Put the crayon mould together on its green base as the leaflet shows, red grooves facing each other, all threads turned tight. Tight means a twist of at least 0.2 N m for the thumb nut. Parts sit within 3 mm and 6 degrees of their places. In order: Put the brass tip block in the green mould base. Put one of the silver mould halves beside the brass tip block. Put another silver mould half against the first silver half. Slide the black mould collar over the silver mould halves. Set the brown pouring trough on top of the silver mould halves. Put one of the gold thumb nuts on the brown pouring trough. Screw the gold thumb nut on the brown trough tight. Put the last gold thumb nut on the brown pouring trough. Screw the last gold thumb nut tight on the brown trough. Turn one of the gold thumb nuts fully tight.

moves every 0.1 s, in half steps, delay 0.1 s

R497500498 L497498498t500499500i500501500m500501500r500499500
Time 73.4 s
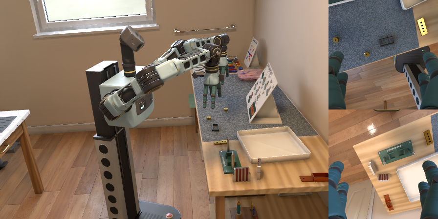C524 R541646596500600500536500593111t519434631i519566631m481566631r481434631e475604558 L567659702500600500464500407112t519566631i519434631m481434631r481566631e510624750

R483500482500500497500 L494508491500512500500t500488500i500512500m500512500r500488500
R464500458498500496500 L492524481500530500500
R446498436498500493500 L487542465500554500500t500489500i500511500m500511500r500489500
R436498423498500493500e432498428 L483558449500574500500t500489500i500511500m500511500r500489500
R434498419498500493500e427502431 L481570440500588500500t500489500i500511500m500511500r500489500
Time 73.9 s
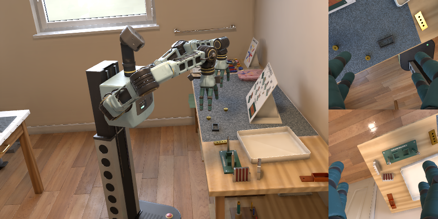C524 R535646589503600499536500593111t519434631i519566631m481566631r481434631e470604552 L566664699500600500446500416091t519553631i519446631m481446631r481554631e511624750

R435498420498500493500e424506434 L480576437498596499500t500489500i500511500m500511500r500489500
R434500422498500493500 L480580437498600499500t500489500i500511500m500511500r500489500e526516482
R434500422496500492500 L480580434498602499500t500489500i500511500m500511500r500489500e530514478
R434500422495500494500 L480582434498602499500t500489500i500511500m500511500r500489500e532510472
R434500422495500494500 L480580434498602499500t500495500i500511500m500511500r500489500e533504467
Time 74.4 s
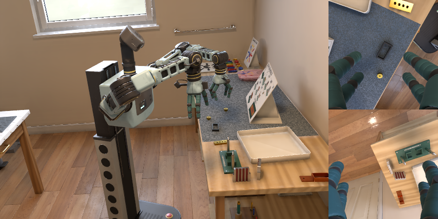C524 R522646572510599497536499593111t519434631i519566631m481566631r481434631e453606537 L563681685500600501404500472057t519536631i519462632m481462632r481538632e516626747

R434500422496500495500 L480582434497604500500t500495500i500505500m500505500r500495500e535506464
R434498422496500495500 L480582434499604502500t500499500i500501500m500501500r500499500e538504456
R434500422496500495500 L479582436499602502500t500493498i500507498m500507498r500493498e539506452
R435500420496500492500 L480582434498602499500t500498499i500502499m500502499r500498499
R435500420496500492500 L481580435498602499500t500495499i500508498m500508498r500492498
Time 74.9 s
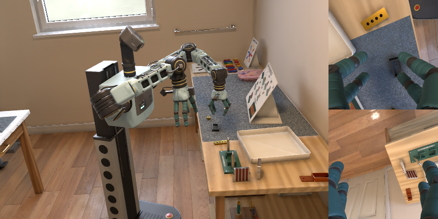C524 R509646555515599495536499593111t519434631i519566631m481566631r481434631e436614528 L559699671499600501411499546041t519528631i519471631m481471631r481529631e524627738

R435498420 L480582434497602500500t500502501i500499501m500499501r500501501
R436500423496500495500 L480580437497600500500i500499501m500499501e539522436
R436500423496500495500 L481580440497598500500r500503501e535524438
R436500423495500494500 L485572451498584499500e527522448
R436498423495502494500 L490564467498564499500e520526460
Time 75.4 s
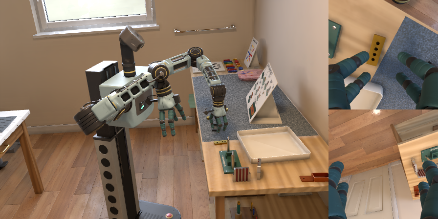C524 R496646538521597493535499594111t519434631i519566631m481566631r481434631e420626523 L555716658499600501465499594041t519529631i519472631m481472631r481529631e532631726

R448498440496502495500 L493546482498540499500e512518474
R468498466
hold
L500502503
hold
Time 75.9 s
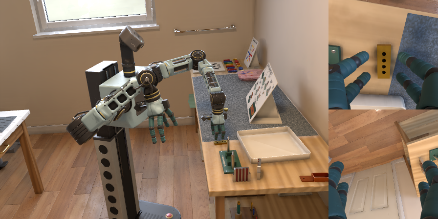C524 R488646528524597492536499593111t519434631i519566631m481566631r481434631e411635522 L554724654500600501488499599041t519529631i519471631m481471631r481529631e535634720

hold
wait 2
R496498502 L498498503
hold
hold
R498498503
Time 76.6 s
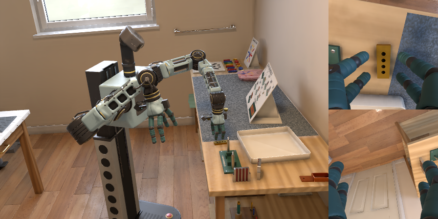C524 R488646528524597491536500593111t519434631i519566631m481566631r481434631e411635522 L554724655500600500488500599041t519529631i519471631m481471631r481529631e535635720

hold
R498498503
hold
L499502502
L497518500
L496536502
L496546502e505534496
L498548503e504538498
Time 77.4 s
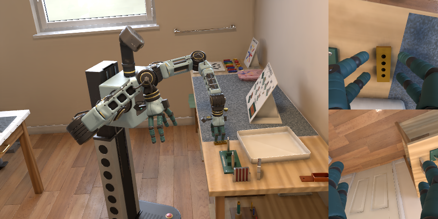C524 R487646528524597491536500593111t519434631i519566631m481566631r481434631e411635522 L554727655500600500488500599041t519529631i519471631m481471631r481529631e535636720

L498540503498500499500e503534500
L498532503
L499518502
hold
L499502502
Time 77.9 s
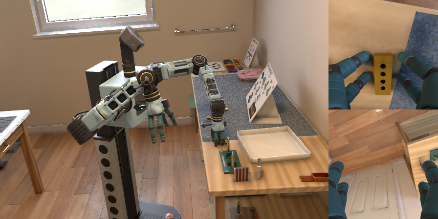C524 R487646528524597491536500593111t519434631i519566631m481566631r481434631e411635522 L554735655500600500488500599041t519529631i519472631m481472631r481529631e536642719

Li500499500m500499500
hold
Lt500499500i500501500m500501500r500498500
Lt500488500i500512500m500512500r500488500
hold
Lt500493500i500506500m500505500r500494500
Lt500490496i500516494m500516494r500484494
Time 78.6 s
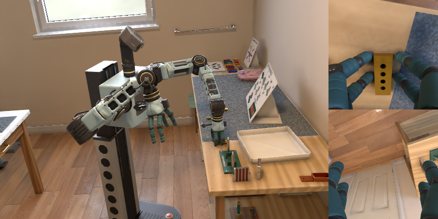C524 R487646528524597491536499593111t519434631i519566631m481566631r481434631e411635522 L553735655500600500488500599027t519522631i519478631m481479631r481522631e536642719

Lt500482492i500528487m500528487r500472487
Lt500478490i500534482m500534482r500466482
Lt500478490i500534482m500534482r500466482
Li500534481m500534481
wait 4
L499496502
L499490502
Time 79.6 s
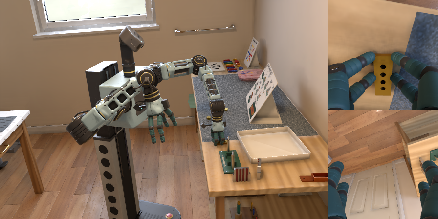C524 R487646528524597491536499593111t519434631i519566631m481566631r481434631e411635522 L554735655500600500488500599021t519518630i519481631m481481631r481519631e536642719

L499474502
L499456502
L499442502
L498432503
L499442502
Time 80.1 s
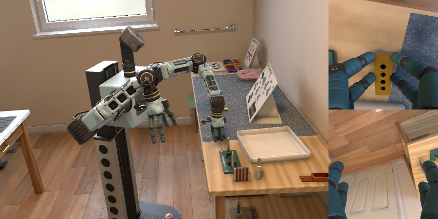C524 R488646528524597491536500593111t519434631i519566631m481566631r481434631e411635522 L554727655500600500488500599021t519518630i519481630m481481631r481519631e535640721

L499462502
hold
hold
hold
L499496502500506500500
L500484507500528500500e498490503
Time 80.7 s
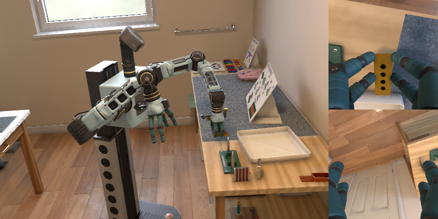C524 R488646528524597491536500593111t519434631i519566631m481566631r481434631e411635522 L554722655500600500488500599021t519518630i519481630m481481631r481519631e534637723

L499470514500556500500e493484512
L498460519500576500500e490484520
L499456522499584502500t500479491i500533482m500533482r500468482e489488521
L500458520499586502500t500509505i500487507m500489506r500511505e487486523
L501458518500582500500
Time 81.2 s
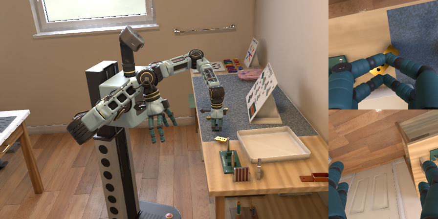C524 R487646528524597491536499593111t519434631i519566631m481566631r481434631e411635522 L553716657500600500526500596000t519507626i519497624m481495625r481505626e532634726

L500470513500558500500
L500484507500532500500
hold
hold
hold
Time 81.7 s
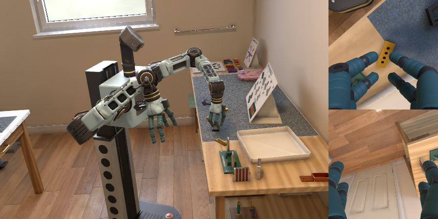C524 R487646528524597491536500593111t519434631i519566631m481566631r481434631e411635522 L554710659499600499561501579015t519516631i519485631m481485631r481516631e530633729

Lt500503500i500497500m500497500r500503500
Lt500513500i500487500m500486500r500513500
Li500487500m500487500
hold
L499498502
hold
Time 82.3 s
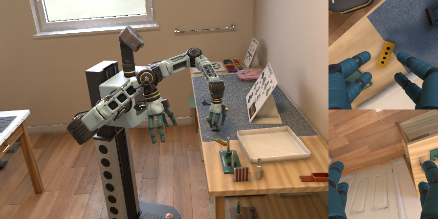C524 R488646528524597491536500593111t519434631i519566631m481566631r481434631e411635522 L554710659499600499561501579039t519528631i519473631m481473631r481527631e531633729

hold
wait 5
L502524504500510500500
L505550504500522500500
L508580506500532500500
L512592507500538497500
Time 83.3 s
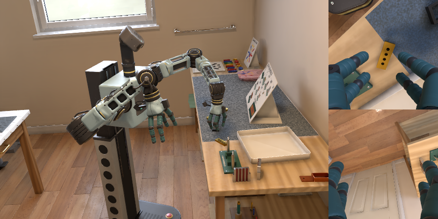C524 R487646528524597491536500593111t519434631i519566631m481566631r481434631e411635522 L554714660499600499565501576042t519529631i519471631m481471631r481529631e531634729

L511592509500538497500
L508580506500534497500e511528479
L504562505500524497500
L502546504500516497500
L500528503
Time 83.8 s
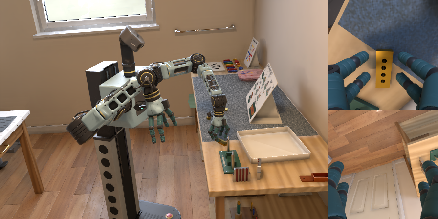C524 R488646528524597491536500593111t519434631i519566631m481566631r481434631e411635522 L557732661500600500582500558042t519529631i519471631m481471631r481529631e534641725

hold
hold
hold
hold
Lt500489500i500512500m500512500r500489500
L499504502
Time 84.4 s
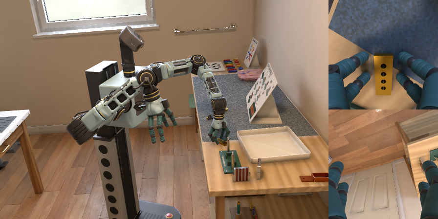C524 R487646528524597491536499593111t519434631i519566631m481566631r481434631e411635522 L557735661500600500584500554042t519529631i519471631m481471631r481529631e534642724

Lt500489500i500512500m500512500r500489500
Lt500495499i500509498m500509498r500492498
Lt500488495i500521492m500520492r500480492
Lt500480490i500533483m500532483r500468483
Lt500480490i500534482m500533482r500467482
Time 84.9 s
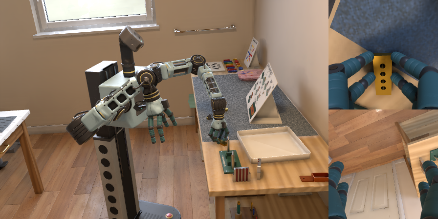C524 R487646528524597491536499593111t519434631i519566631m481566631r481434631e411635522 L556735660500600500584500555022t519518630i519479631m481480631r481519631e534643724

Li500534482m500533482
L502496504
L502486504
L502468504
L499450502
L496436502
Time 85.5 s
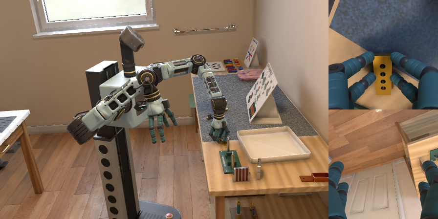C524 R488646528524597491536500593111t519434631i519566631m481566631r481434631e412635522 L557733661500600500584500555021t519517629i519480631m481481631r481519630e534642725

L496432502
L499450502
L500472500
hold
hold
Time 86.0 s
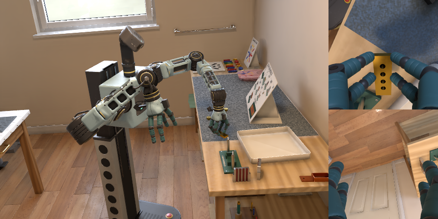C524 R487646528524597491536500593111t519434631i519566631m481566631r481434631e411635522 L557722661501600500584500555021t519517629i519480631m481481631r481519630e532638728

hold
hold
L497484510499506502500e496490505
L497470518499516502500
L494452528499526502500
L493440535500534500500
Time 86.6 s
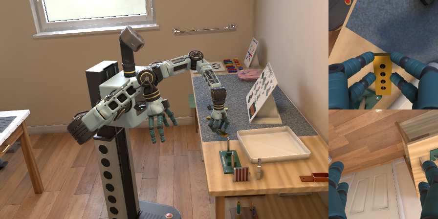C524 R488646528524597491536500593111t519434631i519566631m481566631r481434631e411635522 L557720662500600500585500552021t519517629i519480631m481481631r481519630e531637729

L490424543498542499500
L492416547498546499500
L490418546499546502500
L492430540499540502500
L495452526500526503500
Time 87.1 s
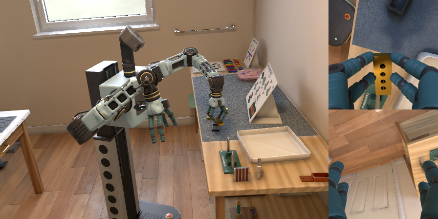C524 R487646528524597491536499593111t519434631i519566631m481566631r481434631e411635522 L555705670500600498597500525021t519517629i519480630m481481631r481519630e524634740

hold
L498490506502504501500
L499498502
hold
L497498500
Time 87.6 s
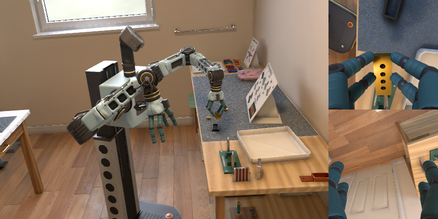C524 R488646528524597491536500593111t519434631i519566631m481566631r481434631e411635522 L555699674499600499599502513021t519517629i519480630m481481631r481519630e522633743

B502497498
B509488491
B518476482
B526465473
B531457467
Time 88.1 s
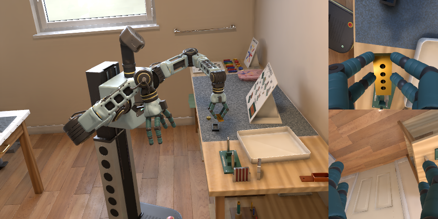C524 R485645520524597490540500592111t519434631i519566631m481566631r481434631e410635517 L557699662499600498600502510021t519517629i519480630m481481631r481519630e526633734

B533453465
L497498500 B532454466
B529459469
L496498509498500499500 B523468475
L498498509 B515479484
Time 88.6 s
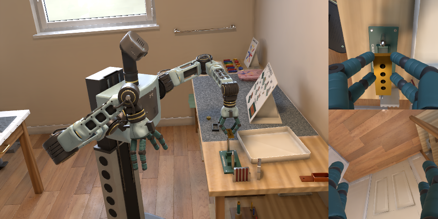C524 R475647484522597488550499586111t519434631i519566631m481566631r481434631e400635493 L564699617498600500600502497021t519517629i519480630m481481631r481519630e542633694

hold
hold
hold
hold
hold
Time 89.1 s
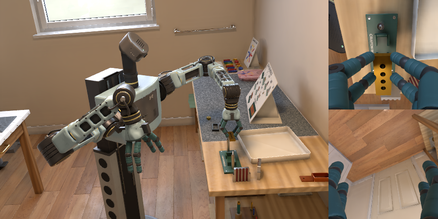C524 R473646481522597487552500585111t519434631i519566631m481566631r481434631e397635487 L564699612499600499600501496021t519517629i519480630m481481631r481519630e544634685

hold
hold
Lt500482492m500533481r500467482
hold
hold
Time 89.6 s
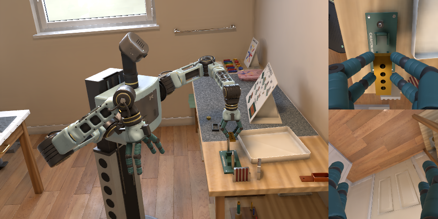C524 R473646480522597487552500585111t519434631i519566631m481566631r481434631e397635487 L564699611499600499600501496021t519517629i519480630m481481631r481519630e545634685

hold
L497502500
L495516504
L494532505
L494528505
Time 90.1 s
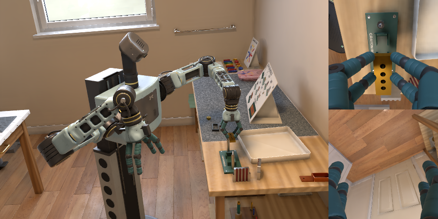C524 R473646480522597487552500585111t519434631i519566631m481566631r481434631e397635487 L564701611499600499600501496021t519518629i519480630m481481631r481519630e545634685

hold
hold
L499500502
hold
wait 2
Lt500498498i500514494
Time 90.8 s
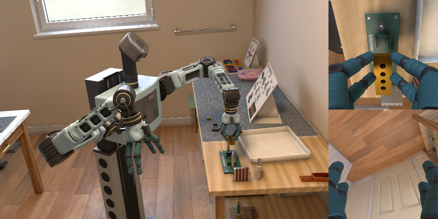C524 R473646480522597487552500585111t519434631i519566631m481566631r481434631e397635487 L564704611499600499600501496021t519518629i519480630m481481631r481519630e545635685

Lt500518501i500488501
Lt500519501i500486502
Lt500521501i500486502r500467481
Lt500513499i500487500
Lt500503499i500491499
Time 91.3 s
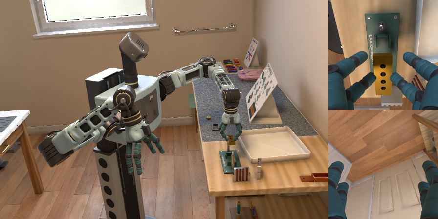C524 R473646480522597487552500585111t519434631i519566631m481566631r481434631e397635487 L564704611499600499600501496054t519539631i519468632m481481630r481519630e545635685

Lt500498500
hold
hold
hold
L496516502501500498500
L495536504
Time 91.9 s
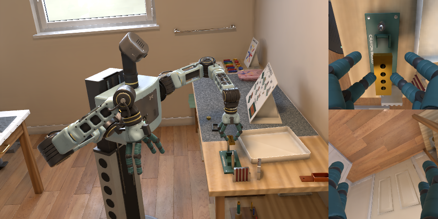C524 R473646480522597487552500585111t519434631i519566631m481566631r481434631e397635487 L564704611499600499600501496062t519539630i519460631m481481630r481519630e545635685

L495562504500500497500
L496580502
L498584503
L498580503e513516477
L499562502e510512480
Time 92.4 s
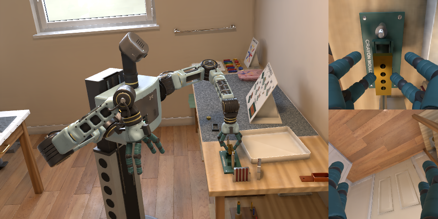C524 R473646480522597487552500585111t519434631i519566631m481566631r481434631e397635487 L563719612500600500600500496062t519539630i519460631m481481630r481519630e546639683

L499544502
L497530500
L499524502
L499522502
L499522502500500500500
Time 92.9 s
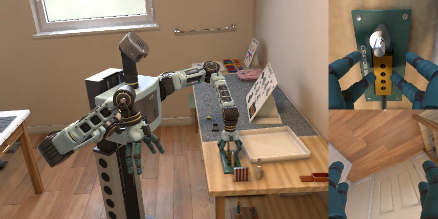C524 R473646480522597487552500585111t519434631i519566631m481566631r481434631e397635487 L563728612500600499600500496062t519539630i519460631m481481630r481519630e548641680

L499520502
L499516502
L499512502
hold
L499502502
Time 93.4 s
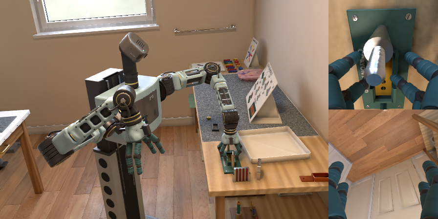C524 R473646480522597487552500585111t519434631i519566631m481566631r481434631e397635487 L563732612500600500600500496062t519539630i519460631m481481630r481519630e549642679

hold
hold
Lm500518493r500482493
Lm500499500r500499500
Lt500502500i500498500m500498500r500502500
Lt500504500i500496500m500496500r500504500
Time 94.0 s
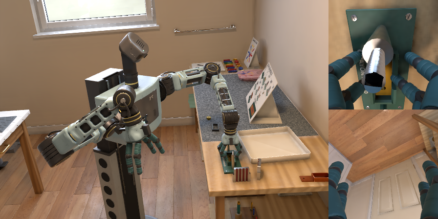C524 R473646480522597487552500585111t519434631i519566631m481566631r481434631e397635487 L563732612500600499600500496062t519539630i519460631m481479631r481520631e549643679

Lt500501500i500499500
Lt500497500i500503500
Li500505500m500489500r500511500
Lm500487500r500513500
Lr500512500
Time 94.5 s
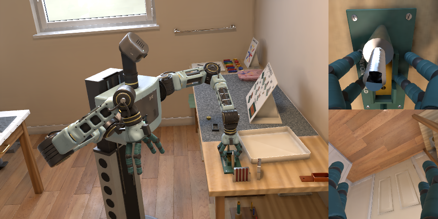C524 R473646480522597487552500585111t519434631i519566631m481566631r481434631e397635487 L563732612500600499600500496060t519538630i519461631m481472631r481527631e549643679

Lm500493500
hold
L499496502
hold
hold
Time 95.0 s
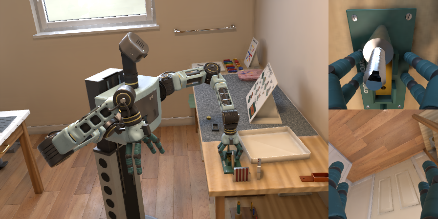C524 R473646480522597487552500585111t519434631i519566631m481566631r481434631e397635487 L563732612500600499600500496058t519537630i519463631m481463631r481536631e549643679

hold
hold
L499476502t500511500i500489500m500489500r500512500
L497452500
L497418500t500509500m500490500
L497394500
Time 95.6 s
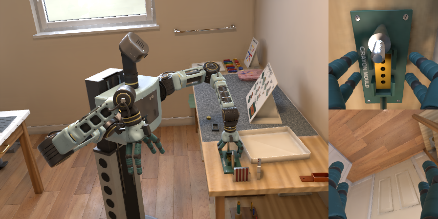C524 R473646480522597487552500585111t519434631i519566631m481566631r481434631e397635487 L563727612500600499600500496076t519547631i519455631m481455631r481545631e548642680

L499376502r500502500e485464523
L498368496e489460511
L503380467502500501500e505456481
L508402433502498501500e522458441
L513434397e535458401
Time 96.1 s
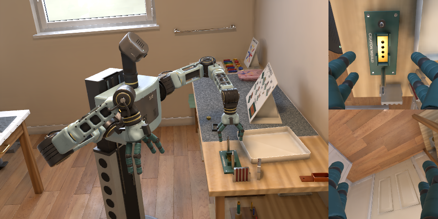C524 R473646480522597487552500585111t519434631i519566631m481566631r481434631e397635487 L564702609500600499600500496080t519548631i519452631m481452631r481548631e545635684

L516464374502498501500
L516490364500496500500
L515508365
L514534380
L511556403498498499500
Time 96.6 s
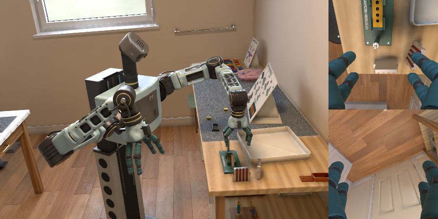C524 R473646480522597487552500585111t519434631i519566631m481566631r481434631e397635487 L567696582499600501600501498080t519548631i519452631m481452631r481548631e552629659

L506568439e503524427
L502564471498498496500e502524461
L500544493e501514486
hold
hold
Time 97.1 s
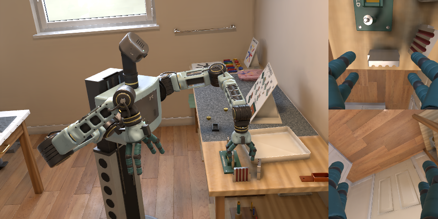C524 R473646480522597487552500585111t519434631i519566631m481566631r481434631e397635487 L569708572500600501600500499080t519548631i519452631m481452631r481548631e553634644

hold
hold
L500520503
L500538503499500502500
L500552503
L500552503
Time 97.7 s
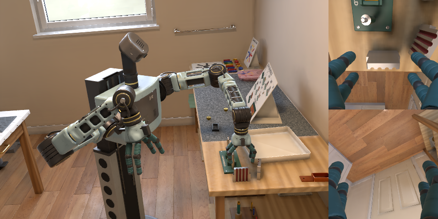C524 R473646480522597487552499585111t519434631i519566631m481566631r481434631e397635487 L569711572500600500600500499080t519548631i519452631m481452631r481548631e554635644

L500546503
L500536503
L499522502497498500500
hold
hold
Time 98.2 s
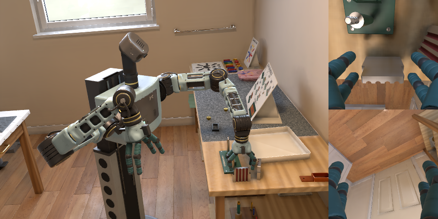C524 R473646480522597487552499585111t519434631i519566631m481566631r481434631e397635487 L569721572500600500600500499080t519548631i519452631m481452631r481548631e554640642

L499498504500500500500
hold
hold
Lt500487500i500512500m500512500r500487500
L498500503501500498500t500495501i500506501m500506501r500493501
Lt500487500i500519499m500519499r500480499
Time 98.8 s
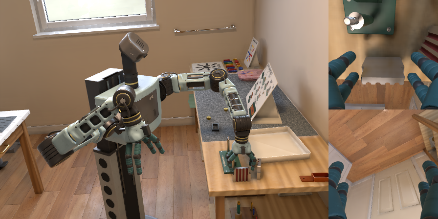C524 R473646480522597487552499585111t519434631i519566631m481566631r481434631e397635487 L569721572499600500600501500076t519546631i519454631m481454631r481546631e554640643

Lt500495500i500505500m500500499r500495500
Li500504500m500499500r500501500
Lt500494499i500510498m500515498r500485498
Lt500486498i500522495m500528496r500473495
L500498503t500486497i500523494m500529494r500471494
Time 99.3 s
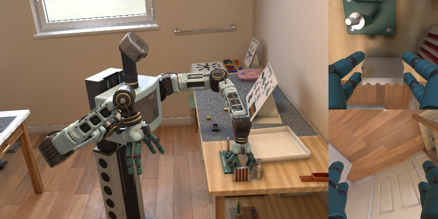C524 R473646480522597487552499585111t519434631i519566631m481566631r481434631e397635487 L569721572500600500600500500052t519535631i519466631m481459631r481540631e554640643

L500492503t500505501i500491501m500505500r500496500
L500484503t500511502m500506500r500496500
L499468502m500507500r500495500
L499452502m500508500r500493500e498474506
L499438502m500509500r500492500e497466508
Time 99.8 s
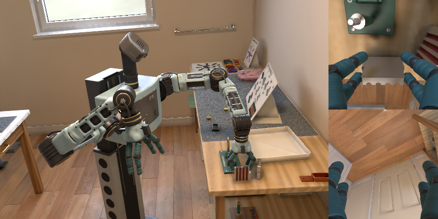C524 R473646480522597487552499585111t519434631i519566631m481566631r481434631e397635487 L569719572500600500600500500050t519534631i519468631m481460631r481540631e554639643

L498434503m500510499r500491499
L498450503m500511499r500490499
Lr500489499
Lm500512499r500488499
Lr500487499
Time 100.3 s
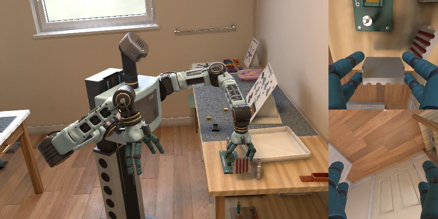C524 R473646480522597487552499585111t519434631i519566631m481566631r481434631e397635487 L569708572500600500600500500054t519535631i519465631m481460631r481540631e554634645

Lm500513499r500486499
L499498502m500514499
L499486502500492500500m500515498r500485498
L498466503500476500500m500516498r500484498
L496442509500454500500r500483498
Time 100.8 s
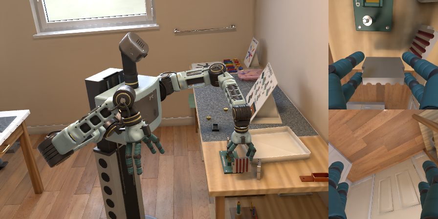C524 R473646480522597487552500585111t519434631i519566631m481566631r481434631e397635487 L569708572500600500600500501054t519535631i519465631m481461631r481540631e554634645

L495422516498436499500m500517498r500483498
L490412530498424499500m500518498r500482498e492456534
L484414543500418500500r500481497e489454547
L477426563500416500500m500519497e488460559
L473444578500416500500m500520497r500480497e486470575
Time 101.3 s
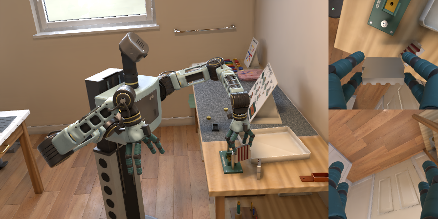C524 R473646480522597487552499585111t519434631i519566631m481566631r481434631e397635487 L567693576501600500590499544054t519535631i519465631m481461631r481540631e552626651

L469466590499414502500r500479497e483482585
L467482596500414503500m500521497
L466496597500416503500m500522497r500478496
L466504597502416501500m500523496r500477496
L469514587502422501500
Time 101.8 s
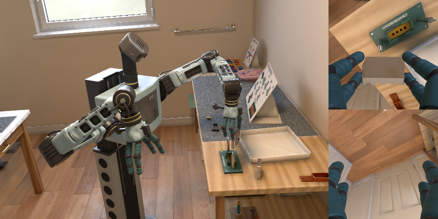C524 R473646480522597487552499585111t519434631i519566631m481566631r481434631e397635487 L561685593501600499546500589054t519535631i519465631m481461631r481539631e548622669

L474526571502432501500m500524496r500476496
L482526547500452503500m500525496r500475496e486516542
L491518526r500475495e491506521
L494506511500490500500m500526495r500474495
hold
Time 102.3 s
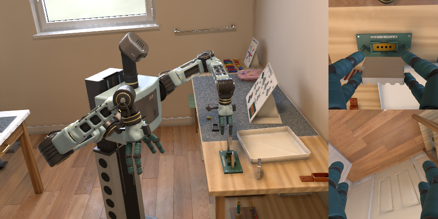C524 R473646480522597487552499585111t519434631i519566631m481566631r481434631e397635487 L557690607500600500503500600054t519535631i519465631m481461631r481539631e544626682

Lm500527495r500473495
Lm500528494r500472494
L499502502
L499518502m500529494r500471494
L498538503500498500500m500530494
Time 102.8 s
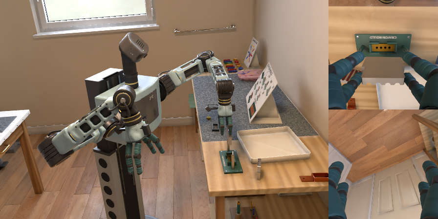C524 R473646480522597487552500585111t519434631i519566631m481566631r481434631e397635487 L557690607501600500502500600054t519535631i519465631m481461631r481539631e544626682

L498564503m500530493r500470493
L498582503m500531493r500469493
L499584502
L499578502m500532492r500468493
L496560502e509528494
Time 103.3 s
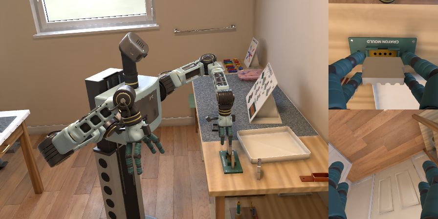C524 R473646480522597487552500585111t519434631i519566631m481566631r481434631e397635487 L557705607500600500501500600054t519535631i519465631m481461631r481539631e546630681

L496544502m500533492r500467492
L496530502r500466492
L499522502m500534491
L499518502m500535491r500465491
L499514502
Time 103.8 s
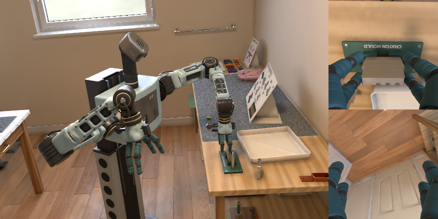C524 R473646480522597487552500585111t519434631i519566631m481566631r481434631e397635487 L556714607501600500501500600054t519535631i519465631m481461631r481539631e548635680

L499512502m500536490r500464491
L499508502r500464490
Lm500537490r500463490
hold
Lm500538489r500462489
hold
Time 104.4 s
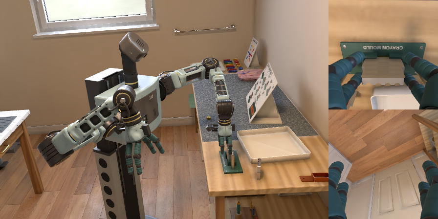C524 R473646480522597487552500585111t519434631i519566631m481566631r481434631e397635487 L556716607501600500501500600054t519535631i519465631m481461631r481539631e548636679

Lm500539489r500461489
Lm500539488
Lt500513500i500487500m500528495r500472495
Lt500515500i500485500m500524497r500476497
Lm500522498r500478498
Lm500521499r500479499
Lm500519499r500482499
L499500502t500501500m500517499r500484499
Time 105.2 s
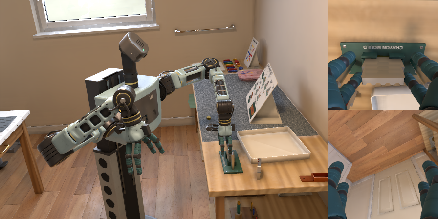C524 R473646480522597487552500585111t519434631i519566631m481566631r481434631e397635487 L556716607501600500501500600083t519550631i519451631m481461632r481539632e548636679

Lm500514499r500486499
Lm500512499r500488500
Lm500510500r500490500
Lm500508500r500492500
Lm500506500r500494500
Lm500504500r500496500
Lm500502500r500498500
Lm500500499r500499500
Lm500498500r500502500
Lm500497500r500503500
Lm500496500r500505499
Lm500493499r500507499
Lm500493499r500507499
hold
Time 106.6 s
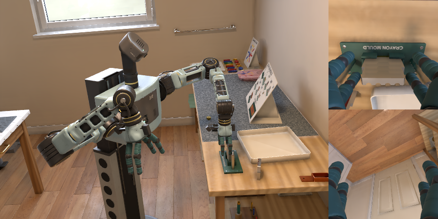C524 R473646480522597487552500585111t519434631i519566631m481566631r481434631e397635487 L556716607501600500501500600084t519550631i519450631m481454632r481546632e548636679

hold
Lr500502500
Lm500499500
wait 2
L499478502t500498500i500504500m500504500r500497500
L499452502t500492501i500513501m500513501r500488501
L502420501500502500500t500497500i500506500m500505500r500495500
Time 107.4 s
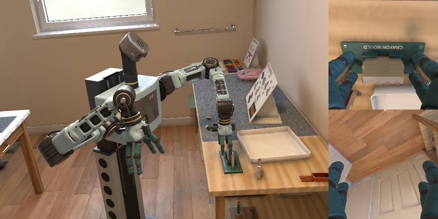C524 R473646480522597487552500585111t519434631i519566631m481566631r481434631e397635487 L556714607501600500501500600082t519549631i519452631m481451631r481549631e548635679

L508404493500504500500t500491500i500513500m500514500r500486500
L532408469500510500500t500503499i500494499m500495499r500504499e505466474
L559426442500516500500e517460438
L582454419502520501500i500491500
L593476408500522500500t500502500m500495500
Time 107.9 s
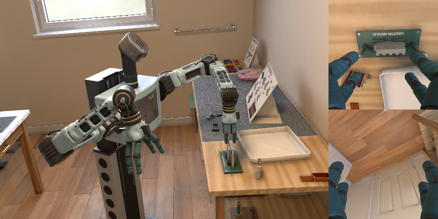C524 R473646480522597487552500585111t519434631i519566631m481566631r481434631e397635487 L563697601501600500508500600076t519547631i519455631m481455631r481545631e548630677

L597496406500522500500r500502500
L596512407498522499500
L585536419498520499500e515524388
L567558433498518499500
L542568459498514496500
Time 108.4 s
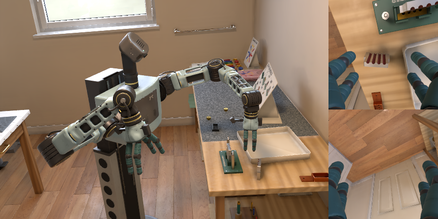C524 R473646480522597487552500585111t519434631i519566631m481566631r481434631e397635487 L583699582498600501523500597080t519548631i519452631m481452631r481548631e553630653

L522564481498510496500
L507544498
hold
hold
hold
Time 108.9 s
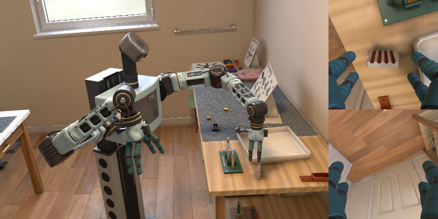C524 R473646480522597487552500585111t519434631i519566631m481566631r481434631e397635487 L587709578500600500529500596080t519548631i519452631m481452631r481548631e554636645

hold
L499520502
L499538502
L499552502
L499552502
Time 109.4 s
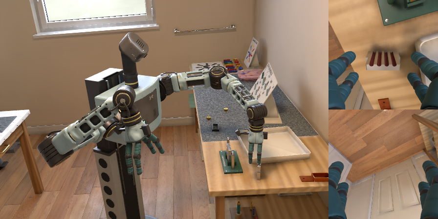C524 R473646480522597487552499585111t519434631i519566631m481566631r481434631e397635487 L587713578500600500529500596080t519548631i519452631m481452631r481548631e554637644

L499546502
L499536502
L499522502
hold
hold
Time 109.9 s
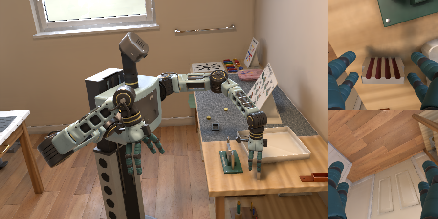C524 R473646480522597487552500585111t519434631i519566631m481566631r481434631e397635487 L587721577500600500529500596080t519548631i519452631m481452631r481548631e554642643

hold
Lt500494500i500506500m500506500r500494500
L498498503t500488500i500512500m500512500r500488500
L498498503497500500500t500488500
Lt500497500i500506500m500506500r500494500
Lt500491499i500516498m500517498r500483498
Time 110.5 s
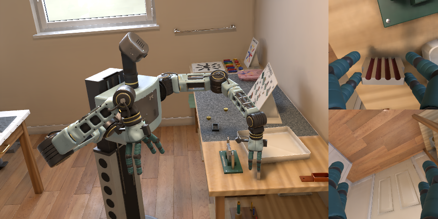C524 R473646480522597487552499585111t519434631i519566631m481566631r481434631e397635487 L586721578500600500529500596062t519538631i519460631m481459631r481540631e554642643

Lt500484497i500527494m500530494r500470494
Lt500481496i500529492m500534492r500466492
Lt500505501i500491501m500504500r500496500
L499492502m500505500r500496500
L499484502m500506500r500495500e499486494
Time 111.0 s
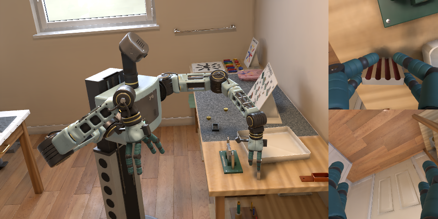C524 R473646480522597487552500585111t519434631i519566631m481566631r481434631e397635487 L586721578500600499529501596021t519523629i519485627m481460631r481539631e554642644

L499468502m500508499r500493499e500480497
L499454502r500492500
L498438503m500509499r500491499
L498434503m500510499r500490499
L499450504m500511499r500489499
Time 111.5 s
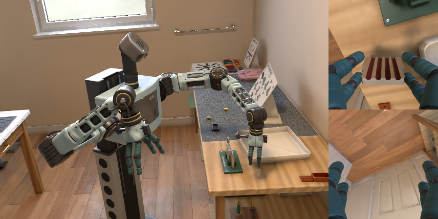C524 R473646480522597487552500585111t519434631i519566631m481566631r481434631e397635487 L586714577500600499529501596054t519535631i519465631m481460631r481540631e554638645

L498472503r500489499
L499490502m500512499r500488499
Lm500513499r500487499
Lm500514499r500486499
Lm500515499
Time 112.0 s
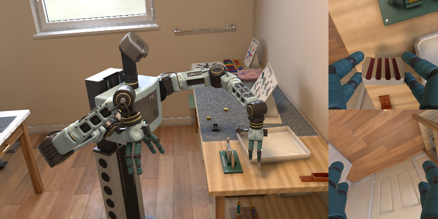C524 R473646480522597487552499585111t519434631i519566631m481566631r481434631e397635487 L586708577500600499529501596054t519535631i519464631m481460631r481540631e554636646

Lr500485499
L501488506m500516498r500484498
L503472510501498498500m500517498r500483498
L510454520501494498500r500482498
L520440536500490500500m500518498
L523432555500486500500m500519498r500481498e496472542
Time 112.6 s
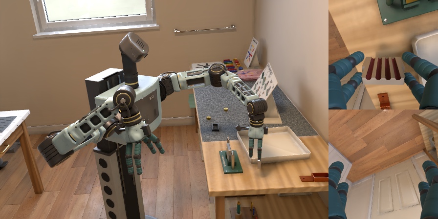C524 R473646480522597487552499585111t519434631i519566631m481566631r481434631e397635487 L587705579500600500528500596054t519535631i519464631m481461631r481540631e554634647

L513432575500484500500r500480497e493466562
L484440583500484500500m500520497r500479497
L448456584500484500500m500521497
L417472575500484500500r500478497
L399484566502482501500m500522497r500477496
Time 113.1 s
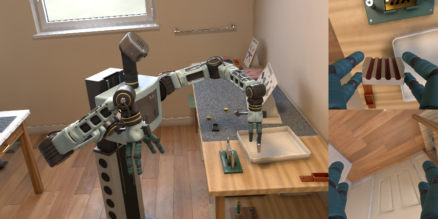C524 R473646480522597487552499585111t519434631i519566631m481566631r481434631e397635487 L587692593501600499517501599054t519535631i519464631m481461631r481539631e552628662

L393492557502484501500m500523496e473496578
L398496548502484501500r500476496
L411498540502488501500m500524496r500475496
L427500532502490501500m500525496
L450500522502492501500r500474495
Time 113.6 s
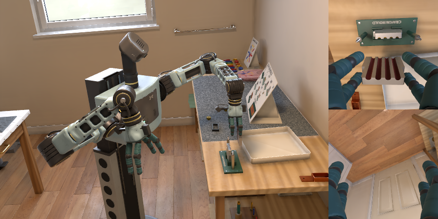C524 R473646480522597487552499585111t519434631i519566631m481566631r481434631e397635487 L567690605502600499505501600054t519535631i519464631m481461631r481539631e546628679

L470500512m500526495
Lm500527495r500473495
hold
Lm500528494r500472494
Lm500529494r500471494
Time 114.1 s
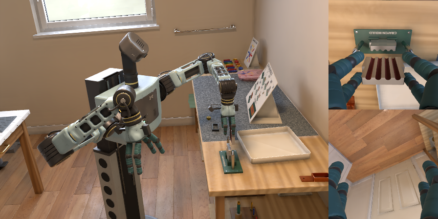C524 R473646480522597487552500585111t519434631i519566631m481566631r481434631e397635487 L560690607501600500502500600054t519535631i519464631m481461631r481539631e545629682

L499500502
L500512500m500530493r500470493
L503528500499500502500r500469493
L503544500m500531493
L502552501m500532493r500468493
L499560502498500499500m500532492r500468492
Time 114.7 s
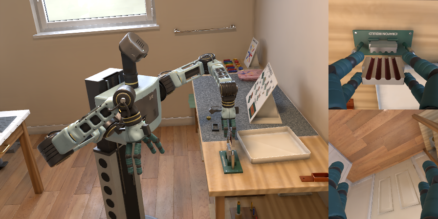C524 R473646480522597487552500585111t519434631i519566631m481566631r481434631e397635487 L561694607500600500502500600054t519535631i519464631m481461631r481539631e546630682

L496566502m500533492r500467492e506512492
L496566502
L493560502m500534491r500466491
L496546502r500465491
L496534502m500535491
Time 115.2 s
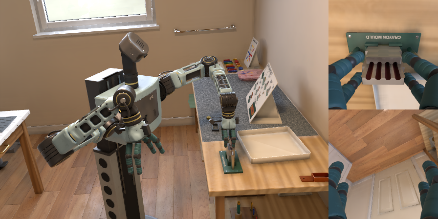C524 R473646480522597487552500585111t519434631i519566631m481566631r481434631e397635487 L560708607500600500502500600054t519535631i519464631m481461631r481539631e547633680

L496524502r500464490
L496518502m500536490
L497516500r500463490
L499514502m500537490
L499510502m500538489r500462489
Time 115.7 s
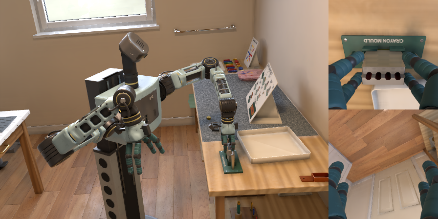C524 R473646480522597487552500585111t519434631i519566631m481566631r481434631e397635487 L560714607501600499502501600054t519535631i519464631m481461631r481539631e548635679

L499506502
Lm500539489r500461488
L499500502
Lm500540488
Lr500460488
hold
Lm500541488
Lt500513500i500487500m500530494r500470494
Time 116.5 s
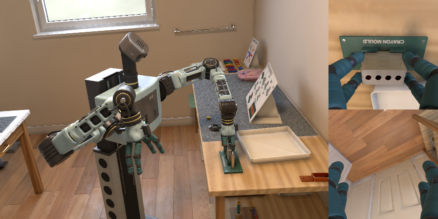C524 R473646480522597487552500585111t519434631i519566631m481566631r481434631e397635487 L560716607501600499502501600054t519535631i519464631m481461631r481539631e548636679

Lt500515500i500485500m500526496r500474496
Lm500524498r500476498
Lm500522498r500478498
Lm500520499r500480499
Lt500501500m500518499r500482499
L499500502m500516499r500485499
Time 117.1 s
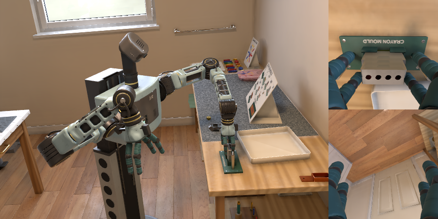C524 R473646480522597487552500585111t519434631i519566631m481566631r481434631e397635487 L560716607501600499502501600084t519550631i519450631m481460632r481539632e548636679

Lm500514499r500487499
Lm500512499r500489499
Lm500510500r500491500
Lm500508500r500493500
Lm500506500r500495500
Lm500504500r500497500
Lm500502499r500499500
Lm500500499r500501500
Lm500498499r500502500
Lm500496499r500504499
Lm500495500r500506499
Lm500493500r500507499
Lm500494500r500506499
Lm500495500
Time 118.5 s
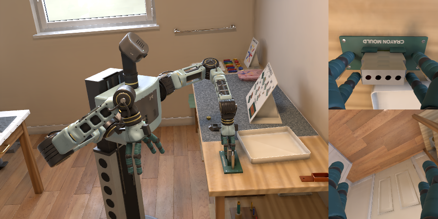C524 R473646480522597487552500585111t519434631i519566631m481566631r481434631e397635487 L560716607501600499502501600084t519550631i519450631m481454632r481546631e548636679

hold
hold
hold
L499478502t500489500i500512500m500511500r500487500
L499458504
L505436516500498500500t500489499i500512500r500488500
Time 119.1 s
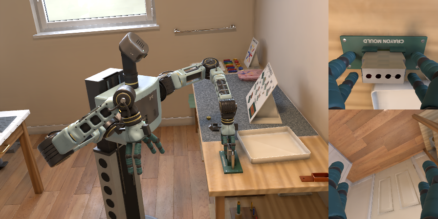C524 R473646480522597487552500585111t519434631i519566631m481566631r481434631e397635487 L560714607501600499502501600074t519545631i519454631m481454632r481545631e548636679

L512432534500492500500t500496500i500505500m500503500r500495500
L526446565500478500500t500496500i500504500m500504499r500497500
L539468593502462501500t500498500m500502499r500497500e456512570
L549484613502452501500t500493499i500511499m500511499r500489499e446524580
L550494622502448501500t500498500i500503500m500503500r500497500
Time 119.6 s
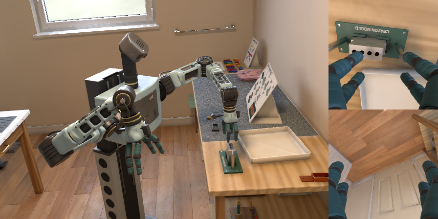C524 R473646480522597487552499585111t519434631i519566631m481566631r481434631e397635487 L565703618501600499487501599057t519537631i519463631m481462631r481536631e542635689

L545500625502446501500t500501500i500499500m500501500r500502500
L540504626502446501500
L530508629502446501500
L517510632502444501500
L503514634503444500500
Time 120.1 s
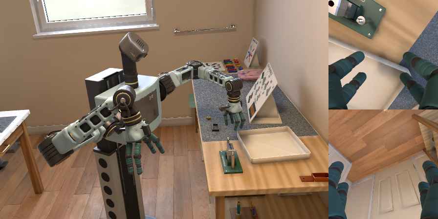C524 R473646480522597487552499585111t519434631i519566631m481566631r481434631e397635487 L574704645500600498451501587055t519536631i519465631m481465631r481535631e528644705

L489518633503444500500e413554544
L473522631503446500500e405558538
L461524626502446501500e401558530
L452526622503446502500e396554524
L444528619503446502500
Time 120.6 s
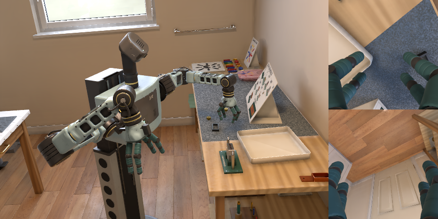C524 R473646480522597487552500585111t519434631i519566631m481566631r481434631e397635487 L570708672500600498420501561056t519536631i519464631m481465631r481536631e509656715

L441532616503446502500
L440536615504446501500
L445542604503448500500e410522499
L452548589503454500500e426522494
L467554560502464501500e452518494
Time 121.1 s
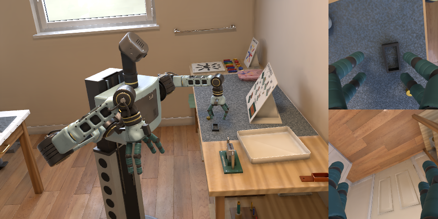C524 R473646480522597487552500585111t519434631i519566631m481566631r481434631e397635487 L559715696500600499403501526056t519536631i519464631m481465631r481536631e487663717

L481552531502476501500e476512495
L493538512
hold
hold
L497500500
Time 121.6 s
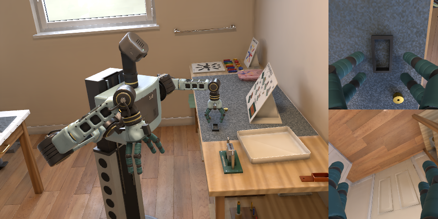C524 R473646480522597487552500585111t519434631i519566631m481566631r481434631e397635487 L556723701500600500401500512056t519536631i519464631m481465631r481536631e481666716

hold
hold
L500516500500498500500
L501534498
L501546498
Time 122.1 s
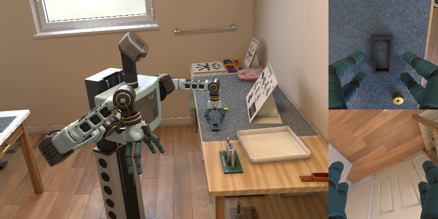C524 R473646480522597487552500585111t519434631i519566631m481566631r481434631e397635487 L556725701500600500401500512056t519536631i519464631m481465631r481536631e481666716

L500546500
L500540500e508492503
L500532500e508484506
hold
L499508502
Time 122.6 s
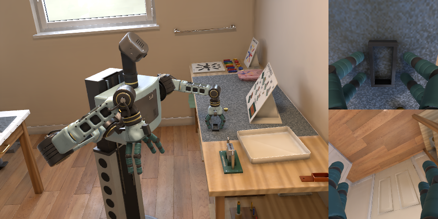C524 R473646480522597487552500585111t519434631i519566631m481566631r481434631e397635487 L556734701500600500401500511056t519536631i519464631m481465631r481536631e483665716

hold
hold
hold
L500500500501498498500t500488500i500512500m500512500r500488500
hold
Lt500489500i500511500m500511500r500489500
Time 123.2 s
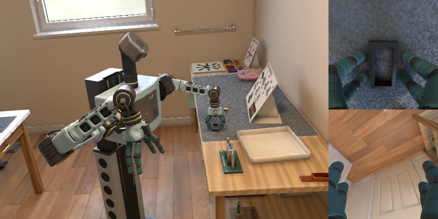C524 R473646480522597487552500585111t519434631i519566631m481566631r481434631e397635487 L556734701500600500401500511046t519531631i519469631m481469631r481531631e483664716

Lt500494499i500510498m500509498r500490498
Lt500486496i500522493m500522493r500478493
Lt500478491i500534485m500534485r500466485
hold
Lt500480493i500532486m500532486r500469487
L498494499t500481493r500470487
L498486499
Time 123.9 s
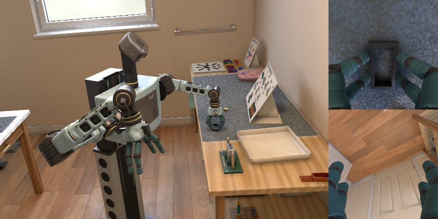C524 R473646480522597487552500585111t519434631i519566631m481566631r481434631e397635487 L556735701500600500401500511034t519525630i519474631m481474631r481525631e483664716

L498470499
L498454499
L500438500
L499432502e494496501
L499450502t500480493m500533485r500469486e497498500
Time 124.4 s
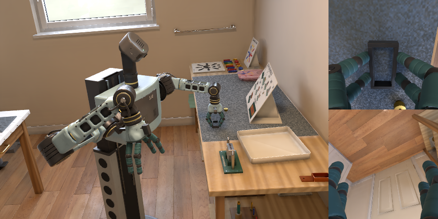C524 R473646480522597487552500585111t519434631i519566631m481566631r481434631e397635487 L556728701500600500401500511034t519525630i519474631m481474631r481525631e482663717

L497474500
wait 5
L498498499
hold
hold
L500498500
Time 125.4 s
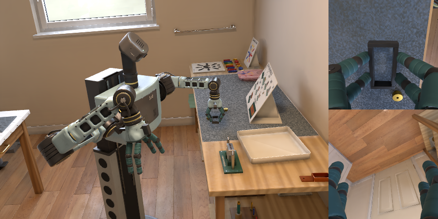C524 R473646480522597487552500585111t519434631i519566631m481566631r481434631e397635487 L556722701500600500401500511034t519525630i519474631m481474631r481525631e482662717

hold
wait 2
L498478499
L498456493
L499428482500498500500
L500412467
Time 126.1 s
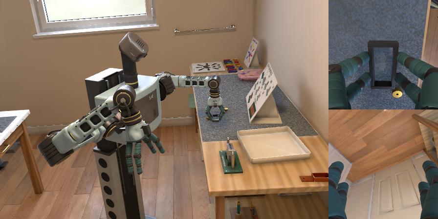C524 R473646480522597487552500585111t519434631i519566631m481566631r481434631e397635487 L557717700501600500401500511034t519525630i519474631m481474631r481525631e482662717

L502408441500496500500e531474506
L504418415
L506438394500496500500
L507458379
L506476371
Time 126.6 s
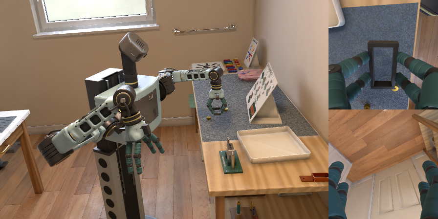C524 R473646480522597487552500585111t519434631i519566631m481566631r481434631e397635487 L558701685501600501400501508034t519525630i519474631m481474631r481525631e488657718

L507488366500498500500e595480487
L507496366498496499500
L507498366
L507498366497496500500
L505498365
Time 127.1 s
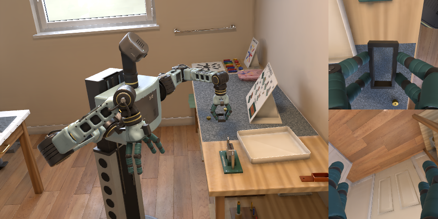C524 R473646480522597487552500585111t519434631i519566631m481566631r481434631e397635487 L560699657501600501400501506034t519525630i519474631m481474631r481525631e508652715

L505498365497496500500
L505500365
L507502366
L505504368498498499500e596458405
L505508375497496498500e582458399
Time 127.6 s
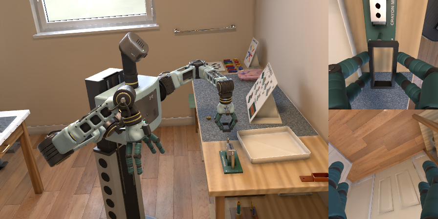C524 R473646480522597487552500585111t519434631i519566631m481566631r481434631e397635487 L562699628501600502400501504034t519525630i519474631m481474631r481525631e532642701

L504512387e568468401
L504518412
L503524437
L501520466t500481494i500533485r500469487
L499510484498498499500
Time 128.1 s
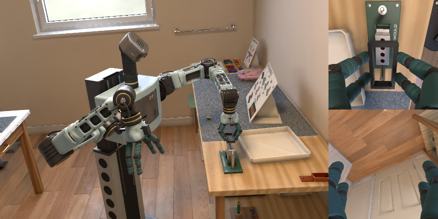C524 R473646480522597487552500585111t519434631i519566631m481566631r481434631e397635487 L563703608501600501400501502034t519525630i519474631m481474631r481525631e546636683

hold
hold
hold
L505514504497500513500
L512526504498500526500
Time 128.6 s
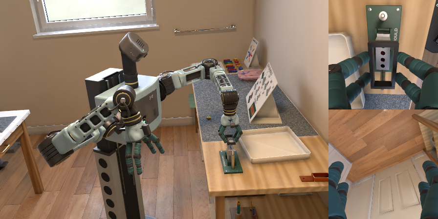C524 R473646480522597487552500585111t519434631i519566631m481566631r481434631e397635487 L563703607502600501400502502034t519525630i519474631m481474631r481525631e547637681

L513536503498500532500
L512534501498500529500
L504528501500500520500
L500520503
L493512502
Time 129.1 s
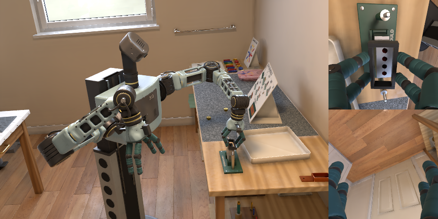C524 R473646480522597487552500585111t519434631i519566631m481566631r481434631e397635487 L565710607482598500402482502034t519525630i519474631m481474631r481525631e549640678

L490506503500500497500
L490502503500500490500
L492500501499500484500
L492500501500500477500
L492502501499500474500
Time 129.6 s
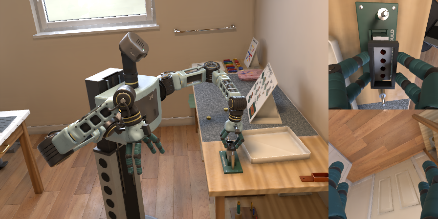C524 R473646480522597487552500585111t519434631i519566631m481566631r481434631e397635487 L563712607487599500401487501034t519525630i519474631m481474631r481525631e549640678

L494506501500500477500
L497512500498500483500
L499518502
L499522502
L499524502
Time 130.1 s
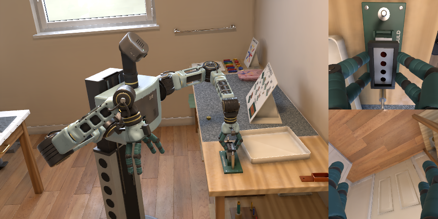C524 R473646480522597487552500585111t519434631i519566631m481566631r481434631e397635487 L563715607500600500400500501034t519525630i519474631m481474631r481525631e548640680

L499522502
L499516502e502498494
L499512502
L499506502
hold
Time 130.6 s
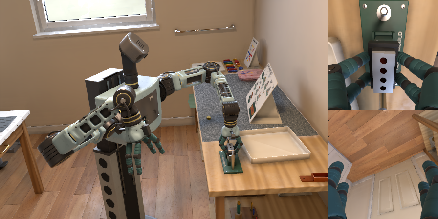C524 R473646480522597487552500585111t519434631i519566631m481566631r481434631e397635487 L563719607500600499400500501034t519525630i519474631m481474631r481525631e548641679

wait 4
L498500503
hold
hold
hold
L499500502500500500500t500490498i500517495m500518495r500484495
Lt500501500i500501500m500501500r500501500
Lt500502500i500498500m500498500r500502500
Lt500504500i500496500m500496500r500504500
Lt500508500i500491500m500491500r500509500
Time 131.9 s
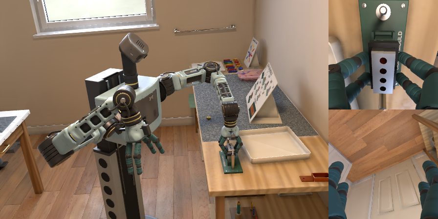C524 R473646480522597487552500585111t519434631i519566631m481566631r481434631e397635487 L563719607501600500400501501039t519528630i519472631m481472631r481528631e548641679

Lt500509500i500490500m500491500r500509500
Lt500506500i500493500m500494500r500506500
Li500497500
L499498502
L499496502
L499494502
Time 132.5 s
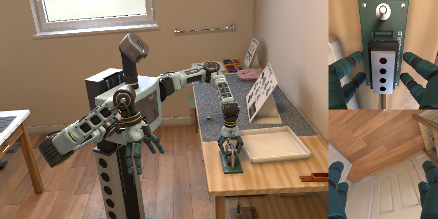C524 R473646480522597487552500585111t519434631i519566631m481566631r481434631e397635487 L563719607500600500400500501056t519536631i519464631m481464631r481536631e548641679

hold
hold
hold
L499480502
L500460503
L501434506
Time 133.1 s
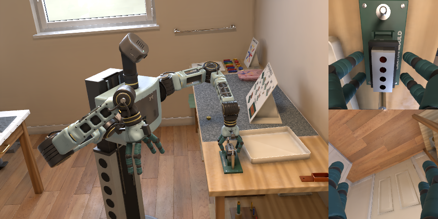C524 R473646480522597487552500585111t519434631i519566631m481566631r481434631e397635487 L563718607500600500400500501056t519536631i519464631m481464631r481536631e548641679

L502420517500502500500
L512430550500516500500
L521450584500534500500
L530474612502548501500
L533484621502554501500
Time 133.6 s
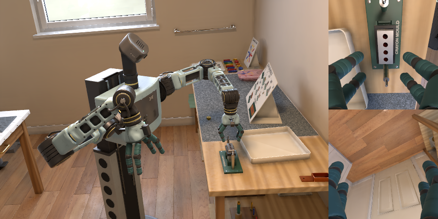C524 R473646480522597487552499585111t519434631i519566631m481566631r481434631e397636487 L565704614501600499400501509056t519536631i519464631m481464631r481536631e544639688

L534492627502556501500
L534494627503558500500
L534496627503558500500
L532496626503558500500
L532496626503558500500
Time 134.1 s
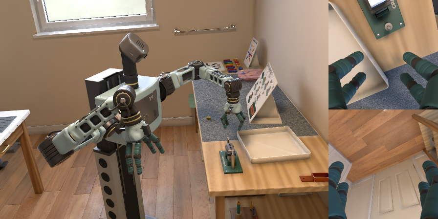C524 R473646480522597487552499585111t519434631i519566631m481566631r481434631e397635487 L572702640500600499413501549056t519536631i519464631m481464631r481536631e529644704

L534496624503556500500
L531496614503552500500
L524498597503544500500
L514498564503528500500
hold
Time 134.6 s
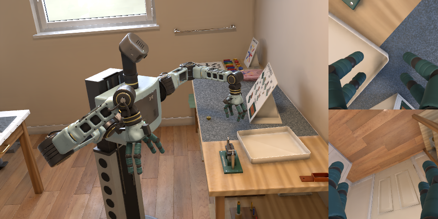C524 R473646480522597487552500585111t519434631i519566631m481566631r481434631e397635487 L579701664500600499438501579056t519536631i519464631m481464631r481536631e518648711

L501500511
L500500503500502500500
hold
hold
hold
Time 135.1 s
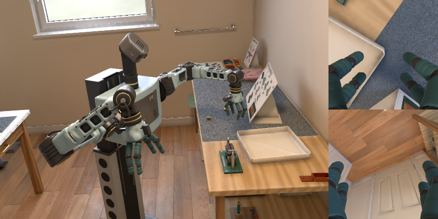C524 R473646480522597487552500585111t519434631i519566631m481566631r481434631e397635487 L580701668500600499443500582056t519536631i519464631m481464631r481536631e517648712

B501500497
B505499489
B511497477
B516496464
B521495453
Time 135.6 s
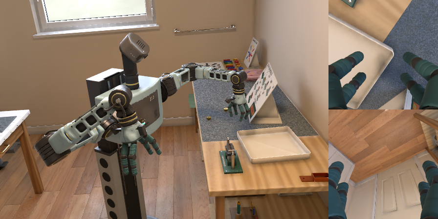C524 R469646477521597486556500583111t519434631i519566631m481566631r481434631e395635487 L585701660500600499447501585056t519536631i519464631m481464631r481536631e522648707

L500498497 B525494444
B529492436
B531491429
B533491425
B534491423
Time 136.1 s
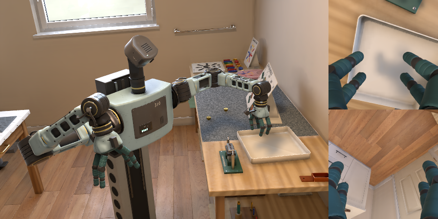C524 R448646462517597482574500568111t519434631i519566631m481566631r481434631e379635489 L603701613499600499468501595056t519536631i519464631m481464631r481536631e551648677

B534490423
B533490425
B531491429
B528492435
B525494443
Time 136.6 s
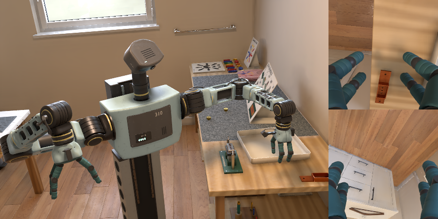C524 R418646451512597478589500545111t519434631i519566631m481566631r481434631e359635497 L609701554499600500496500600056t519536631i519464631m481464631r481536631e577648629

B521495452
B516496463
B511497476
B506499488
hold
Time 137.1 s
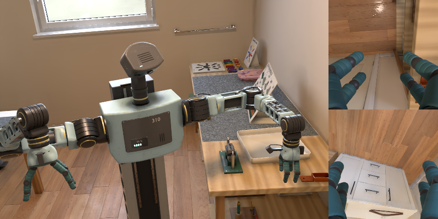C524 R402646449509597476595499532111t519434631i519566631m481566631r481434631e349636504 L606701523499600500510500600056t519536631i519464631m481464631r481536631e585648599

hold
hold
hold
hold
hold
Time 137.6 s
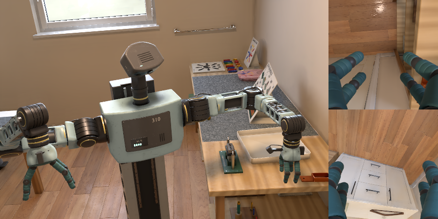C524 R402646449508597476595500531111t519434631i519566631m481566631r481434631e349635504 L606701523499600500510501599056t519536631i519464631m481464631r481536631e586648597

hold
L526506522
L553516543
L580526564500498500500
L593530576
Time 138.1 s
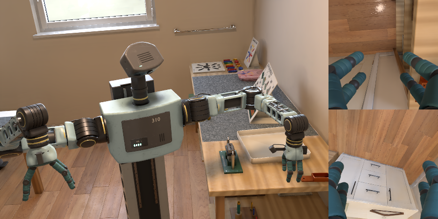C524 R402646449508597476595500532111t519434631i519566631m481566631r481434631e349635504 L611703527499600499510501599056t519536631i519464631m481464631r481536631e585648599

L601532582
L604532585501498498500
L606532586e499504502
L604532585501498496500e501508496
L604534582
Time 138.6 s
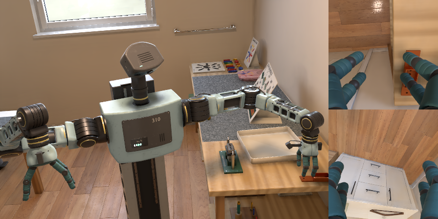C524 R402646449508597476595500531111t519434631i519566631m481566631r481434631e349635504 L633710544498600500509501600056t519536631i519464631m481464631r481536631e583649602

L604534577
L598534573
L590534564
L565536547
L542536530
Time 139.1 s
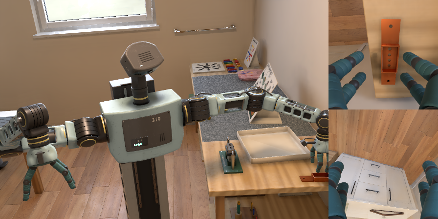C524 R402646449508597476595500532111t519434631i519566631m481566631r481434631e349635504 L654718559499600499508501600056t519536631i519464631m481464631r481536631e587648595

L521524516
hold
hold
hold
hold
hold
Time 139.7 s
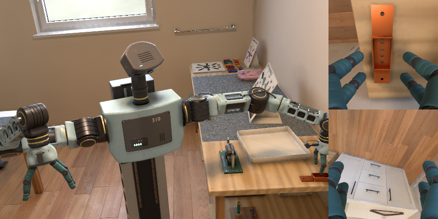C524 R402646449508597476595500531111t519434631i519566631m481566631r481434631e349635504 L658722562500600500508500600056t519536631i519464631m481464631r481536631e589648589

hold
L497498500
L496496499
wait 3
L498518503
L496538502
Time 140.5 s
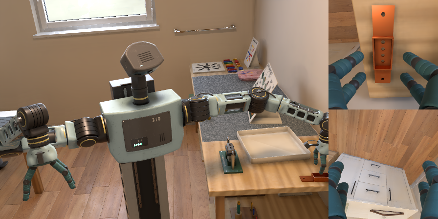C524 R402646449508597476595500531111t519434631i519566631m481566631r481434631e349635504 L658721562500600500508500600056t519536631i519464631m481464631r481536631e588648590

L496550502
L496550499
L497544500500500500500
L497534500
L497520500
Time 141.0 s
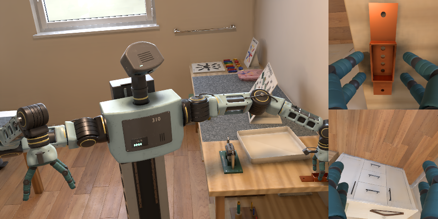C524 R402646449508597476595500531111t519434631i519566631m481566631r481434631e349635504 L657731562500600500508500600056t519536631i519464631m481464631r481536631e589649585

L496508502500500500500
hold
L499500502
hold
hold
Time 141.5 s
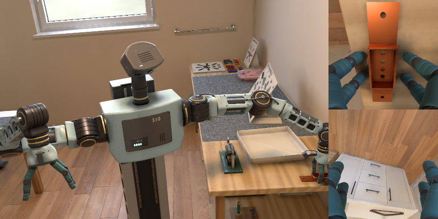C524 R402646449508597476595500531111t519434631i519566631m481566631r481434631e349635504 L657734562500600500508500600056t519536631i519464631m481464631r481536631e590649584

hold
L497496500t500488500i500512500m500512500r500488500
L498496499
Lt500489500i500512500m500511500r500489500
Lt500494499i500510498m500510498r500490498
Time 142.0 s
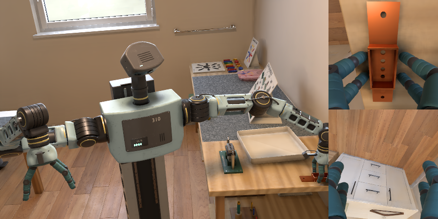C524 R402646449508597476595500531111t519434631i519566631m481566631r481434631e349635504 L657734562500600500508500600041t519528631i519471631m481471631r481529631e590649583

Lt500486496i500522493m500522493r500478493
Lt500478492i500533485m500534485r500466485
hold
Lt500480493i500530487m500531487r500469487
L497492500t500481493m500530487r500470487
L497484500t500482494i500529488m500529488r500471488
L497466500i500528488
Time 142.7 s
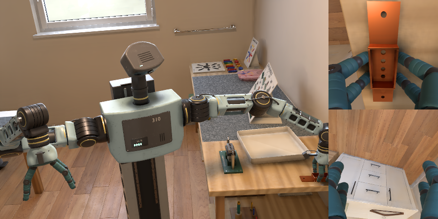C524 R402646449508597476595500531111t519434631i519566631m481566631r481434631e349635504 L657734561500600500508500600033t519525630i519475631m481475631r481525631e590649583

L498450503i500528489r500472488
L498432503
L496430502
L497446500
L497470500
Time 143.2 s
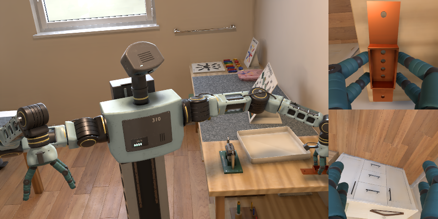C524 R402646449508597476595500531111t519434631i519566631m481566631r481434631e349635504 L657723561500600500508500600034t519525630i519475631m481475631r481525631e589648589

hold
hold
hold
hold
L479488501
L458480503
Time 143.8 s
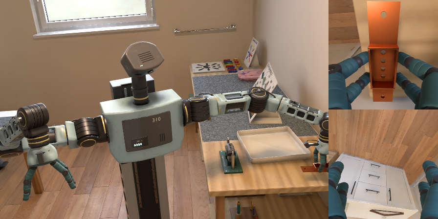C524 R402646449508597476595500531111t519434631i519566631m481566631r481434631e349635504 L657721562500600500508500600034t519525630i519475631m481475631r481525631e588648590

L431466505
L410456509
L393448511
L383446511
L376444511
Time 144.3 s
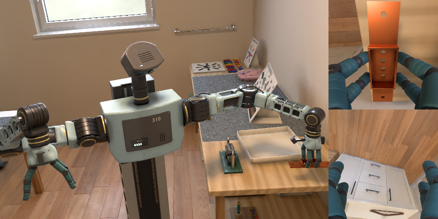C524 R402646449508597476595500531111t519434631i519566631m481566631r481434631e349635504 L641714563501600500508500600034t519525630i519475631m481475631r481525631e581649607

L374444510
L373444511
L376446511
L386450511
L403458509
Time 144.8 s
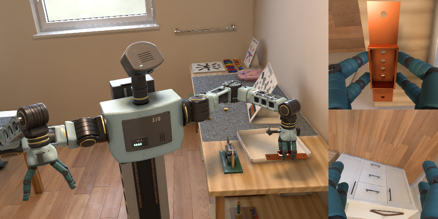C524 R402646449508597476595500531111t519434631i519566631m481566631r481434631e349635504 L615702565501600500508500600034t519525630i519475631m481475631r481525631e567649623

L435472506e471504521
L466486504
hold
hold
hold
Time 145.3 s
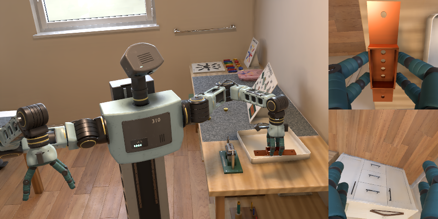C524 R402646449508597476595500531111t519434631i519566631m481566631r481434631e349636503 L604698565500600500508500600034t519525630i519475631m481475631r481525631e561649628

hold
B497501504
B489502516
B477504533
B467506549
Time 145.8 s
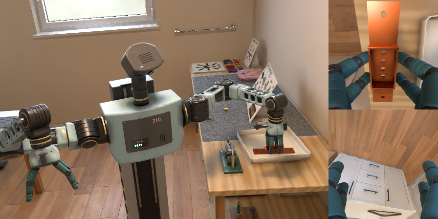C524 R406647449509597477594499535111t519434631i519566631m481566631r481434631e350636503 L604698572500600501505499600034t519525630i519475631m481475631r481525631e559649632

B459508559
B455508565
B454508566
B458507561
B465506551
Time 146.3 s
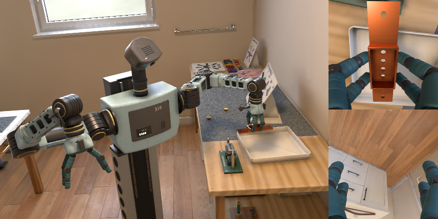C524 R429646464514597479584500555111t519434631i519566631m481566631r481434631e363636502 L595698628500600500482500598034t519525630i519475631m481475631r481525631e539649673

B475505536
B487503519
B493503511
B490507518
B480513534
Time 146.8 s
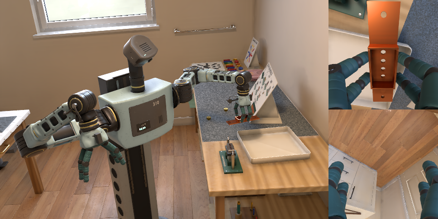C524 R439646471516597481578500563111t519434631i519566631m481566631r481434631e370636503 L587698651500600500472500596034t519525630i519475631m481475631r481525631e524649694

B470518549
B462522560
B459524566
B459524566
B463521560
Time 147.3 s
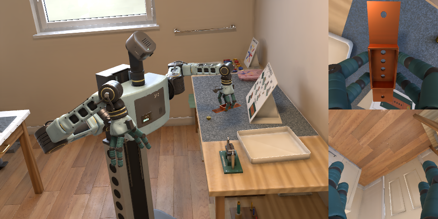C524 R462646493520597484563500578111t519434631i519566631m481566631r481434631e386636508 L570698700500600500453500588034t519525630i519475631m481475631r481525631e503649724

B470518549
B479513535
B490506518
hold
hold
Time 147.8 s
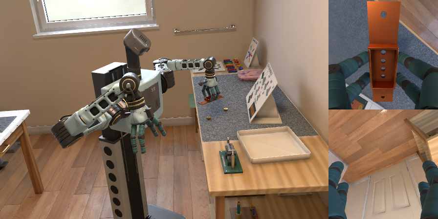C524 R474645509522597487552500585111t519434631i519566631m481566631r481434631e399636515 L553698728500600499442501581034t519525630i519475631m481475631r481525631e480649747

hold
hold
hold
hold
hold
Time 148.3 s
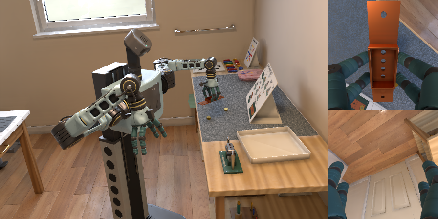C524 R475646508522597487552500585111t519434631i519566631m481566631r481434631e399636515 L554698727500600500442500582034t519525630i519475631m481475631r481525631e481649746

hold
L505498471500518500500
L511498443500536500500
L518500411500554500500
L521500393500564500500
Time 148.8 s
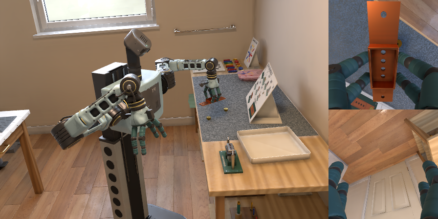C524 R475646508522597487552500585111t519434631i519566631m481566631r481434631e399636515 L556698721500600500453500588034t519525630i519475631m481475631r481525631e483649747

L524502383500570500500e582500498
L524502380500574500500
L524500380498574499500
L524500380498574499500
L525500378498574499500
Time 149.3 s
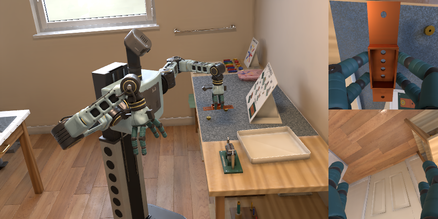C524 R475646508522597487552500585111t519434631i519566631m481566631r481434631e399636515 L561699696500600501503499600034t519525630i519475631m481475631r481525631e501648746

L526502374498574499500
L526500371498574499500
L524500370498574499500
L523500371498574499500
L524500370498574499500
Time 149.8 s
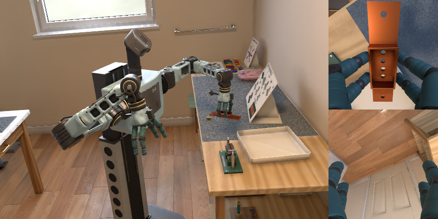C524 R475646507522597487552500585111t519434631i519566631m481566631r481434631e399636515 L567700669500600501555499584034t519525630i519475631m481475631r481525631e525646736

L524500370498574499500
Re500500500 L524500370498574499500e588492398
L524502370498574499500e578490391
L524500373498574499500
L522500379498570499500
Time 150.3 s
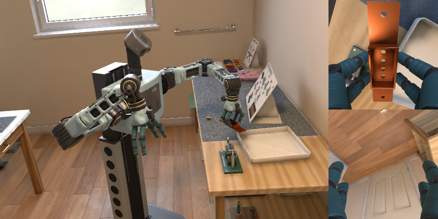C524 R475646507522597487552500585111t519434631i519566631m481566631r481434631e399636515 L573702642500600501591500542034t519525630i519475631m481475631r481525631e546645716

L521500390498564499500
L517498409498552499500
L512498431498540499500
L508496460498524499500
L503496482
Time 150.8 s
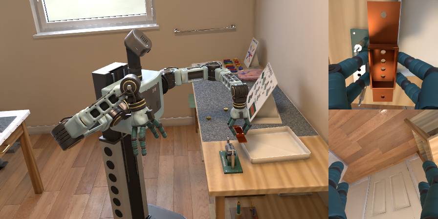C524 R475646507522597487552500585111t519434631i519566631m481566631r481434631e399636515 L576702621500600501600500502034t519525630i519475631m481475631r481525631e555645695

hold
hold
L500496503498500499500
hold
L490496493
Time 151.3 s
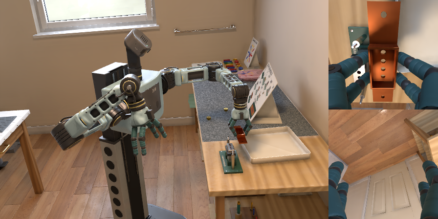C524 R475646507522597487552500585111t519434631i519566631m481566631r481434631e399636515 L577702620500600501600500500034t519525630i519475631m481475631r481525631e555645693

L473496479
L455498463
L444498452497502500500e506498462
L442500448e506496459
L447502454
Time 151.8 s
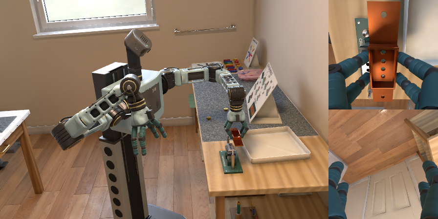C524 R475646507522597487552500585111t519434631i519566631m481566631r481434631e399636515 L570702613500600500600500499034t519525630i519475631m481475631r481525631e556645689

L462506468
L476512482
L486514492499502502500
hold
hold
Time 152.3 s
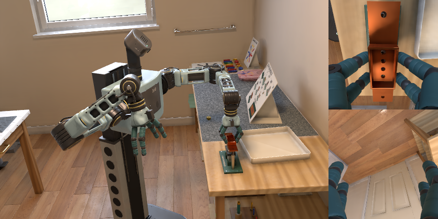C524 R475646507522597487552500585111t519434631i519566631m481566631r481434631e399636515 L563705607500600499600500498034t519525630i519475631m481475631r481525631e556645684

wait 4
L499498504
hold
L499498504
hold
hold
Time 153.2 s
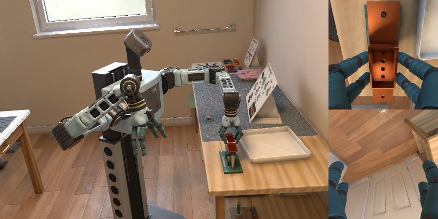C524 R475646507522597487552500585111t519434631i519566631m481566631r481434631e399636515 L563706607500600499600500498034t519525630i519475631m481475631r481525631e556646684

L498498503500498500500
L498500503
L496504502
L499506502501500498500
L499506502
L499504502
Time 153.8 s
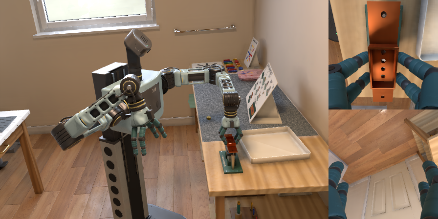C524 R475646507522597487552500585111t519434631i519566631m481566631r481434631e399636515 L563707607500600500600500499034t519525630i519475631m481475631r481525631e556646684

L499502502500500500500
hold
hold
hold
L498504503
L498510503
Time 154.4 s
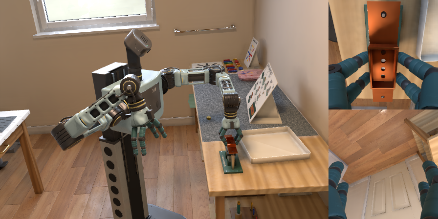C524 R475646507522597487552500585111t519434631i519566631m481566631r481434631e399636515 L563708607500600500600500499034t519525630i519475631m481475631r481525631e557647684

L498516503
L499514502
hold
L500502503
hold
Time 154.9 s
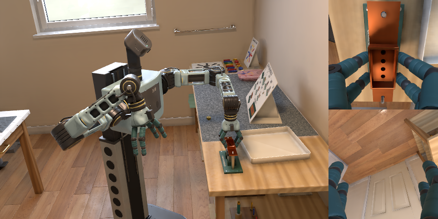C524 R475646507522597487552500585111t519434631i519566631m481566631r481434631e399636515 L563711607500600500600500499034t519525630i519475631m481475631r481525631e556648683

hold
L499500502t500487496i500521493m500522492r500478492
Lt500496499i500507498m500508498r500492498
Lt500501500i500499500m500499500r500501500
Lt500503500i500497500m500497500r500503500
Lt500505500i500495500m500495500r500505500
Lt500510500i500490500m500490500r500510500
Li500492500m500492500
Lt500505500r500506500
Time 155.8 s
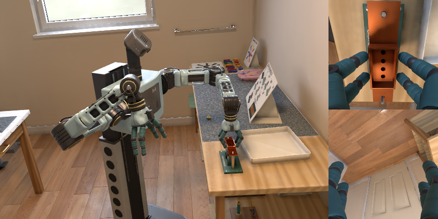C524 R475646507522597487552499585111t519434631i519566631m481566631r481434631e399636515 L563711607500600500600500499045t519531630i519469631m481469631r481530631e556648683

Lt500501501m500498500
hold
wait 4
L498476503t500495500i500505500m500505500r500495500
L498454506500498500500
L496434522500494500500t500495500i500505500m500505500
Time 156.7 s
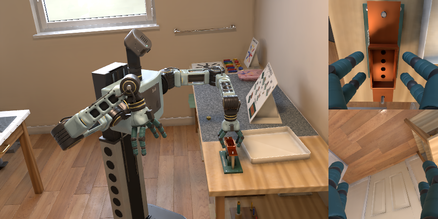C524 R475646507522597487552499585111t519434631i519566631m481566631r481434631e399636515 L563710607500600500600500499054t519535631i519465631m481465631r481535631e556648683

L492428547502488501500t500495500i500505500m500505500r500495500
L489440580500480500500t500499500i500501500m500502500r500499500e487474573
L484458609500476500500t500493498i500511498m500511498r500489498e476480600
L481476629502474501500t500499500i500503500m500502500r500497500
L479488635500472503500t500494499i500509499m500508499r500492499
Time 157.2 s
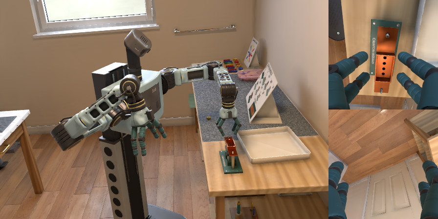C524 R475646507522597487552499585111t519434631i519566631m481566631r481434631e399636515 L562698618501600499600499509041t519528631i519471631m481472631r481529631e555643695

L479494635500472503500t500502501i500498501m500497501r500502501
L479500635502472501500
L478500637503472502500
L478500637503472502500t500501500m500498500
L477500636503472502500
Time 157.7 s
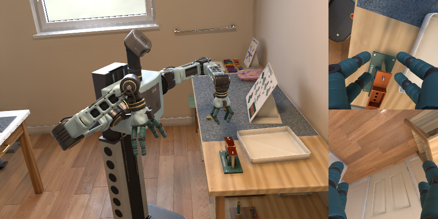C524 R475646507522597487552499585111t519434631i519566631m481566631r481434631e399636515 L558696647501600499596500528037t519527631i519474631m481473631r481526631e541644722

L478500634502472501500i500499500
L478500634502472501500
L478500637502472501500
L478500637503472502500
L478500637504472501500e362516538
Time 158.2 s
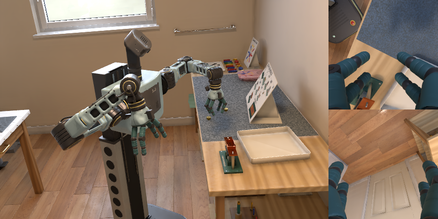C524 R475646507522597487552499585111t519434631i519566631m481566631r481434631e399636515 L554696675500600499588500547039t519528631i519473631m481472631r481527631e515647741

L478500634503472500500e369518523
L478502634502472501500e375516512
L477504636502472501500e382512503
L477506636502472501500e392508496
L478516634503472500500e410508489
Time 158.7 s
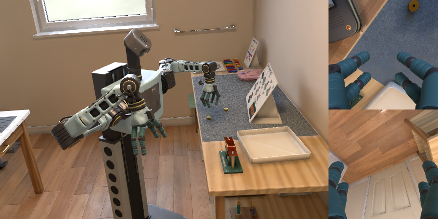C524 R475646507522597487552499585111t519434631i519566631m481566631r481434631e399636515 L550696704500600499577501564039t519528631i519473631m481472631r481527631e487650747

L479530630503472500500
L481554617503472500500
L483578601502472501500
L487594573502474501500e473512492
L491600548503476500500
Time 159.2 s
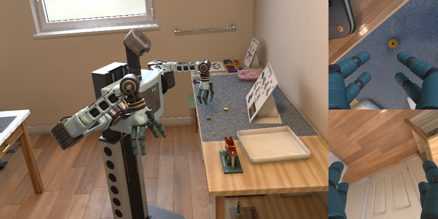C524 R475646507522597487552500585111t519434631i519566631m481566631r481434631e399636515 L546704729500600499562501579039t519528631i519472631m481472631r481527631e471651744

L495590524503482500500e500502500
L497572510503488500500e509482504
L498544503
hold
L499504502501498498500
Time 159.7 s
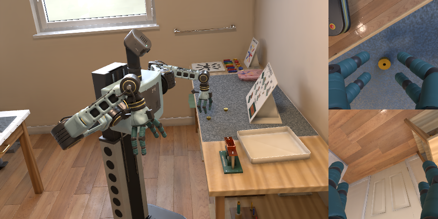C524 R475646508522597487552500585111t519434631i519566631m481566631r481434631e400636515 L545722735500600500552500586039t519528631i519472631m481472631r481527631e471651745

hold
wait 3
L498500499
hold
L498502499
hold
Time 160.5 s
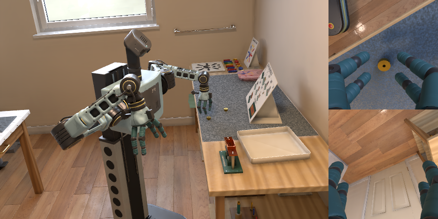C524 R475646508522597487552500585111t519434631i519566631m481566631r481434631e400636515 L545722735500600500551500586039t519528631i519472631m481472631r481527631e471650745

L500500500
hold
hold
L500518500e513490503
L503536500e524482505
L504548501
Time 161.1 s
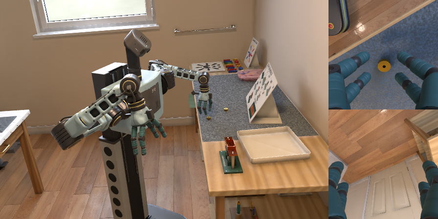C524 R475646507522597487552500585111t519434631i519566631m481566631r481434631e400636515 L545724735500600500551500586039t519528631i519472631m481472631r481527631e471650745

L504548501499500502500
L502542501
L500534500
L500520500
hold
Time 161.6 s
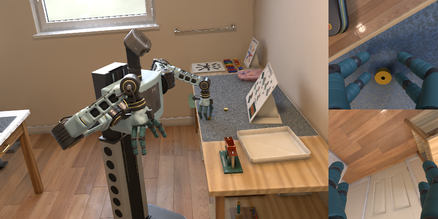C524 R475646508522597487552500585111t519434631i519566631m481566631r481434631e399636515 L546733735499600500551501586039t519528631i519472631m481472631r481527631e476649746

hold
hold
L499500502501500498500t500489500i500510500m500511500r500490500
L499502502t500494498i500509498m500509498r500491498
Lt500496500i500504500m500503500r500496500
Lt500496500i500505500m500504500r500496500
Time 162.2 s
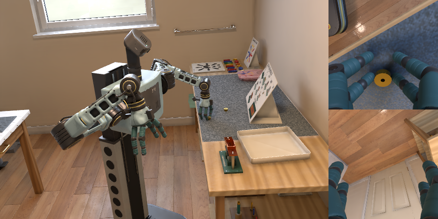C524 R475646508522597487552500585111t519434631i519566631m481566631r481434631e399636515 L546734735500600500551500586025t519521630i519479630m481479630r481520630e476649746

Lt500492498i500511497m500511497r500489497
Lt500483494i500524490m500525490r500476490
Lt500480490i500531483m500533483r500468483
Lt500488494i500520489m500528486r500472486
Lt500509505i500486506m500501501r500499501
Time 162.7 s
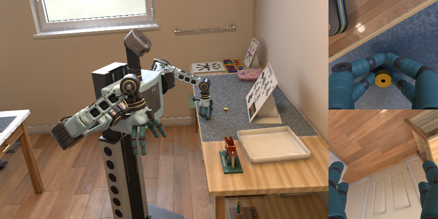C524 R475646508522597487552500585111t519434631i519566631m481566631r481434631e399636515 L546734736500600500551500586000t519507626i519497625m481483630r481518630e476649746

Lt500510505
L500494500t500509504i500486506m500501501
L500486500r500497500
L500470500i500497501m500503500r500496500
L500454500m500504499e484492498
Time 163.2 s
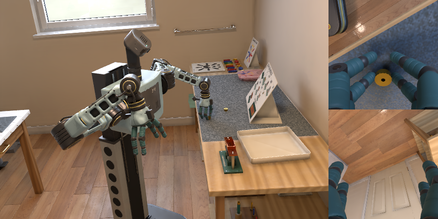C524 R475646508522597487552500585111t519434631i519566631m481566631r481434631e399636515 L546733735500600500551500586018t519517631i519483631m481480632r481519632e476649746

L497440500r500496499e475492496
L497436500m500505499r500495499
L498452499r500495498
Lm500506498
L500492500r500494498
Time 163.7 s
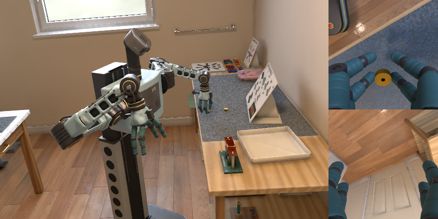C524 R475646507522597487552500585111t519434631i519566631m481566631r481434631e399635515 L545722735500600500551500586019t519518631i519483631m481481632r481519632e473647745

hold
Lm500506498
Lm500507498r500493498
L500490493500494497500
L506476482500482497500r500493497
L516464459500466500500m500508497r500492497
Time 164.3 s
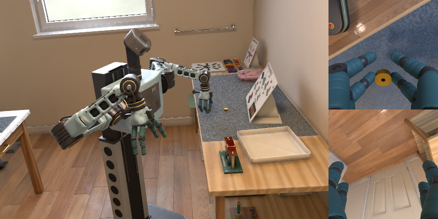C524 R475646508522597487552500585111t519434631i519566631m481566631r481434631e399635515 L546721735500600500550500586019t519518631i519483631m481481632r481519632e472646745

L528458433500448500500
L541458408500436500500t500499500r500492497e557508511
L548462391498428499500m500508497e580516508
L552466383497424500500m500509497r500491497
L552468379497420500500
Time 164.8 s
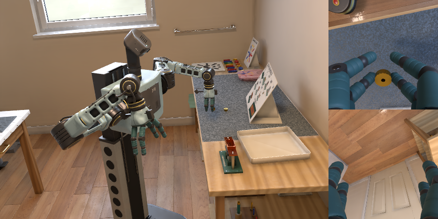C524 R475646508522597487552500585111t519434631i519566631m481566631r481434631e399636515 L552713721501600501516499599018t519517631i519483631m481481631r481519631e481647747

L552472379497420500500
L552472376498420499500m500510497r500490497
L551472378498420499500
L551472378498420499500
L549474376498420499500
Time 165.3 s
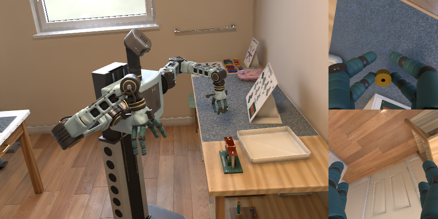C524 R475646507522597487552500585111t519434631i519566631m481566631r481434631e399636515 L564707695500600501458499591018t519517631i519483631m481482631r481518631e506647744

L546476374498420499500m500511497r500489497
L539476371497420498500
L530478369497420498500
L521482367497420498500
Re500500500 L514486367498420499500m500512496r500488496e588486408
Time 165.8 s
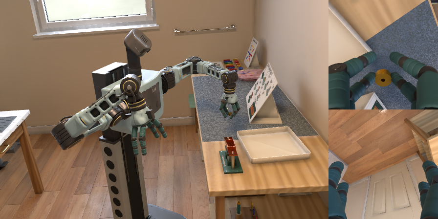C524 R475646507522597487552500585111t519434631i519566631m481566631r481434631e399636515 L573702667500600501415500552018t519517631i519483631m481482632r481518631e532646731

L505488365498420499500e580482402
L498490365498420499500
L491494364497420498500
L484496367497420498500
L479498366497420498500m500513495
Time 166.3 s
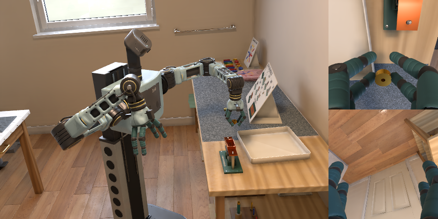C524 R475646507522597487552500585111t519434631i519566631m481566631r481434631e399636515 L575699638500600501400500496018t519517631i519483631m481482632r481518631e549643710

L477498366498420499500r500487495
L477500366498418499500e526492377
L477500366497418498500m500513495e516492377
L477500372497422498500r500486495e507494379
L480498379497428498500m500514495e498498385
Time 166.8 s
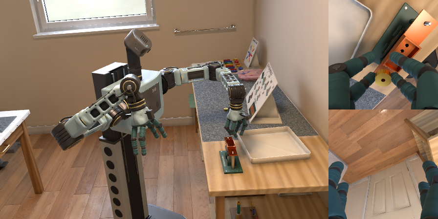C524 R475646507522597487552500585111t519434631i519566631m481566631r481434631e399636515 L570699609500600501420501440018t519517631i519483631m481482631r481518631e556642684

L482498395497438498500e491498400
L486498416497448498500
L491498446497464500500
L496500472497480500500r500485495
Lm500515495
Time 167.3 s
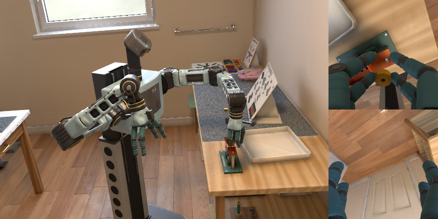C524 R475646507522597487552500585111t519434631i519566631m481566631r481434631e399636515 L566699588500600501453501412018t519517631i519483631m481482631r481518631e555641663

hold
L500498503
Lm500515494r500485494
hold
Lr500484494
L499498504m500516494
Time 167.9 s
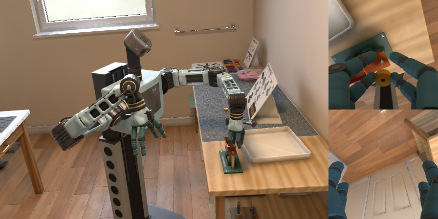C524 R475646507522597487552499585111t519434631i519566631m481566631r481434631e399636515 L566699586500600500456500410018t519517631i519483631m481482631r481518631e555641662

L501498506
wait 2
Lr500483494
hold
Lm500517494
L499500504
L500514503502500501500r500483493
L503530502502500504500m500517493
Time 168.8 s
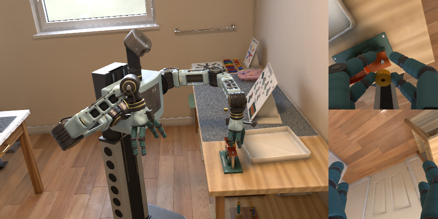C524 R475646507522597487552499585111t519434631i519566631m481566631r481434631e399636515 L567699586500600500456500410018t519517631i519483631m481482631r481518631e555641662

L503536502504500505500r500482493
L502532504
L500520503m500518493
hold
hold
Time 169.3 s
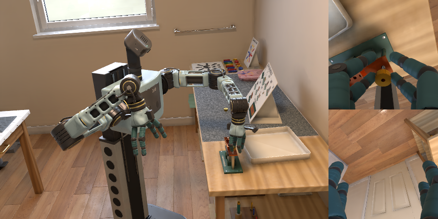C524 R475646507522597487552499585111t519434631i519566631m481566631r481434631e399636515 L567706586498600502456501410018t519517631i519483631m481482631r481518631e555645661

hold
L499502502
L499504502r500481493
L499506502
L499506502m500519492
L498508503r500481492
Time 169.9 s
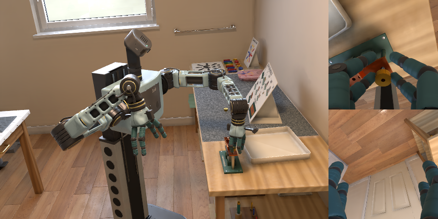C524 R475646507522597487552499585111t519434631i519566631m481566631r481434631e399636515 L567706586498600502456501410018t519517631i519483631m481482631r481518631e554645661

L498508503
hold
hold
Lm500520492
Lr500480492
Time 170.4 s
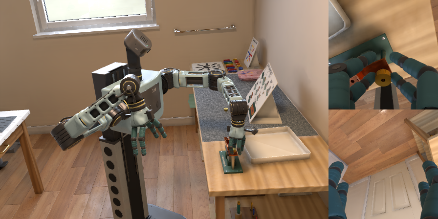C524 R475646507522597487552499585111t519434631i519566631m481566631r481434631e399636515 L567708586498600502456501410018t519517631i519483631m481482631r481518631e554646661

hold
hold
L500504503502500504500
L500508503502500507500
L499508502
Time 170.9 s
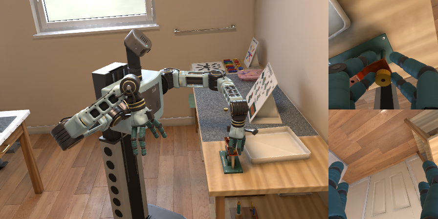C524 R475646507522597487552499585111t519434631i519566631m481566631r481434631e399636515 L567708586497600502456501410018t519517631i519483631m481482631r481518631e554646661

L499504502
Lm500521491r500479491
hold
hold
L494500498500534500500
L490500493500568500500e495496484
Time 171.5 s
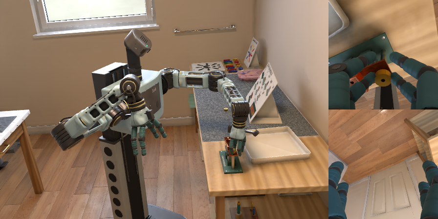C524 R475646507522597487552499585111t519434631i519566631m481566631r481434631e399636515 L567709586495600503455500411018t519517631i519483631m481482631r481518631e554647660

L487500490500594500500
L484500491500602500500m500522491
L483500492500604500500
L481500495500604500500r500479491
L481500498498604499500e500496497
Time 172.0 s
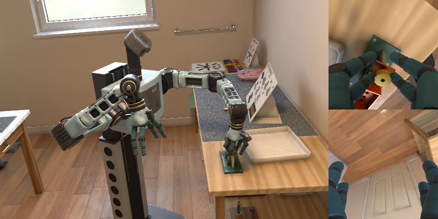C524 R475646507522597487552499585111t519434631i519566631m481566631r481434631e399636515 L565709584498600506409500459018t519517631i519483631m481482631r481517631e553646656

L482500501497604500500e502494501
L481500505499604502500m500523490
L481500508500604500500
L483500509500604500500
L483500512500604500500
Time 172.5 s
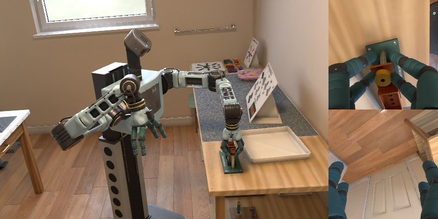C524 R475646507522597487552499585111t519434631i519566631m481566631r481434631e399636515 L561709584503600505406501535018t519517631i519483631m481482631r481517631e553646657

L485500513499604502500m500524490e507498518
L488500516500604500500e505496519
L489500517502604501500r500478491e504492521
L491500518502604501500
L494500521502604501500
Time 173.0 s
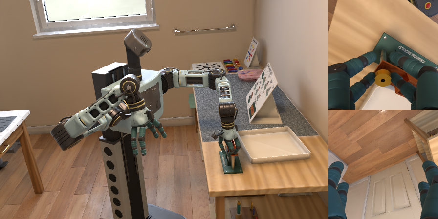C524 R475646507522597487552499585111t519434631i519566631m481566631r481434631e399636515 L558709586506600502457501590018t519517631i519483631m481482631r481517631e555645661

L497500520500598500500
L499500514500568500500m500524489
L498500509500536500500
L499500504
Lm500525489
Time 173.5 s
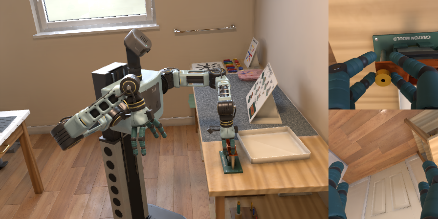C524 R475646507522597487552499585111t519434631i519566631m481566631r481434631e399636515 L558709589506600499509501600018t519517631i519483631m481482631r481518631e556645666

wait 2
Lt500509500i500491500m500516492r500487493
Lm500514492r500488493
Lt500508500i500493500m500513492r500490493
Lm500511493r500491494
Lm500510495r500492496
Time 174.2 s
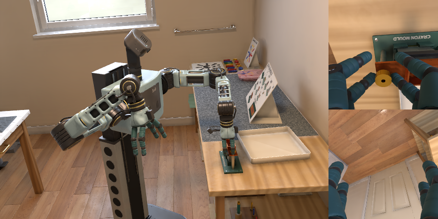C524 R475646507522597487552499585111t519434631i519566631m481566631r481434631e399636515 L558709589506600499510500600034t519525631i519475631m481482630r481519630e556646666

Lm500508496r500493497
Lm500507497r500494498
Lm500506498r500495499
L503496502499500502500m500504498r500497499
L513496503501500506500m500503499r500498500
L523496500501500508500m500502500r500499500
L528496499501500508500m500501500r500500501
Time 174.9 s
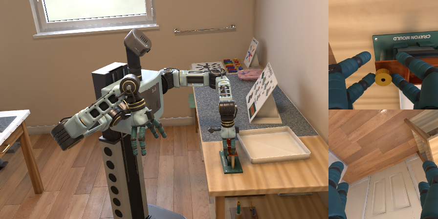C524 R474646507522597487552499585111t519434631i519566631m481566631r481434631e399636515 L559709589504600499510501600036t519526631i519474631m481481629r481520629e556646666

L524498501501500506500m500499501r500501501
L516498502500500503500m500496501r500504501
Lm500493502r500506501
hold
L498500503500500500500m500495501
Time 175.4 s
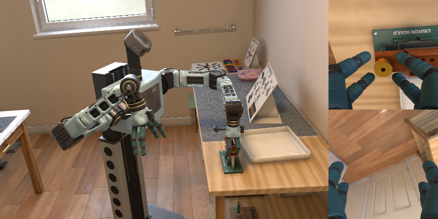C524 R475646507522597487552499585111t519434631i519566631m481566631r481434631e399636515 L563709588500600500510500600036t519526631i519474631m481477630r481523630e555646665

hold
hold
hold
L499498502t500489500i500510500m500510500r500490500
L499498502500492500500t500494499i500510498m500509498r500491498
L500498503500458500500t500497500i500504500m500503500r500497500e501494498
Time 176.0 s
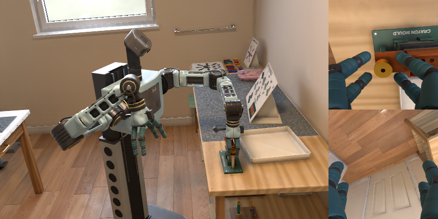C524 R475646507522597487552499585111t519434631i519566631m481566631r481434631e399636515 L563709588500600500510500600032t519524631i519476631m481475631r481524631e555646665

L500498503500420500500t500496500i500504500m500504500r500496500
L500498503500394500500r500498501
L499500502500384500500m500503501r500497501
L499500502500380500500t500494498i500509497m500508498r500492498e501498498
L499500502500380500500t500487495i500521492m500520492r500480492
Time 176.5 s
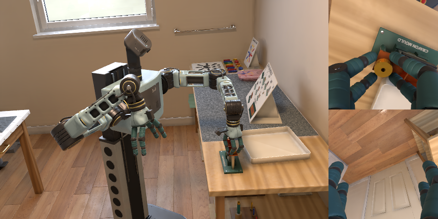C524 R475646507522597487552499585111t519434631i519566631m481566631r481434631e399636515 L563709588500600500457500590016t519516631i519484631m481483631r481517631e555646664

L500498503500380500500t500501500i500499500m500500501r500500501
L499498504500380500500m500495502r500506502e502498501
L498498503500380500500t500507503i500489504m500490504r500510504
L498498503500380500500i500494502m500495501r500506501
L499500502500380500500i500498501r500502501e501498498
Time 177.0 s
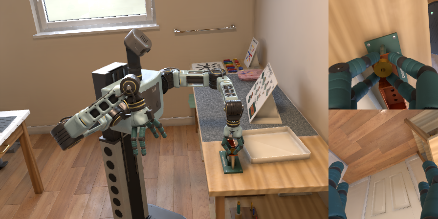C524 R475646507522597487552499585111t519434631i519566631m481566631r481434631e399636515 L563709588499600500403499523012t519515631i519486630m481486631r481514631e555646664

L500500503500386500500
L500500503500418500500r500499500
hold
hold
hold
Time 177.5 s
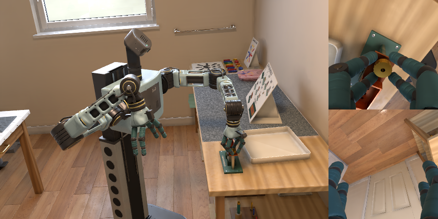C524 R475646507522597487552499585111t519434631i519566631m481566631r481434631e399636515 L563709588499600500411499454015t519516631i519484631m481484631r481516631e555645664

hold
Lt500495500i500505500m500505500r500494500
L500498503500502497500
Lt500494500i500505500r500494500
L500498503500506500500t500494500i500505500m500505500r500494500
L498498503500514500500t500494500i500505500m500505500r500494500
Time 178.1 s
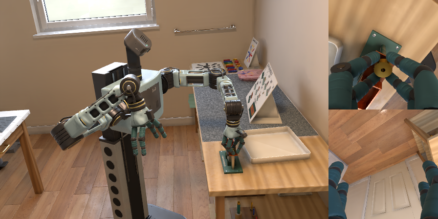C524 R475646507522597487552499585111t519434631i519566631m481566631r481434631e399636515 L563709588500600500411500454006t519511631i519488631m481488631r481511631e555645664

L498500503500530500500t500495500i500505500
L500500503500564500500i500505500m500505500
L500500503500600500500t500494497i500508497m500507497r500492496e501500498
L500500503500624500500t500485492i500521488m500520489r500478487
L499498502500634500500t500478486i500532478m500530479r500467477
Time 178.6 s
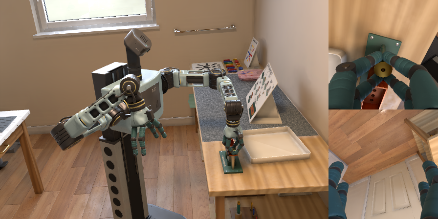C524 R475646507522597487552499585111t519434631i519566631m481566631r481434631e399636515 L563709588500600500401500485000t519505632i519492632m481493631r481507632e555646664

L499498502500636500500t500477485i500534475m500532477r500465474e501502496
L500498503499636502500
L500498503499636502500e502498501
L500498503500636500500t499480487
L499498502500638500500
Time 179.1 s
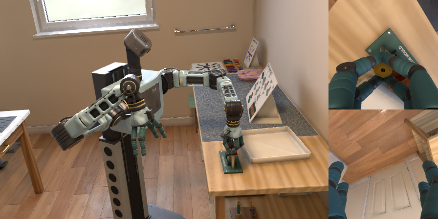C524 R475646507522597487552499585111t519434631i519566631m481566631r481434631e399636515 L563709588500600500434500575000t519501629i519495630m481497629r481504631e555646665

L499498502500638500500m500528479e500500497
L499498502500638500500
L499498502500636500500
L499498502500636500500e500500497
L499498502500636500500r500465474
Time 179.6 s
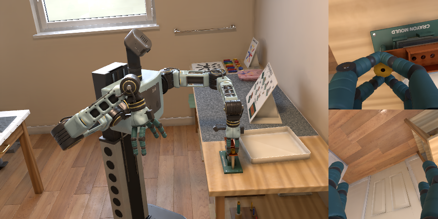C524 R475646507522597487552500585111t519434631i519566631m481566631r481434631e399636515 L563709589500600500529500596000t519500628i519493631m481497629r481505632e555646664

L499498502500638500500
L499498502500638500500t499483489m500527480e500498500
L499498502500638500500
L498498503500638500500
L498498503500636500500r500464473
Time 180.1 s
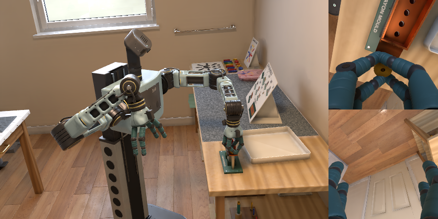C524 R475646507522597487552499585111t519434631i519566631m481566631r481434631e399636515 L563709588500600500597500526000t519499627i519492632m481499628r481506632e555646664

L498498503500636500500i500536474e500500500
L498498503500636500500
L498498503500638500500
L498498503500638500500e500496500
L500498503499630502500
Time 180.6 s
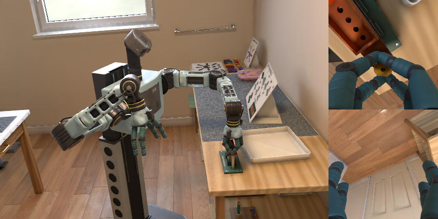C524 R475646507522597487552499585111t519434631i519566631m481566631r481434631e399636515 L563709588500600500573500432000t519499627i519491633m481499628r481507633e555647664

L500498503499592502500
L500498503498548499500
hold
Lt499486492i500534477m500524484r500466476
L499498504500500500500t499489495i500528483m500518489r500472482
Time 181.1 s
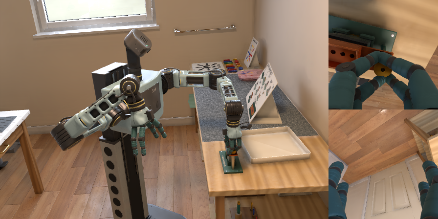C524 R475646507522597487552499585111t519434631i519566631m481566631r481434631e399636515 L563709588500600500521500402000t519498627i519491633m481499628r481507633e555646665

hold
Lt500492495i500526484m500516490r500474484
Lt500501500i500514492m500505497r500487492
L500498503500474500500t499513502i500500497m500491502r500502497
L500498503500430500500t499516504i500493499m500486503r500508499
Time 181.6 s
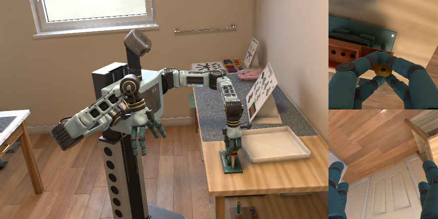C524 R475646507522597487552499585111t519434631i519566631m481566631r481434631e399636515 L563709588500600500522500402000t519500628i519493631m481498628r481507632e555646665

L499498502500390500500t499515503i500490501r500510500e500498497
L499500502500368500500t500509501i500491501m500488502r500509500
L499500502500362500500t500503500i500497500m500495501r500504500
L499500502500360500500m500499500r500501500e500498497
L498498503500360500500t500499500
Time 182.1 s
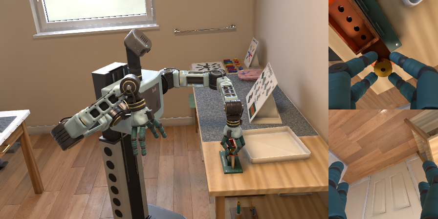C524 R475646507522597487552499585111t519434631i519566631m481566631r481434631e399636515 L563709588500600500587500450016t518517631i519484631m481483631r481516631e555647665

L499498504500360500500
L499498504500360500500
L500500503500360500500e501498496
L499500502500360500500
L499498502500360500500
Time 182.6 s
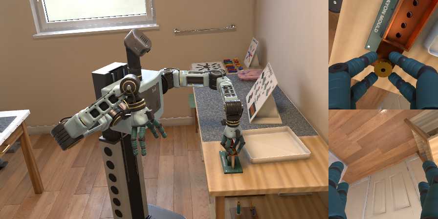C524 R475646507522597487552499585111t519434631i519566631m481566631r481434631e399636515 L563709588500600500587500549015t518516631i519484631m481484631r481516631e555647665

L499498502500360500500e500498497
L500498503500360500500
L500500503500360500500
L500500503499360502500e501500498
L499500502499360502500
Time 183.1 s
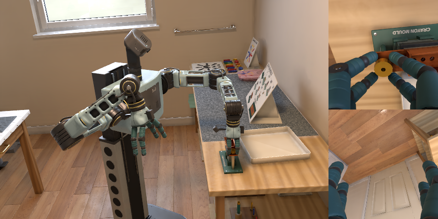C524 R475646507522597487552499585111t519434631i519566631m481566631r481434631e399636515 L563709588500600501502499600015t518516631i519484631m481484631r481516631e555646664

L499498504500360500500
L499498504500360500500e502498501
L499498504500360500500
L499498502500360500500
L499500502500360500500e501498498
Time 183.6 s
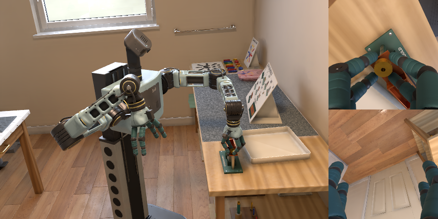C524 R475646507522597487552499585111t519434631i519566631m481566631r481434631e399636515 L563709588499600500415499552015t518516631i519484631m481484631r481516631e555646664

L499500502501362498500
L500500503501360498500
L499498504500386500500
L499498504498428499500
hold
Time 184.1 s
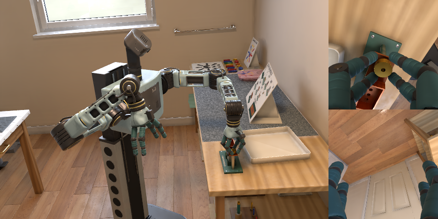C524 R475646507522597487552499585111t519434631i519566631m481566631r481434631e399636515 L563709588499600500408500460015t518516631i519484631m481484631r481516631e555646664

hold
L499500502
Le501494496
hold
hold
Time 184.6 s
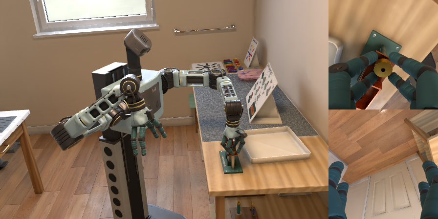C524 R475646507522597487552499585111t519434631i519566631m481566631r481434631e399636515 L563709588500600500412500453015t518516631i519484631m481484631r481516631e555646665

hold
L499498502500502500500t500495500i500505500m500505500r500495500
hold
L500498503500504500500t500495500i500505500m500505500r500495500
L500500503500506500500t500495500i500505500m500505500r500495500
L499500504500514500500t500495500i500505500m500505500r500495500
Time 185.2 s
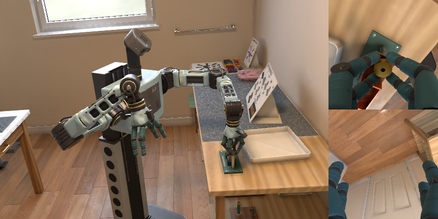C524 R475646507522597487552499585111t519434631i519566631m481566631r481434631e399636515 L563709588500600500411500454006t518511631i519489631m481488631r481512631e555645664

L498500503500528500500t500495500i500505500m500505500r500495500
L499498502500564500500t500498500i500503500r500497500
L500498503500598500500t500491496i500513494m500513494r500487494
L500498503500624500500t500485492i500523487m500522487r500477487e501502498
L500500503499634502500t500480488i500530480m500529480r500470480
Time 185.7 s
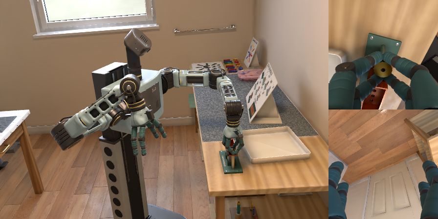C524 R475646507522597487552499585111t519434631i519566631m481566631r481434631e399636515 L563709588500600500401500485000t519506631i519493631m481494631r481507631e555646664

L499498502499636502500t500479487i500532477m500531478r500468477e500500500
L499498502500636500500t500479486i500533476m500531477r500467476
L499498502500636500500t500479487
L499498502500638500500m500528479e500498497
L499498502500638500500
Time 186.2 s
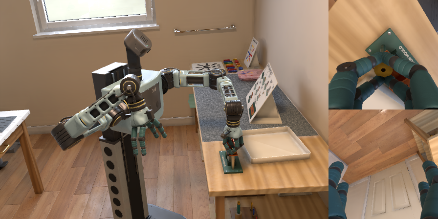C524 R475646507522597487552499585111t519434631i519566631m481566631r481434631e399636515 L563709588500600500434500575000t519502629i519495630m481498629r481505631e555646664

L499498502500638500500
L498498503500636500500
L498498503499636502500t499483489e501498498
L499498502499636502500
L499498502500638500500
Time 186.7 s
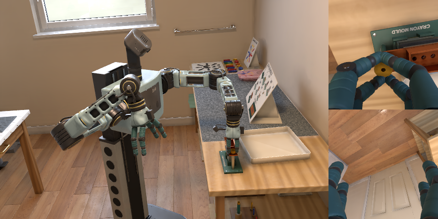C524 R475646507522597487552499585111t519434631i519566631m481566631r481434631e399636515 L563709588500600500529500596000t519501628i519494631m481499629r481506631e555646664

L500498503500638500500
L500498503498638499500e501498496
L500498503498636499500
L500498503498636499500m500525481
L500498503500638500500
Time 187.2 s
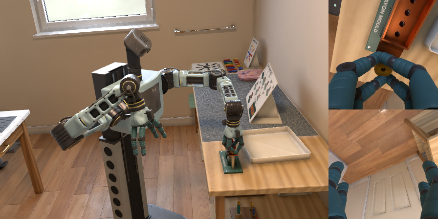C524 R475646507522597487552499585111t519434631i519566631m481566631r481434631e399636515 L563709588500600500597500526000t519499627i519493631m481500628r481507632e555646665

L499498502500638500500e500500497
L499498502500638500500r500465474
L499498502498636499500i500535474
L500498503498636499500e501496498
L500498503498630499500
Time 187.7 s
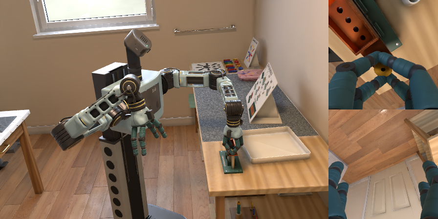C524 R475646507522597487552499585111t519434631i519566631m481566631r481434631e399636515 L563709588500600500573500432000t519499627i519492632m481500628r481508632e555647664

L500498503500592500500
L500498503500550500500
hold
hold
hold
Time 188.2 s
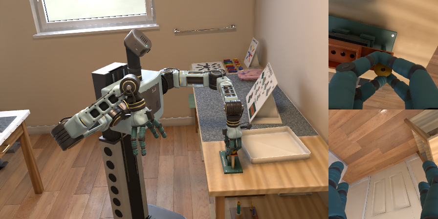C524 R475646507522597487552499585111t519434631i519566631m481566631r481434631e399636515 L563709588500600500520500402000t519499627i519492632m481500628r481508632e555646664

hold
L500498503500498500500t499487493i500533477m500522484r500467477
L500500503500490500500t499498498i500519488m500508494r500481488
L499500502500452500500t499511503i500500497m500491502r500500497
L499498502500408500500t500516504i500492500m500485504r500507499
L499498502500376500500t500515504i500491500m500484504e500498497
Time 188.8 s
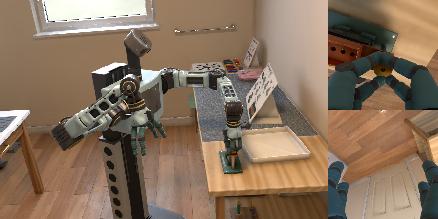C524 R475646507522597487552499585111t519434631i519566631m481566631r481434631e399636515 L563709588500600500535500406000t519504628i519493630m481497628r481506630e555647664

L499498504500364500500t500511502i500490501m500486503r500509501
L499500504500360500500t500504501i500495500m500493501r500504500
L499500504500360500500t500501500i500499500m500499500e500500500
L499500502500360500500t500499500
L499498502500360500500
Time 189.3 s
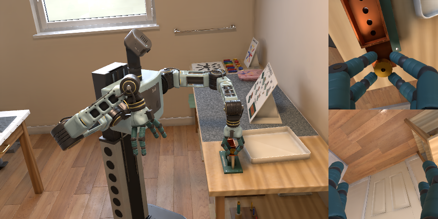C524 R475646507522597487552499585111t519434631i519566631m481566631r481434631e399636515 L563709588500600500598500479017t519517631i519484631m481483631r481516631e555647665

L499498502500360500500t500499500e501496496
L499498502500360500500
L500498503500360500500
L499500504500360500500
L499500504500360500500e500498503
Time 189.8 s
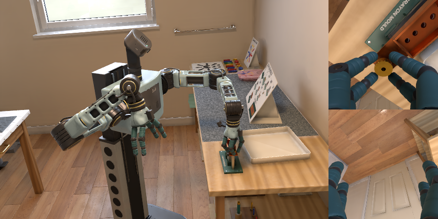C524 R475646507522597487552499585111t519434631i519566631m481566631r481434631e399636515 L563709588500600500568500573015t519516631i519484631m481484631r481516631e555646664

L498500503500360500500
L499498502500358500500
L499498502500358500500e500498497
L500498503500360500500
L500500503498360499500
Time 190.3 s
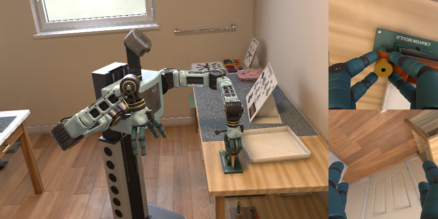C524 R475646507522597487552499585111t519434631i519566631m481566631r481434631e399636515 L563709588500600501470499596015t519516631i519484631m481484631r481516631e555646664

L500500503498360499500e502500501
L498500503498360499500
L498498503500360500500e500496500
L498498503500360500500
L500498503500360500500
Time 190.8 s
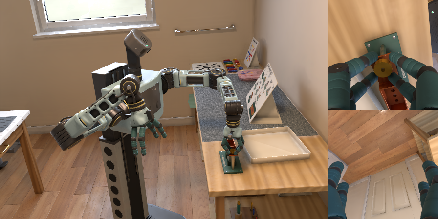C524 R475646507522597487552499585111t519434631i519566631m481566631r481434631e399636515 L563709588500600500403500523015t519516631i519484631m481484631r481516631e555646664

L500500503500368500500e501498498
L500500503500406500500
L500498503498450499500
hold
hold
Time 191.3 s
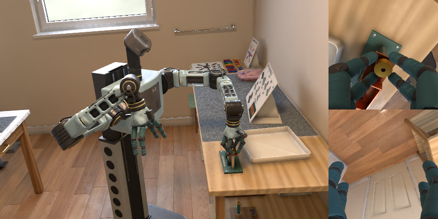C524 R475646507522597487552499585111t519434631i519566631m481566631r481434631e399636515 L563709588500600500412500453015t519516631i519484631m481484631r481516631e555645664

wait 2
L499500502t500495500i500504500m500505500r500496500
L499500502500502500500
Lt500495500i500504500m500505500r500496500
L498500503500506500500t500495500i500504500m500505500r500496500
L498500503500514500500t500495500i500504500m500505500r500496500
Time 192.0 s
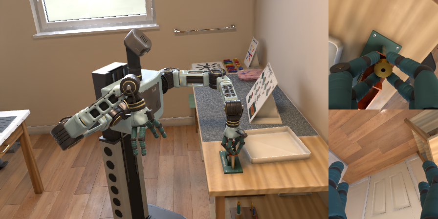C524 R475646507522597487552499585111t519434631i519566631m481566631r481434631e399636515 L563709588500600500412500453007t519511631i519488631m481488631r481512631e555645664

L498500503500530500500t500495500i500504500m500505500r500496500
L500500503500564500500t500496500i500504500m500505500r500496500
L500500503500598500500i500504500r500496500
L500500503499624502500t500499500i500503500m500501500r500498500e501500498
L499500502499634502500t500491495i500514493m500513493r500487493
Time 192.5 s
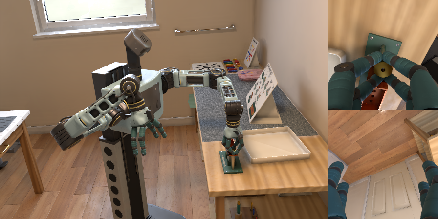C524 R475646507522597487552499585111t519434631i519566631m481566631r481434631e399636515 L563709588500600500401500484000t519505631i519491632m481494631r481508631e555646664

L499500502500636500500t500483490i500526484m500525484r500475485
L499498502500636500500t500477485i500533476m500533476r500467477
L499498502500636500500e501498496
L499498502500638500500
L499498502500638500500m500530477
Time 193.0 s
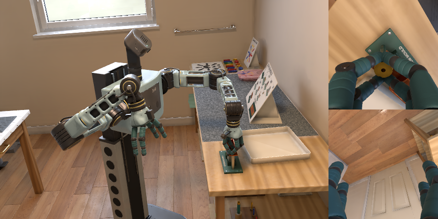C524 R475646507522597487552499585111t519434631i519566631m481566631r481434631e399636515 L563710588500600500433500574000t519503630i519493631m481497630r481507630e555646664

L498498503500638500500
L498498503500636500500e500500500
L499498502500636500500
L499498502500636500500
L499498502500638500500e500498497
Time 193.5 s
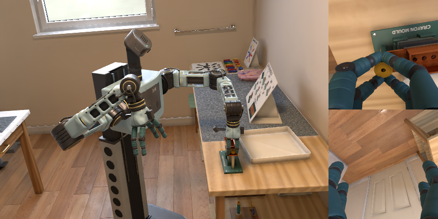C524 R475646507522597487552499585111t519434631i519566631m481566631r481434631e399636515 L563710588500600500528500596000t519503630i519493631m481497630r481507630e555646664

L498498503500638500500
L499496502500638500500
L500498503500636500500
L500498503500636500500e501496496
L500498503500636500500
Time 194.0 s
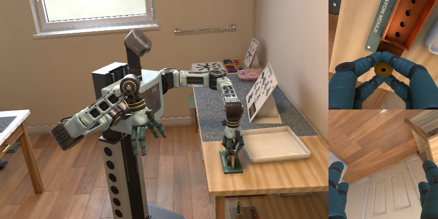C524 R475646507522597487552499585111t519434631i519566631m481566631r481434631e399636515 L563710588500600500596500527000t519503630i519493631m481497630r481507630e555647664

L499496502500638500500
L499496502500638500500
L499498502498638499500
L499498502497638500500e500498503
L499496502499630502500
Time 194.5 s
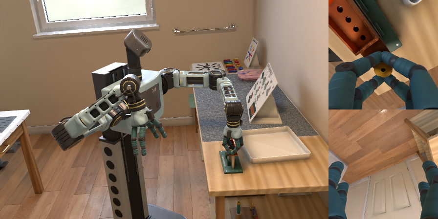C524 R475646507522597487552499585111t519434631i519566631m481566631r481434631e399636515 L563710588500600500574500432000t519503630i519493631m481497630r481506630e555647664

L499496502500592500500
hold
hold
Lt499481489i500530480m500528481r500471481
Lt499479487i500532476m500530477r500468477
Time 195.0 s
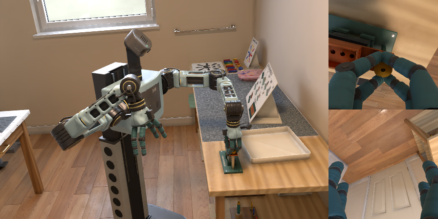C524 R475646507522597487552500585111t519434631i519566631m481566631r481434631e399636515 L563710588500600500522500402000t519503630i519493631m481497630r481506630e555647664

hold
Lt500482489i500529480m500527481r500471481
L499498502t500494495i500516490m500513491r500485491
L499498502500474500500t500507500i500498498m500495499r500502499
L499498502500430500500t499512502i500492501m500488501r500509501
L499498502500390500500i500492501e500496500
L499498504500370500500t500507501i500492501r500507501
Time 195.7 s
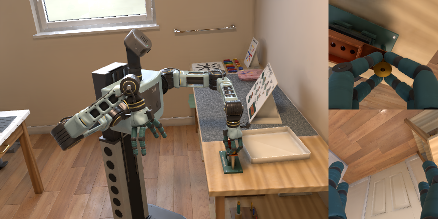C524 R475646507522597487552499585111t519434631i519566631m481566631r481434631e399636515 L563709588500600500544500410005t519511630i519490630m481490630r481511630e555647664

L499500504500362500500
L499500504500362500500i500498500
L500500503500360500500e500500497
L500498503500360500500
L499498502500360500500
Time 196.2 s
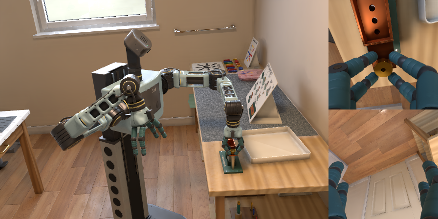C524 R475646507522597487552499585111t519434631i519566631m481566631r481434631e399636515 L563710588500600500599500490015t519516631i519484631m481485631r481515631e555647665

L498500503500360500500e501496496
L498500503500360500500
L500498503500360500500
L500498503500360500500
L500498503500362500500e500500497
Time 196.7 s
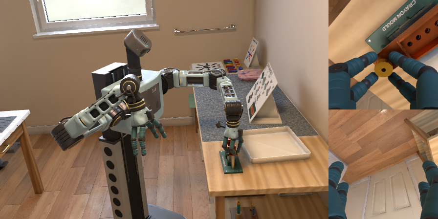C524 R475646507522597487552499585111t519434631i519566631m481566631r481434631e399636515 L563709588500600500559500580015t519516631i519484631m481485631r481516631e555646664

L498500503499362502500
L499500502499360502500
L499500502500360500500e501496498
L500498503500360500500
L500498503500360500500
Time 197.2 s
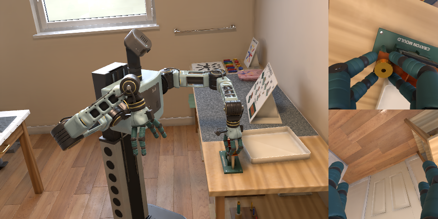C524 R475646507522597487552499585111t519434631i519566631m481566631r481434631e399636515 L563710588500600500461500592015t519516631i519484631m481485631r481516631e555647664

L499498504500360500500
L499500504500360500500e502498501
L499500504500360500500
L499498502500360500500
L499498502500360500500e501498498
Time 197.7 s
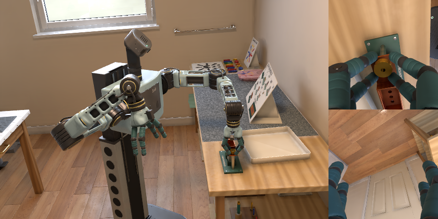C524 R475646507522597487552499585111t519434631i519566631m481566631r481434631e399636515 L563710588499600500401499514015t519516631i519484631m481485631r481516631e555646664

L499498502500386500500
L500500503500430500500
hold
hold
hold
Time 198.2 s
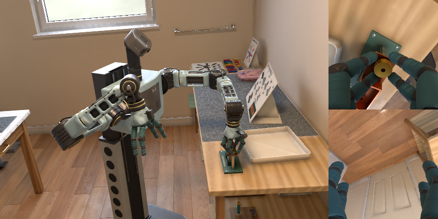C524 R475646507522597487552499585111t519434631i519566631m481566631r481434631e399636515 L563710588499600500411499454015t519516631i519484631m481485631r481516631e555646664

hold
L498498503t500496500i500505500m500505500r500495500
L498498503498502499500
Lt500496500m500505500r500495500
L500498503500506500500t500496500i500505500m500505500r500495500
L500500503500514500500t500496500i500505500m500505500r500495500
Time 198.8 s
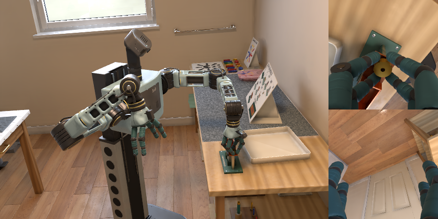C524 R475646507522597487552499585111t519434631i519566631m481566631r481434631e399636515 L563709588500600500411499454007t519512631i519488631m481489631r481511631e555646665

L499500502500530500500t500496500m500505500r500495500
L499500502500564500500t500496500i500505500m500505500r500495500
L499498502500598500500t500499500i500501500m500501500r500499500e500498497
L500498503500624500500t500493497i500511495m500512494r500488494
L500500503498634499500t500485492i500524486m500524485r500475485
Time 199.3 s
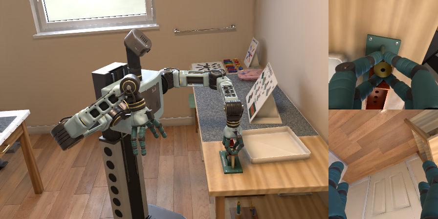C524 R475646507522597487552499585111t519434631i519566631m481566631r481434631e399636515 L563709588499600500400499494000t519507631i519492632m481494632r481508632e555646664

L499500502498636499500t500478486i500534476m500533475r500466475e501500498
L499498502500636500500m500532476
L498498503500636500500r500467476
L498498503500638500500t499483490m500529479
L498498503500638500500e501498496
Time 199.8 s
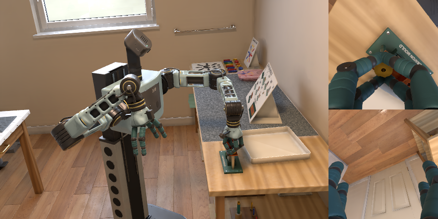C524 R475646507522597487552499585111t519434631i519566631m481566631r481434631e399636515 L563710588500600500442500581000t519502628i519495631m481499629r481505630e555646664

L498498503500638500500m500528479
L499498502500636500500
L499498502500636500500
L498498503500638500500e500502497
L498498503500638500500r500466475
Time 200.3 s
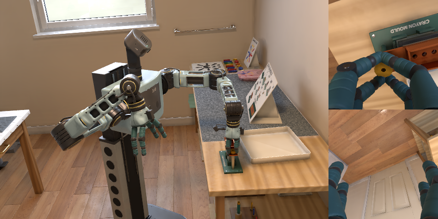C524 R475646507522597487552499585111t519434631i519566631m481566631r481434631e399636515 L563710588500600500538500592000t519501628i519494631m481499629r481506631e555647664

L498498503500638500500
L500498503500636500500e500498497
L500498503500636500500
L500498503500636500500i500533475
L500498503500638500500e500498497
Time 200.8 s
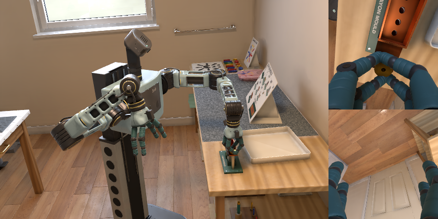C524 R475646507522597487552499585111t519434631i519566631m481566631r481434631e399636515 L563710588500600500599500516000t519500627i519493632m481500628r481507632e555647664

L500498503498638499500
L499498502498638499500
L499498502498636499500r500464473
L499498502500636500500e500498497
L499498502500630500500
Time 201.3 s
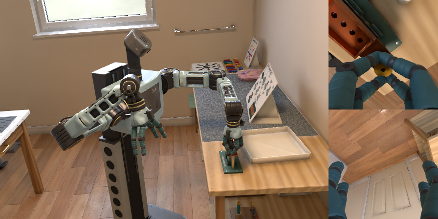C524 R475646507522597487552499585111t519434631i519566631m481566631r481434631e399636515 L563710588500600500566500425000t519500627i519492632m481500628r481508633e555647665

L499498502500592500500
L499498502500550500500
hold
Lt499490494i500529481m500520487r500470480
Lt500491496i500527484m500518489r500472483
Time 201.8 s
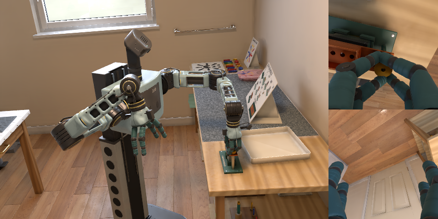C524 R475646507522597487552500585111t519434631i519566631m481566631r481434631e399636515 L563710588500600500520500402000t519500627i519492632m481500628r481508633e555647664

hold
Lt500493496i500524485m500516490r500474484
L500498503500498500500t499502500i500513492m500504497r500486492
L500498503500472500500t499512503i500498498m500490502r500501497
L500498503500428500500t499515504i500492500m500484503r500508499
L499498502498390499500t500514503i500490500m500485503r500510500e500498500
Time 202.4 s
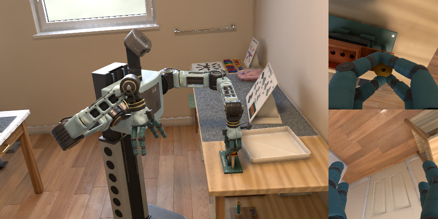C524 R475646507522597487552499585111t519434631i519566631m481566631r481434631e399636515 L563710588500600501524501403000t519503628i519494630m481499628r481506631e555647664

L498500503500370500500t500508502i500491501m500487503
L499500504500362500500t500502500i500496500m500495501
L499500504500360500500i500499500m500499500r500501500e500498500
L500498503500360500500t500499500
L499498502500360500500
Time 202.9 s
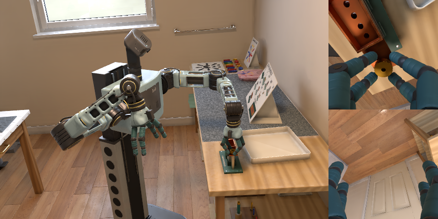C524 R475646507522597487552499585111t519434631i519566631m481566631r481434631e399636515 L563710588500600500591500459016t519516631i519484631m481483631r481516631e555647664

L499498502500360500500e500498497
L499500502500360500500
L500500503500360500500
L499500504500360500500e500498500
L499498504500360500500
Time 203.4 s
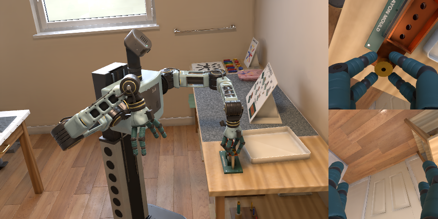C524 R475646507522597487552499585111t519434631i519566631m481566631r481434631e399636515 L563710588500600500582500558016t519516631i519484631m481484631r481516631e555647664

L499498502500360500500
L499498502500360500500e500498497
L499500502500360500500
L500500503498360499500
L499500504498360499500e501498498
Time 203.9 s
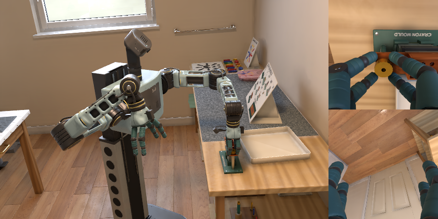C524 R475646507522597487552499585111t519434631i519566631m481566631r481434631e399636515 L563710588500600501492499600015t519516631i519484631m481484631r481516631e555646664

L499498504500360500500
L499498504500360500500
L499498502500360500500e501498498
L499500502498360499500
L499498502498360499500
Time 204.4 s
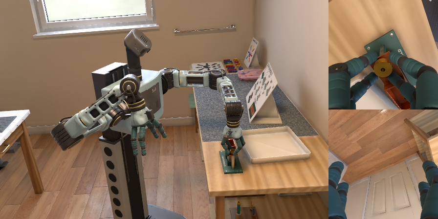C524 R475646507522597487552499585111t519434631i519566631m481566631r481434631e399636515 L563710588500600501410500543015t519516631i519484631m481484631r481516631e555646664

L500498503500360500500e500500500
L499498504500384500500
L500500503500428500500
hold
hold
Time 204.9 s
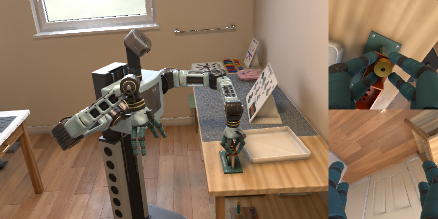C524 R475646507522597487552499585111t519434631i519566631m481566631r481434631e399636515 L563710588500600500410500456015t519516631i519484631m481484631r481516631e555646664

hold
L498498503
hold
Lt500495500i500504500m500505500r500496500
hold
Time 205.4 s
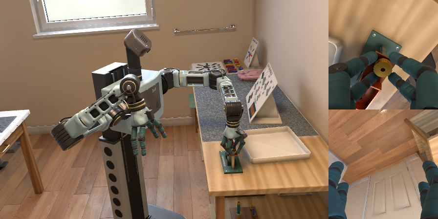C524 R475646507522597487552499585111t519434631i519566631m481566631r481434631e399636515 L563710588500600500412500453015t519516631i519484631m481484631r481516631e555646664

L500500503500502500500t500495500i500504500r500496500
Lt500495500i500504500m500505500r500496500
L499500502500506500500t500495500i500504500m500505500r500496500
L499500502500514500500t500495500i500504500m500505500r500496500
L498498503500530500500t500496500i500504500m500505500r500496500
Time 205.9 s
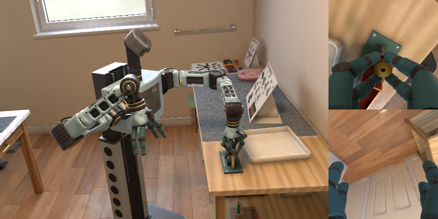C524 R475646507522597487552499585111t519434631i519566631m481566631r481434631e399636515 L563710588500600500411500455001t519507631i519490631m481491631r481510631e555646664

L499498504500564500500i500504500r500496500e501498498
L500498503497598500500i500503500m500502499r500498500
L500500503499624502500t500490495i500514494m500514493r500487494
L499500502500634500500t500482489i500526484m500526484r500474484e500500497
L499500502500636500500t500476485i500534476m500533476r500466476
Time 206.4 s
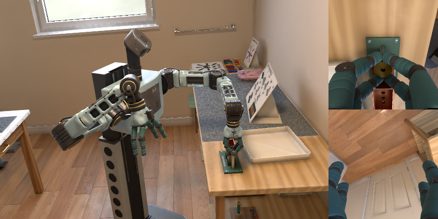C524 R475646507522597487552499585111t519434631i519566631m481566631r481434631e399636515 L563710588500600500401500514000t519504631i519492631m481495631r481507631e555646665

L499498502498636499500
L499498502500636500500e500498500
L499498502500638500500r500468477
L499498502500638500500t499481487
L499498502500638500500
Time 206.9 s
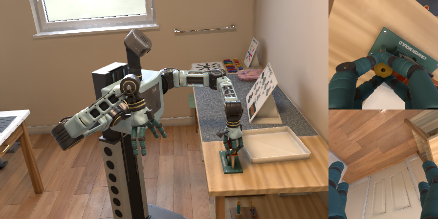C524 R475646507522597487552499585111t519434631i519566631m481566631r481434631e399636515 L563710588500600500459500591000t519501629i519494631m481496630r481506631e555646664

L498498503500636500500e500500500
L499498502500636500500
L499498502500638500500
L499498502500638500500e500498497
L499498502500638500500i500533476
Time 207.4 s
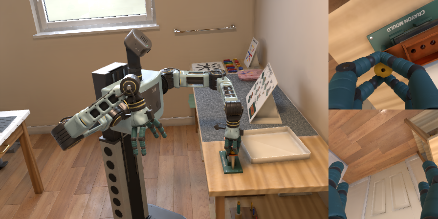C524 R475646507522597487552499585111t519434631i519566631m481566631r481434631e399636515 L563710588500600500556500583000t519500629i519493631m481497630r481506631e555647665

L499498502500636500500
L499498502500636500500t500483490
L498498503500636500500e500498500
L498498503500638500500i500534475
L498498503500638500500
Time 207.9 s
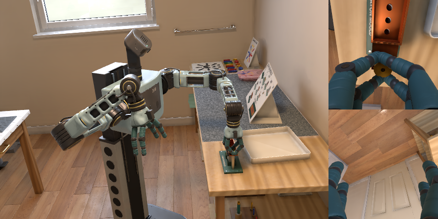C524 R475646507522597487552499585111t519434631i519566631m481566631r481434631e399636515 L563710588500600500600500497000t519498628i519491632m481497630r481506631e555647664

L498498503500638500500
L498498503498638499500e501496496
L498498503498636499500
L499496504498630499500
L499496504500592500500
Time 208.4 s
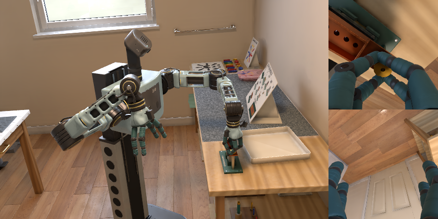C524 R475646507522597487552499585111t519434631i519566631m481566631r481434631e399636515 L563710588500600500550500413000t520498628i519490632m481497630r481506631e555647664

hold
L499498504500516500500
Lt499489494i500530482m500525484r500474484
Lt499490494i500528483m500523485r500476485
Lt499489494i500530482m500524484r500474484
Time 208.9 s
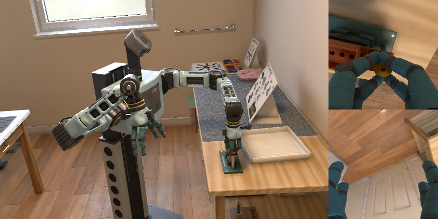C524 R475646507522597487552499585111t519434631i519566631m481566631r481434631e399636515 L563710588500600500521500402000t520498628i519490633m481496630r481506631e555647665

L500486503t499492495i500526484m500520487r500478487
L500466503t499506501i500510493m500504496r500494495
L501444518500486500500t499519503i500490498m500484500r500514500
L503430542500460500500t499525504i500480500m500477501r500521501
L507436576500430500500t500519502e508470569
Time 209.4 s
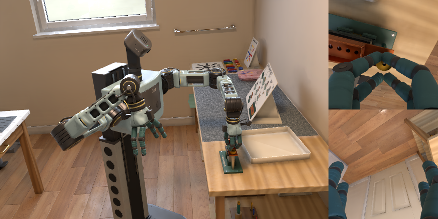C524 R475646507522597487552499585111t519434631i519566631m481566631r481434631e399636515 L563704590500600500525500403005t519509630i519489630m481490630r481511630e556645665

L511454607500410500500t500514501e505474602
L514472627500398500500t500507500i500495500m500494500r500505500e499484620
L514488637500394503500e490494625
L514494639500394503500
L514500639502394504500
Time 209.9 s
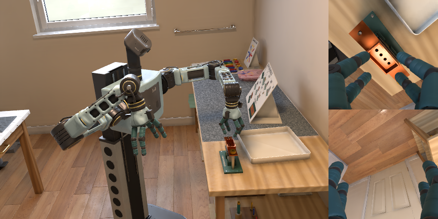C524 R475646507522597487552499585111t519434631i519566631m481566631r481434631e399636515 L566696613501600499580499440038t518527631i519473631m481473631r481527632e556641687

L514500639503392502500
L514500639503392502500
L514500639503392502500
L514500639502392501500
L514502639502392501500
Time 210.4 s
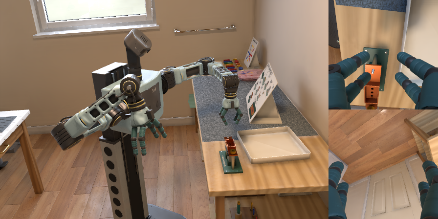C524 R475646507522597487552499585111t519434631i519566631m481566631r481434631e399636515 L569696642500600499599500515039t518528631i519473631m481472631r481527631e547643713

L514502639502392501500
L514500639502392501500
L514500639502392501500
L514500639503394502500
L514500639503394502500e421514550
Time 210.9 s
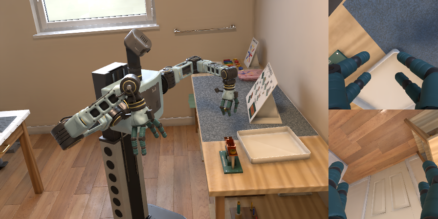C524 R475646507522597487552499585111t519434631i519566631m481566631r481434631e399636515 L573696671500600499559501581039t518528631i519473631m481472631r481527631e530645733

Re501502498 L514500639502392501500e424516543
L514500639502392501500e428516535
L514500639502392501500e435510529
L513502641503392500500e444512520
L513502641503392500500
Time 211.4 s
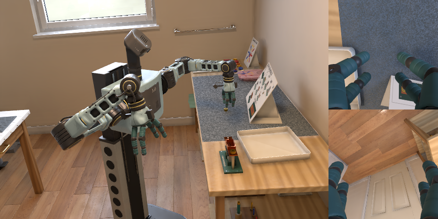C524 R475646507522597487552500585111t519434631i519566631m481566631r481434631e400636515 L576696700499600499484501599039t518528631i519473631m481472631r481527631e514648742

L514500639503392500500
L514500639502392501500
L513502638502392501500
L513510638503392500500e488504503
L511520637503392500500e494508501
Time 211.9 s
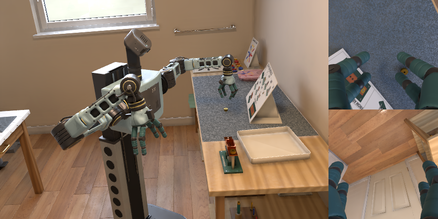C524 R475646507522597487552500585111t519434631i519566631m481566631r481434631e399636515 L580696730499600499419500558039t518528631i519473631m481472631r481527631e506649745

L511540627503394500500
L511566614503394500500
L509586590503396500500
L504600564504402498500
L499596537504418498500
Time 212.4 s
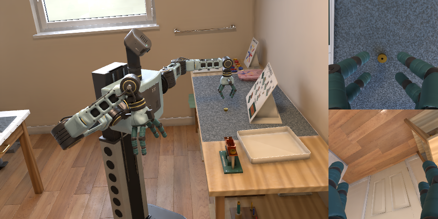C524 R475646508522597487552500585111t519434631i519566631m481566631r481434631e399636515 L582709753499600498401499484039t518528631i519473631m481472631r481527631e507650744

L497582518504440498500
L497556508503462500500
L498530503
L499510502
hold
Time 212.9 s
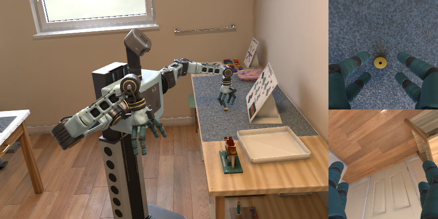C524 R475646508522597487552500585111t519434631i519566631m481566631r481434631e399636515 L582722757499600500413499451039t518528631i519473631m481472631r481527631e510650743

hold
hold
hold
L497500498
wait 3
L503516500
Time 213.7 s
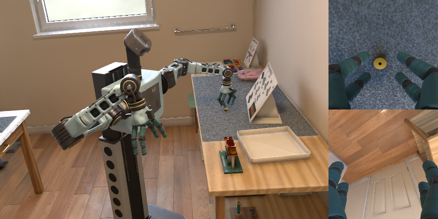C524 R475646508522597487552500585111t519434631i519566631m481566631r481434631e400636515 L582723757499600500413499451039t518528631i519473631m481472631r481527631e509650743

L508532499500500497500
L508544499
L507544498
L503540500
L500532500e514508495
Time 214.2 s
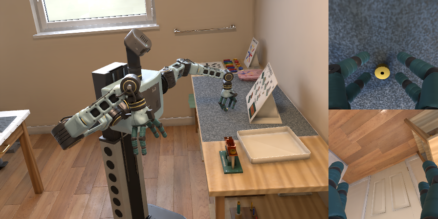C524 R475646508522597487552500585111t519434631i519566631m481566631r481434631e399636515 L584730756500600500413500451039t518528631i519473631m481472631r481527631e512651742

hold
L497508500
hold
hold
hold
Lt500494500i500506500m500506500r500494500
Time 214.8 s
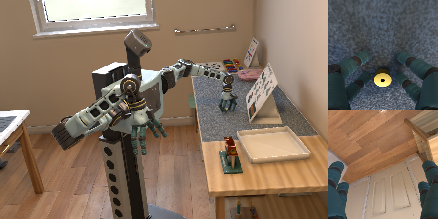C524 R475646508522597487552500585111t519434631i519566631m481566631r481434631e400636515 L584734756500600500413500451039t518528631i519473631m481472631r481527631e514652742

L499500502t500489500i500510500m500511500
L499500502502500501500t500495500i500505500m500505500r500494500
Lt500495500i500506500m500505500r500494500
Lt500497499i500504499m500503499r500496499
L498498499t500491497i500512496m500512496r500488496
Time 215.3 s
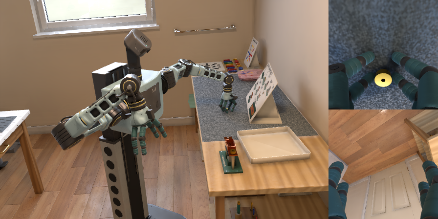C524 R475646508522597487552500585111t519434631i519566631m481566631r481434631e400636515 L584734757500600500413500451022t518519631i519480631m481480631r481520632e514651741

Lt500487495i500519492m500521492r500480492
Lt500488495i500518492m500521491r500479491
Lt500495498i500510496m500518493r500482493
Lt500509504i500488505m500501501r500498500
L497492500
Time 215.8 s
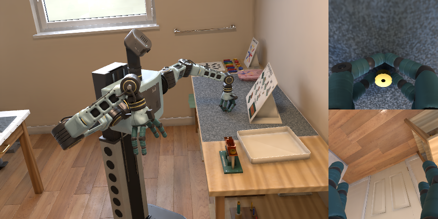C524 R475646508522597487552500585111t519434631i519566631m481566631r481434631e400636515 L584734757500600500413500451000t518508627i519495626m481482630r481519631e514651741

L497484500
L497468500r500496500
L497454500m500504499
L498440499r500495500
L498434499r500495499
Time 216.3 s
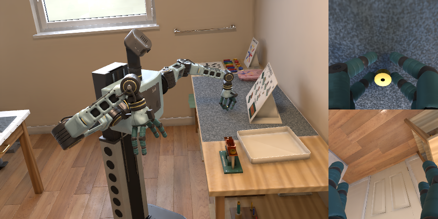C524 R475646508522597487552500585111t519434631i519566631m481566631r481434631e400636515 L584729757500600501413500451017t518517631i519484631m481480632r481519632e513651742

L497450500m500505498
Lm500506498r500495498
Lr500494498
Lm500506498
L498498499m500507498
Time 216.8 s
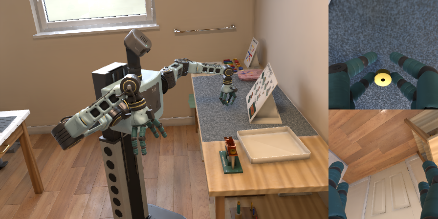C524 R475646508522597487552500585111t519434631i519566631m481566631r481434631e400636515 L584721757500600500413500451017t518517631i519483631m481481632r481519632e510650743

Lr500493498
Lr500493497
L498496496m500508497
L493494480500510500500r500493497
L490492457500520500500r500492497
L483486427500534500500m500508497e477506507
L479482403498542499500m500509497
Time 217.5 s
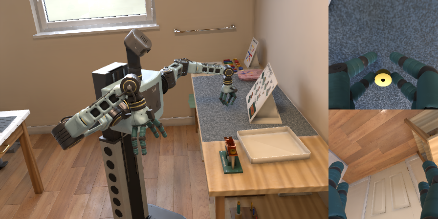C524 R475646508522597487552500585111t519434631i519566631m481566631r481434631e400636515 L584721754500600501411500455017t518517631i519483631m481481631r481519631e509650743

L475478385498552499500r500491497
L472478375500556500500
L471478370499558502500m500510497
L473478368499560502500r500490497e507500498
L472476365497560500500e516502495
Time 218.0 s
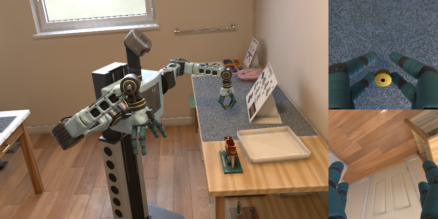C524 R475646508522597487552500585111t519434631i519566631m481566631r481434631e400636515 L579717730501600501401501490017t518517631i519483631m481481631r481519631e505650745

L472476365497560500500e522500494
L471476367499560502500m500511497r500489497e532496492
L471476367499560502500e543496487
L473478368499562502500
L473478368499562502500
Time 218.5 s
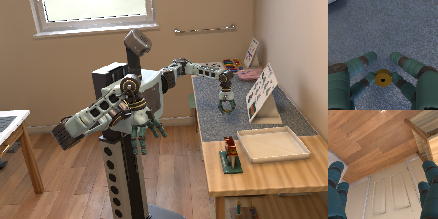C524 R475646507522597487552500585111t519434631i519566631m481566631r481434631e400636515 L573712702501600501406500533017t518517631i519483631m481482631r481519631e510650743

L473478368499560502500m500512496r500488496
L471476367497560500500
L471476367497560500500
L471476367499560502500
L472478365499562502500r500487496
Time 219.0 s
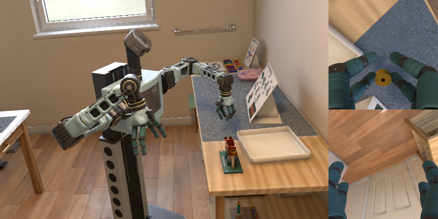C524 R475646507522597487552500585111t519434631i519566631m481566631r481434631e400636515 L568707673501600501429500571017t518517631i519483631m481482631r481519631e525647736

L472478365499560502500m500513496
L471478367497560500500e583476408
L473476368497560500500e577470403
L472476375497558500500r500486495
L475480385497552500500m500514495
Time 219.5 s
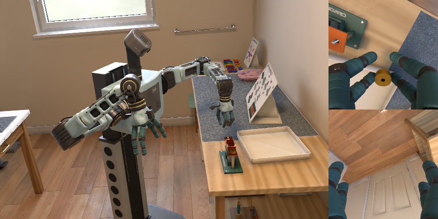C524 R475646507522597487552500585111t519434631i519566631m481566631r481434631e399636515 L562703645501600501467499594017t518517631i519483631m481482632r481518632e543643719

L479484406497544500500
L483486427498534499500
L490490457498520499500
Lr500485495
L498498496m500515494r500485494
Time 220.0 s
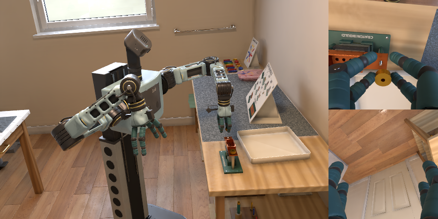C524 R475646507522597487552500585111t519434631i519566631m481566631r481434631e399636515 L558700626501600501496499600017t518517631i519483631m481482632r481518632e552639702

hold
hold
Lr500485494
Lm500515494r500484494
Lm500516494
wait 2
L499514504500500497500
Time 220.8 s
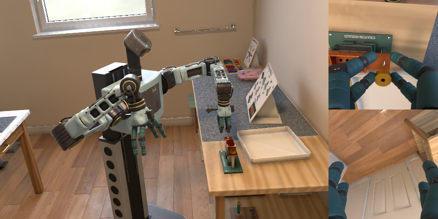C524 R475646507522597487552500585111t519434631i519566631m481566631r481434631e399636515 L558699625501600500497500600017t518517631i519483631m481482631r481518631e552639701

L501530506
L501536506499500494500r500483493
L500532503
L499520502m500517493
hold
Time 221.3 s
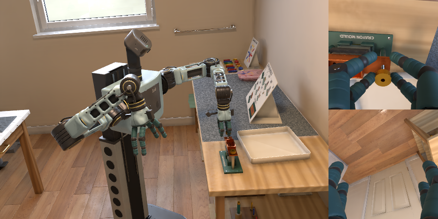C524 R475646507522597487552500585111t519434631i519566631m481566631r481434631e399636515 L559705626503600500497500600017t518517631i519483631m481482631r481518631e552641702

hold
Lr500483493
Lm500518493
Lr500482493
L499500502498502499500
L499502502
L499504502498500499500
L499506502
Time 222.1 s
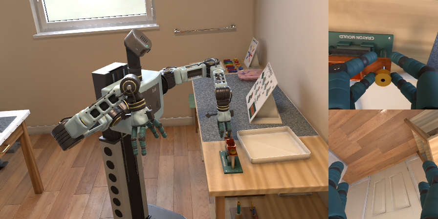C524 R475646507522597487552500585111t519434631i519566631m481566631r481434631e399636515 L559706625504600499498501600017t518517631i519483631m481482631r481518631e552642702

L499506502m500519492
L499508502
L499506502r500481492
hold
hold
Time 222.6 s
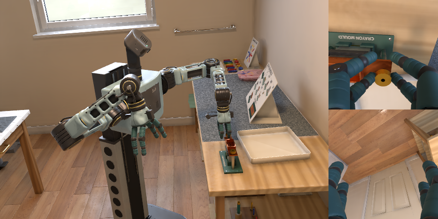C524 R475646507522597487552500585111t519434631i519566631m481566631r481434631e399636515 L559708625504600499497501600017t518517631i519483631m481482631r481518631e552643702

hold
L499504502500500497500m500520492
L499508502499500494500
Lr500480492
L499504502
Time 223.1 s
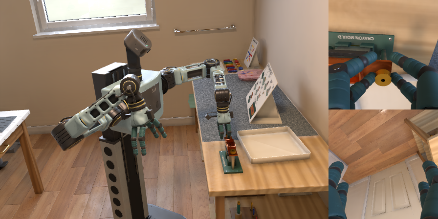C524 R475646507522597487552500585111t519434631i519566631m481566631r481434631e399636515 L559709625505600499497501600017t518517631i519483631m481482631r481518631e552643702

hold
hold
L500500507500534500500
L502500514500568500500m500521492
L504500518500592500500m500521491e490494523
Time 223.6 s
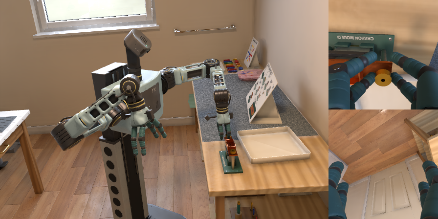C524 R475646507522597487552499585111t519434631i519566631m481566631r481434631e399636515 L558709626506600498502501600017t518517631i519483631m481482631r481518631e552643702

L505500519500600500500r500479491
L508500516501602498500
L511502516501602498500
L512500514501602498500
L513500513500602500500
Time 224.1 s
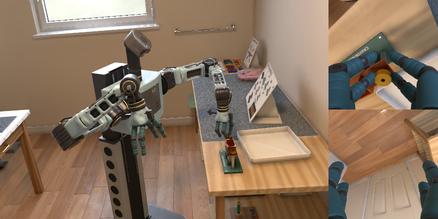C524 R475646507522597487552499585111t519434631i519566631m481566631r481434631e400636515 L560709629504600495567501574017t518517631i519483631m481482631r481518631e550643707

L516500509500602500500m500522491
L515500507500602500500e500498500
L516500505501602498500r500478491e501492498
L516500502500602497500
L516500499500602497500
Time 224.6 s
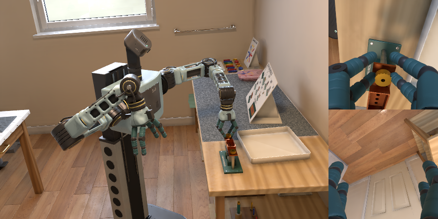C524 R475646507522597487552500585111t519434631i519566631m481566631r481434631e399636515 L563709630499600493600501508017t518517631i519483631m481482631r481518631e550643709

L515500497501602498500
L515500494501602498500m500522490
L513500493500602500500
L511500489498602499500m500523490e511496473
L509500489498602499500
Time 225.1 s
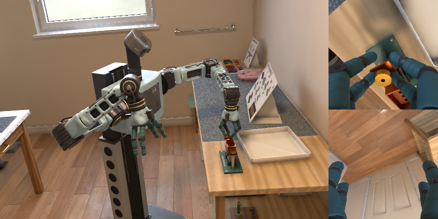C524 R475646507522597487552500585111t519434631i519566631m481566631r481434631e400636515 L566709629495600496578501438017t518517631i519483631m481482631r481518631e551643705

L506500489500592497500
Re500498500 L503500492501568498500e507530485
L501500496501538498500r500477490e503532492
hold
hold
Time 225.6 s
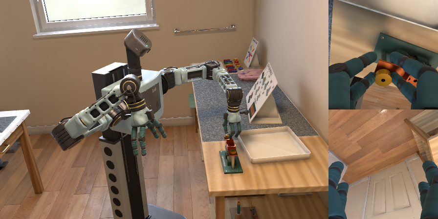C524 R475646507522597487552499585111t519434631i519566631m481566631r481434631e399636515 L568709627494600499530501405017t518517631i519483631m481482631r481518631e553646702

hold
Lt500502500i500498500m500522490
Lt500509500i500491500m500514492r500486492
Lm500512493r500487493
Lm500511493r500489493
Lm500509495r500490495
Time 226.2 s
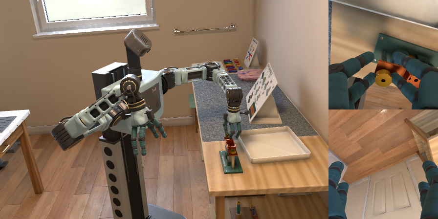C524 R475646507522597487552500585111t519434631i519566631m481566631r481434631e399636515 L568709627494600499529501404030t518523631i519477631m481482630r481519630e553647702

L499496502m500508496r500491496
Lm500506497r500492497
Lm500505497r500493497
Lm500504498r500495498
L492496501498498499500m500503499r500496498
L484496498499492494500m500501500r500497499
L474498495500486493500m500500501r500498499
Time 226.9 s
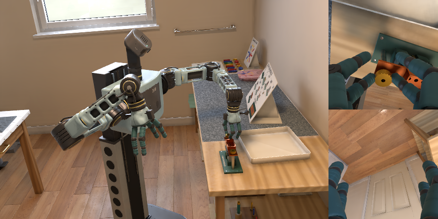C524 R475646507522597487552500585111t519434631i519566631m481566631r481434631e399636515 L568709627495600499529500404035t518526631i519474631m481481629r481519629e553647702

L469498491502484491500m500499501r500499500
L475498493500486493500m500498501r500501501
Lm500495501r500505502
L494500501m500494501r500506502
Lm500495501r500506501
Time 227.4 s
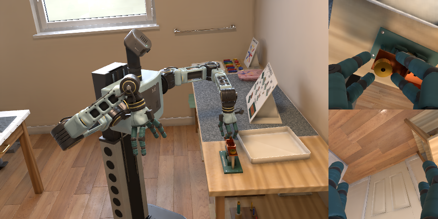C524 R475646507522597487552499585111t519434631i519566631m481566631r481434631e399636515 L563709625500600499538499407035t518526631i519474631m481478630r481521630e553647702

Lr500504501
Lr500504501
Lr500504501
Lt500499500i500501500m500501500r500502501
Lt500490500i500510500m500510500r500497500
L499500502502498501500r500496500
L499500502502472501500t500495500i500504500m500504500r500496500
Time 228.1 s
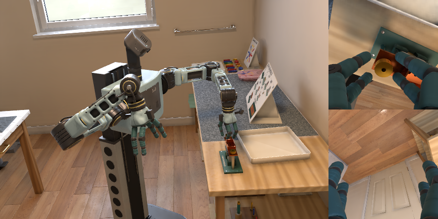C524 R475646507522597487552500585111t519434631i519566631m481566631r481434631e399636515 L563709626500600499538499407031t518523631i519476631m481476631r481523631e553647702

L499500502500430500500t500497500i500504500m500504500r500496500
L499498502500394500500r500496500
L499498502500376500500t500499500i500501500m500501500r500499500
L499498502500372500500t500495498i500507498m500507498r500494498
L499500502500370500500t500499500i500500501m500500501r500501500e501498498
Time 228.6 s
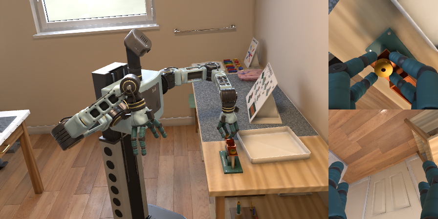C524 R475646507522597487552500585111t519434631i519566631m481566631r481434631e399636515 L563709625500600499578500438016t518516631i519484631m481484631r481517631e553647701

L499500502500370500500t500497499i500505499m500505499r500496499
L499500502499368502500t500502501i500498501m500498501r500500501
L499500502499368502500
L499500502499368502500
L499498502502370501500e501500498
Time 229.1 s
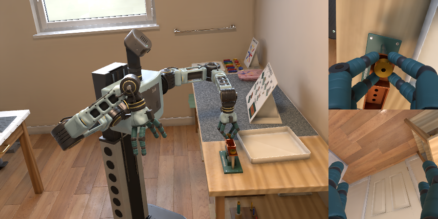C524 R475646507522597487552500585111t519434631i519566631m481566631r481434631e399636515 L563709625500600499596500530012t518515631i519486631m481486631r481515630e553648702

L499498502502370501500
L499498502500370500500
L499500502500370500500e501496498
L499500502499370502500
L499500502499370502500
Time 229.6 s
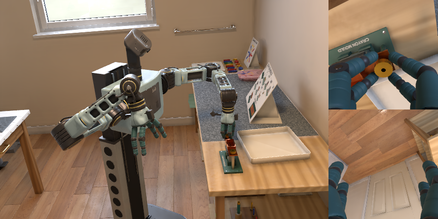C524 R475646507522597487552500585111t519434631i519566631m481566631r481434631e399636515 L563709625500600500530500595014t518515631i519485631m481485631r481516631e553648701

L500498503500368500500
L500498503500368500500
L499498502500370500500e500502500
L499500502500370500500
L499500502500370500500
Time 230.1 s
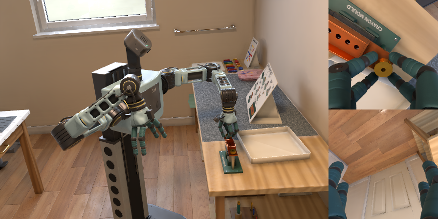C524 R475646507522597487552500585111t519434631i519566631m481566631r481434631e399636515 L563709625500600500438500579014t518515631i519485631m481485631r481516631e553649701

L499500502500370500500e501496498
L499500502498370499500
L499498502498368499500
L498498503500368500500
L498498503500370500500
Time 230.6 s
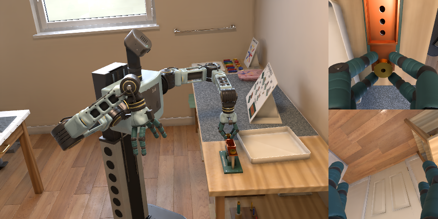C524 R475646507522597487552500585111t519434631i519566631m481566631r481434631e399636515 L563709625500600500400500494014t518515631i519485631m481485631r481516631e553648701

L499500502500396500500
L499500502500438500500
hold
hold
hold
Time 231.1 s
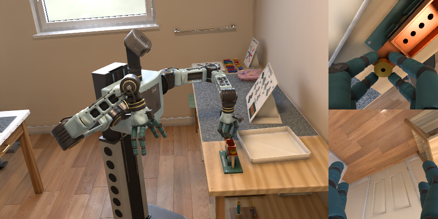C524 R475646507522597487552500585111t519434631i519566631m481566631r481434631e399636515 L563709625500600500425500434014t518515631i519485631m481485631r481516631e553649701

Lt500499500i500501500m500501500
Lt500495500i500505500m500505500r500496500
L499500502498502499500
Lt500495500i500505500m500505500r500496500
L499500502500506500500t500495500i500505500m500505500r500496500
L499500502500514500500t500495500i500505500m500505500r500496500
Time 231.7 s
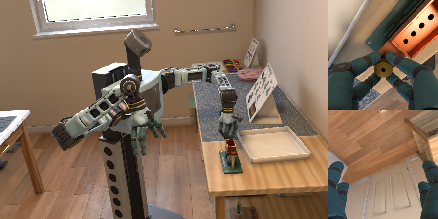C524 R475646507522597487552500585111t519434631i519566631m481566631r481434631e399636515 L563709626500600500425500434004t518510631i519490631m481490631r481512631e553649702

L499500502500530500500t500495500i500505500m500505500r500496500e501492498
L499498502500564500500i500504500m500504500r500496500
L499498502500600500500r500496501
L499500502500626500500t500494497i500509496m500507497r500493497
L499500502500636500500t500485492i500522487m500520488r500480489
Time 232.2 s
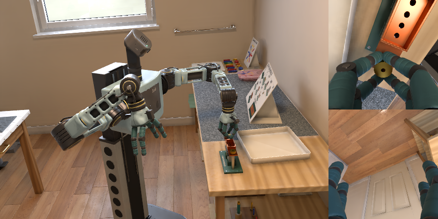C524 R475646507522597487552500585111t519434631i519566631m481566631r481434631e399636515 L563709625500600500404500471000t519506632i519492632m481494632r481508632e553649701

L499500502500638500500t500478486i500533477m500531478r500470478e501494498
L499498502500638500500t500477485i500535474m500533475r500468476
L499498502500638500500m500532476
L499496502500640500500t500480488i500533476r500470479
L499496502500640500500r500470478
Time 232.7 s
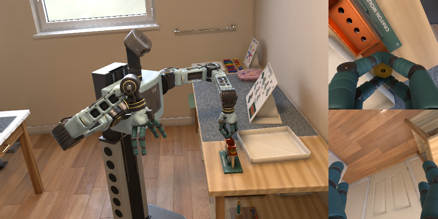C524 R475646507522597487552500585111t519434631i519566631m481566631r481434631e399636515 L563709625500600500425500566000t519501629i519495631m481498630r481505630e553648701

L499498502500640500500i500534475e501494498
L497498500500638500500t499480487m500529478
L497498500498638499500
L499498502498638499500
L499498502500640500500t499482488
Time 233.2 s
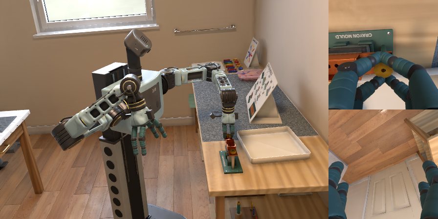C524 R475646507522597487552500585111t519434631i519566631m481566631r481434631e399636515 L563709625500600499518501598000t519500629i519494632m481499629r481506630e553648701

L499498502501640498500e502496494
L499498502501640498500
L499498502498638499500r500468477
L499498502498638499500i500536473
L499498502498638499500e501494498
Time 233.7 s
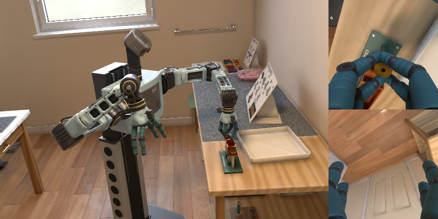C524 R475646507522597487552500585111t519434631i519566631m481566631r481434631e399636515 L563709625500600499594501535000t519500628i519492633m481500629r481507631e553648701

L499498502501640498500
L499498502501640498500
L499498502500640500500m500527479r500467476
L499498502498638499500
L499498502498632499500e500498500
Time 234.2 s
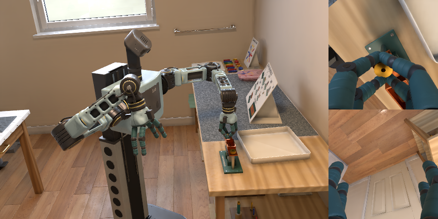C524 R475646507522597487552500585111t519434631i519566631m481566631r481434631e399636515 L563709625499600500578500437000t519500628i519492633m481500629r481508631e553647701

L499498502498594499500
Lm500525481
hold
Lt499487493i500531481m500519488r500472483
Lt499488494i500529482m500517489r500474484
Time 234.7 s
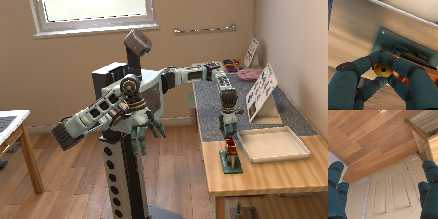C524 R475646507522597487552500585111t519434631i519566631m481566631r481434631e399636515 L563709626500600499537500407000t519500628i519492633m481502628r481509632e553647701

hold
Lt499490494i500526484m500515490r500475485
Lt499501499i500512492m500503497r500486492
L499498502500476500500t500512502i500498497m500489502r500500497
L499498502500434500500t500515503i500493499m500484503r500506499
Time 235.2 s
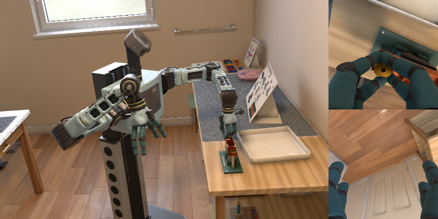C524 R475646507522597487552500585111t519434631i519566631m481566631r481434631e399636515 L563709625500600499538500407000t519501628i519493631m481500628r481510632e553647701

L499498502500398500500t500514503i500490500
L499500502500378500500t500509501i500491501m500488502e501496498
L499500502500370500500t500503500i500496500m500495501r500502500
L499498502500368500500
L499498502500368500500t500499500m500501500
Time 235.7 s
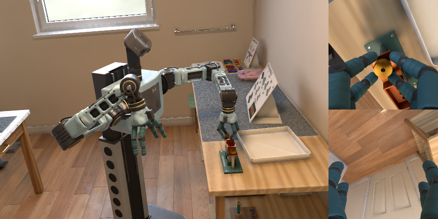C524 R475646507522597487552500585111t519434631i519566631m481566631r481434631e399636515 L563709625500600499592499460016t519517631i519484631m481484631r481515631e553647701

L499500502499370502500i500501500m500501500
L499500502499370502500e501498498
L499500502500370503500
L499498502502368501500
L499498502500368500500
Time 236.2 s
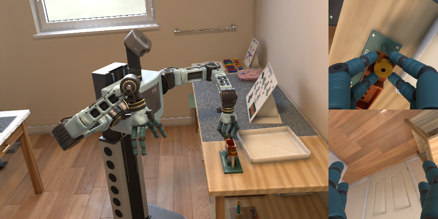C524 R475646507522597487552500585111t519434631i519566631m481566631r481434631e399636515 L563709625500600500585500553015t519516631i519485631m481484631r481515631e553647701

L499500502500368500500
L498500503499370502500
L498500503499370502500e500498500
L499498502500370500500
L499498502500368500500
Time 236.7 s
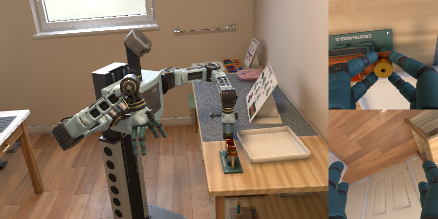C524 R475646507522597487552500585111t519434631i519566631m481566631r481434631e399636515 L563709625500600500504500600015t519516631i519485631m481484631r481515631e553648701

L499498502500368500500
L499500502500368500500
L499500502500370500500e501498498
L499500502500370500500
L499498502500370500500
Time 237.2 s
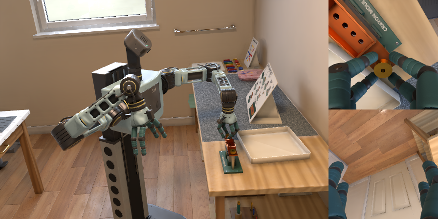C524 R475646507522597487552500585111t519434631i519566631m481566631r481434631e399636515 L563709625500600500419500559015t519516631i519485631m481484631r481515631e553649701

L499498502497368500500
L499500502498368499500
L500500503500368500500e500500500
L499500502500370500500
L499498502500392500500
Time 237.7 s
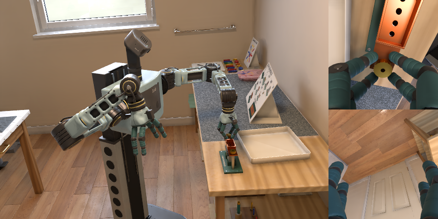C524 R475646507522597487552500585111t519434631i519566631m481566631r481434631e399636515 L563709625500600500406500467015t519516631i519485631m481484631r481515631e553649701

L499500502500434500500
hold
hold
hold
hold
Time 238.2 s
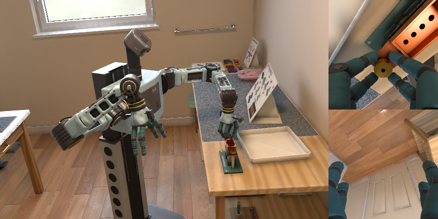C524 R475646507522597487552500585111t519434631i519566631m481566631r481434631e399636515 L563709625500600500425500433015t519516631i519485631m481484631r481515631e553649701

Lt500496500i500504500m500505500r500495500
L499498502498502499500
Lt500496500i500504500
L498498503500506500500t500496500i500504500m500505500r500495500
L498500503500514500500t500496500i500504500m500505500r500495500
L499500502500530500500t500496500i500504500m500505500
L499500502500564500500t500496500i500504500m500505500r500495500
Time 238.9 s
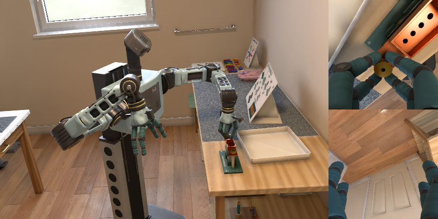C524 R475646507522597487552500585111t519434631i519566631m481566631r481434631e399636515 L563709626500600500423500436003t519509631i519490631m481491631r481509631e553649701

L499498502500600500500t500496500i500505500e501494498
L499498502500626500500t500496498i500507497m500508497r500492497
L499498502500636500500t500487493i500521489m500521488r500479488
L499500502500638500500t499480488i500531479m500531478r500468478
L499500502500638500500t499479487i500533476m500533475r500466475e501494498
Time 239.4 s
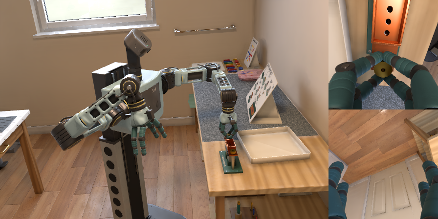C524 R475646507522597487552500585111t519434631i519566631m481566631r481434631e399636515 L563709625500600500400500501000t519505630i519493631m481495631r481506632e553649701

L499498502500638500500
L499498502500640500500m500531477
L499498502500640500500
L499498502498640499500
L499498502498638499500e500498500
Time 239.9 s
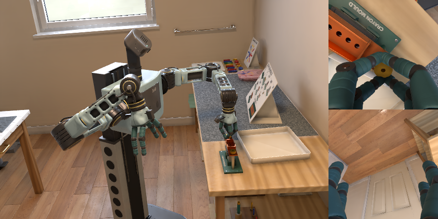C524 R475646507522597487552500585111t519434631i519566631m481566631r481434631e399636515 L563710625500600500449500586000t519501628i519495630m481499629r481505631e553648701

L499498502500638500500
L499498502500638500500r500466475
L497498500500640500500m500528479e501496498
L499498502500640500500t500484490
L499498502501640498500
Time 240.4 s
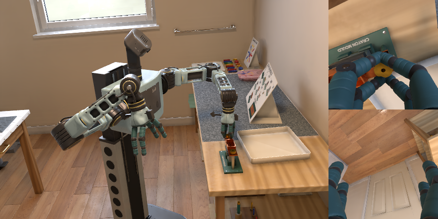C524 R475646507522597487552500585111t519434631i519566631m481566631r481434631e399636515 L563710625500600499547501588000t519500627i519494631m481499629r481506632e553648701

L499498502501638498500
L499498502498638499500e501492498
L498498503498638499500
L498498503498640499500i500534475r500464473
L499498502501640498500m500526480r500465474
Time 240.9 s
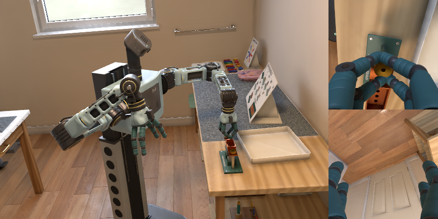C524 R475646507522597487552500585111t519434631i519566631m481566631r481434631e399636515 L563709625500600499600500505000t519500627i519492632m481501628r481507632e553647701

L499498502501640498500
L499498502500638500500
L499498502498630499500e500498500
L499498502498594499500r500463473
hold
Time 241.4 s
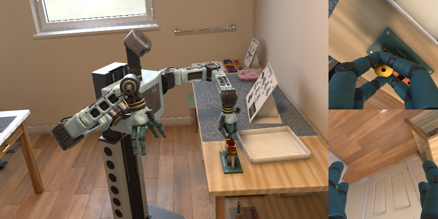C524 R475646507522597487552500585111t519434631i519566631m481566631r481434631e399636515 L563709625500600500557500418000t519500627i519492632m481501628r481509633e553648701

hold
L499498502500504500500t499489494i500528482m500519487r500469480
Lt499491495i500526484m500517489r500471482
hold
hold
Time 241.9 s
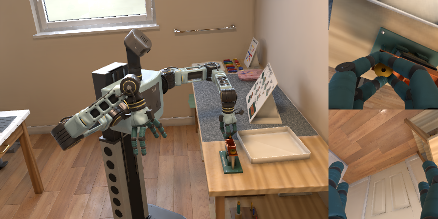C524 R475646507522597487552500585111t519434631i519566631m481566631r481434631e399636515 L563710626500600500537500407000t519500627i519493631m481501628r481509633e553647701

L499498502500498500500t500493497i500522487m500515491r500474484
L499498502500490500500t500502500i500511493m500503497r500486491
L499498502500454500500t500512503i500498498m500489502r500501497
L499498502500416500500t499515503i500491500m500483503r500508499
L499498502500386500500t499513503i500490501e501496498
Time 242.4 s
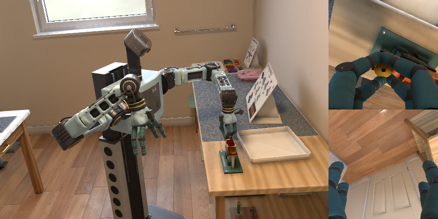C524 R475646507522597487552500585111t519434631i519566631m481566631r481434631e399636515 L563710626500600500545500410000t519503628i519494630m481499628r481507631e553647701

L499500502500374500500i500491501m500487503r500508501
L499500502500370500500i500497500m500495501r500503500
L499500502500368500500i500499500m500499500r500501500
L499498502499368502500m500501500
L499498502499368502500e500502500
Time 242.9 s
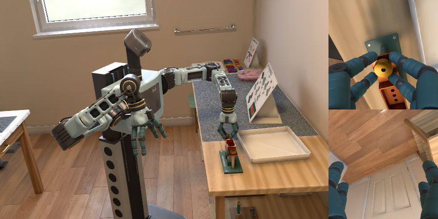C524 R475646507522597487552500585111t519434631i519566631m481566631r481434631e399636515 L563709625500600500598500479016t518516631i519484631m481483631r481516631e553648701

L499498502499370502500
L499500502500370500500
L499500502500370500500e501498498
L499500502500370500500
L499498502499368502500
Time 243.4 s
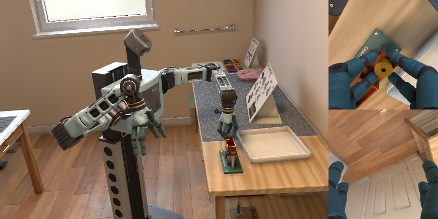C524 R475646507522597487552500585111t519434631i519566631m481566631r481434631e399636515 L563709625500600500572500569016t518516631i519484631m481484631r481516631e553648701

L499498502499368502500
L499500502499368502500e500502500
L499500502500370500500
L499500502500370500500
L499500502500370500500e501496498
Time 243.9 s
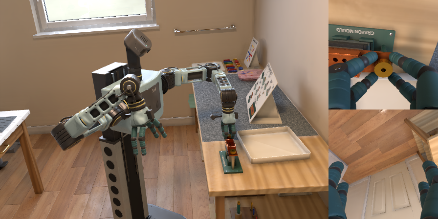C524 R475646507522597487552500585111t519434631i519566631m481566631r481434631e399636515 L563709625500600499484501599016t518516631i519484631m481484631r481516631e553648701

L499500502499368502500
L499498502499368502500
L499498502499368502500
L498498503500370500500
L498500503500370500500
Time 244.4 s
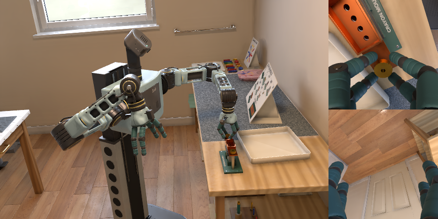C524 R475646507522597487552500585111t519434631i519566631m481566631r481434631e399636515 L563709625500600499409500542016t518516631i519484631m481484631r481516631e553648701

L499500502500370500500e501496498
L499498502500370500500
L499498502500376500500
L499498502500412500500
L499500502500452500500
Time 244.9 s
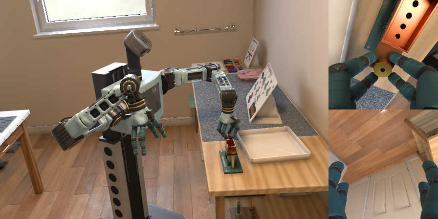C524 R475646507522597487552500585111t519434631i519566631m481566631r481434631e399636515 L563709625500600500413500450016t518516631i519484631m481484631r481516631e553649701

hold
hold
hold
hold
L499498502500502500500t500496500i500504500m500505500r500495500
L500500503500504500500
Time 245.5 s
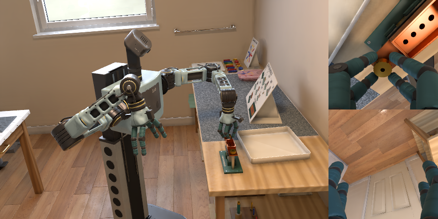C524 R475646507522597487552500585111t519434631i519566631m481566631r481434631e399636515 L563709625500600500426500433016t518516631i519484631m481484631r481516631e553649701

Lt500495500i500504500m500505500
L500500503500506500500t500495500i500505500m500505500r500495500
L499500502498514499500t500495500m500505500r500495500
L499498502498528499500t500495500i500505500m500505500r500495500
L499498502500564500500t500495500i500505500m500505500r500495500
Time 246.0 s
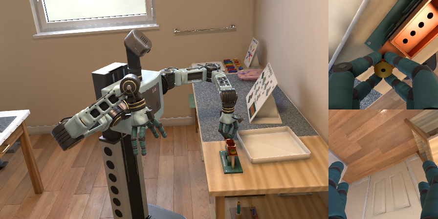C524 R475646507522597487552500585111t519434631i519566631m481566631r481434631e399636515 L563710625500600500422500438002t518508631i519490631m481492631r481508631e553649701

L499498502500600500500i500505500
L499500502500626500500t500495498i500507497m500508497r500492497e501494498
L499500502500636500500t500487493i500520489m500521488r500479488
L499500502500638500500t500480487i500531479m500531478r500468478
L499498502500638500500t500478486i500533476m500533475r500466475
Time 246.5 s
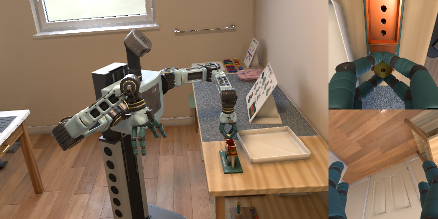C524 R475646507522597487552500585111t519434631i519566631m481566631r481434631e399636515 L563710625500600500401500511000t519504630i519493631m481495631r481506631e553649701

L499498502498638499500
L499498502498640499500e500496500
L499498502500640500500m500529478
L499498502500640500500
L499498502500638500500
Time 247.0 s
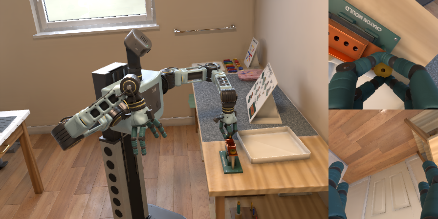C524 R475646507522597487552500585111t519434631i519566631m481566631r481434631e399636515 L563710625500600499458500591000t519502629i519494631m481499629r481505631e553648702

L499498502500638500500e501494498
L499498502501638498500t499483489
L499498502501640498500m500529478r500466475
L499498502498640499500
L499498502500640500500
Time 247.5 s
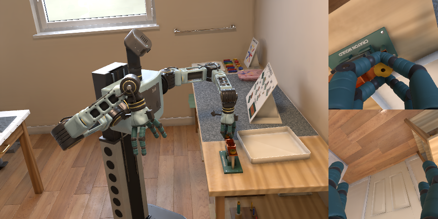C524 R475646507522597487552500585111t519434631i519566631m481566631r481434631e399636515 L563710625500600500556500583000t519501628i519493631m481499629r481506631e553648701

L499498502500638500500e501496498
L499498502500638500500
L499498502498638499500
L499498502498640499500
L499498502500640497500m500526480e501494498
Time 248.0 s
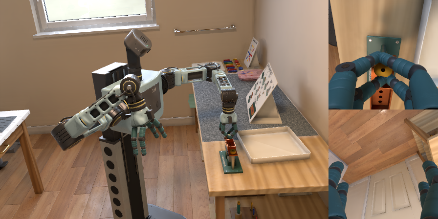C524 R475646507522597487552500585111t519434631i519566631m481566631r481434631e399636515 L563710625499600499600501495000t519499627i519492632m481501628r481507632e553648701

L499498502500640497500i500535475
L499498502501638498500
L499498502500632500500r500464473
L499498502500594500500
hold
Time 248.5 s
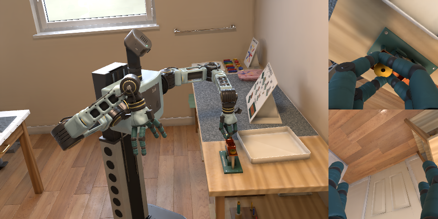C524 R475646507522597487552500585111t519434631i519566631m481566631r481434631e399636515 L563710625500600500549500413000t519499627i519491632m481501628r481509633e553648701

hold
Lt500489494i500529481m500520487r500469480
Lt500491495i500527483m500518489r500471482
hold
Lt499493496i500523486m500515490r500474484
Lt499502500i500512493m500503497r500486491
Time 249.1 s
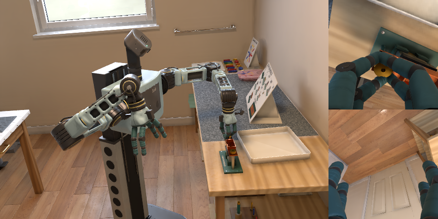C524 R475646507522597487552500585111t519434631i519566631m481566631r481434631e399636515 L563710625500600500538500407000t519499627i519492632m481501628r481509633e553648701

L499498502500476500500t499513503i500498498m500489502r500501497
L499498502500434500500t500516504i500492499m500484503r500506498e501494498
L499498502500396500500t500515504i500490501m500484504r500510501
L499498502500378500500t500509502i500491501m500486502r500508501
L499500502500372500500t500503501i500497501m500495501
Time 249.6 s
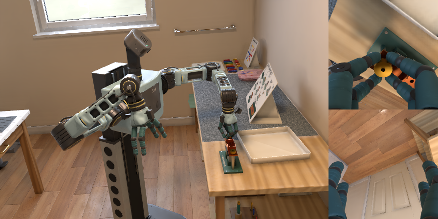C524 R475646507522597487552500585111t519434631i519566631m481566631r481434631e399636515 L563710625500600500564500423010t519514631i519487630m481488630r481512630e553647701

L499500502500370500500t500499500m500499500r500501500
L498500503500368500500t500499500m500502500e500502500
L498498503500368500500
L499498502499368502500
L499500502499370502500e501496498
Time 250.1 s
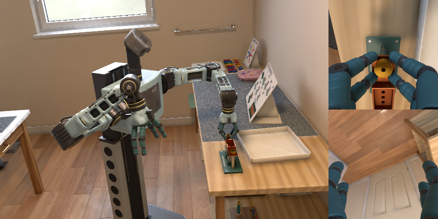C524 R475646507522597487552500585111t519434631i519566631m481566631r481434631e399636515 L563710625500600500600500508015t519516631i519484631m481484631r481516631e553648701

L499500502499370502500
L499500502500370500500
L499498502500370500500
L499498502500368500500
L499500502500368500500
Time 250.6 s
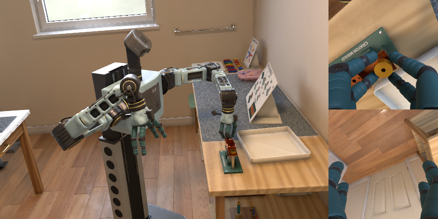C524 R475646507522597487552500585111t519434631i519566631m481566631r481434631e399636515 L563710625500600500550500587015t519516631i519484631m481484631r481516631e553648701

L499500502499368502500e500500500
L499500502499370502500
L500498503499370502500
L499498502500370500500
L499498502500370500500e501496498
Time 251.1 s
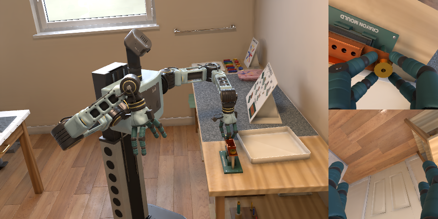C524 R475646507522597487552500585111t519434631i519566631m481566631r481434631e399636515 L563710625500600499456500590015t519516631i519484631m481484631r481516631e553649701

L499500502500368500500
L499500502500368500500
L499500502500368500500
L499498502500370500500
L499498502500370500500
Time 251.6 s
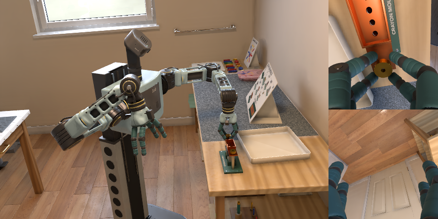C524 R475646507522597487552500585111t519434631i519566631m481566631r481434631e399636515 L563710625500600500401500514015t519516631i519484631m481484631r481516631e553649701

L499500502500370500500e500500500
L499500502498392499500
L499500502498434499500
hold
L499498502500492500500
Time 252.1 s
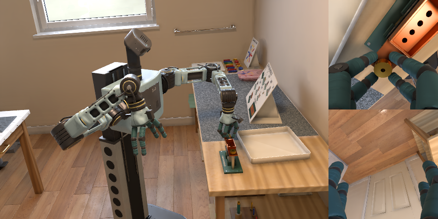C524 R475646507522597487552500585111t519434631i519566631m481566631r481434631e399636515 L563710625500600500423500436015t519516631i519484631m481484631r481516631e553649701

hold
hold
Lt500494500i500506500m500505500r500495500
L498500503500502500500
L498500503500504500500t500494500i500506500m500505500
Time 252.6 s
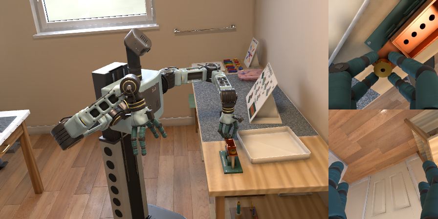C524 R475646507522597487552500585111t519434631i519566631m481566631r481434631e399636515 L563710625500600500425500433010t519513631i519486631m481486631r481514631e553649701

L499500502500506500500t500494500i500506500m500505500r500495500
L499500502500514500500t500494500i500506500m500505500r500495500
L499500502500528500500i500506500m500505500r500495500
L499500502500564500500i500504499m500505500r500495500
L499500502500600500500t500494497i500509496m500507497r500493497
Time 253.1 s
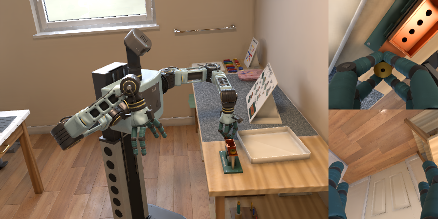C524 R475646507522597487552500585111t519434631i519566631m481566631r481434631e399636515 L563710625500600500418500443000t519506632i519492632m481493631r481508631e553649701

L499500502500626500500t500487493i500520489m500518490r500483491e501496498
L499500502500636500500t500478487i500533478m500530480r500470480
L499498502498638499500t500476485i500536474m500533476r500467476
L499498502500638500500
L499498502500638500500m500529478r500470478e501494498
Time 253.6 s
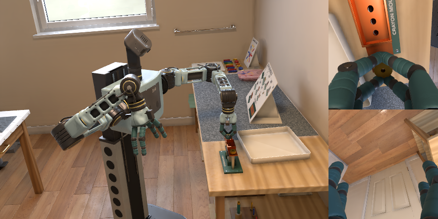C524 R475646507522597487552500585111t519434631i519566631m481566631r481434631e399636515 L563710625500600500405500531000t519501629i519495631m481498629r481505630e553649701

L499498502500640500500t499480487r500469477
L499498502500640500500
L499498502500640500500
L499498502500638500500i500536473e501494498
L499498502500638500500
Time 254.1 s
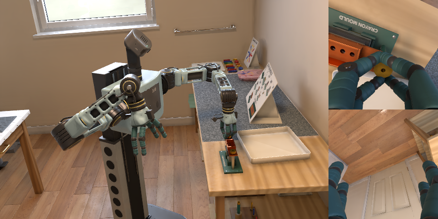C524 R475646507522597487552500585111t519434631i519566631m481566631r481434631e399636515 L563710625500600500478500597000t519500628i519494632m481499629r481506631e553649701

L499498502500638500500
L499498502500640500500
L499498502498640499500m500527479
L499498502500640497500t499482489e501494498
L497498500500638497500r500467476
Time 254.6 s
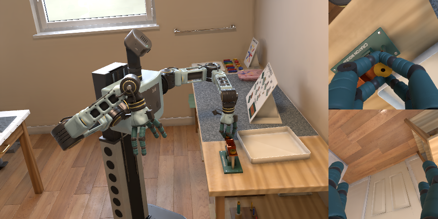C524 R475646507522597487552500585111t519434631i519566631m481566631r481434631e399636515 L563710625499600499572501570000t519499628i519492633m481499629r481507631e553648701

L497498500501638498500
L499500502500640500500
L499500502500640500500
L498500503498640499500r500465475e500496500
L499498502498638499500m500525481
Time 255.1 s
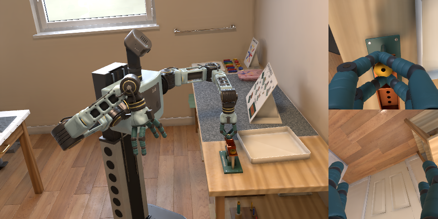C524 R475646507522597487552500585111t519434631i519566631m481566631r481434631e399636515 L563710625499600500597500474000t519499628i519491633m481501628r481507632e553648701

L499498502498638499500
L499498502498632499500
L499498502498594499500r500465474
L499498502500550500500
hold
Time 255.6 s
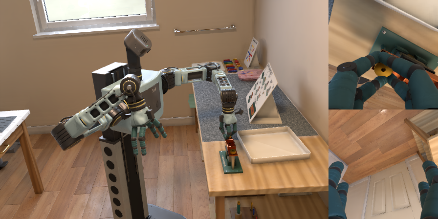C524 R475646507522597487552500585111t519434631i519566631m481566631r481434631e399636515 L563710625500600499541500409000t519499628i519491633m481501628r481509632e553648701

Lt499487493i500532479m500519488r500470481
Lt499488494i500530481m500517489r500472483
hold
Lt499490495i500527484m500514491r500475485
L499500502498498499500t499501499i500513491m500503497r500487492
L499500502500474500500t499513502i500498497m500488502r500502498
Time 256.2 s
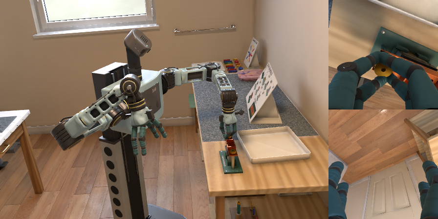C524 R475646507522597487552500585111t519434631i519566631m481566631r481434631e399636515 L563710625499600500537500407000t519499628i519492633m481501627r481508632e553648701

L499500502500434500500t499517503i500493498m500484504r500507499e501494498
L499498502500398500500m500484504r500508500
L499498502500378500500t500510502i500492501m500487503r500508501
L499500502500372500500t500503500m500494501r500504500
L499500502500370500500i500499500m500498500r500501500
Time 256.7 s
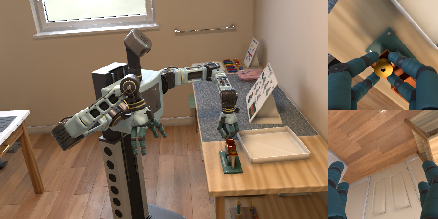C524 R475646507522597487552500585111t519434631i519566631m481566631r481434631e399636515 L563710625500600499577500436014t518516631i519486631m481486631r481514631e553647701

L499500502500368500500t500499500m500501500e501498498
L499498502500368500500
L499498502499368502500
L499498502499370502500
L499500502499370502500
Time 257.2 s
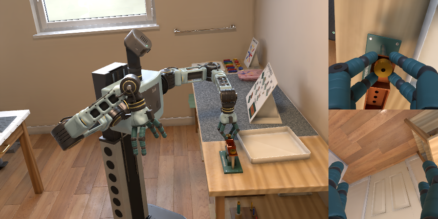C524 R475646507522597487552500585111t519434631i519566631m481566631r481434631e399636515 L563710625500600499596500528015t518516631i519484631m481484631r481515631e553648701

L499500502502370501500e502500494
L499500502502368501500
L499500502500368500500
L499500502500368500500
L499498502499370502500e500500500
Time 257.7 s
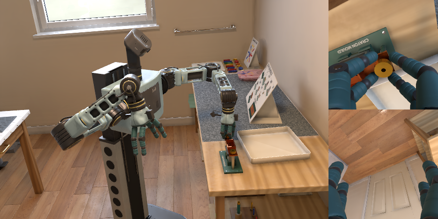C524 R475646507522597487552500585111t519434631i519566631m481566631r481434631e399636515 L563710625500600500531500595015t518516631i519484631m481485631r481515631e553648701

L500498503499370502500
L500498503500370500500
L498500503500368500500
L499500502500368500500e501496498
L499500502500368500500
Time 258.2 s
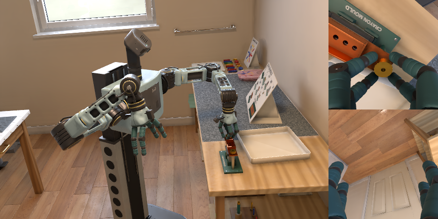C524 R475646507522597487552500585111t519434631i519566631m481566631r481434631e399636515 L563710625500600500440500580015t518516631i519484631m481485631r481515631e553649701

L499498502500370500500
L499498502500370500500
L499498502500370500500
L499500502500368500500
L499500502500368500500e500502500
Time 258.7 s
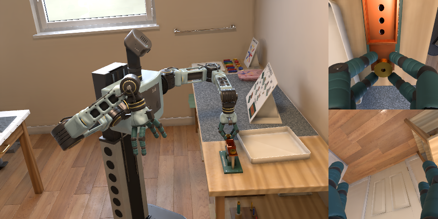C524 R475646507522597487552500585111t519434631i519566631m481566631r481434631e399636515 L563710625500600500400500495015t518516631i519484631m481485631r481515631e553649701

L499500502498392499500
L499498502498434499500
hold
L499498502500492500500
L499500502
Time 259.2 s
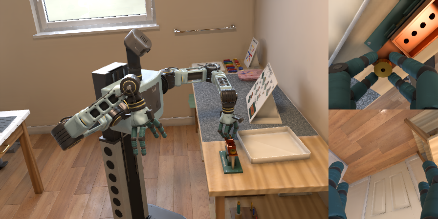C524 R475646507522597487552500585111t519434631i519566631m481566631r481434631e399636515 L563710625500600499425500434015t518516631i519484631m481485631r481515631e553649701

hold
Lt500495500i500505500m500505500r500496500
hold
L499500502500502500500t500495500m500505500r500496500
L499500502500504500500t500495500i500505500m500505500r500496500
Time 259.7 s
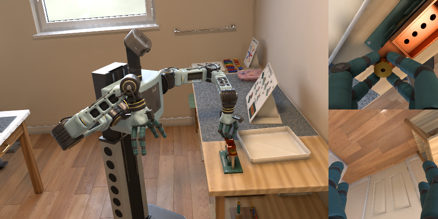C524 R475646507522597487552500585111t519434631i519566631m481566631r481434631e399636515 L563710625500600500426500433007t518512631i519488631m481488631r481512631e553649701

L499500502500506500500t500495500i500505500m500505500r500496500
L499500502500514500500t500495500i500505500m500505500r500496500
L499500502500528500500t500496500i500505500m500505500r500496500
L499500502500564500500r500496501
L499500502498600499500t500495498i500507497m500507497r500494498e500496500
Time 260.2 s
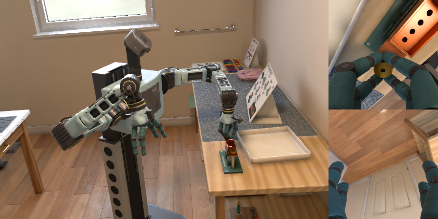C524 R475646507522597487552500585111t519434631i519566631m481566631r481434631e399636515 L563710625500600500418500442000t518506632i519493632m481493632r481508631e553650701

L499500502498626499500t500485492i500521488m500520488r500480489
L499498502498636499500t500478487i500532478m500531479r500469479
L499498502500638500500t500476485i500535475m500533476r500467476
L499498502500638500500e501496498
L499498502501638498500
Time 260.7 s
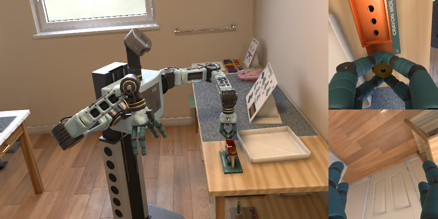C524 R475646507522597487552500585111t519434631i519566631m481566631r481434631e399636515 L563710625500600499405500530000t519503630i519494631m481497630r481506631e553649701

L499498502501640498500
L499498502500640500500
L499498502500640500500e501494498
L499498502500638500500
L499498502500638500500
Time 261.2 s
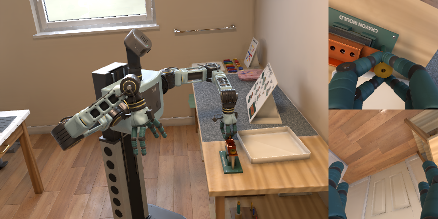C524 R475646507522597487552500585111t519434631i519566631m481566631r481434631e399636515 L563710625500600500477500597000t519503630i519494631m481497630r481506631e553649701

L499498502500640500500
L499498502500640500500e501494498
L499498502498640499500
L499498502498638499500t500478486
L499498502498638499500
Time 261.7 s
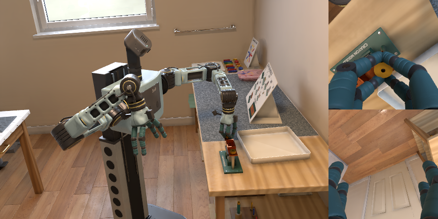C524 R475646507522597487552500585111t519434631i519566631m481566631r481434631e399636515 L563710625500600499572501570000t519503630i519494631m481497630r481507631e553648701

L499498502501640498500
L499498502501640498500e502492497
L499498502501640498500
L499498502498640499500
L499498502498640499500t499480488i500532478m500528480r500470479
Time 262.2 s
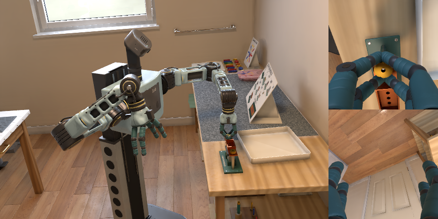C524 R475646507522597487552500585111t519434631i519566631m481566631r481434631e399636515 L563710625500600500597500475000t519503630i519493631m481497630r481507631e553647701

L499498502498638499500t499485491i500526484m500523485r500475485
L499498502500632500500
L499498502500594500500e501494498
Li500527484
Lt499484490i500528482m500524484r500474483
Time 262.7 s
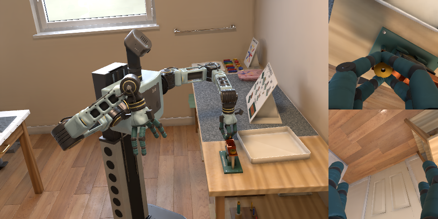C524 R475646507522597487552500585111t519434631i519566631m481566631r481434631e399636515 L563710625499600500542500409000t519503630i519493632m481497630r481507631e553648701

Lt499482489i500531479m500527481r500471480
Lt499480487i500534476m500530478r500468477
Lt499479487i500535475m500531477r500467476
Lt499482489i500531479m500527481r500471480
L498496503500502500500t499498496i500513491m500509492r500488491
L498492503500478500500t499515501i500490499m500486500r500510499
L499486502500436500500t499518501i500481500m500477501r500518500
L499482502500396500500t500519502
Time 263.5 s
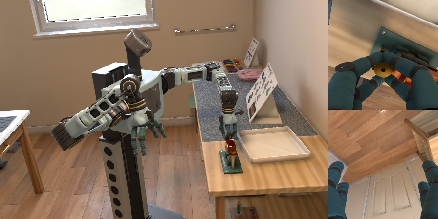C524 R475646507522597487552500585111t519434631i519566631m481566631r481434631e399636515 L563710625500600500541500409000t519507629i519493630m481495629r481508630e553647701

L499482502500376500500i500486501m500486501
L499486502500370500500t500506500i500494500e501494498
L499492502500368500500i500498500
L499496502500368500500
L499498502500366500500
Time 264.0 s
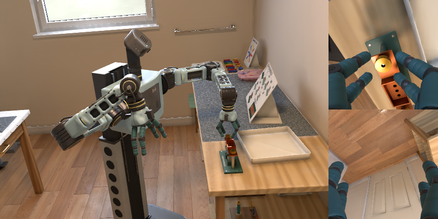C524 R475646507522597487552500585111t519434631i519566631m481566631r481434631e399636515 L563707625500600499596500471035t519525631i519474631m481475631r481525631e553646702

L499500502499366502500
L499500502499366502500e501498498
L499500502499368502500
L499498502500368500500
L499498502502368501500
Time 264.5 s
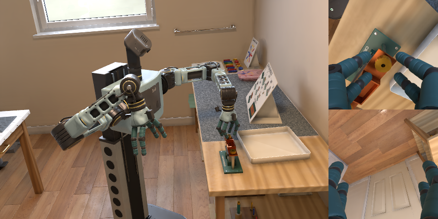C524 R475646507522597487552500585111t519434631i519566631m481566631r481434631e399636515 L563707625500600499577500564035t518526631i519474631m481474631r481525631e553647702

L499500502499366502500e501498498
L499500502499366502500
L499500502500366500500
L499498502500368500500
L499498502500368500500
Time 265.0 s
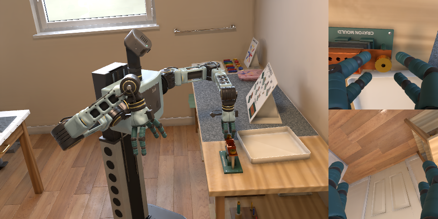C524 R475646507522597487552500585111t519434631i519566631m481566631r481434631e399636515 L563707625500600500489500599035t518526631i519474631m481474631r481525631e553647701

L499498502499368502500e501496498
L499500502499366502500
L499500502500366500500
L499500502500366500500
L499500502500368500500
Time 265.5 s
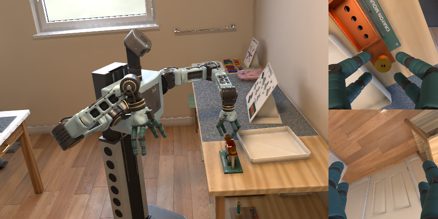C524 R475646507522597487552500585111t519434631i519566631m481566631r481434631e399636515 L563707625500600500411500546035t518526631i519474631m481474631r481525631e553647701

L499498502500368500500
L495498506500368500500e499496504
L491500511500366500500
L486500512500366500500
L478500509500366500500
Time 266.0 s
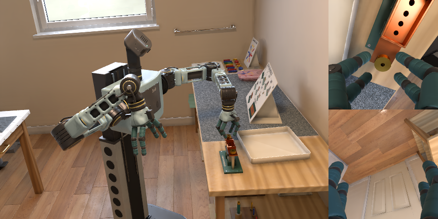C524 R475646507522597487552500585111t519434631i519566631m481566631r481434631e399636515 L563707626500600500413500451035t518526631i519474631m481474631r481525631e552647702

L478504506500390500500
L482516504500432500500
L489520504
L492516504
hold
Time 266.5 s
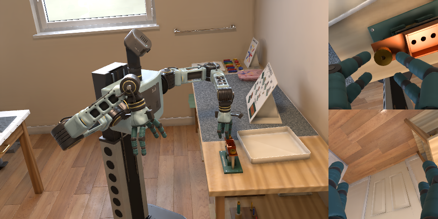C524 R475646507522597487552499585111t519434631i519566631m481566631r481434631e399636515 L559709627500600500464500407035t518526631i519474631m481474631r481525631e552649703

hold
hold
L500498500t500495500i500505500m500505500r500495500
hold
L502498501t500495500i500505500
Lt500495500i500505500m500504500r500495500
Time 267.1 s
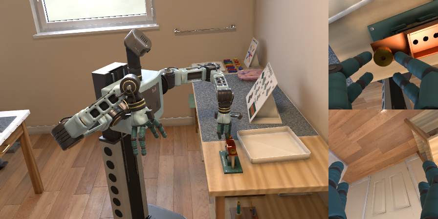C524 R475646507522597487552500585111t519434631i519566631m481566631r481434631e399636515 L559710627500600500464500407029t518522631i519477631m481477631r481522631e552649703

Lt500495500i500505500m500504500r500496500
Lt500501500i500501500m500504500r500496500
Lm500504500r500496500
Lt500501499m500504500r500496500
Lm500504500r500496500
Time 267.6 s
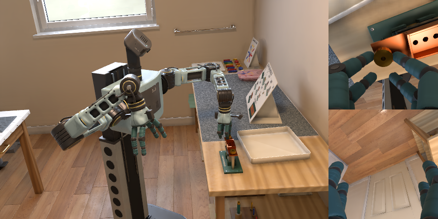C524 R475646507522597487552500585111t519434631i519566631m481566631r481434631e399636515 L559710627500600500464500407025t518521631i519479632m481483631r481517631e552649703

Lm500504500r500496500
Lm500504500r500496500
Lt500501500m500504500r500496500
Lm500502500r500496500
L499500502500504500500m500498500r500496500
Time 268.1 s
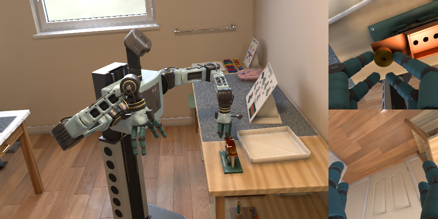C524 R475646507522597487552500585111t519434631i519566631m481566631r481434631e399636515 L559710627500600500464500407025t518521631i519479631m481488631r481511631e552649703

L500500503500524500500r500496500
L502500507500546500500t500497499i500507498m500505498r500495498e500492500
L504498511500560500500t500488496i500521492m500520491r500483491
L504498511500566500500t500479492i500533483m500531482r500473482
L506498509500568500500t500478490i500535480m500530480r500472479
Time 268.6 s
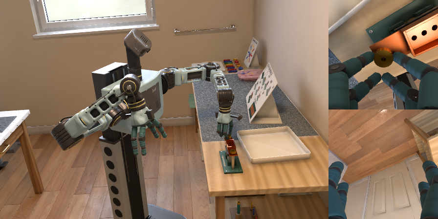C524 R475646507522597487552500585111t519434631i519566631m481566631r481434631e399636515 L560710628500600500446500416022t519520630i519481631m481492629r481504629e552648704

L507498508500568500500t500480492i500531484m500526484r500475483
L507498508500568500500t500484494i500526487m500522487r500479487
L507498508498570499500t499482493i500529485m500525485r500476484
L508498506498570499500t499480491i500532482m500528482r500473481
L509498504500570500500t499479491i500534481m500529481r500472480
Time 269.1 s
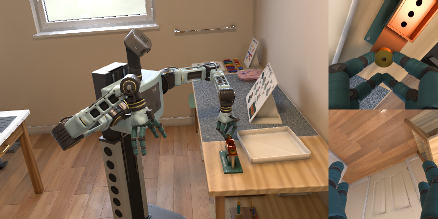C524 R475646507522597487552500585111t519434631i519566631m481566631r481434631e399636515 L561710629500600500412500453019t519518630i519483630m481494629r481504629e551648705

L509498504500568500500m500529480
L508498503500566500500e501494498
L506498502498546499500
L502498501500526500500
hold
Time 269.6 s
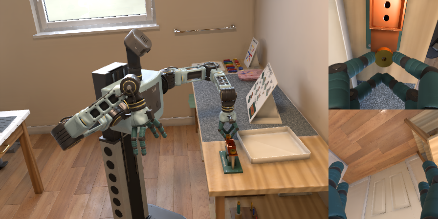C524 R475646507522597487552500585111t519434631i519566631m481566631r481434631e399636515 L564710630500600500400500498018t519518630i519483630m481494629r481504629e551648705

hold
hold
L502498501498526499500
L507498500498550499500
L508498499500568500500
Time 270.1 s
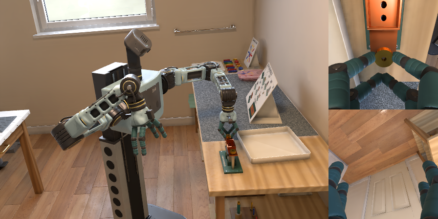C524 R475646507522597487552500585111t519434631i519566631m481566631r481434631e399636515 L564710630500600500400500504018t519518630i519483630m481494629r481504629e551648705

L510498497500574500500
L510498497500576500500
L508498496500576500500
L508498496500576500500e504492491
L508498493500576500500
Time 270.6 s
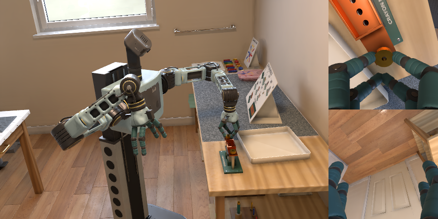C524 R475646507522597487552500585111t519434631i519566631m481566631r481434631e399636515 L566710629500600500415500553019t520518630i519483631m481494629r481504629e552648704

L506498492500576500500i501534481
L506498492498572499500i501534480
L504498495498552499500i501534480
Li502534480
Li502534480
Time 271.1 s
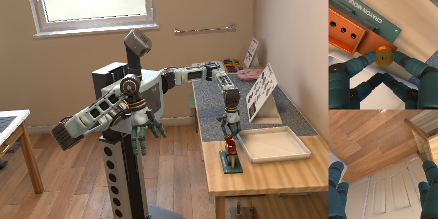C524 R475646507522597487552500585111t519434631i519566631m481566631r481434631e399636515 L568710628500600500452500588019t520519630i519483631m481494629r481504629e552647702

Li502534480
Li502534480
Li502534480
L498498499500516500500i502534480
L501498496500538500500i502534480
L500498493500558500500i503534480
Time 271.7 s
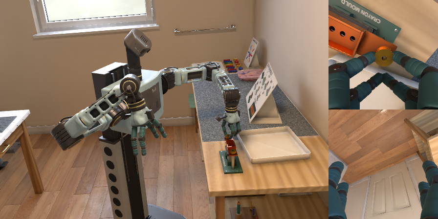C524 R475646507522597487552500585111t519434631i519566631m481566631r481434631e399636515 L568710627500600500458500591020t520519630i519483631m481494629r481504629e552647702

L505498494500566500500i503534481
L508498496500558500500t498478490i503532481
L508500499500536500500i503531482
Li503531482
Lt498478490i503531482
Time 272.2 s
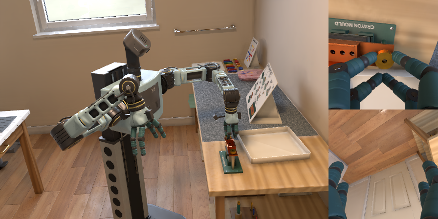C524 R474646507522597487552499585111t519434631i519566631m481566631r481434631e399636515 L567710625500600500494500600018t520519630i519484630m481494629r481504629e553648700

L508498503i503532482
Li503532482
L505498504500504500500i503532482
L504500501500516500500i503532481
L506500499500528500500i503532481
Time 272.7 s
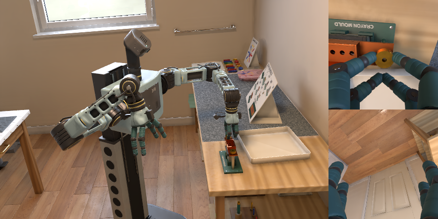C524 R474646507522597487552499585111t519434631i519566631m481566631r481434631e399636515 L567710625500600500496500600018t519519630i519484630m481494629r481504629e553648700

L504500498500538500500i503532481
L502498497500540500500i503532481e503492492
L503498500500530500500i503532481
Li503532481
L502500501i504533481
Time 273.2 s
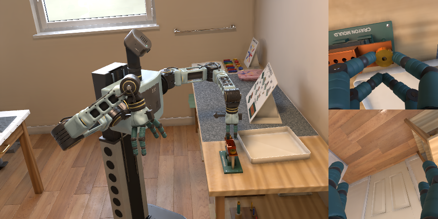C524 R475646507522597487552499585111t519434631i519566631m481566631r481434631e399636515 L568710624499600500519500598019t519519630i519483631m481494629r481504629e553647699

L502500501500504497500i504533481
Li504533481
Li504533481
L500500503500502500500i504533481
Lt499489496i502518493m500516492r500485492
Lt499500500i500499500m500501500r500501500
Lt500502500i500498500m500498500r500502500
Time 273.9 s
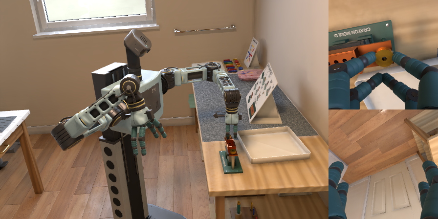C524 R475646507522597487552499585111t519434631i519566631m481566631r481434631e399636515 L568710624500600500521500598019t519519630i519483631m481494629r481504629e553647699

L500498503t500504500i500496500m500496500r500504500
Lt500509500i500492499m500485500r500514500
Lt500511501i500491500m500484501r500518501
Lt500505501i500494500m500486501r500516501
L499500502t500498501i500498501m500492501r500510501
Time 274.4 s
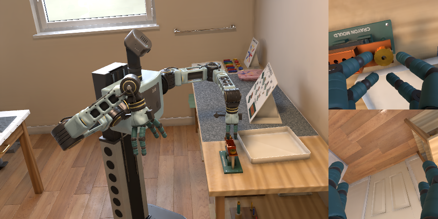C524 R475646507522597487552500585111t519434631i519566631m481566631r481434631e399636515 L568709624500600500521500598036t519528630i519475631m481482630r481516630e553647699

hold
hold
Lm500498500r500502500
hold
Lm500499500
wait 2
Li500501500m500501500r500499500
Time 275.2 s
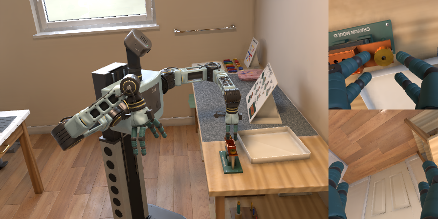C524 R475646507522597487552500585111t519434631i519566631m481566631r481434631e399636515 L568710624500600500521500598036t519526631i519473631m481473631r481527631e553647699

hold
L499500504500478500500
L499500512500438500500
L498500519500402500500
L497498520500382500500
L494498521500376500500e494500518
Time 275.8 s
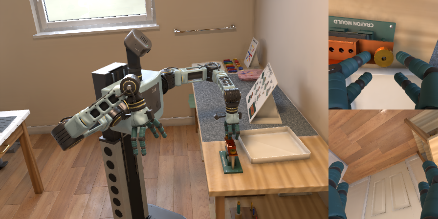C524 R475646507522597487552499585111t519434631i519566631m481566631r481434631e399636515 L568710626500600500484500599036t519526631i519474631m481474631r481526631e553647700

L490500520500374500500e494496518
L485500516500374500500
L482500514500372500500
L481498511500372500500
L480500507500374500500
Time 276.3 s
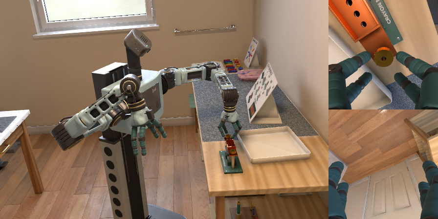C524 R475646507522597487552499585111t519434631i519566631m481566631r481434631e399636515 L566710629500600500411500546036t519526631i519474631m481474631r481526631e552647704

L479500504500374500500e499496504
L480500500500374500500
L484498498500396500500
L488498499500436500500
hold
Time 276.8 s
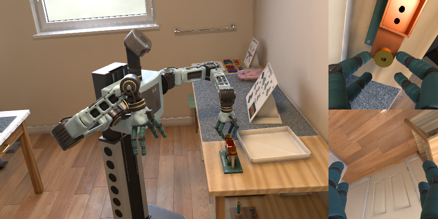C524 R475646507522597487552500585111t519434631i519566631m481566631r481434631e399636515 L562710629500600500408500461036t519526631i519474631m481474631r481526631e551648705

hold
hold
hold
L499500502498498499500t500494500i500506500m500505500r500496500
hold
Lt500494500i500506500r500496500
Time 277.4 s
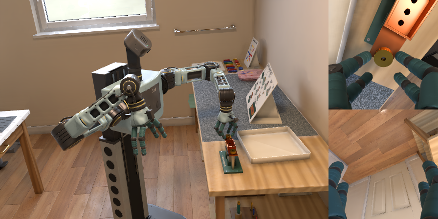C524 R475646507522597487552500585111t519434631i519566631m481566631r481434631e399636515 L561710629500600500411500455030t519523631i519476631m481476631r481524631e551648705

Lt500494499i500506499m500505500r500496500
Lt500499499i500506499r500496500
Li500501499m500505500r500496500
Lm500505500r500496500
Lr500496500
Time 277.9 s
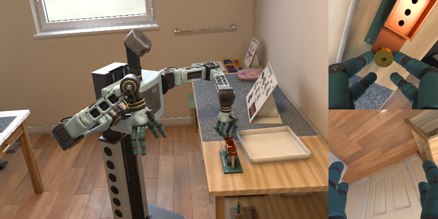C524 R475646507522597487552500585111t519434631i519566631m481566631r481434631e399636515 L561710629500600500411500454025t519521631i519480631m481483631r481518631e551648705

Lt500501500m500505500r500496500
Li500501500m500504500r500496500
Li500500501m500505500r500496500
Lm500505500r500496500
Lm500505500r500496500
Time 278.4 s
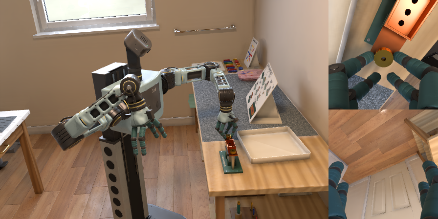C524 R475646507522597487552500585111t519434631i519566631m481566631r481434631e399636515 L561710629500600500411500454026t519522631i519479631m481489631r481513631e551648705

L498500503500504500500i500500499m500505500r500496500
L500500503500518500500m500505500r500496500
L504500505500536500500t500495499i500510497m500506497r500494497
L506498505500548500500t500486495i500524491m500518489r500482490
L508498503500552500500t500478491i500535483m500528480r500471481
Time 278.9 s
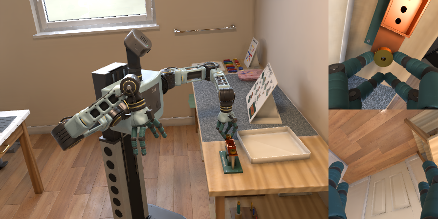C524 R475646507522597487552500585111t519434631i519566631m481566631r481434631e399636515 L562710630500600500406500466023t519520631i519481631m481495630r481508630e551648705

L506498502500554500500t500477489i500535480m500529478r500470479
L506498502500552500500i500534480m500529479
L503498502500538500500t499478490
Li500534480r500471480
hold
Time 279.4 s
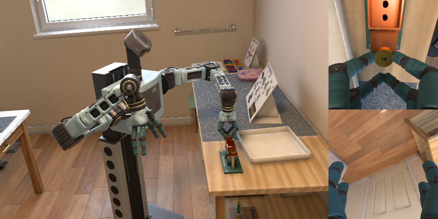C524 R475646507522597487552500585111t519434631i519566631m481566631r481434631e399636515 L564710630500600500400500500018t520518629i519483631m481497629r481506629e551648705

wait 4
L497498500
hold
hold
L500498500498516499500
L502498501500530500500
L503498500500542500500
L503498500500542500500
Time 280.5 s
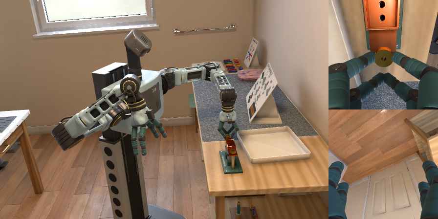C524 R475646507522597487552500585111t519434631i519566631m481566631r481434631e399636515 L564710630500600500400500508018t519518629i519483631m481497629r481506629e551648705

L503498500500532500500
hold
hold
L497498500
hold
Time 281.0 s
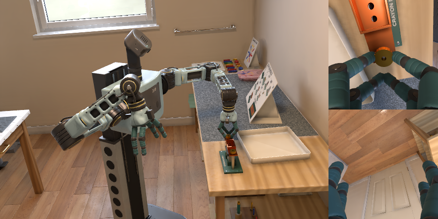C524 R475646507522597487552500585111t519434631i519566631m481566631r481434631e399636515 L565710630500600500403500526019t520518629i519483631m481497629r481506629e551648705

hold
L500498500499528502500t498479491i501535479e501492498
L504498498499552502500
L505498496500568500500
L507498498500570500500
L508498503498550499500i501534480
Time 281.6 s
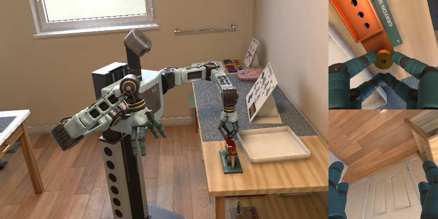C524 R474646507522597487552499585111t519434631i519566631m481566631r481434631e399636515 L565710628500600500414500551017t519517630i519484630m481497629r481506629e552648704

L507498508498528499500
hold
Li501534480
Li501534480
Li501534480
Lt499490496i501519492m500516491r500484491
Lt499500500i500501500m500499500r500499500
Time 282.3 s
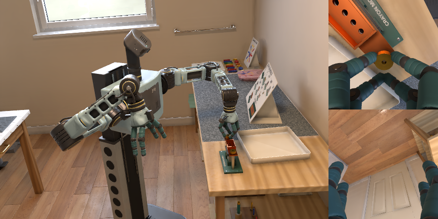C524 R474646507522597487552499585111t519434631i519566631m481566631r481434631e399636515 L566710628500600499423501564017t520517630i519484630m481497629r481506629e552648704

Lt500502500i500498500m500498500r500502500
Lt500504500i500496500m500496500r500504500
Lt500510500i500492499m500485500r500516500
Lt499511501i500491500m500481501r500516501
Lt499505501i500493500r500514501
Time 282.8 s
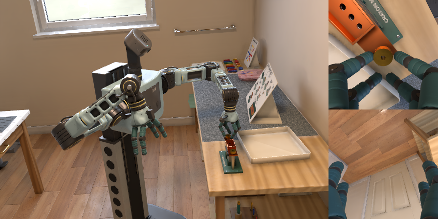C524 R475646508522597487552500585111t519434631i519566631m481566631r481434631e399636515 L566710629500600499424501565032t520525630i519477631m481487630r481515630e552648704

L497498500t499499501i500498501m500490501
hold
Li500501500
Lr500501500
Lm500499500
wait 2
Lt500499500i500501500m500501500
L499500502m500501500
L495500504500478500500
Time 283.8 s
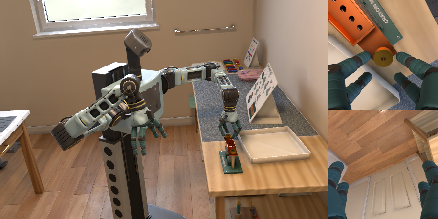C524 R475646507522597487552500585111t519434631i519566631m481566631r481434631e399636515 L566709629500600499424501565036t519526631i519474631m481474631r481526631e552648704

L490500507500436500500
L484500508500398500500
L481500508499376502500e498496506
L479500504499370502500
L479498501499368502500
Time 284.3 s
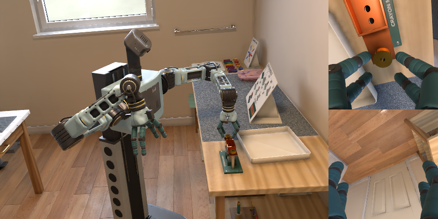C524 R475646507522597487552500585111t519434631i519566631m481566631r481434631e399636515 L564710630500600500402501522035t519526631i519474631m481475631r481526631e551648705

L481498498500390500500
L488498499500432500500
hold
hold
hold
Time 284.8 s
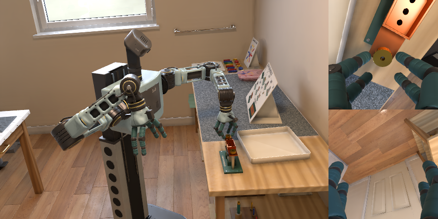C524 R475646507522597487552500585111t519434631i519566631m481566631r481434631e399636515 L561710629500600500411500455035t519526631i519474631m481475631r481526631e551648705

L499500502500500500500
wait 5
L500500503
hold
hold
hold
Lt500495500i500505500m500505500r500496500
L499498502
Lt500495500i500505500m500505500r500496500
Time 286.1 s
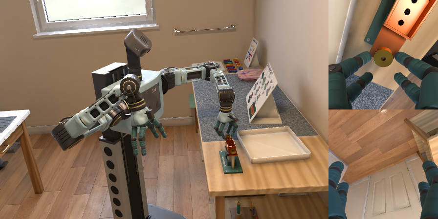C524 R475646507522597487552500585111t519434631i519566631m481566631r481434631e399636515 L561710629500600500411500455031t519523631i519476631m481477631r481525631e551648705

Lt500495500i500505500m500505500r500496500
Lt500495500i500505500m500505500r500496500
Lt500500499i500500499m500505500r500496501
L499500502502500501500t500501500m500505500r500496501
Lm500505500r500496501
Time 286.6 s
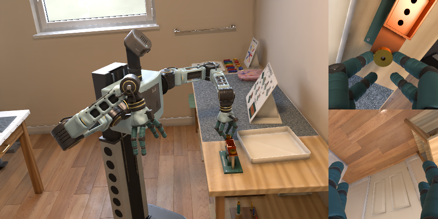C524 R475646507522597487552500585111t519434631i519566631m481566631r481434631e399636515 L561710629500600500411500455025t519520631i519479631m481484631r481519631e551648705

Lm500505500r500494500
Li500499501m500505500r500494500
Lm500505500r500494500
Lm500505500r500494500
Lm500505500r500494500
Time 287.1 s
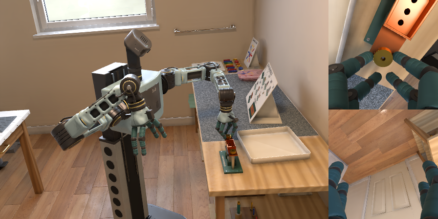C524 R475646507522597487552500585111t519434631i519566631m481566631r481434631e399636515 L561710629500600500411500455027t519521632i519478631m481491631r481511632e551648705

L500500503498502499500m500505500r500494500
L502500504498518499500t500493498i500510497m500507496r500492496
L504498505500536500500t500483494i500524491m500520488r500480488
L506498505500548500500t500476489i500534482m500530478r500469478
L506498505500554500500t500475488i500535481m500532477r500468477
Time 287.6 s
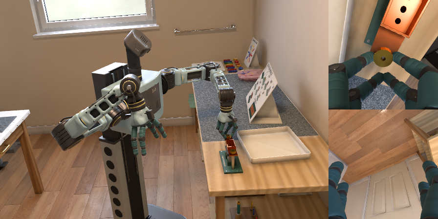C524 R475646507522597487552499585111t519434631i519566631m481566631r481434631e399636515 L562710630500600500406500466021t519518631i519481631m481495630r481506630e551648705

L508498503500554500500
L508498503500552500500
L506498502500536500500
hold
hold
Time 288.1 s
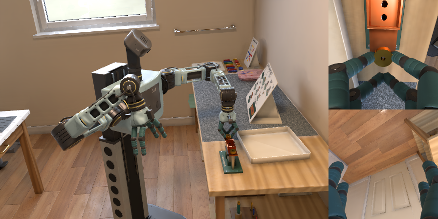C524 R475646507522597487552500585111t519434631i519566631m481566631r481434631e399636515 L563710630500600501400500500018t520517630i519482630m481496630r481505630e551648705

hold
L499498502498502499500
hold
hold
hold
L502498501500516500500e501494498
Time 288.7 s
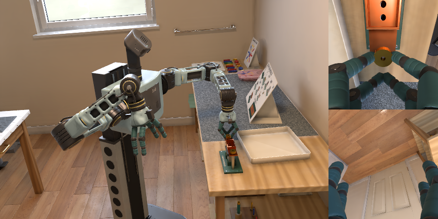C524 R475646507522597487552500585111t519434631i519566631m481566631r481434631e399636515 L563710630500600500400500501018t520517630i519482630m481496630r481505630e551648705

L504498501500530500500
L506498499500542500500
L506498499500542500500
L504498501500530500500
hold
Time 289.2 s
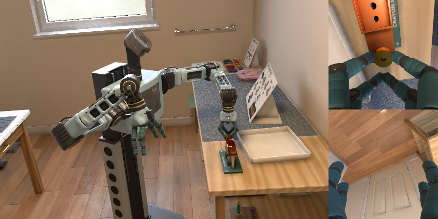C524 R475646507522597487552500585111t519434631i519566631m481566631r481434631e399636515 L564710630500600500403500523019t520517630i519482630m481496630r481505630e551648705

Li501534481
Li502534481
Li502534481
L499498502499504502500t498477490i502534481
Li502534481
Li502534481
Li502534481
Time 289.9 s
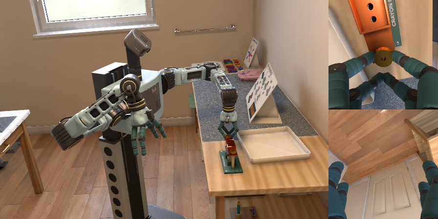C524 R475646507522597487552500585111t519434631i519566631m481566631r481434631e399636515 L565710630500600500404500526019t520517630i519482630m481496630r481505630e551648705

L502498501500516500500i502533481
L504498501500538500500i503534481
L507498498500558500500i503534481
L508498499500570500500i503534481
L509498502498560499500t498478489i503533481e503492492
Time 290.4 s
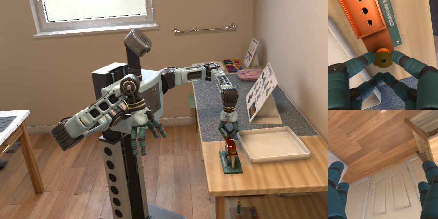C524 R474646507522597487552499585111t519434631i519566631m481566631r481434631e399636515 L565710629499600500409499542017t520517630i519483630m481496630r481505630e552648704

L508500506498538499500i503532481e500496500
Li503532481e500496500
Li503532481
Li504532481
Li504532481
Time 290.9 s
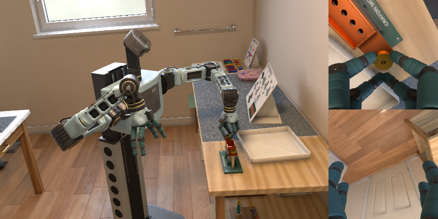C524 R474646507522597487552499585111t519434631i519566631m481566631r481434631e399636515 L565710628500600500423500564016t520516630i519483630m481496630r481505630e552648704

Lt499484493i502525487m500524484r500475484
Lt499494498i501509497m500509496r500491496
L506498509t500501500i500499500m500499500r500501500
L506498509t499503500i500497500m500497500r500503500
Lt499505500i500496500m500495500r500505500
Lt499512500i500489500m500481500r500518500
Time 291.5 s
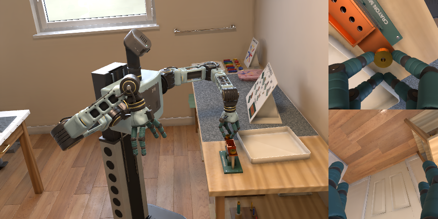C524 R475646507522597487552500585111t519434631i519566631m481566631r481434631e399636515 L566710629500600500424500564023t521520630i519480631m481493630r481508631e552647704

Lt498513500i500488500
Lt498505500i500494500m500485500r500514500
Lt499498500i500501500
hold
hold
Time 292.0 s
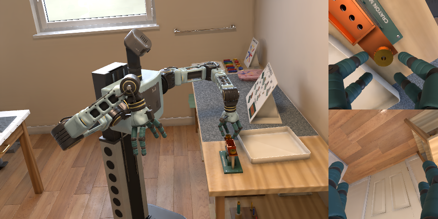C524 R475646507522597487552499585111t519434631i519566631m481566631r481434631e399636515 L566710629500600500424500565040t519528631i519472631m481475631r481526631e552647704

Li500501500
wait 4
L499480502
L498464496500504500500
L499456472500516500500
L499462439500530500500
L502470406500544500500
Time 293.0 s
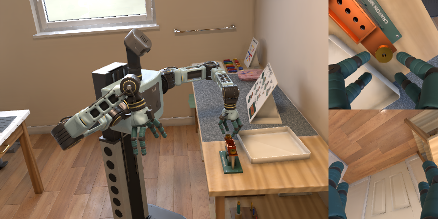C524 R475646507522597487552500585111t519434631i519566631m481566631r481434631e399636515 L566705628500600500426500567037t519527631i519473631m481474631r481526631e552646703

L501478387500554500500
L501480380500560500500e518490378
L500482379498562499500e509486376
L500484384498560499500
L501488397497554498500
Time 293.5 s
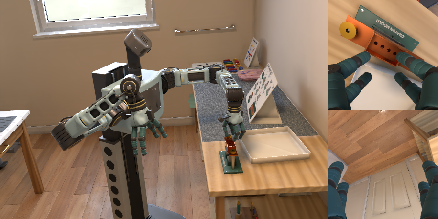C524 R475646507522597487552500585111t519434631i519566631m481566631r481434631e399636515 L567700605499600501456499590037t519527631i519473631m481474631r481526631e557644680

L499504426498540499500
L500518454497528498500
L499520482
hold
L500502503498502499500
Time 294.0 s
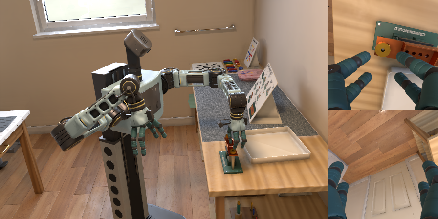C524 R475646507522597487552499585111t519434631i519566631m481566631r481434631e399636515 L567701589500600500483500599037t519527631i519473631m481474631r481526631e555645665

L500500503
hold
hold
L500518503
L502536504
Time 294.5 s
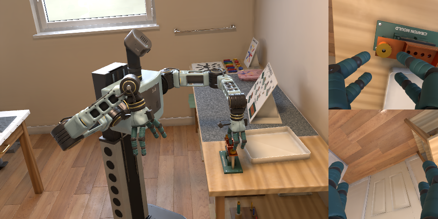C524 R475646507522597487552499585111t519434631i519566631m481566631r481434631e399636515 L567702589500600500484500599037t519527631i519473631m481474631r481526631e555645665

L502546504
L499542504
L498526503
hold
hold
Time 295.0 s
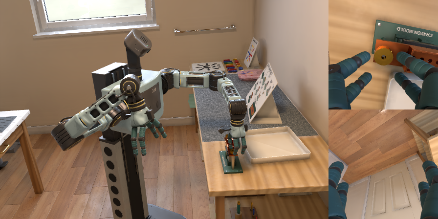C524 R475646507522597487552499585111t519434631i519566631m481566631r481434631e399636515 L567709589500600500484500599037t519527631i519473631m481474631r481526631e555649665

hold
Lt500496500i500505500m500504500r500495500
L500498503
Lr500495500
Lt500496500i500505500m500504500r500495500
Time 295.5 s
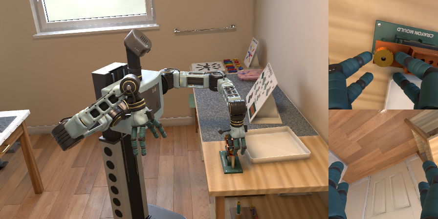C524 R475646507522597487552499585111t519434631i519566631m481566631r481434631e399636515 L567710589500600500484500599030t519523630i519477631m481477631r481523631e555649665

Li500504500m500504500r500495500
Lt500496500i500504500r500495500
Lt500496500i500504500m500504500r500495500
L498498503t500501500i500499500m500504500r500495500
Li500499500r500495500
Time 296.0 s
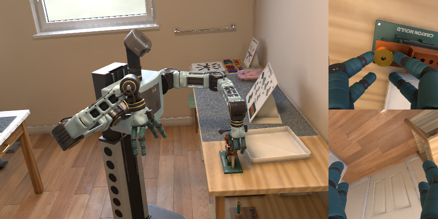C524 R475646507522597487552499585111t519434631i519566631m481566631r481434631e399636515 L567710589500600500484500599022t519519631i519481631m481482631r481516631e555649665

Lt500502500m500504501r500495500
Lm500504500r500495500
Lm500504500r500495500
Lm500505500r500495500
Lm500505500r500495500
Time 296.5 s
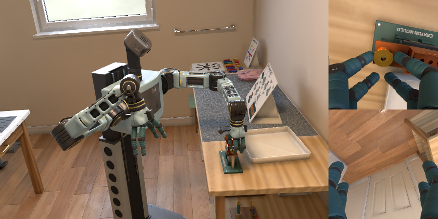C524 R475646507522597487552499585111t519434631i519566631m481566631r481434631e399636515 L567710589500600500484500599025t519521631i519480631m481487631r481509631e555649665

Lm500504500r500496500
Lm500505500
Lm500505500
Li500501500m500503500
Lt500491497i500515495m500513493r500486493
Lt500496500i500505500m500504499r500498499
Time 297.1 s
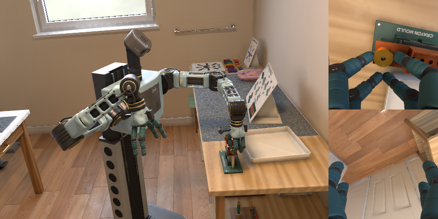C524 R475646507522597487552499585111t519434631i519566631m481566631r481434631e399636515 L567710589500600500484500599025t519521631i519480631m481492632r481506632e555649665

Lt500499501i500499500
Lt500493498i500514495m500514493r500486493
Lt500484493i500527487m500527484r500473483
L500500503t500478489i500536479m500534475r500465474
Li500535480m500533476r500466475
Li500535480m500533476
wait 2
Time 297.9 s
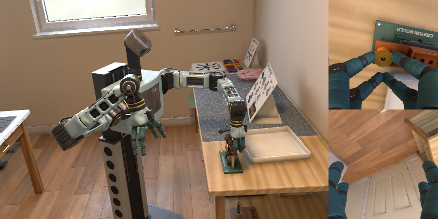C524 R475646507522597487552499585111t519434631i519566631m481566631r481434631e399636515 L567710589500600500484500599018t519517630i519483631m481494631r481504631e555649665

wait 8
L500498503500504500500
L500498500500522500500
L501498496500542500500
L499498494500558500500
L498498493500564500500e498494483
L496498492500566500500
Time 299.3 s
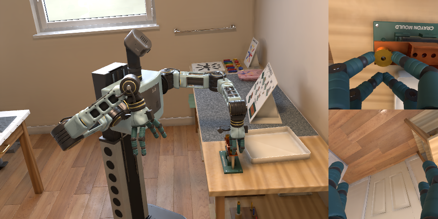C524 R475646507522597487552499585111t519434631i519566631m481566631r481434631e399636515 L567710588500600500503500600018t520517630i519482631m481494631r481504631e555649664

L496498492500568500500
L495498494500568500500
L495498494500564500500
L495498496500546500500
L497498500500526500500
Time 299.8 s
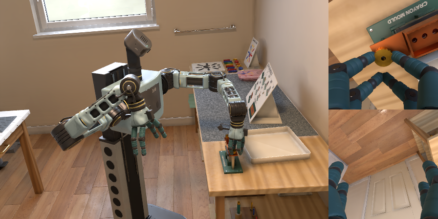C524 R475646507522597487552499585111t519434631i519566631m481566631r481434631e399636515 L567710586500600500549500587019t520518630i519482631m481494631r481504631e555649662

hold
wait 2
Li501535480
Li501535480
L496498502500514500500i502535480
L496498499500534500500i502535480
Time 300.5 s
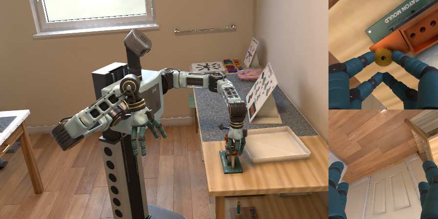C524 R475646507522597487552499585111t519434631i519566631m481566631r481434631e399636515 L567710586500600500558500582019t521518630i519482631m481494631r481504631e555649662

L492498497500552500500i502535480
L492498497500562500500i502535480
L491498498500564500500i502535480e499496489
L491498498500564500500i502535480e498494496
L495498496498554499500t497479491i502535480
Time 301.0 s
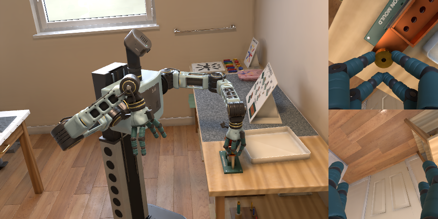C524 R474646507522597487552499585111t519434631i519566631m481566631r481434631e399636515 L565710585500600500583500555018t520517629i519483631m481494631r481504631e554649661

Lt498479491i503534480
Li503533480
Li503534480
Li503534480
Li503534480
Lt499484493i502527486m500527483r500473482
Lt499495498i501510496m500510495r500490495
Lt500501500i500499500m500499500r500501500
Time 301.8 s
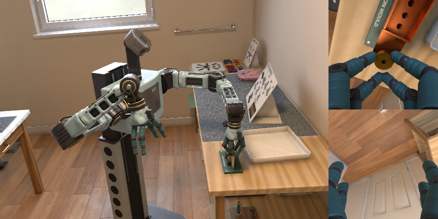C524 R475646508522597487552500585111t519434631i519566631m481566631r481434631e399636515 L564710585500600500592500539017t520517629i519484631m481494631r481504631e554648660

Lt499503500i500497500m500497500r500503500
L502498497500502500500t499504500i500496500m500495500r500505500
Lt499512501i500489500m500482500r500520500
Lt499512501i500488500m500482500r500519500
Lt499505501i500495500
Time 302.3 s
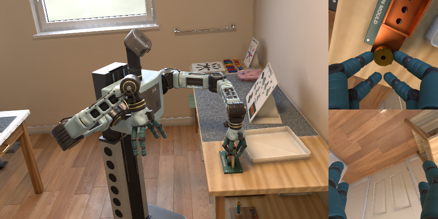C524 R475646507522597487552499585111t519434631i519566631m481566631r481434631e399636515 L565710584500600500592500538030t520523630i519478631m481488631r481511631e554648660

Lt499498500i500501500
Li500503500
hold
hold
hold
hold
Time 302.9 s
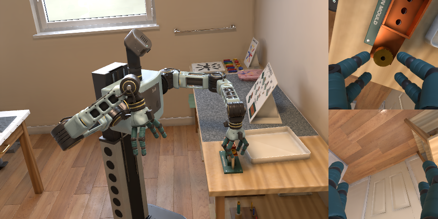C524 R475646507522597487552499585111t519434631i519566631m481566631r481434631e399636515 L565710584500600500592500538037t519527631i519473631m481473631r481526631e554648660

hold
Li500501500m500502500r500498500
Lt500497500i500506499m500507499r500493499
L500500503500494500500t500501501i500501500m500501500r500499500
L504500505500466500500t500499500r500501500
L507500508500434500500
L510498510498412499500t500499500
L510498513498408499500e502500507
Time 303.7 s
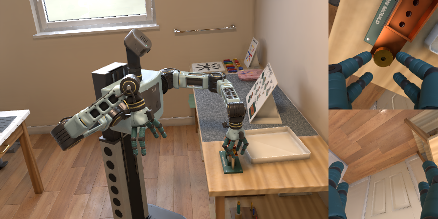C524 R475646507522597487552499585111t519434631i519566631m481566631r481434631e399636515 L565710585500600500585500553034t519526631i519475631m481475631r481525631e554649660

L507498510500432500500e501498506
Le500496500
hold
hold
hold
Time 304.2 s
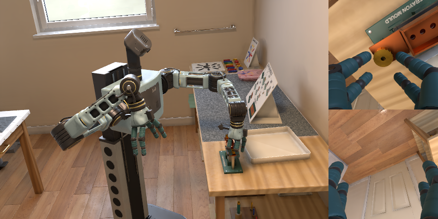C524 R475646507522597487552499585111t519434631i519566631m481566631r481434631e399636515 L567710586500600500555500584034t519526631i519475631m481475631r481525631e555648661

hold
L499500504498500499500t500495500i500505500m500505500r500495500
hold
Lt500495500m500505500r500495500
Lt500495500i500505500m500505500r500495500
Lt500495500i500505500m500505500r500495500
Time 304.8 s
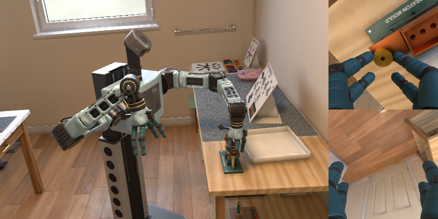C524 R475646507522597487552499585111t519434631i519566631m481566631r481434631e399636515 L567710586500600500554500584025t519520631i519479631m481479631r481520631e555648662

Lt500495500i500501500m500505500r500495500
Lt500500499i500499500m500505500r500495500
Lm500505500r500495500
Lm500505500r500495500
Lm500505500r500495500
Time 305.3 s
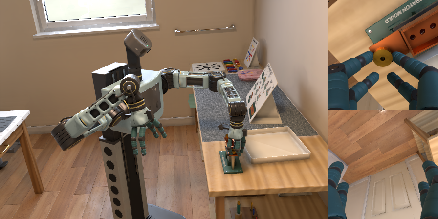C524 R475646507522597487552499585111t519434631i519566631m481566631r481434631e399636515 L567710586500600500554500584024t519519631i519479631m481487631r481513631e555648662

Lt500501501m500505500r500495500
Lm500505500r500495500
Lm500505500r500495500
L499500502500504500500t500495498i500508498m500506497r500494497
L497500500500518500500t500485494i500522491m500519489r500481489
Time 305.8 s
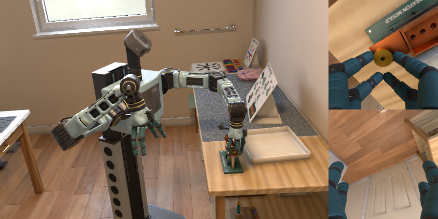C524 R475646507522597487552499585111t519434631i519566631m481566631r481434631e399636515 L567710586500600500555500584025t519520632i519479631m481493631r481507631e555648662

L496500499500536500500t500498499i500502499m500502499r500498499
L494498498500548500500t500491497i500514495m500514493r500486493
L492498497500554500500t500482493i500527487m500526484r500474484
L492498497500556500500t500476489i500536480m500533476r500467476
L492498497500556500500t499477489r500468477
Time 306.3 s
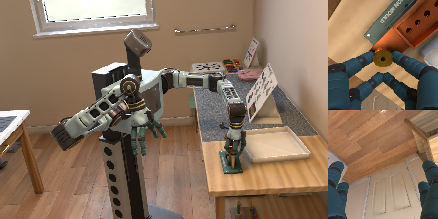C524 R475646507522597487552499585111t519434631i519566631m481566631r481434631e399636515 L566710585500600500576500565020t520518630i519481631m481495630r481505630e555649661

L492498497498556499500
L494498495498554499500e499494494
L496496495498538499500i500533481
L499496494500522500500
hold
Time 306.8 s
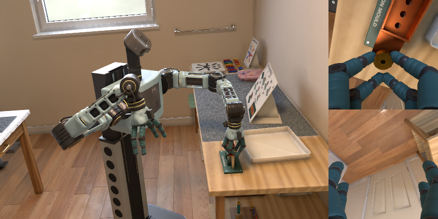C524 R475646508522597487552500585111t519434631i519566631m481566631r481434631e399636515 L564710585500600500594500535018t520517630i519482630m481495630r481505630e554649661

hold
hold
L498498496498518499500
L495498496498532499500
L495498496498532499500
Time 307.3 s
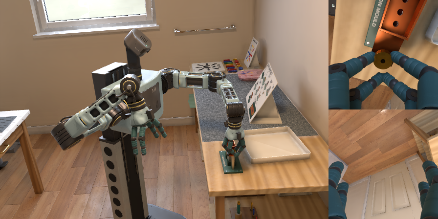C524 R475646507522597487552500585111t519434631i519566631m481566631r481434631e399636515 L564710585500600500596500528018t520517630i519482630m481495630r481505630e554648660

hold
Li501534481
Li501534481
Lt499479490i501534481
Li501534481
L497498500500512500500i502534481
L494498501500532500500i502534481
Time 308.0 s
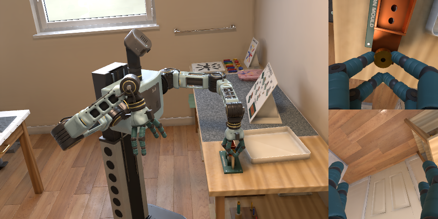C524 R475646507522597487552500585111t519434631i519566631m481566631r481434631e399636515 L564710584500600500598500518018t520517630i519482631m481495630r481505630e554648660

L492498501500550500500i502534480
L489498501500560500500i502534480
L489498504500564500500i502534480
L489498501500564500500i502534480
L490498497500552500500i502532481e499494494
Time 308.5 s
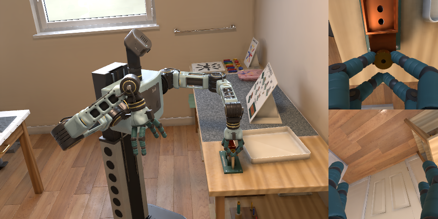C524 R475646508522597487552500585111t519434631i519566631m481566631r481434631e399636515 L562710585500600500599500486017t520516630i519483630m481495630r481505630e554649661

L492496494500532500500i502532482
Li502532482
L495496494i502532482
Li503532482
Li503532482
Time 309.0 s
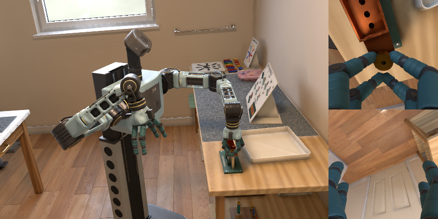C524 R475646508522597487552500585111t519434631i519566631m481566631r481434631e399636515 L562710586500600500593500464016t521516629i519484630m481495630r481505630e555648661

Lt499485494i502525488m500525484r500475484
Lt499495499i501509497m500509496r500491496
Lt500501500i500499500m500499500r500501500
L495496494498502499500t499503500i500497500m500497500r500503500
Lt499505500i500496500m500495500r500505500
Lt499511500i500489500m500482500r500518500
Lt499513500i500488500m500482500r500518500
Lt499507500i500494500
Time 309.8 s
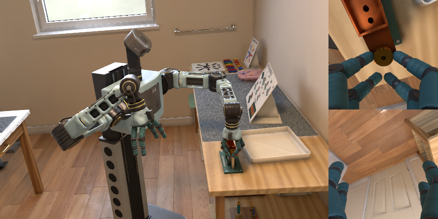C524 R474646507522597487552499585111t519434631i519566631m481566631r481434631e399636515 L561710584501600500593499463029t520523630i519478630m481488631r481512631e554648661

Lt499499501i500500501m500493500
L500500503t499496501r500503500
hold
Li500501500
hold
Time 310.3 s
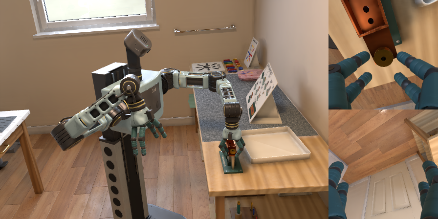C524 R475646507522597487552499585111t519434631i519566631m481566631r481434631e399636515 L561710584501600500593499463038t519527631i519473631m481474631r481526631e554648661

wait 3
Lt500499500i500501500m500501500
hold
L503500502500480500500t500499500
L507500500500446500500
L512500501499414502500
L516498502499396502500
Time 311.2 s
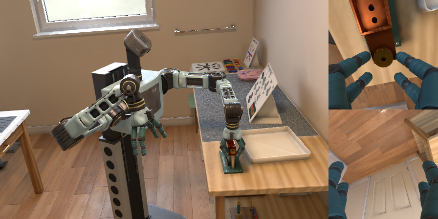C524 R475646507522597487552499585111t519434631i519566631m481566631r481434631e399636515 L562710584501600500598499480036t519526631i519474631m481475631r481526631e554648661

L516498505500390500500e499498502
L517498508500388500500e500496500
L516498509500388500500e500496503
L513500513500388500500e501498508
L511500511500408500500
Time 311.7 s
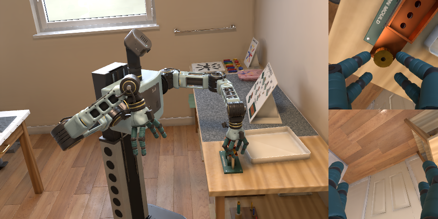C524 R475646507522597487552499585111t519434631i519566631m481566631r481434631e399636515 L565710585500600500582500558036t519526631i519474631m481475631r481526631e554648661

L506500509500444500500
hold
hold
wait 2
L499498502t500495500i500505500m500505500r500496500
hold
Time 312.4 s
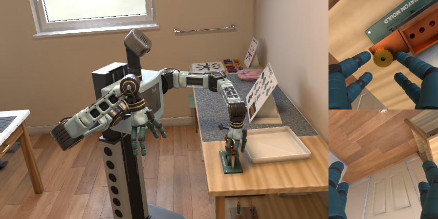C524 R475646507522597487552499585111t519434631i519566631m481566631r481434631e399636515 L566710586500600500559500581036t519526631i519474631m481475631r481526631e555648662

Lt500495500i500505500m500505500r500496500
Lt500495500i500505500m500505500r500496500
L500498503t500495500i500505500m500505500r500496500
Lt500499500i500505500m500505500r500496500
Li500500499m500505500r500496500
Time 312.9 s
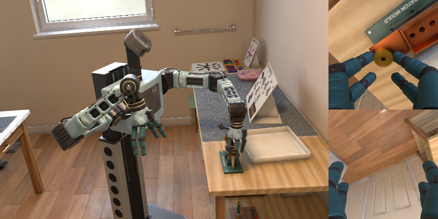C524 R475646507522597487552499585111t519434631i519566631m481566631r481434631e399636515 L566710586500600500559500581023t519519631i519480631m481482631r481520631e555648661

Li500500499m500505500r500496500
Lm500505500r500496500
Lm500505500r500496501
Lm500505500r500496501
Lm500505500r500496500
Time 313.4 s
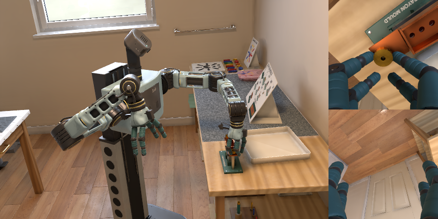C524 R475646507522597487552499585111t519434631i519566631m481566631r481434631e399636515 L567710586500600500559500581024t519520631i519479631m481489631r481515631e555648661

Lm500505500r500494500
L499500502498504499500m500504500r500494500
L497500500498518499500r500495500
L494498498500536500500t500499500r500498500
L492498497500548500500t500490496i500514495m500514493r500486493
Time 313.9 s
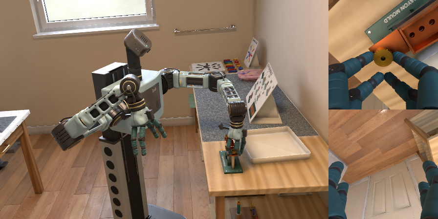C524 R475646507522597487552499585111t519434631i519566631m481566631r481434631e399636515 L566710586501600500561500579024t519520631i519479631m481494631r481509632e555648662

L492498497500554500500t500481492i500528488m500526484r500475484
L492498497500556500500t500475488i500535481m500533475r500467476
L492498497500556500500
L492498497500556500500m500531476
L492498497500554500500
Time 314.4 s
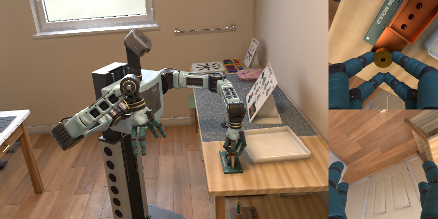C524 R475646507522597487552500585111t519434631i519566631m481566631r481434631e399636515 L565710585500600500586500550019t520518630i519482630m481497630r481506630e554649661

L494498498500538500500
hold
hold
hold
hold
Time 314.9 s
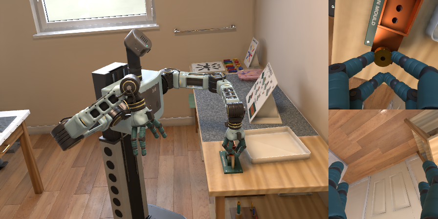C524 R475646507522597487552499585111t519434631i519566631m481566631r481434631e399636515 L564710584500600500596500528018t520517630i519482630m481497630r481506630e554649660

L496498502500516500500
L493498502500530500500e500494497
L492498501498542499500
L492498501498542499500
L493498502500532500500
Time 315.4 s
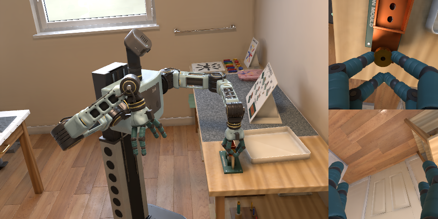C524 R475646507522597487552499585111t519434631i519566631m481566631r481434631e399636515 L563710584500600499599500512019t520517630i519482630m481497630r481506630e554648660

Lt498478490i501534481
hold
Li501534481
Li501534481
Li502534481
L496498502500514500500i502534481
L493498502500534500500i502534481
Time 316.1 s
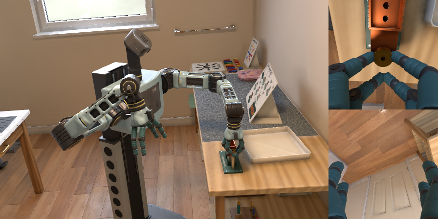C524 R475646507522597487552499585111t519434631i519566631m481566631r481434631e399636515 L563710584500600500600500502019t520517630i519482630m481497630r481506630e554648660

L490498503500552500500i502534481
L489498504500560500500i502534481
L489498501498564499500i502534481
L488498499498564499500i502533481e501494498
L487498497498554499500i502532481
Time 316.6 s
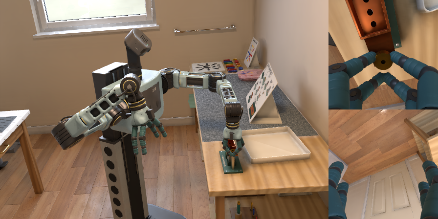C524 R475646508522597487552500585111t519434631i519566631m481566631r481434631e399636515 L562710585500600500594500466017t520516630i519483630m481497630r481506630e554649661

L491498496500534500500i502533481
L492498494i503533481
Li503532481
hold
L489496489497502500500
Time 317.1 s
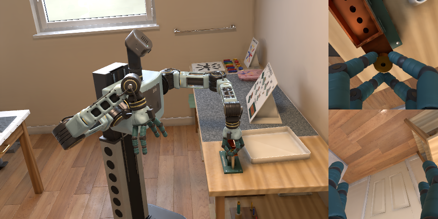C524 R475646508522597487552500585111t519434631i519566631m481566631r481434631e400636515 L562710586500600500586500449013t520514629i519485630m481497630r481506630e555648662

Li500530483
hold
L490496487t499485493i500524488m500525484r500475484
Lt500495498i500508497m500509496r500491496
Lt500501500i500499500m500499500r500501500
Lt500503500i500497500m500497500r500503500
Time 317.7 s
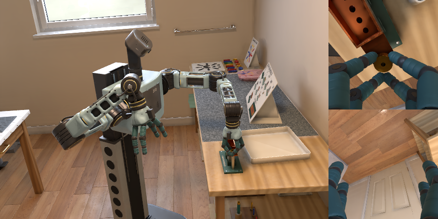C524 R475646508522597487552500585111t519434631i519566631m481566631r481434631e400636515 L562710586500600500586500449015t520515629i519484630m481496631r481507631e555648662

Lt499504500i500496500m500495500r500505500
Lt499512500i500489500m500480500r500517500
Lt499514501i500487500
L501498506t499509501i500493500m500484500r500513500
Lt499499501i500500501
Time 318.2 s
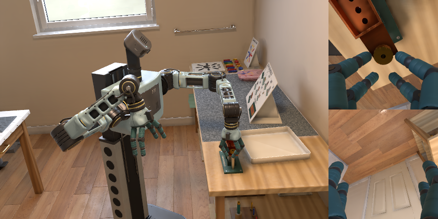C524 R474646507522597487552499585111t519434631i519566631m481566631r481434631e399636515 L560710584500600499585500448038t519528630i519473631m481481631r481520631e555648661

Lr500503500
hold
Li500502500
hold
hold
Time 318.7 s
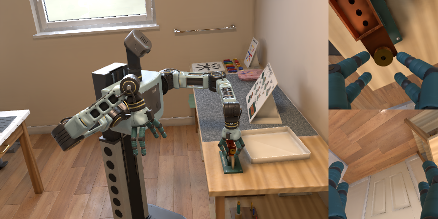C524 R475646507522597487552499585111t519434631i519566631m481566631r481434631e400636515 L560709585500600499586499448037t518527631i519473631m481473631r481526631e555648661

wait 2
Lt500499500i500502500m500502500r500498500
Li500501500m500501500r500499500
L500500503500494500500
L506500499500460500500
L511500499500420500500
L516500499500390500500
L519500502500378500500e498500496
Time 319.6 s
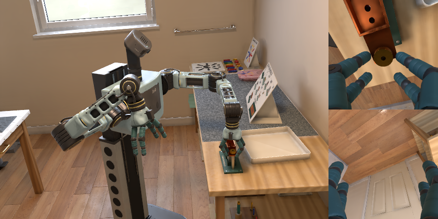C524 R475646507522597487552499585111t519434631i519566631m481566631r481434631e400636515 L562710584500600499597500474035t518526631i519474631m481474631r481525631e554648661

L519500505500376500500e498500499
L518498509499376502500e500496503
L516498512499376502500e502498504
L515498514499382502500
L510500510500416500500
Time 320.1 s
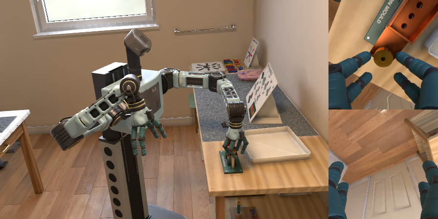C524 R475646507522597487552499585111t519434631i519566631m481566631r481434631e399636515 L565710585500600499579500561035t518526631i519474631m481474631r481525631e554648661

L505498506500454500500
hold
hold
L498500503
hold
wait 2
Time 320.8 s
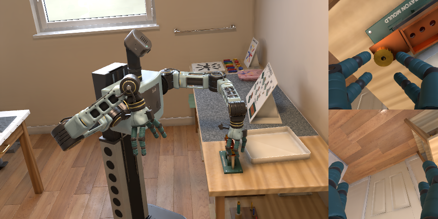C524 R475646507522597487552499585111t519434631i519566631m481566631r481434631e399636515 L566710586500600500559500581035t518526631i519474631m481474631r481525631e555648662

Lt500495500i500505500m500505500r500495500
L500498503500502500500
Lt500495500i500505500m500505500r500495500
Lt500495500i500505500m500505500r500495500
Lt500495500i500505500m500505500r500495500
Lt500497500i500502500m500505500r500495500
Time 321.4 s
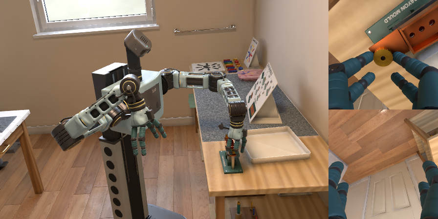C524 R475646507522597487552499585111t519434631i519566631m481566631r481434631e399636515 L567710586500600500559500580024t518520631i519479631m481480631r481520631e555648662

Lt500500499i500500499m500505500r500495500
Lm500505500r500495500
Lm500505500r500495500
L498500503m500505500r500495500
Lt500501500m500505500r500495500
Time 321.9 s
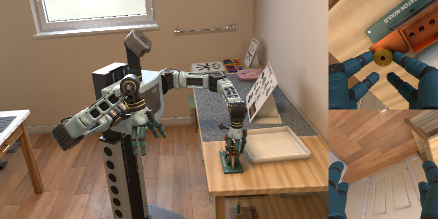C524 R475646507522597487552499585111t519434631i519566631m481566631r481434631e399636515 L567710586500600500559500580024t518520631i519479631m481487631r481513631e555648662

Li500499500m500505500r500495500
Lm500505500r500495500
L499498502500502500500m500503500r500497500
L497498500500518500500t500491498i500514496m500513494r500487494
L496498499500536500500t500496500i500504500m500503499r500497499
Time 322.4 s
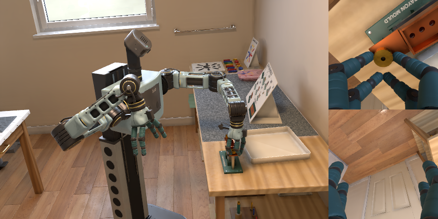C524 R475646507522597487552499585111t519434631i519566631m481566631r481434631e399636515 L566710586500600500560500580026t518521631i519479631m481493631r481507631e555648662

L494500498500550500500t500499500i500501500m500503499r500497499
L492500497500554500500t500491497i500515495m500516492r500484492
L492500497500556500500t500482492i500529486m500528482r500472482
L492500497500556500500i500527487m500527483r500473483
L492498497498556499500t500482492i500527487m500527482r500473482e499492494
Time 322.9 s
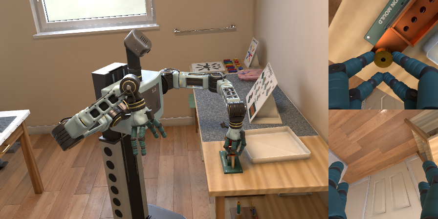C524 R475646507522597487552499585111t519434631i519566631m481566631r481434631e399636515 L565710585500600500582500557020t519518631i519482631m481495631r481505631e554649661

L492498497498552499500t499481491i500530485m500530479r500470479e499494494
L494498498498538499500t499479490i500532482m500533476r500467476
L496498499500520500500
hold
Lr500468476
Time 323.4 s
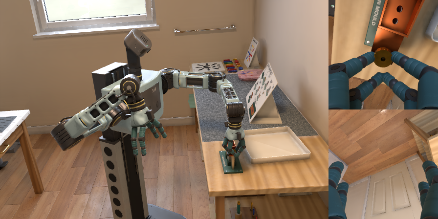C524 R475646507522597487552499585111t519434631i519566631m481566631r481434631e399636515 L564710584500600500596500528018t519517630i519482630m481495631r481505631e554648660

hold
hold
L496498502500516500500
L493498502500530500500
L492498501500540500500
L492498501500542500500
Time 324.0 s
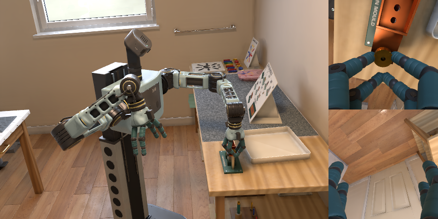C524 R475646507522597487552499585111t519434631i519566631m481566631r481434631e399636515 L564710584500600500598500521018t520517630i519482630m481495631r481505631e554648660

L493498502500532500500i501533482
Li501533482
Li501533482
Li501533482
Li502533482
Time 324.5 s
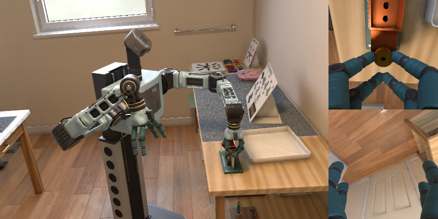C524 R475646507522597487552499585111t519434631i519566631m481566631r481434631e399636515 L563710584500600500600500502019t520517630i519482630m481495631r481505631e554649660

Li502533482
L498498503500514500500i502533482
L493498502500534500500i502533481
L490498503500550500500i502533481
L489498504500560500500i502533481
L489498501498564499500i502532482e500494503
L488498499498566499500i503531482e500492503
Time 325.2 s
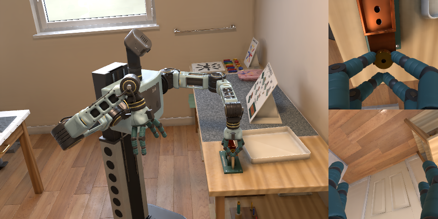C524 R475646508522597487552500585111t519434631i519566631m481566631r481434631e399636515 L562710585500600500598500479017t520517629i519484630m481495631r481505631e554649661

L490498497500554500500t498480491i503531483
L491498496500534500500i503531483
Li503531482
Li503531482
Lt499482491i500529483
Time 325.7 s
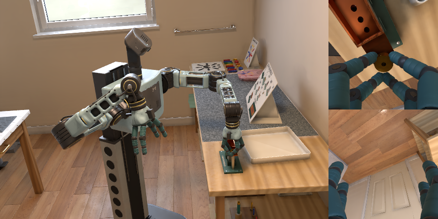C524 R475646508522597487552500585111t519434631i519566631m481566631r481434631e399636515 L561710586500600500586500449013t520515629i519485629m481495631r481505631e555648662

hold
Lt499486494i500522489m500526483r500474483
Lt500495498i500508497m500509495r500491495
Lt500501500i500499500m500499500r500501500
Lt500503500i500497500m500497500r500503500
L490496490t499505500i500496500m500495500r500505500
Lt499512501i500489500m500481500r500519500
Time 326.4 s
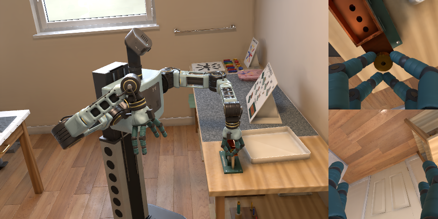C524 R475646508522597487552500585111t519434631i519566631m481566631r481434631e399636515 L561710586500600500586500448021t520518629i519481630m481493631r481507631e555648661

Lt499514501i500487500
Lt499510502i500493501r500515500
Lt499500501i500500501
Lt500495501
Lt500495500
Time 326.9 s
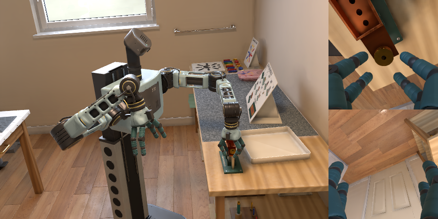C524 R475646507522597487552500585111t519434631i519566631m481566631r481434631e399636515 L560710585500600500585500448044t519531631i519471631m481475631r481525631e554648661

hold
hold
hold
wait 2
L500478503t500506500i500494500m500494500r500506500
L500456503t500518500i500483500m500482500r500518500
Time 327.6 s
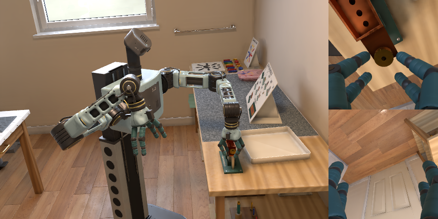C524 R475646507522597487552499585111t519434631i519566631m481566631r481434631e399636515 L560710585500600500586500448037t519526631i519473631m481474631r481527631e554648661

L501426506500498500500t500521500i500479500m500479500r500521500
L500406510500494500500
L505390524500490500500
L510386540500488500500e502450530
L519396565500488500500e504452554
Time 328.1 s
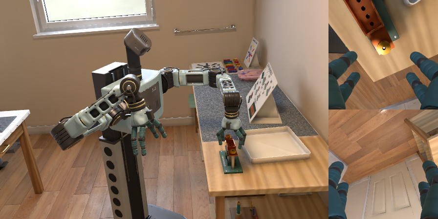C524 R475646507522597487552499585111t519434631i519566631m481566631r481434631e399636515 L561694586501600500587499451078t519548631i519453631m481453631r481547631e555642663

L527410586500486500500
L533434606502486501500
L536456618502486501500
L536478618500488503500
L535490612502488501500
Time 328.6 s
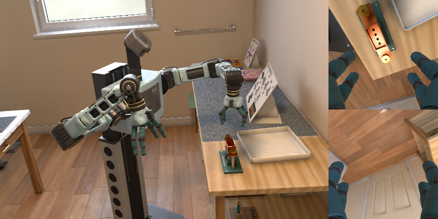C524 R475646507522597487552499585111t519434631i519566631m481566631r481434631e399636515 L566677603501600499591499460080t519548631i519452631m481452631r481548631e556635679

L529498593502490501500
L522500573502492501500
L513502545
hold
L501500508
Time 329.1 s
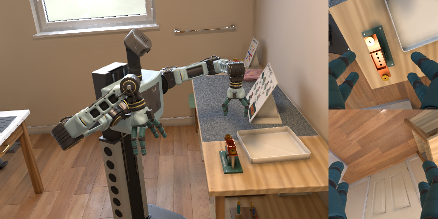C524 R475646507522597487552499585111t519434631i519566631m481566631r481434631e399636515 L572676622500600499594499466080t519548631i519452631m481452631r481548631e554637695

hold
hold
hold
hold
hold
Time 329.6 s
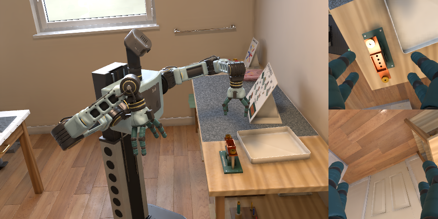C524 R475646507522597487552500585111t519434631i519566631m481566631r481434631e399636515 L573676622500600499594500466080t519548631i519452631m481452631r481548631e554637695

hold
hold
hold
hold
hold
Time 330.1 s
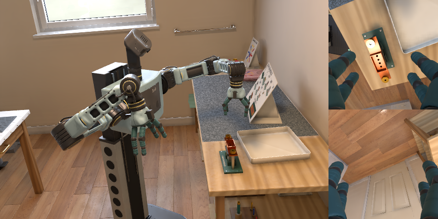C524 R475646507522597487552500585111t519434631i519566631m481566631r481434631e399636515 L573676622500600499594500466080t519548631i519452631m481452631r481548631e554637695

done
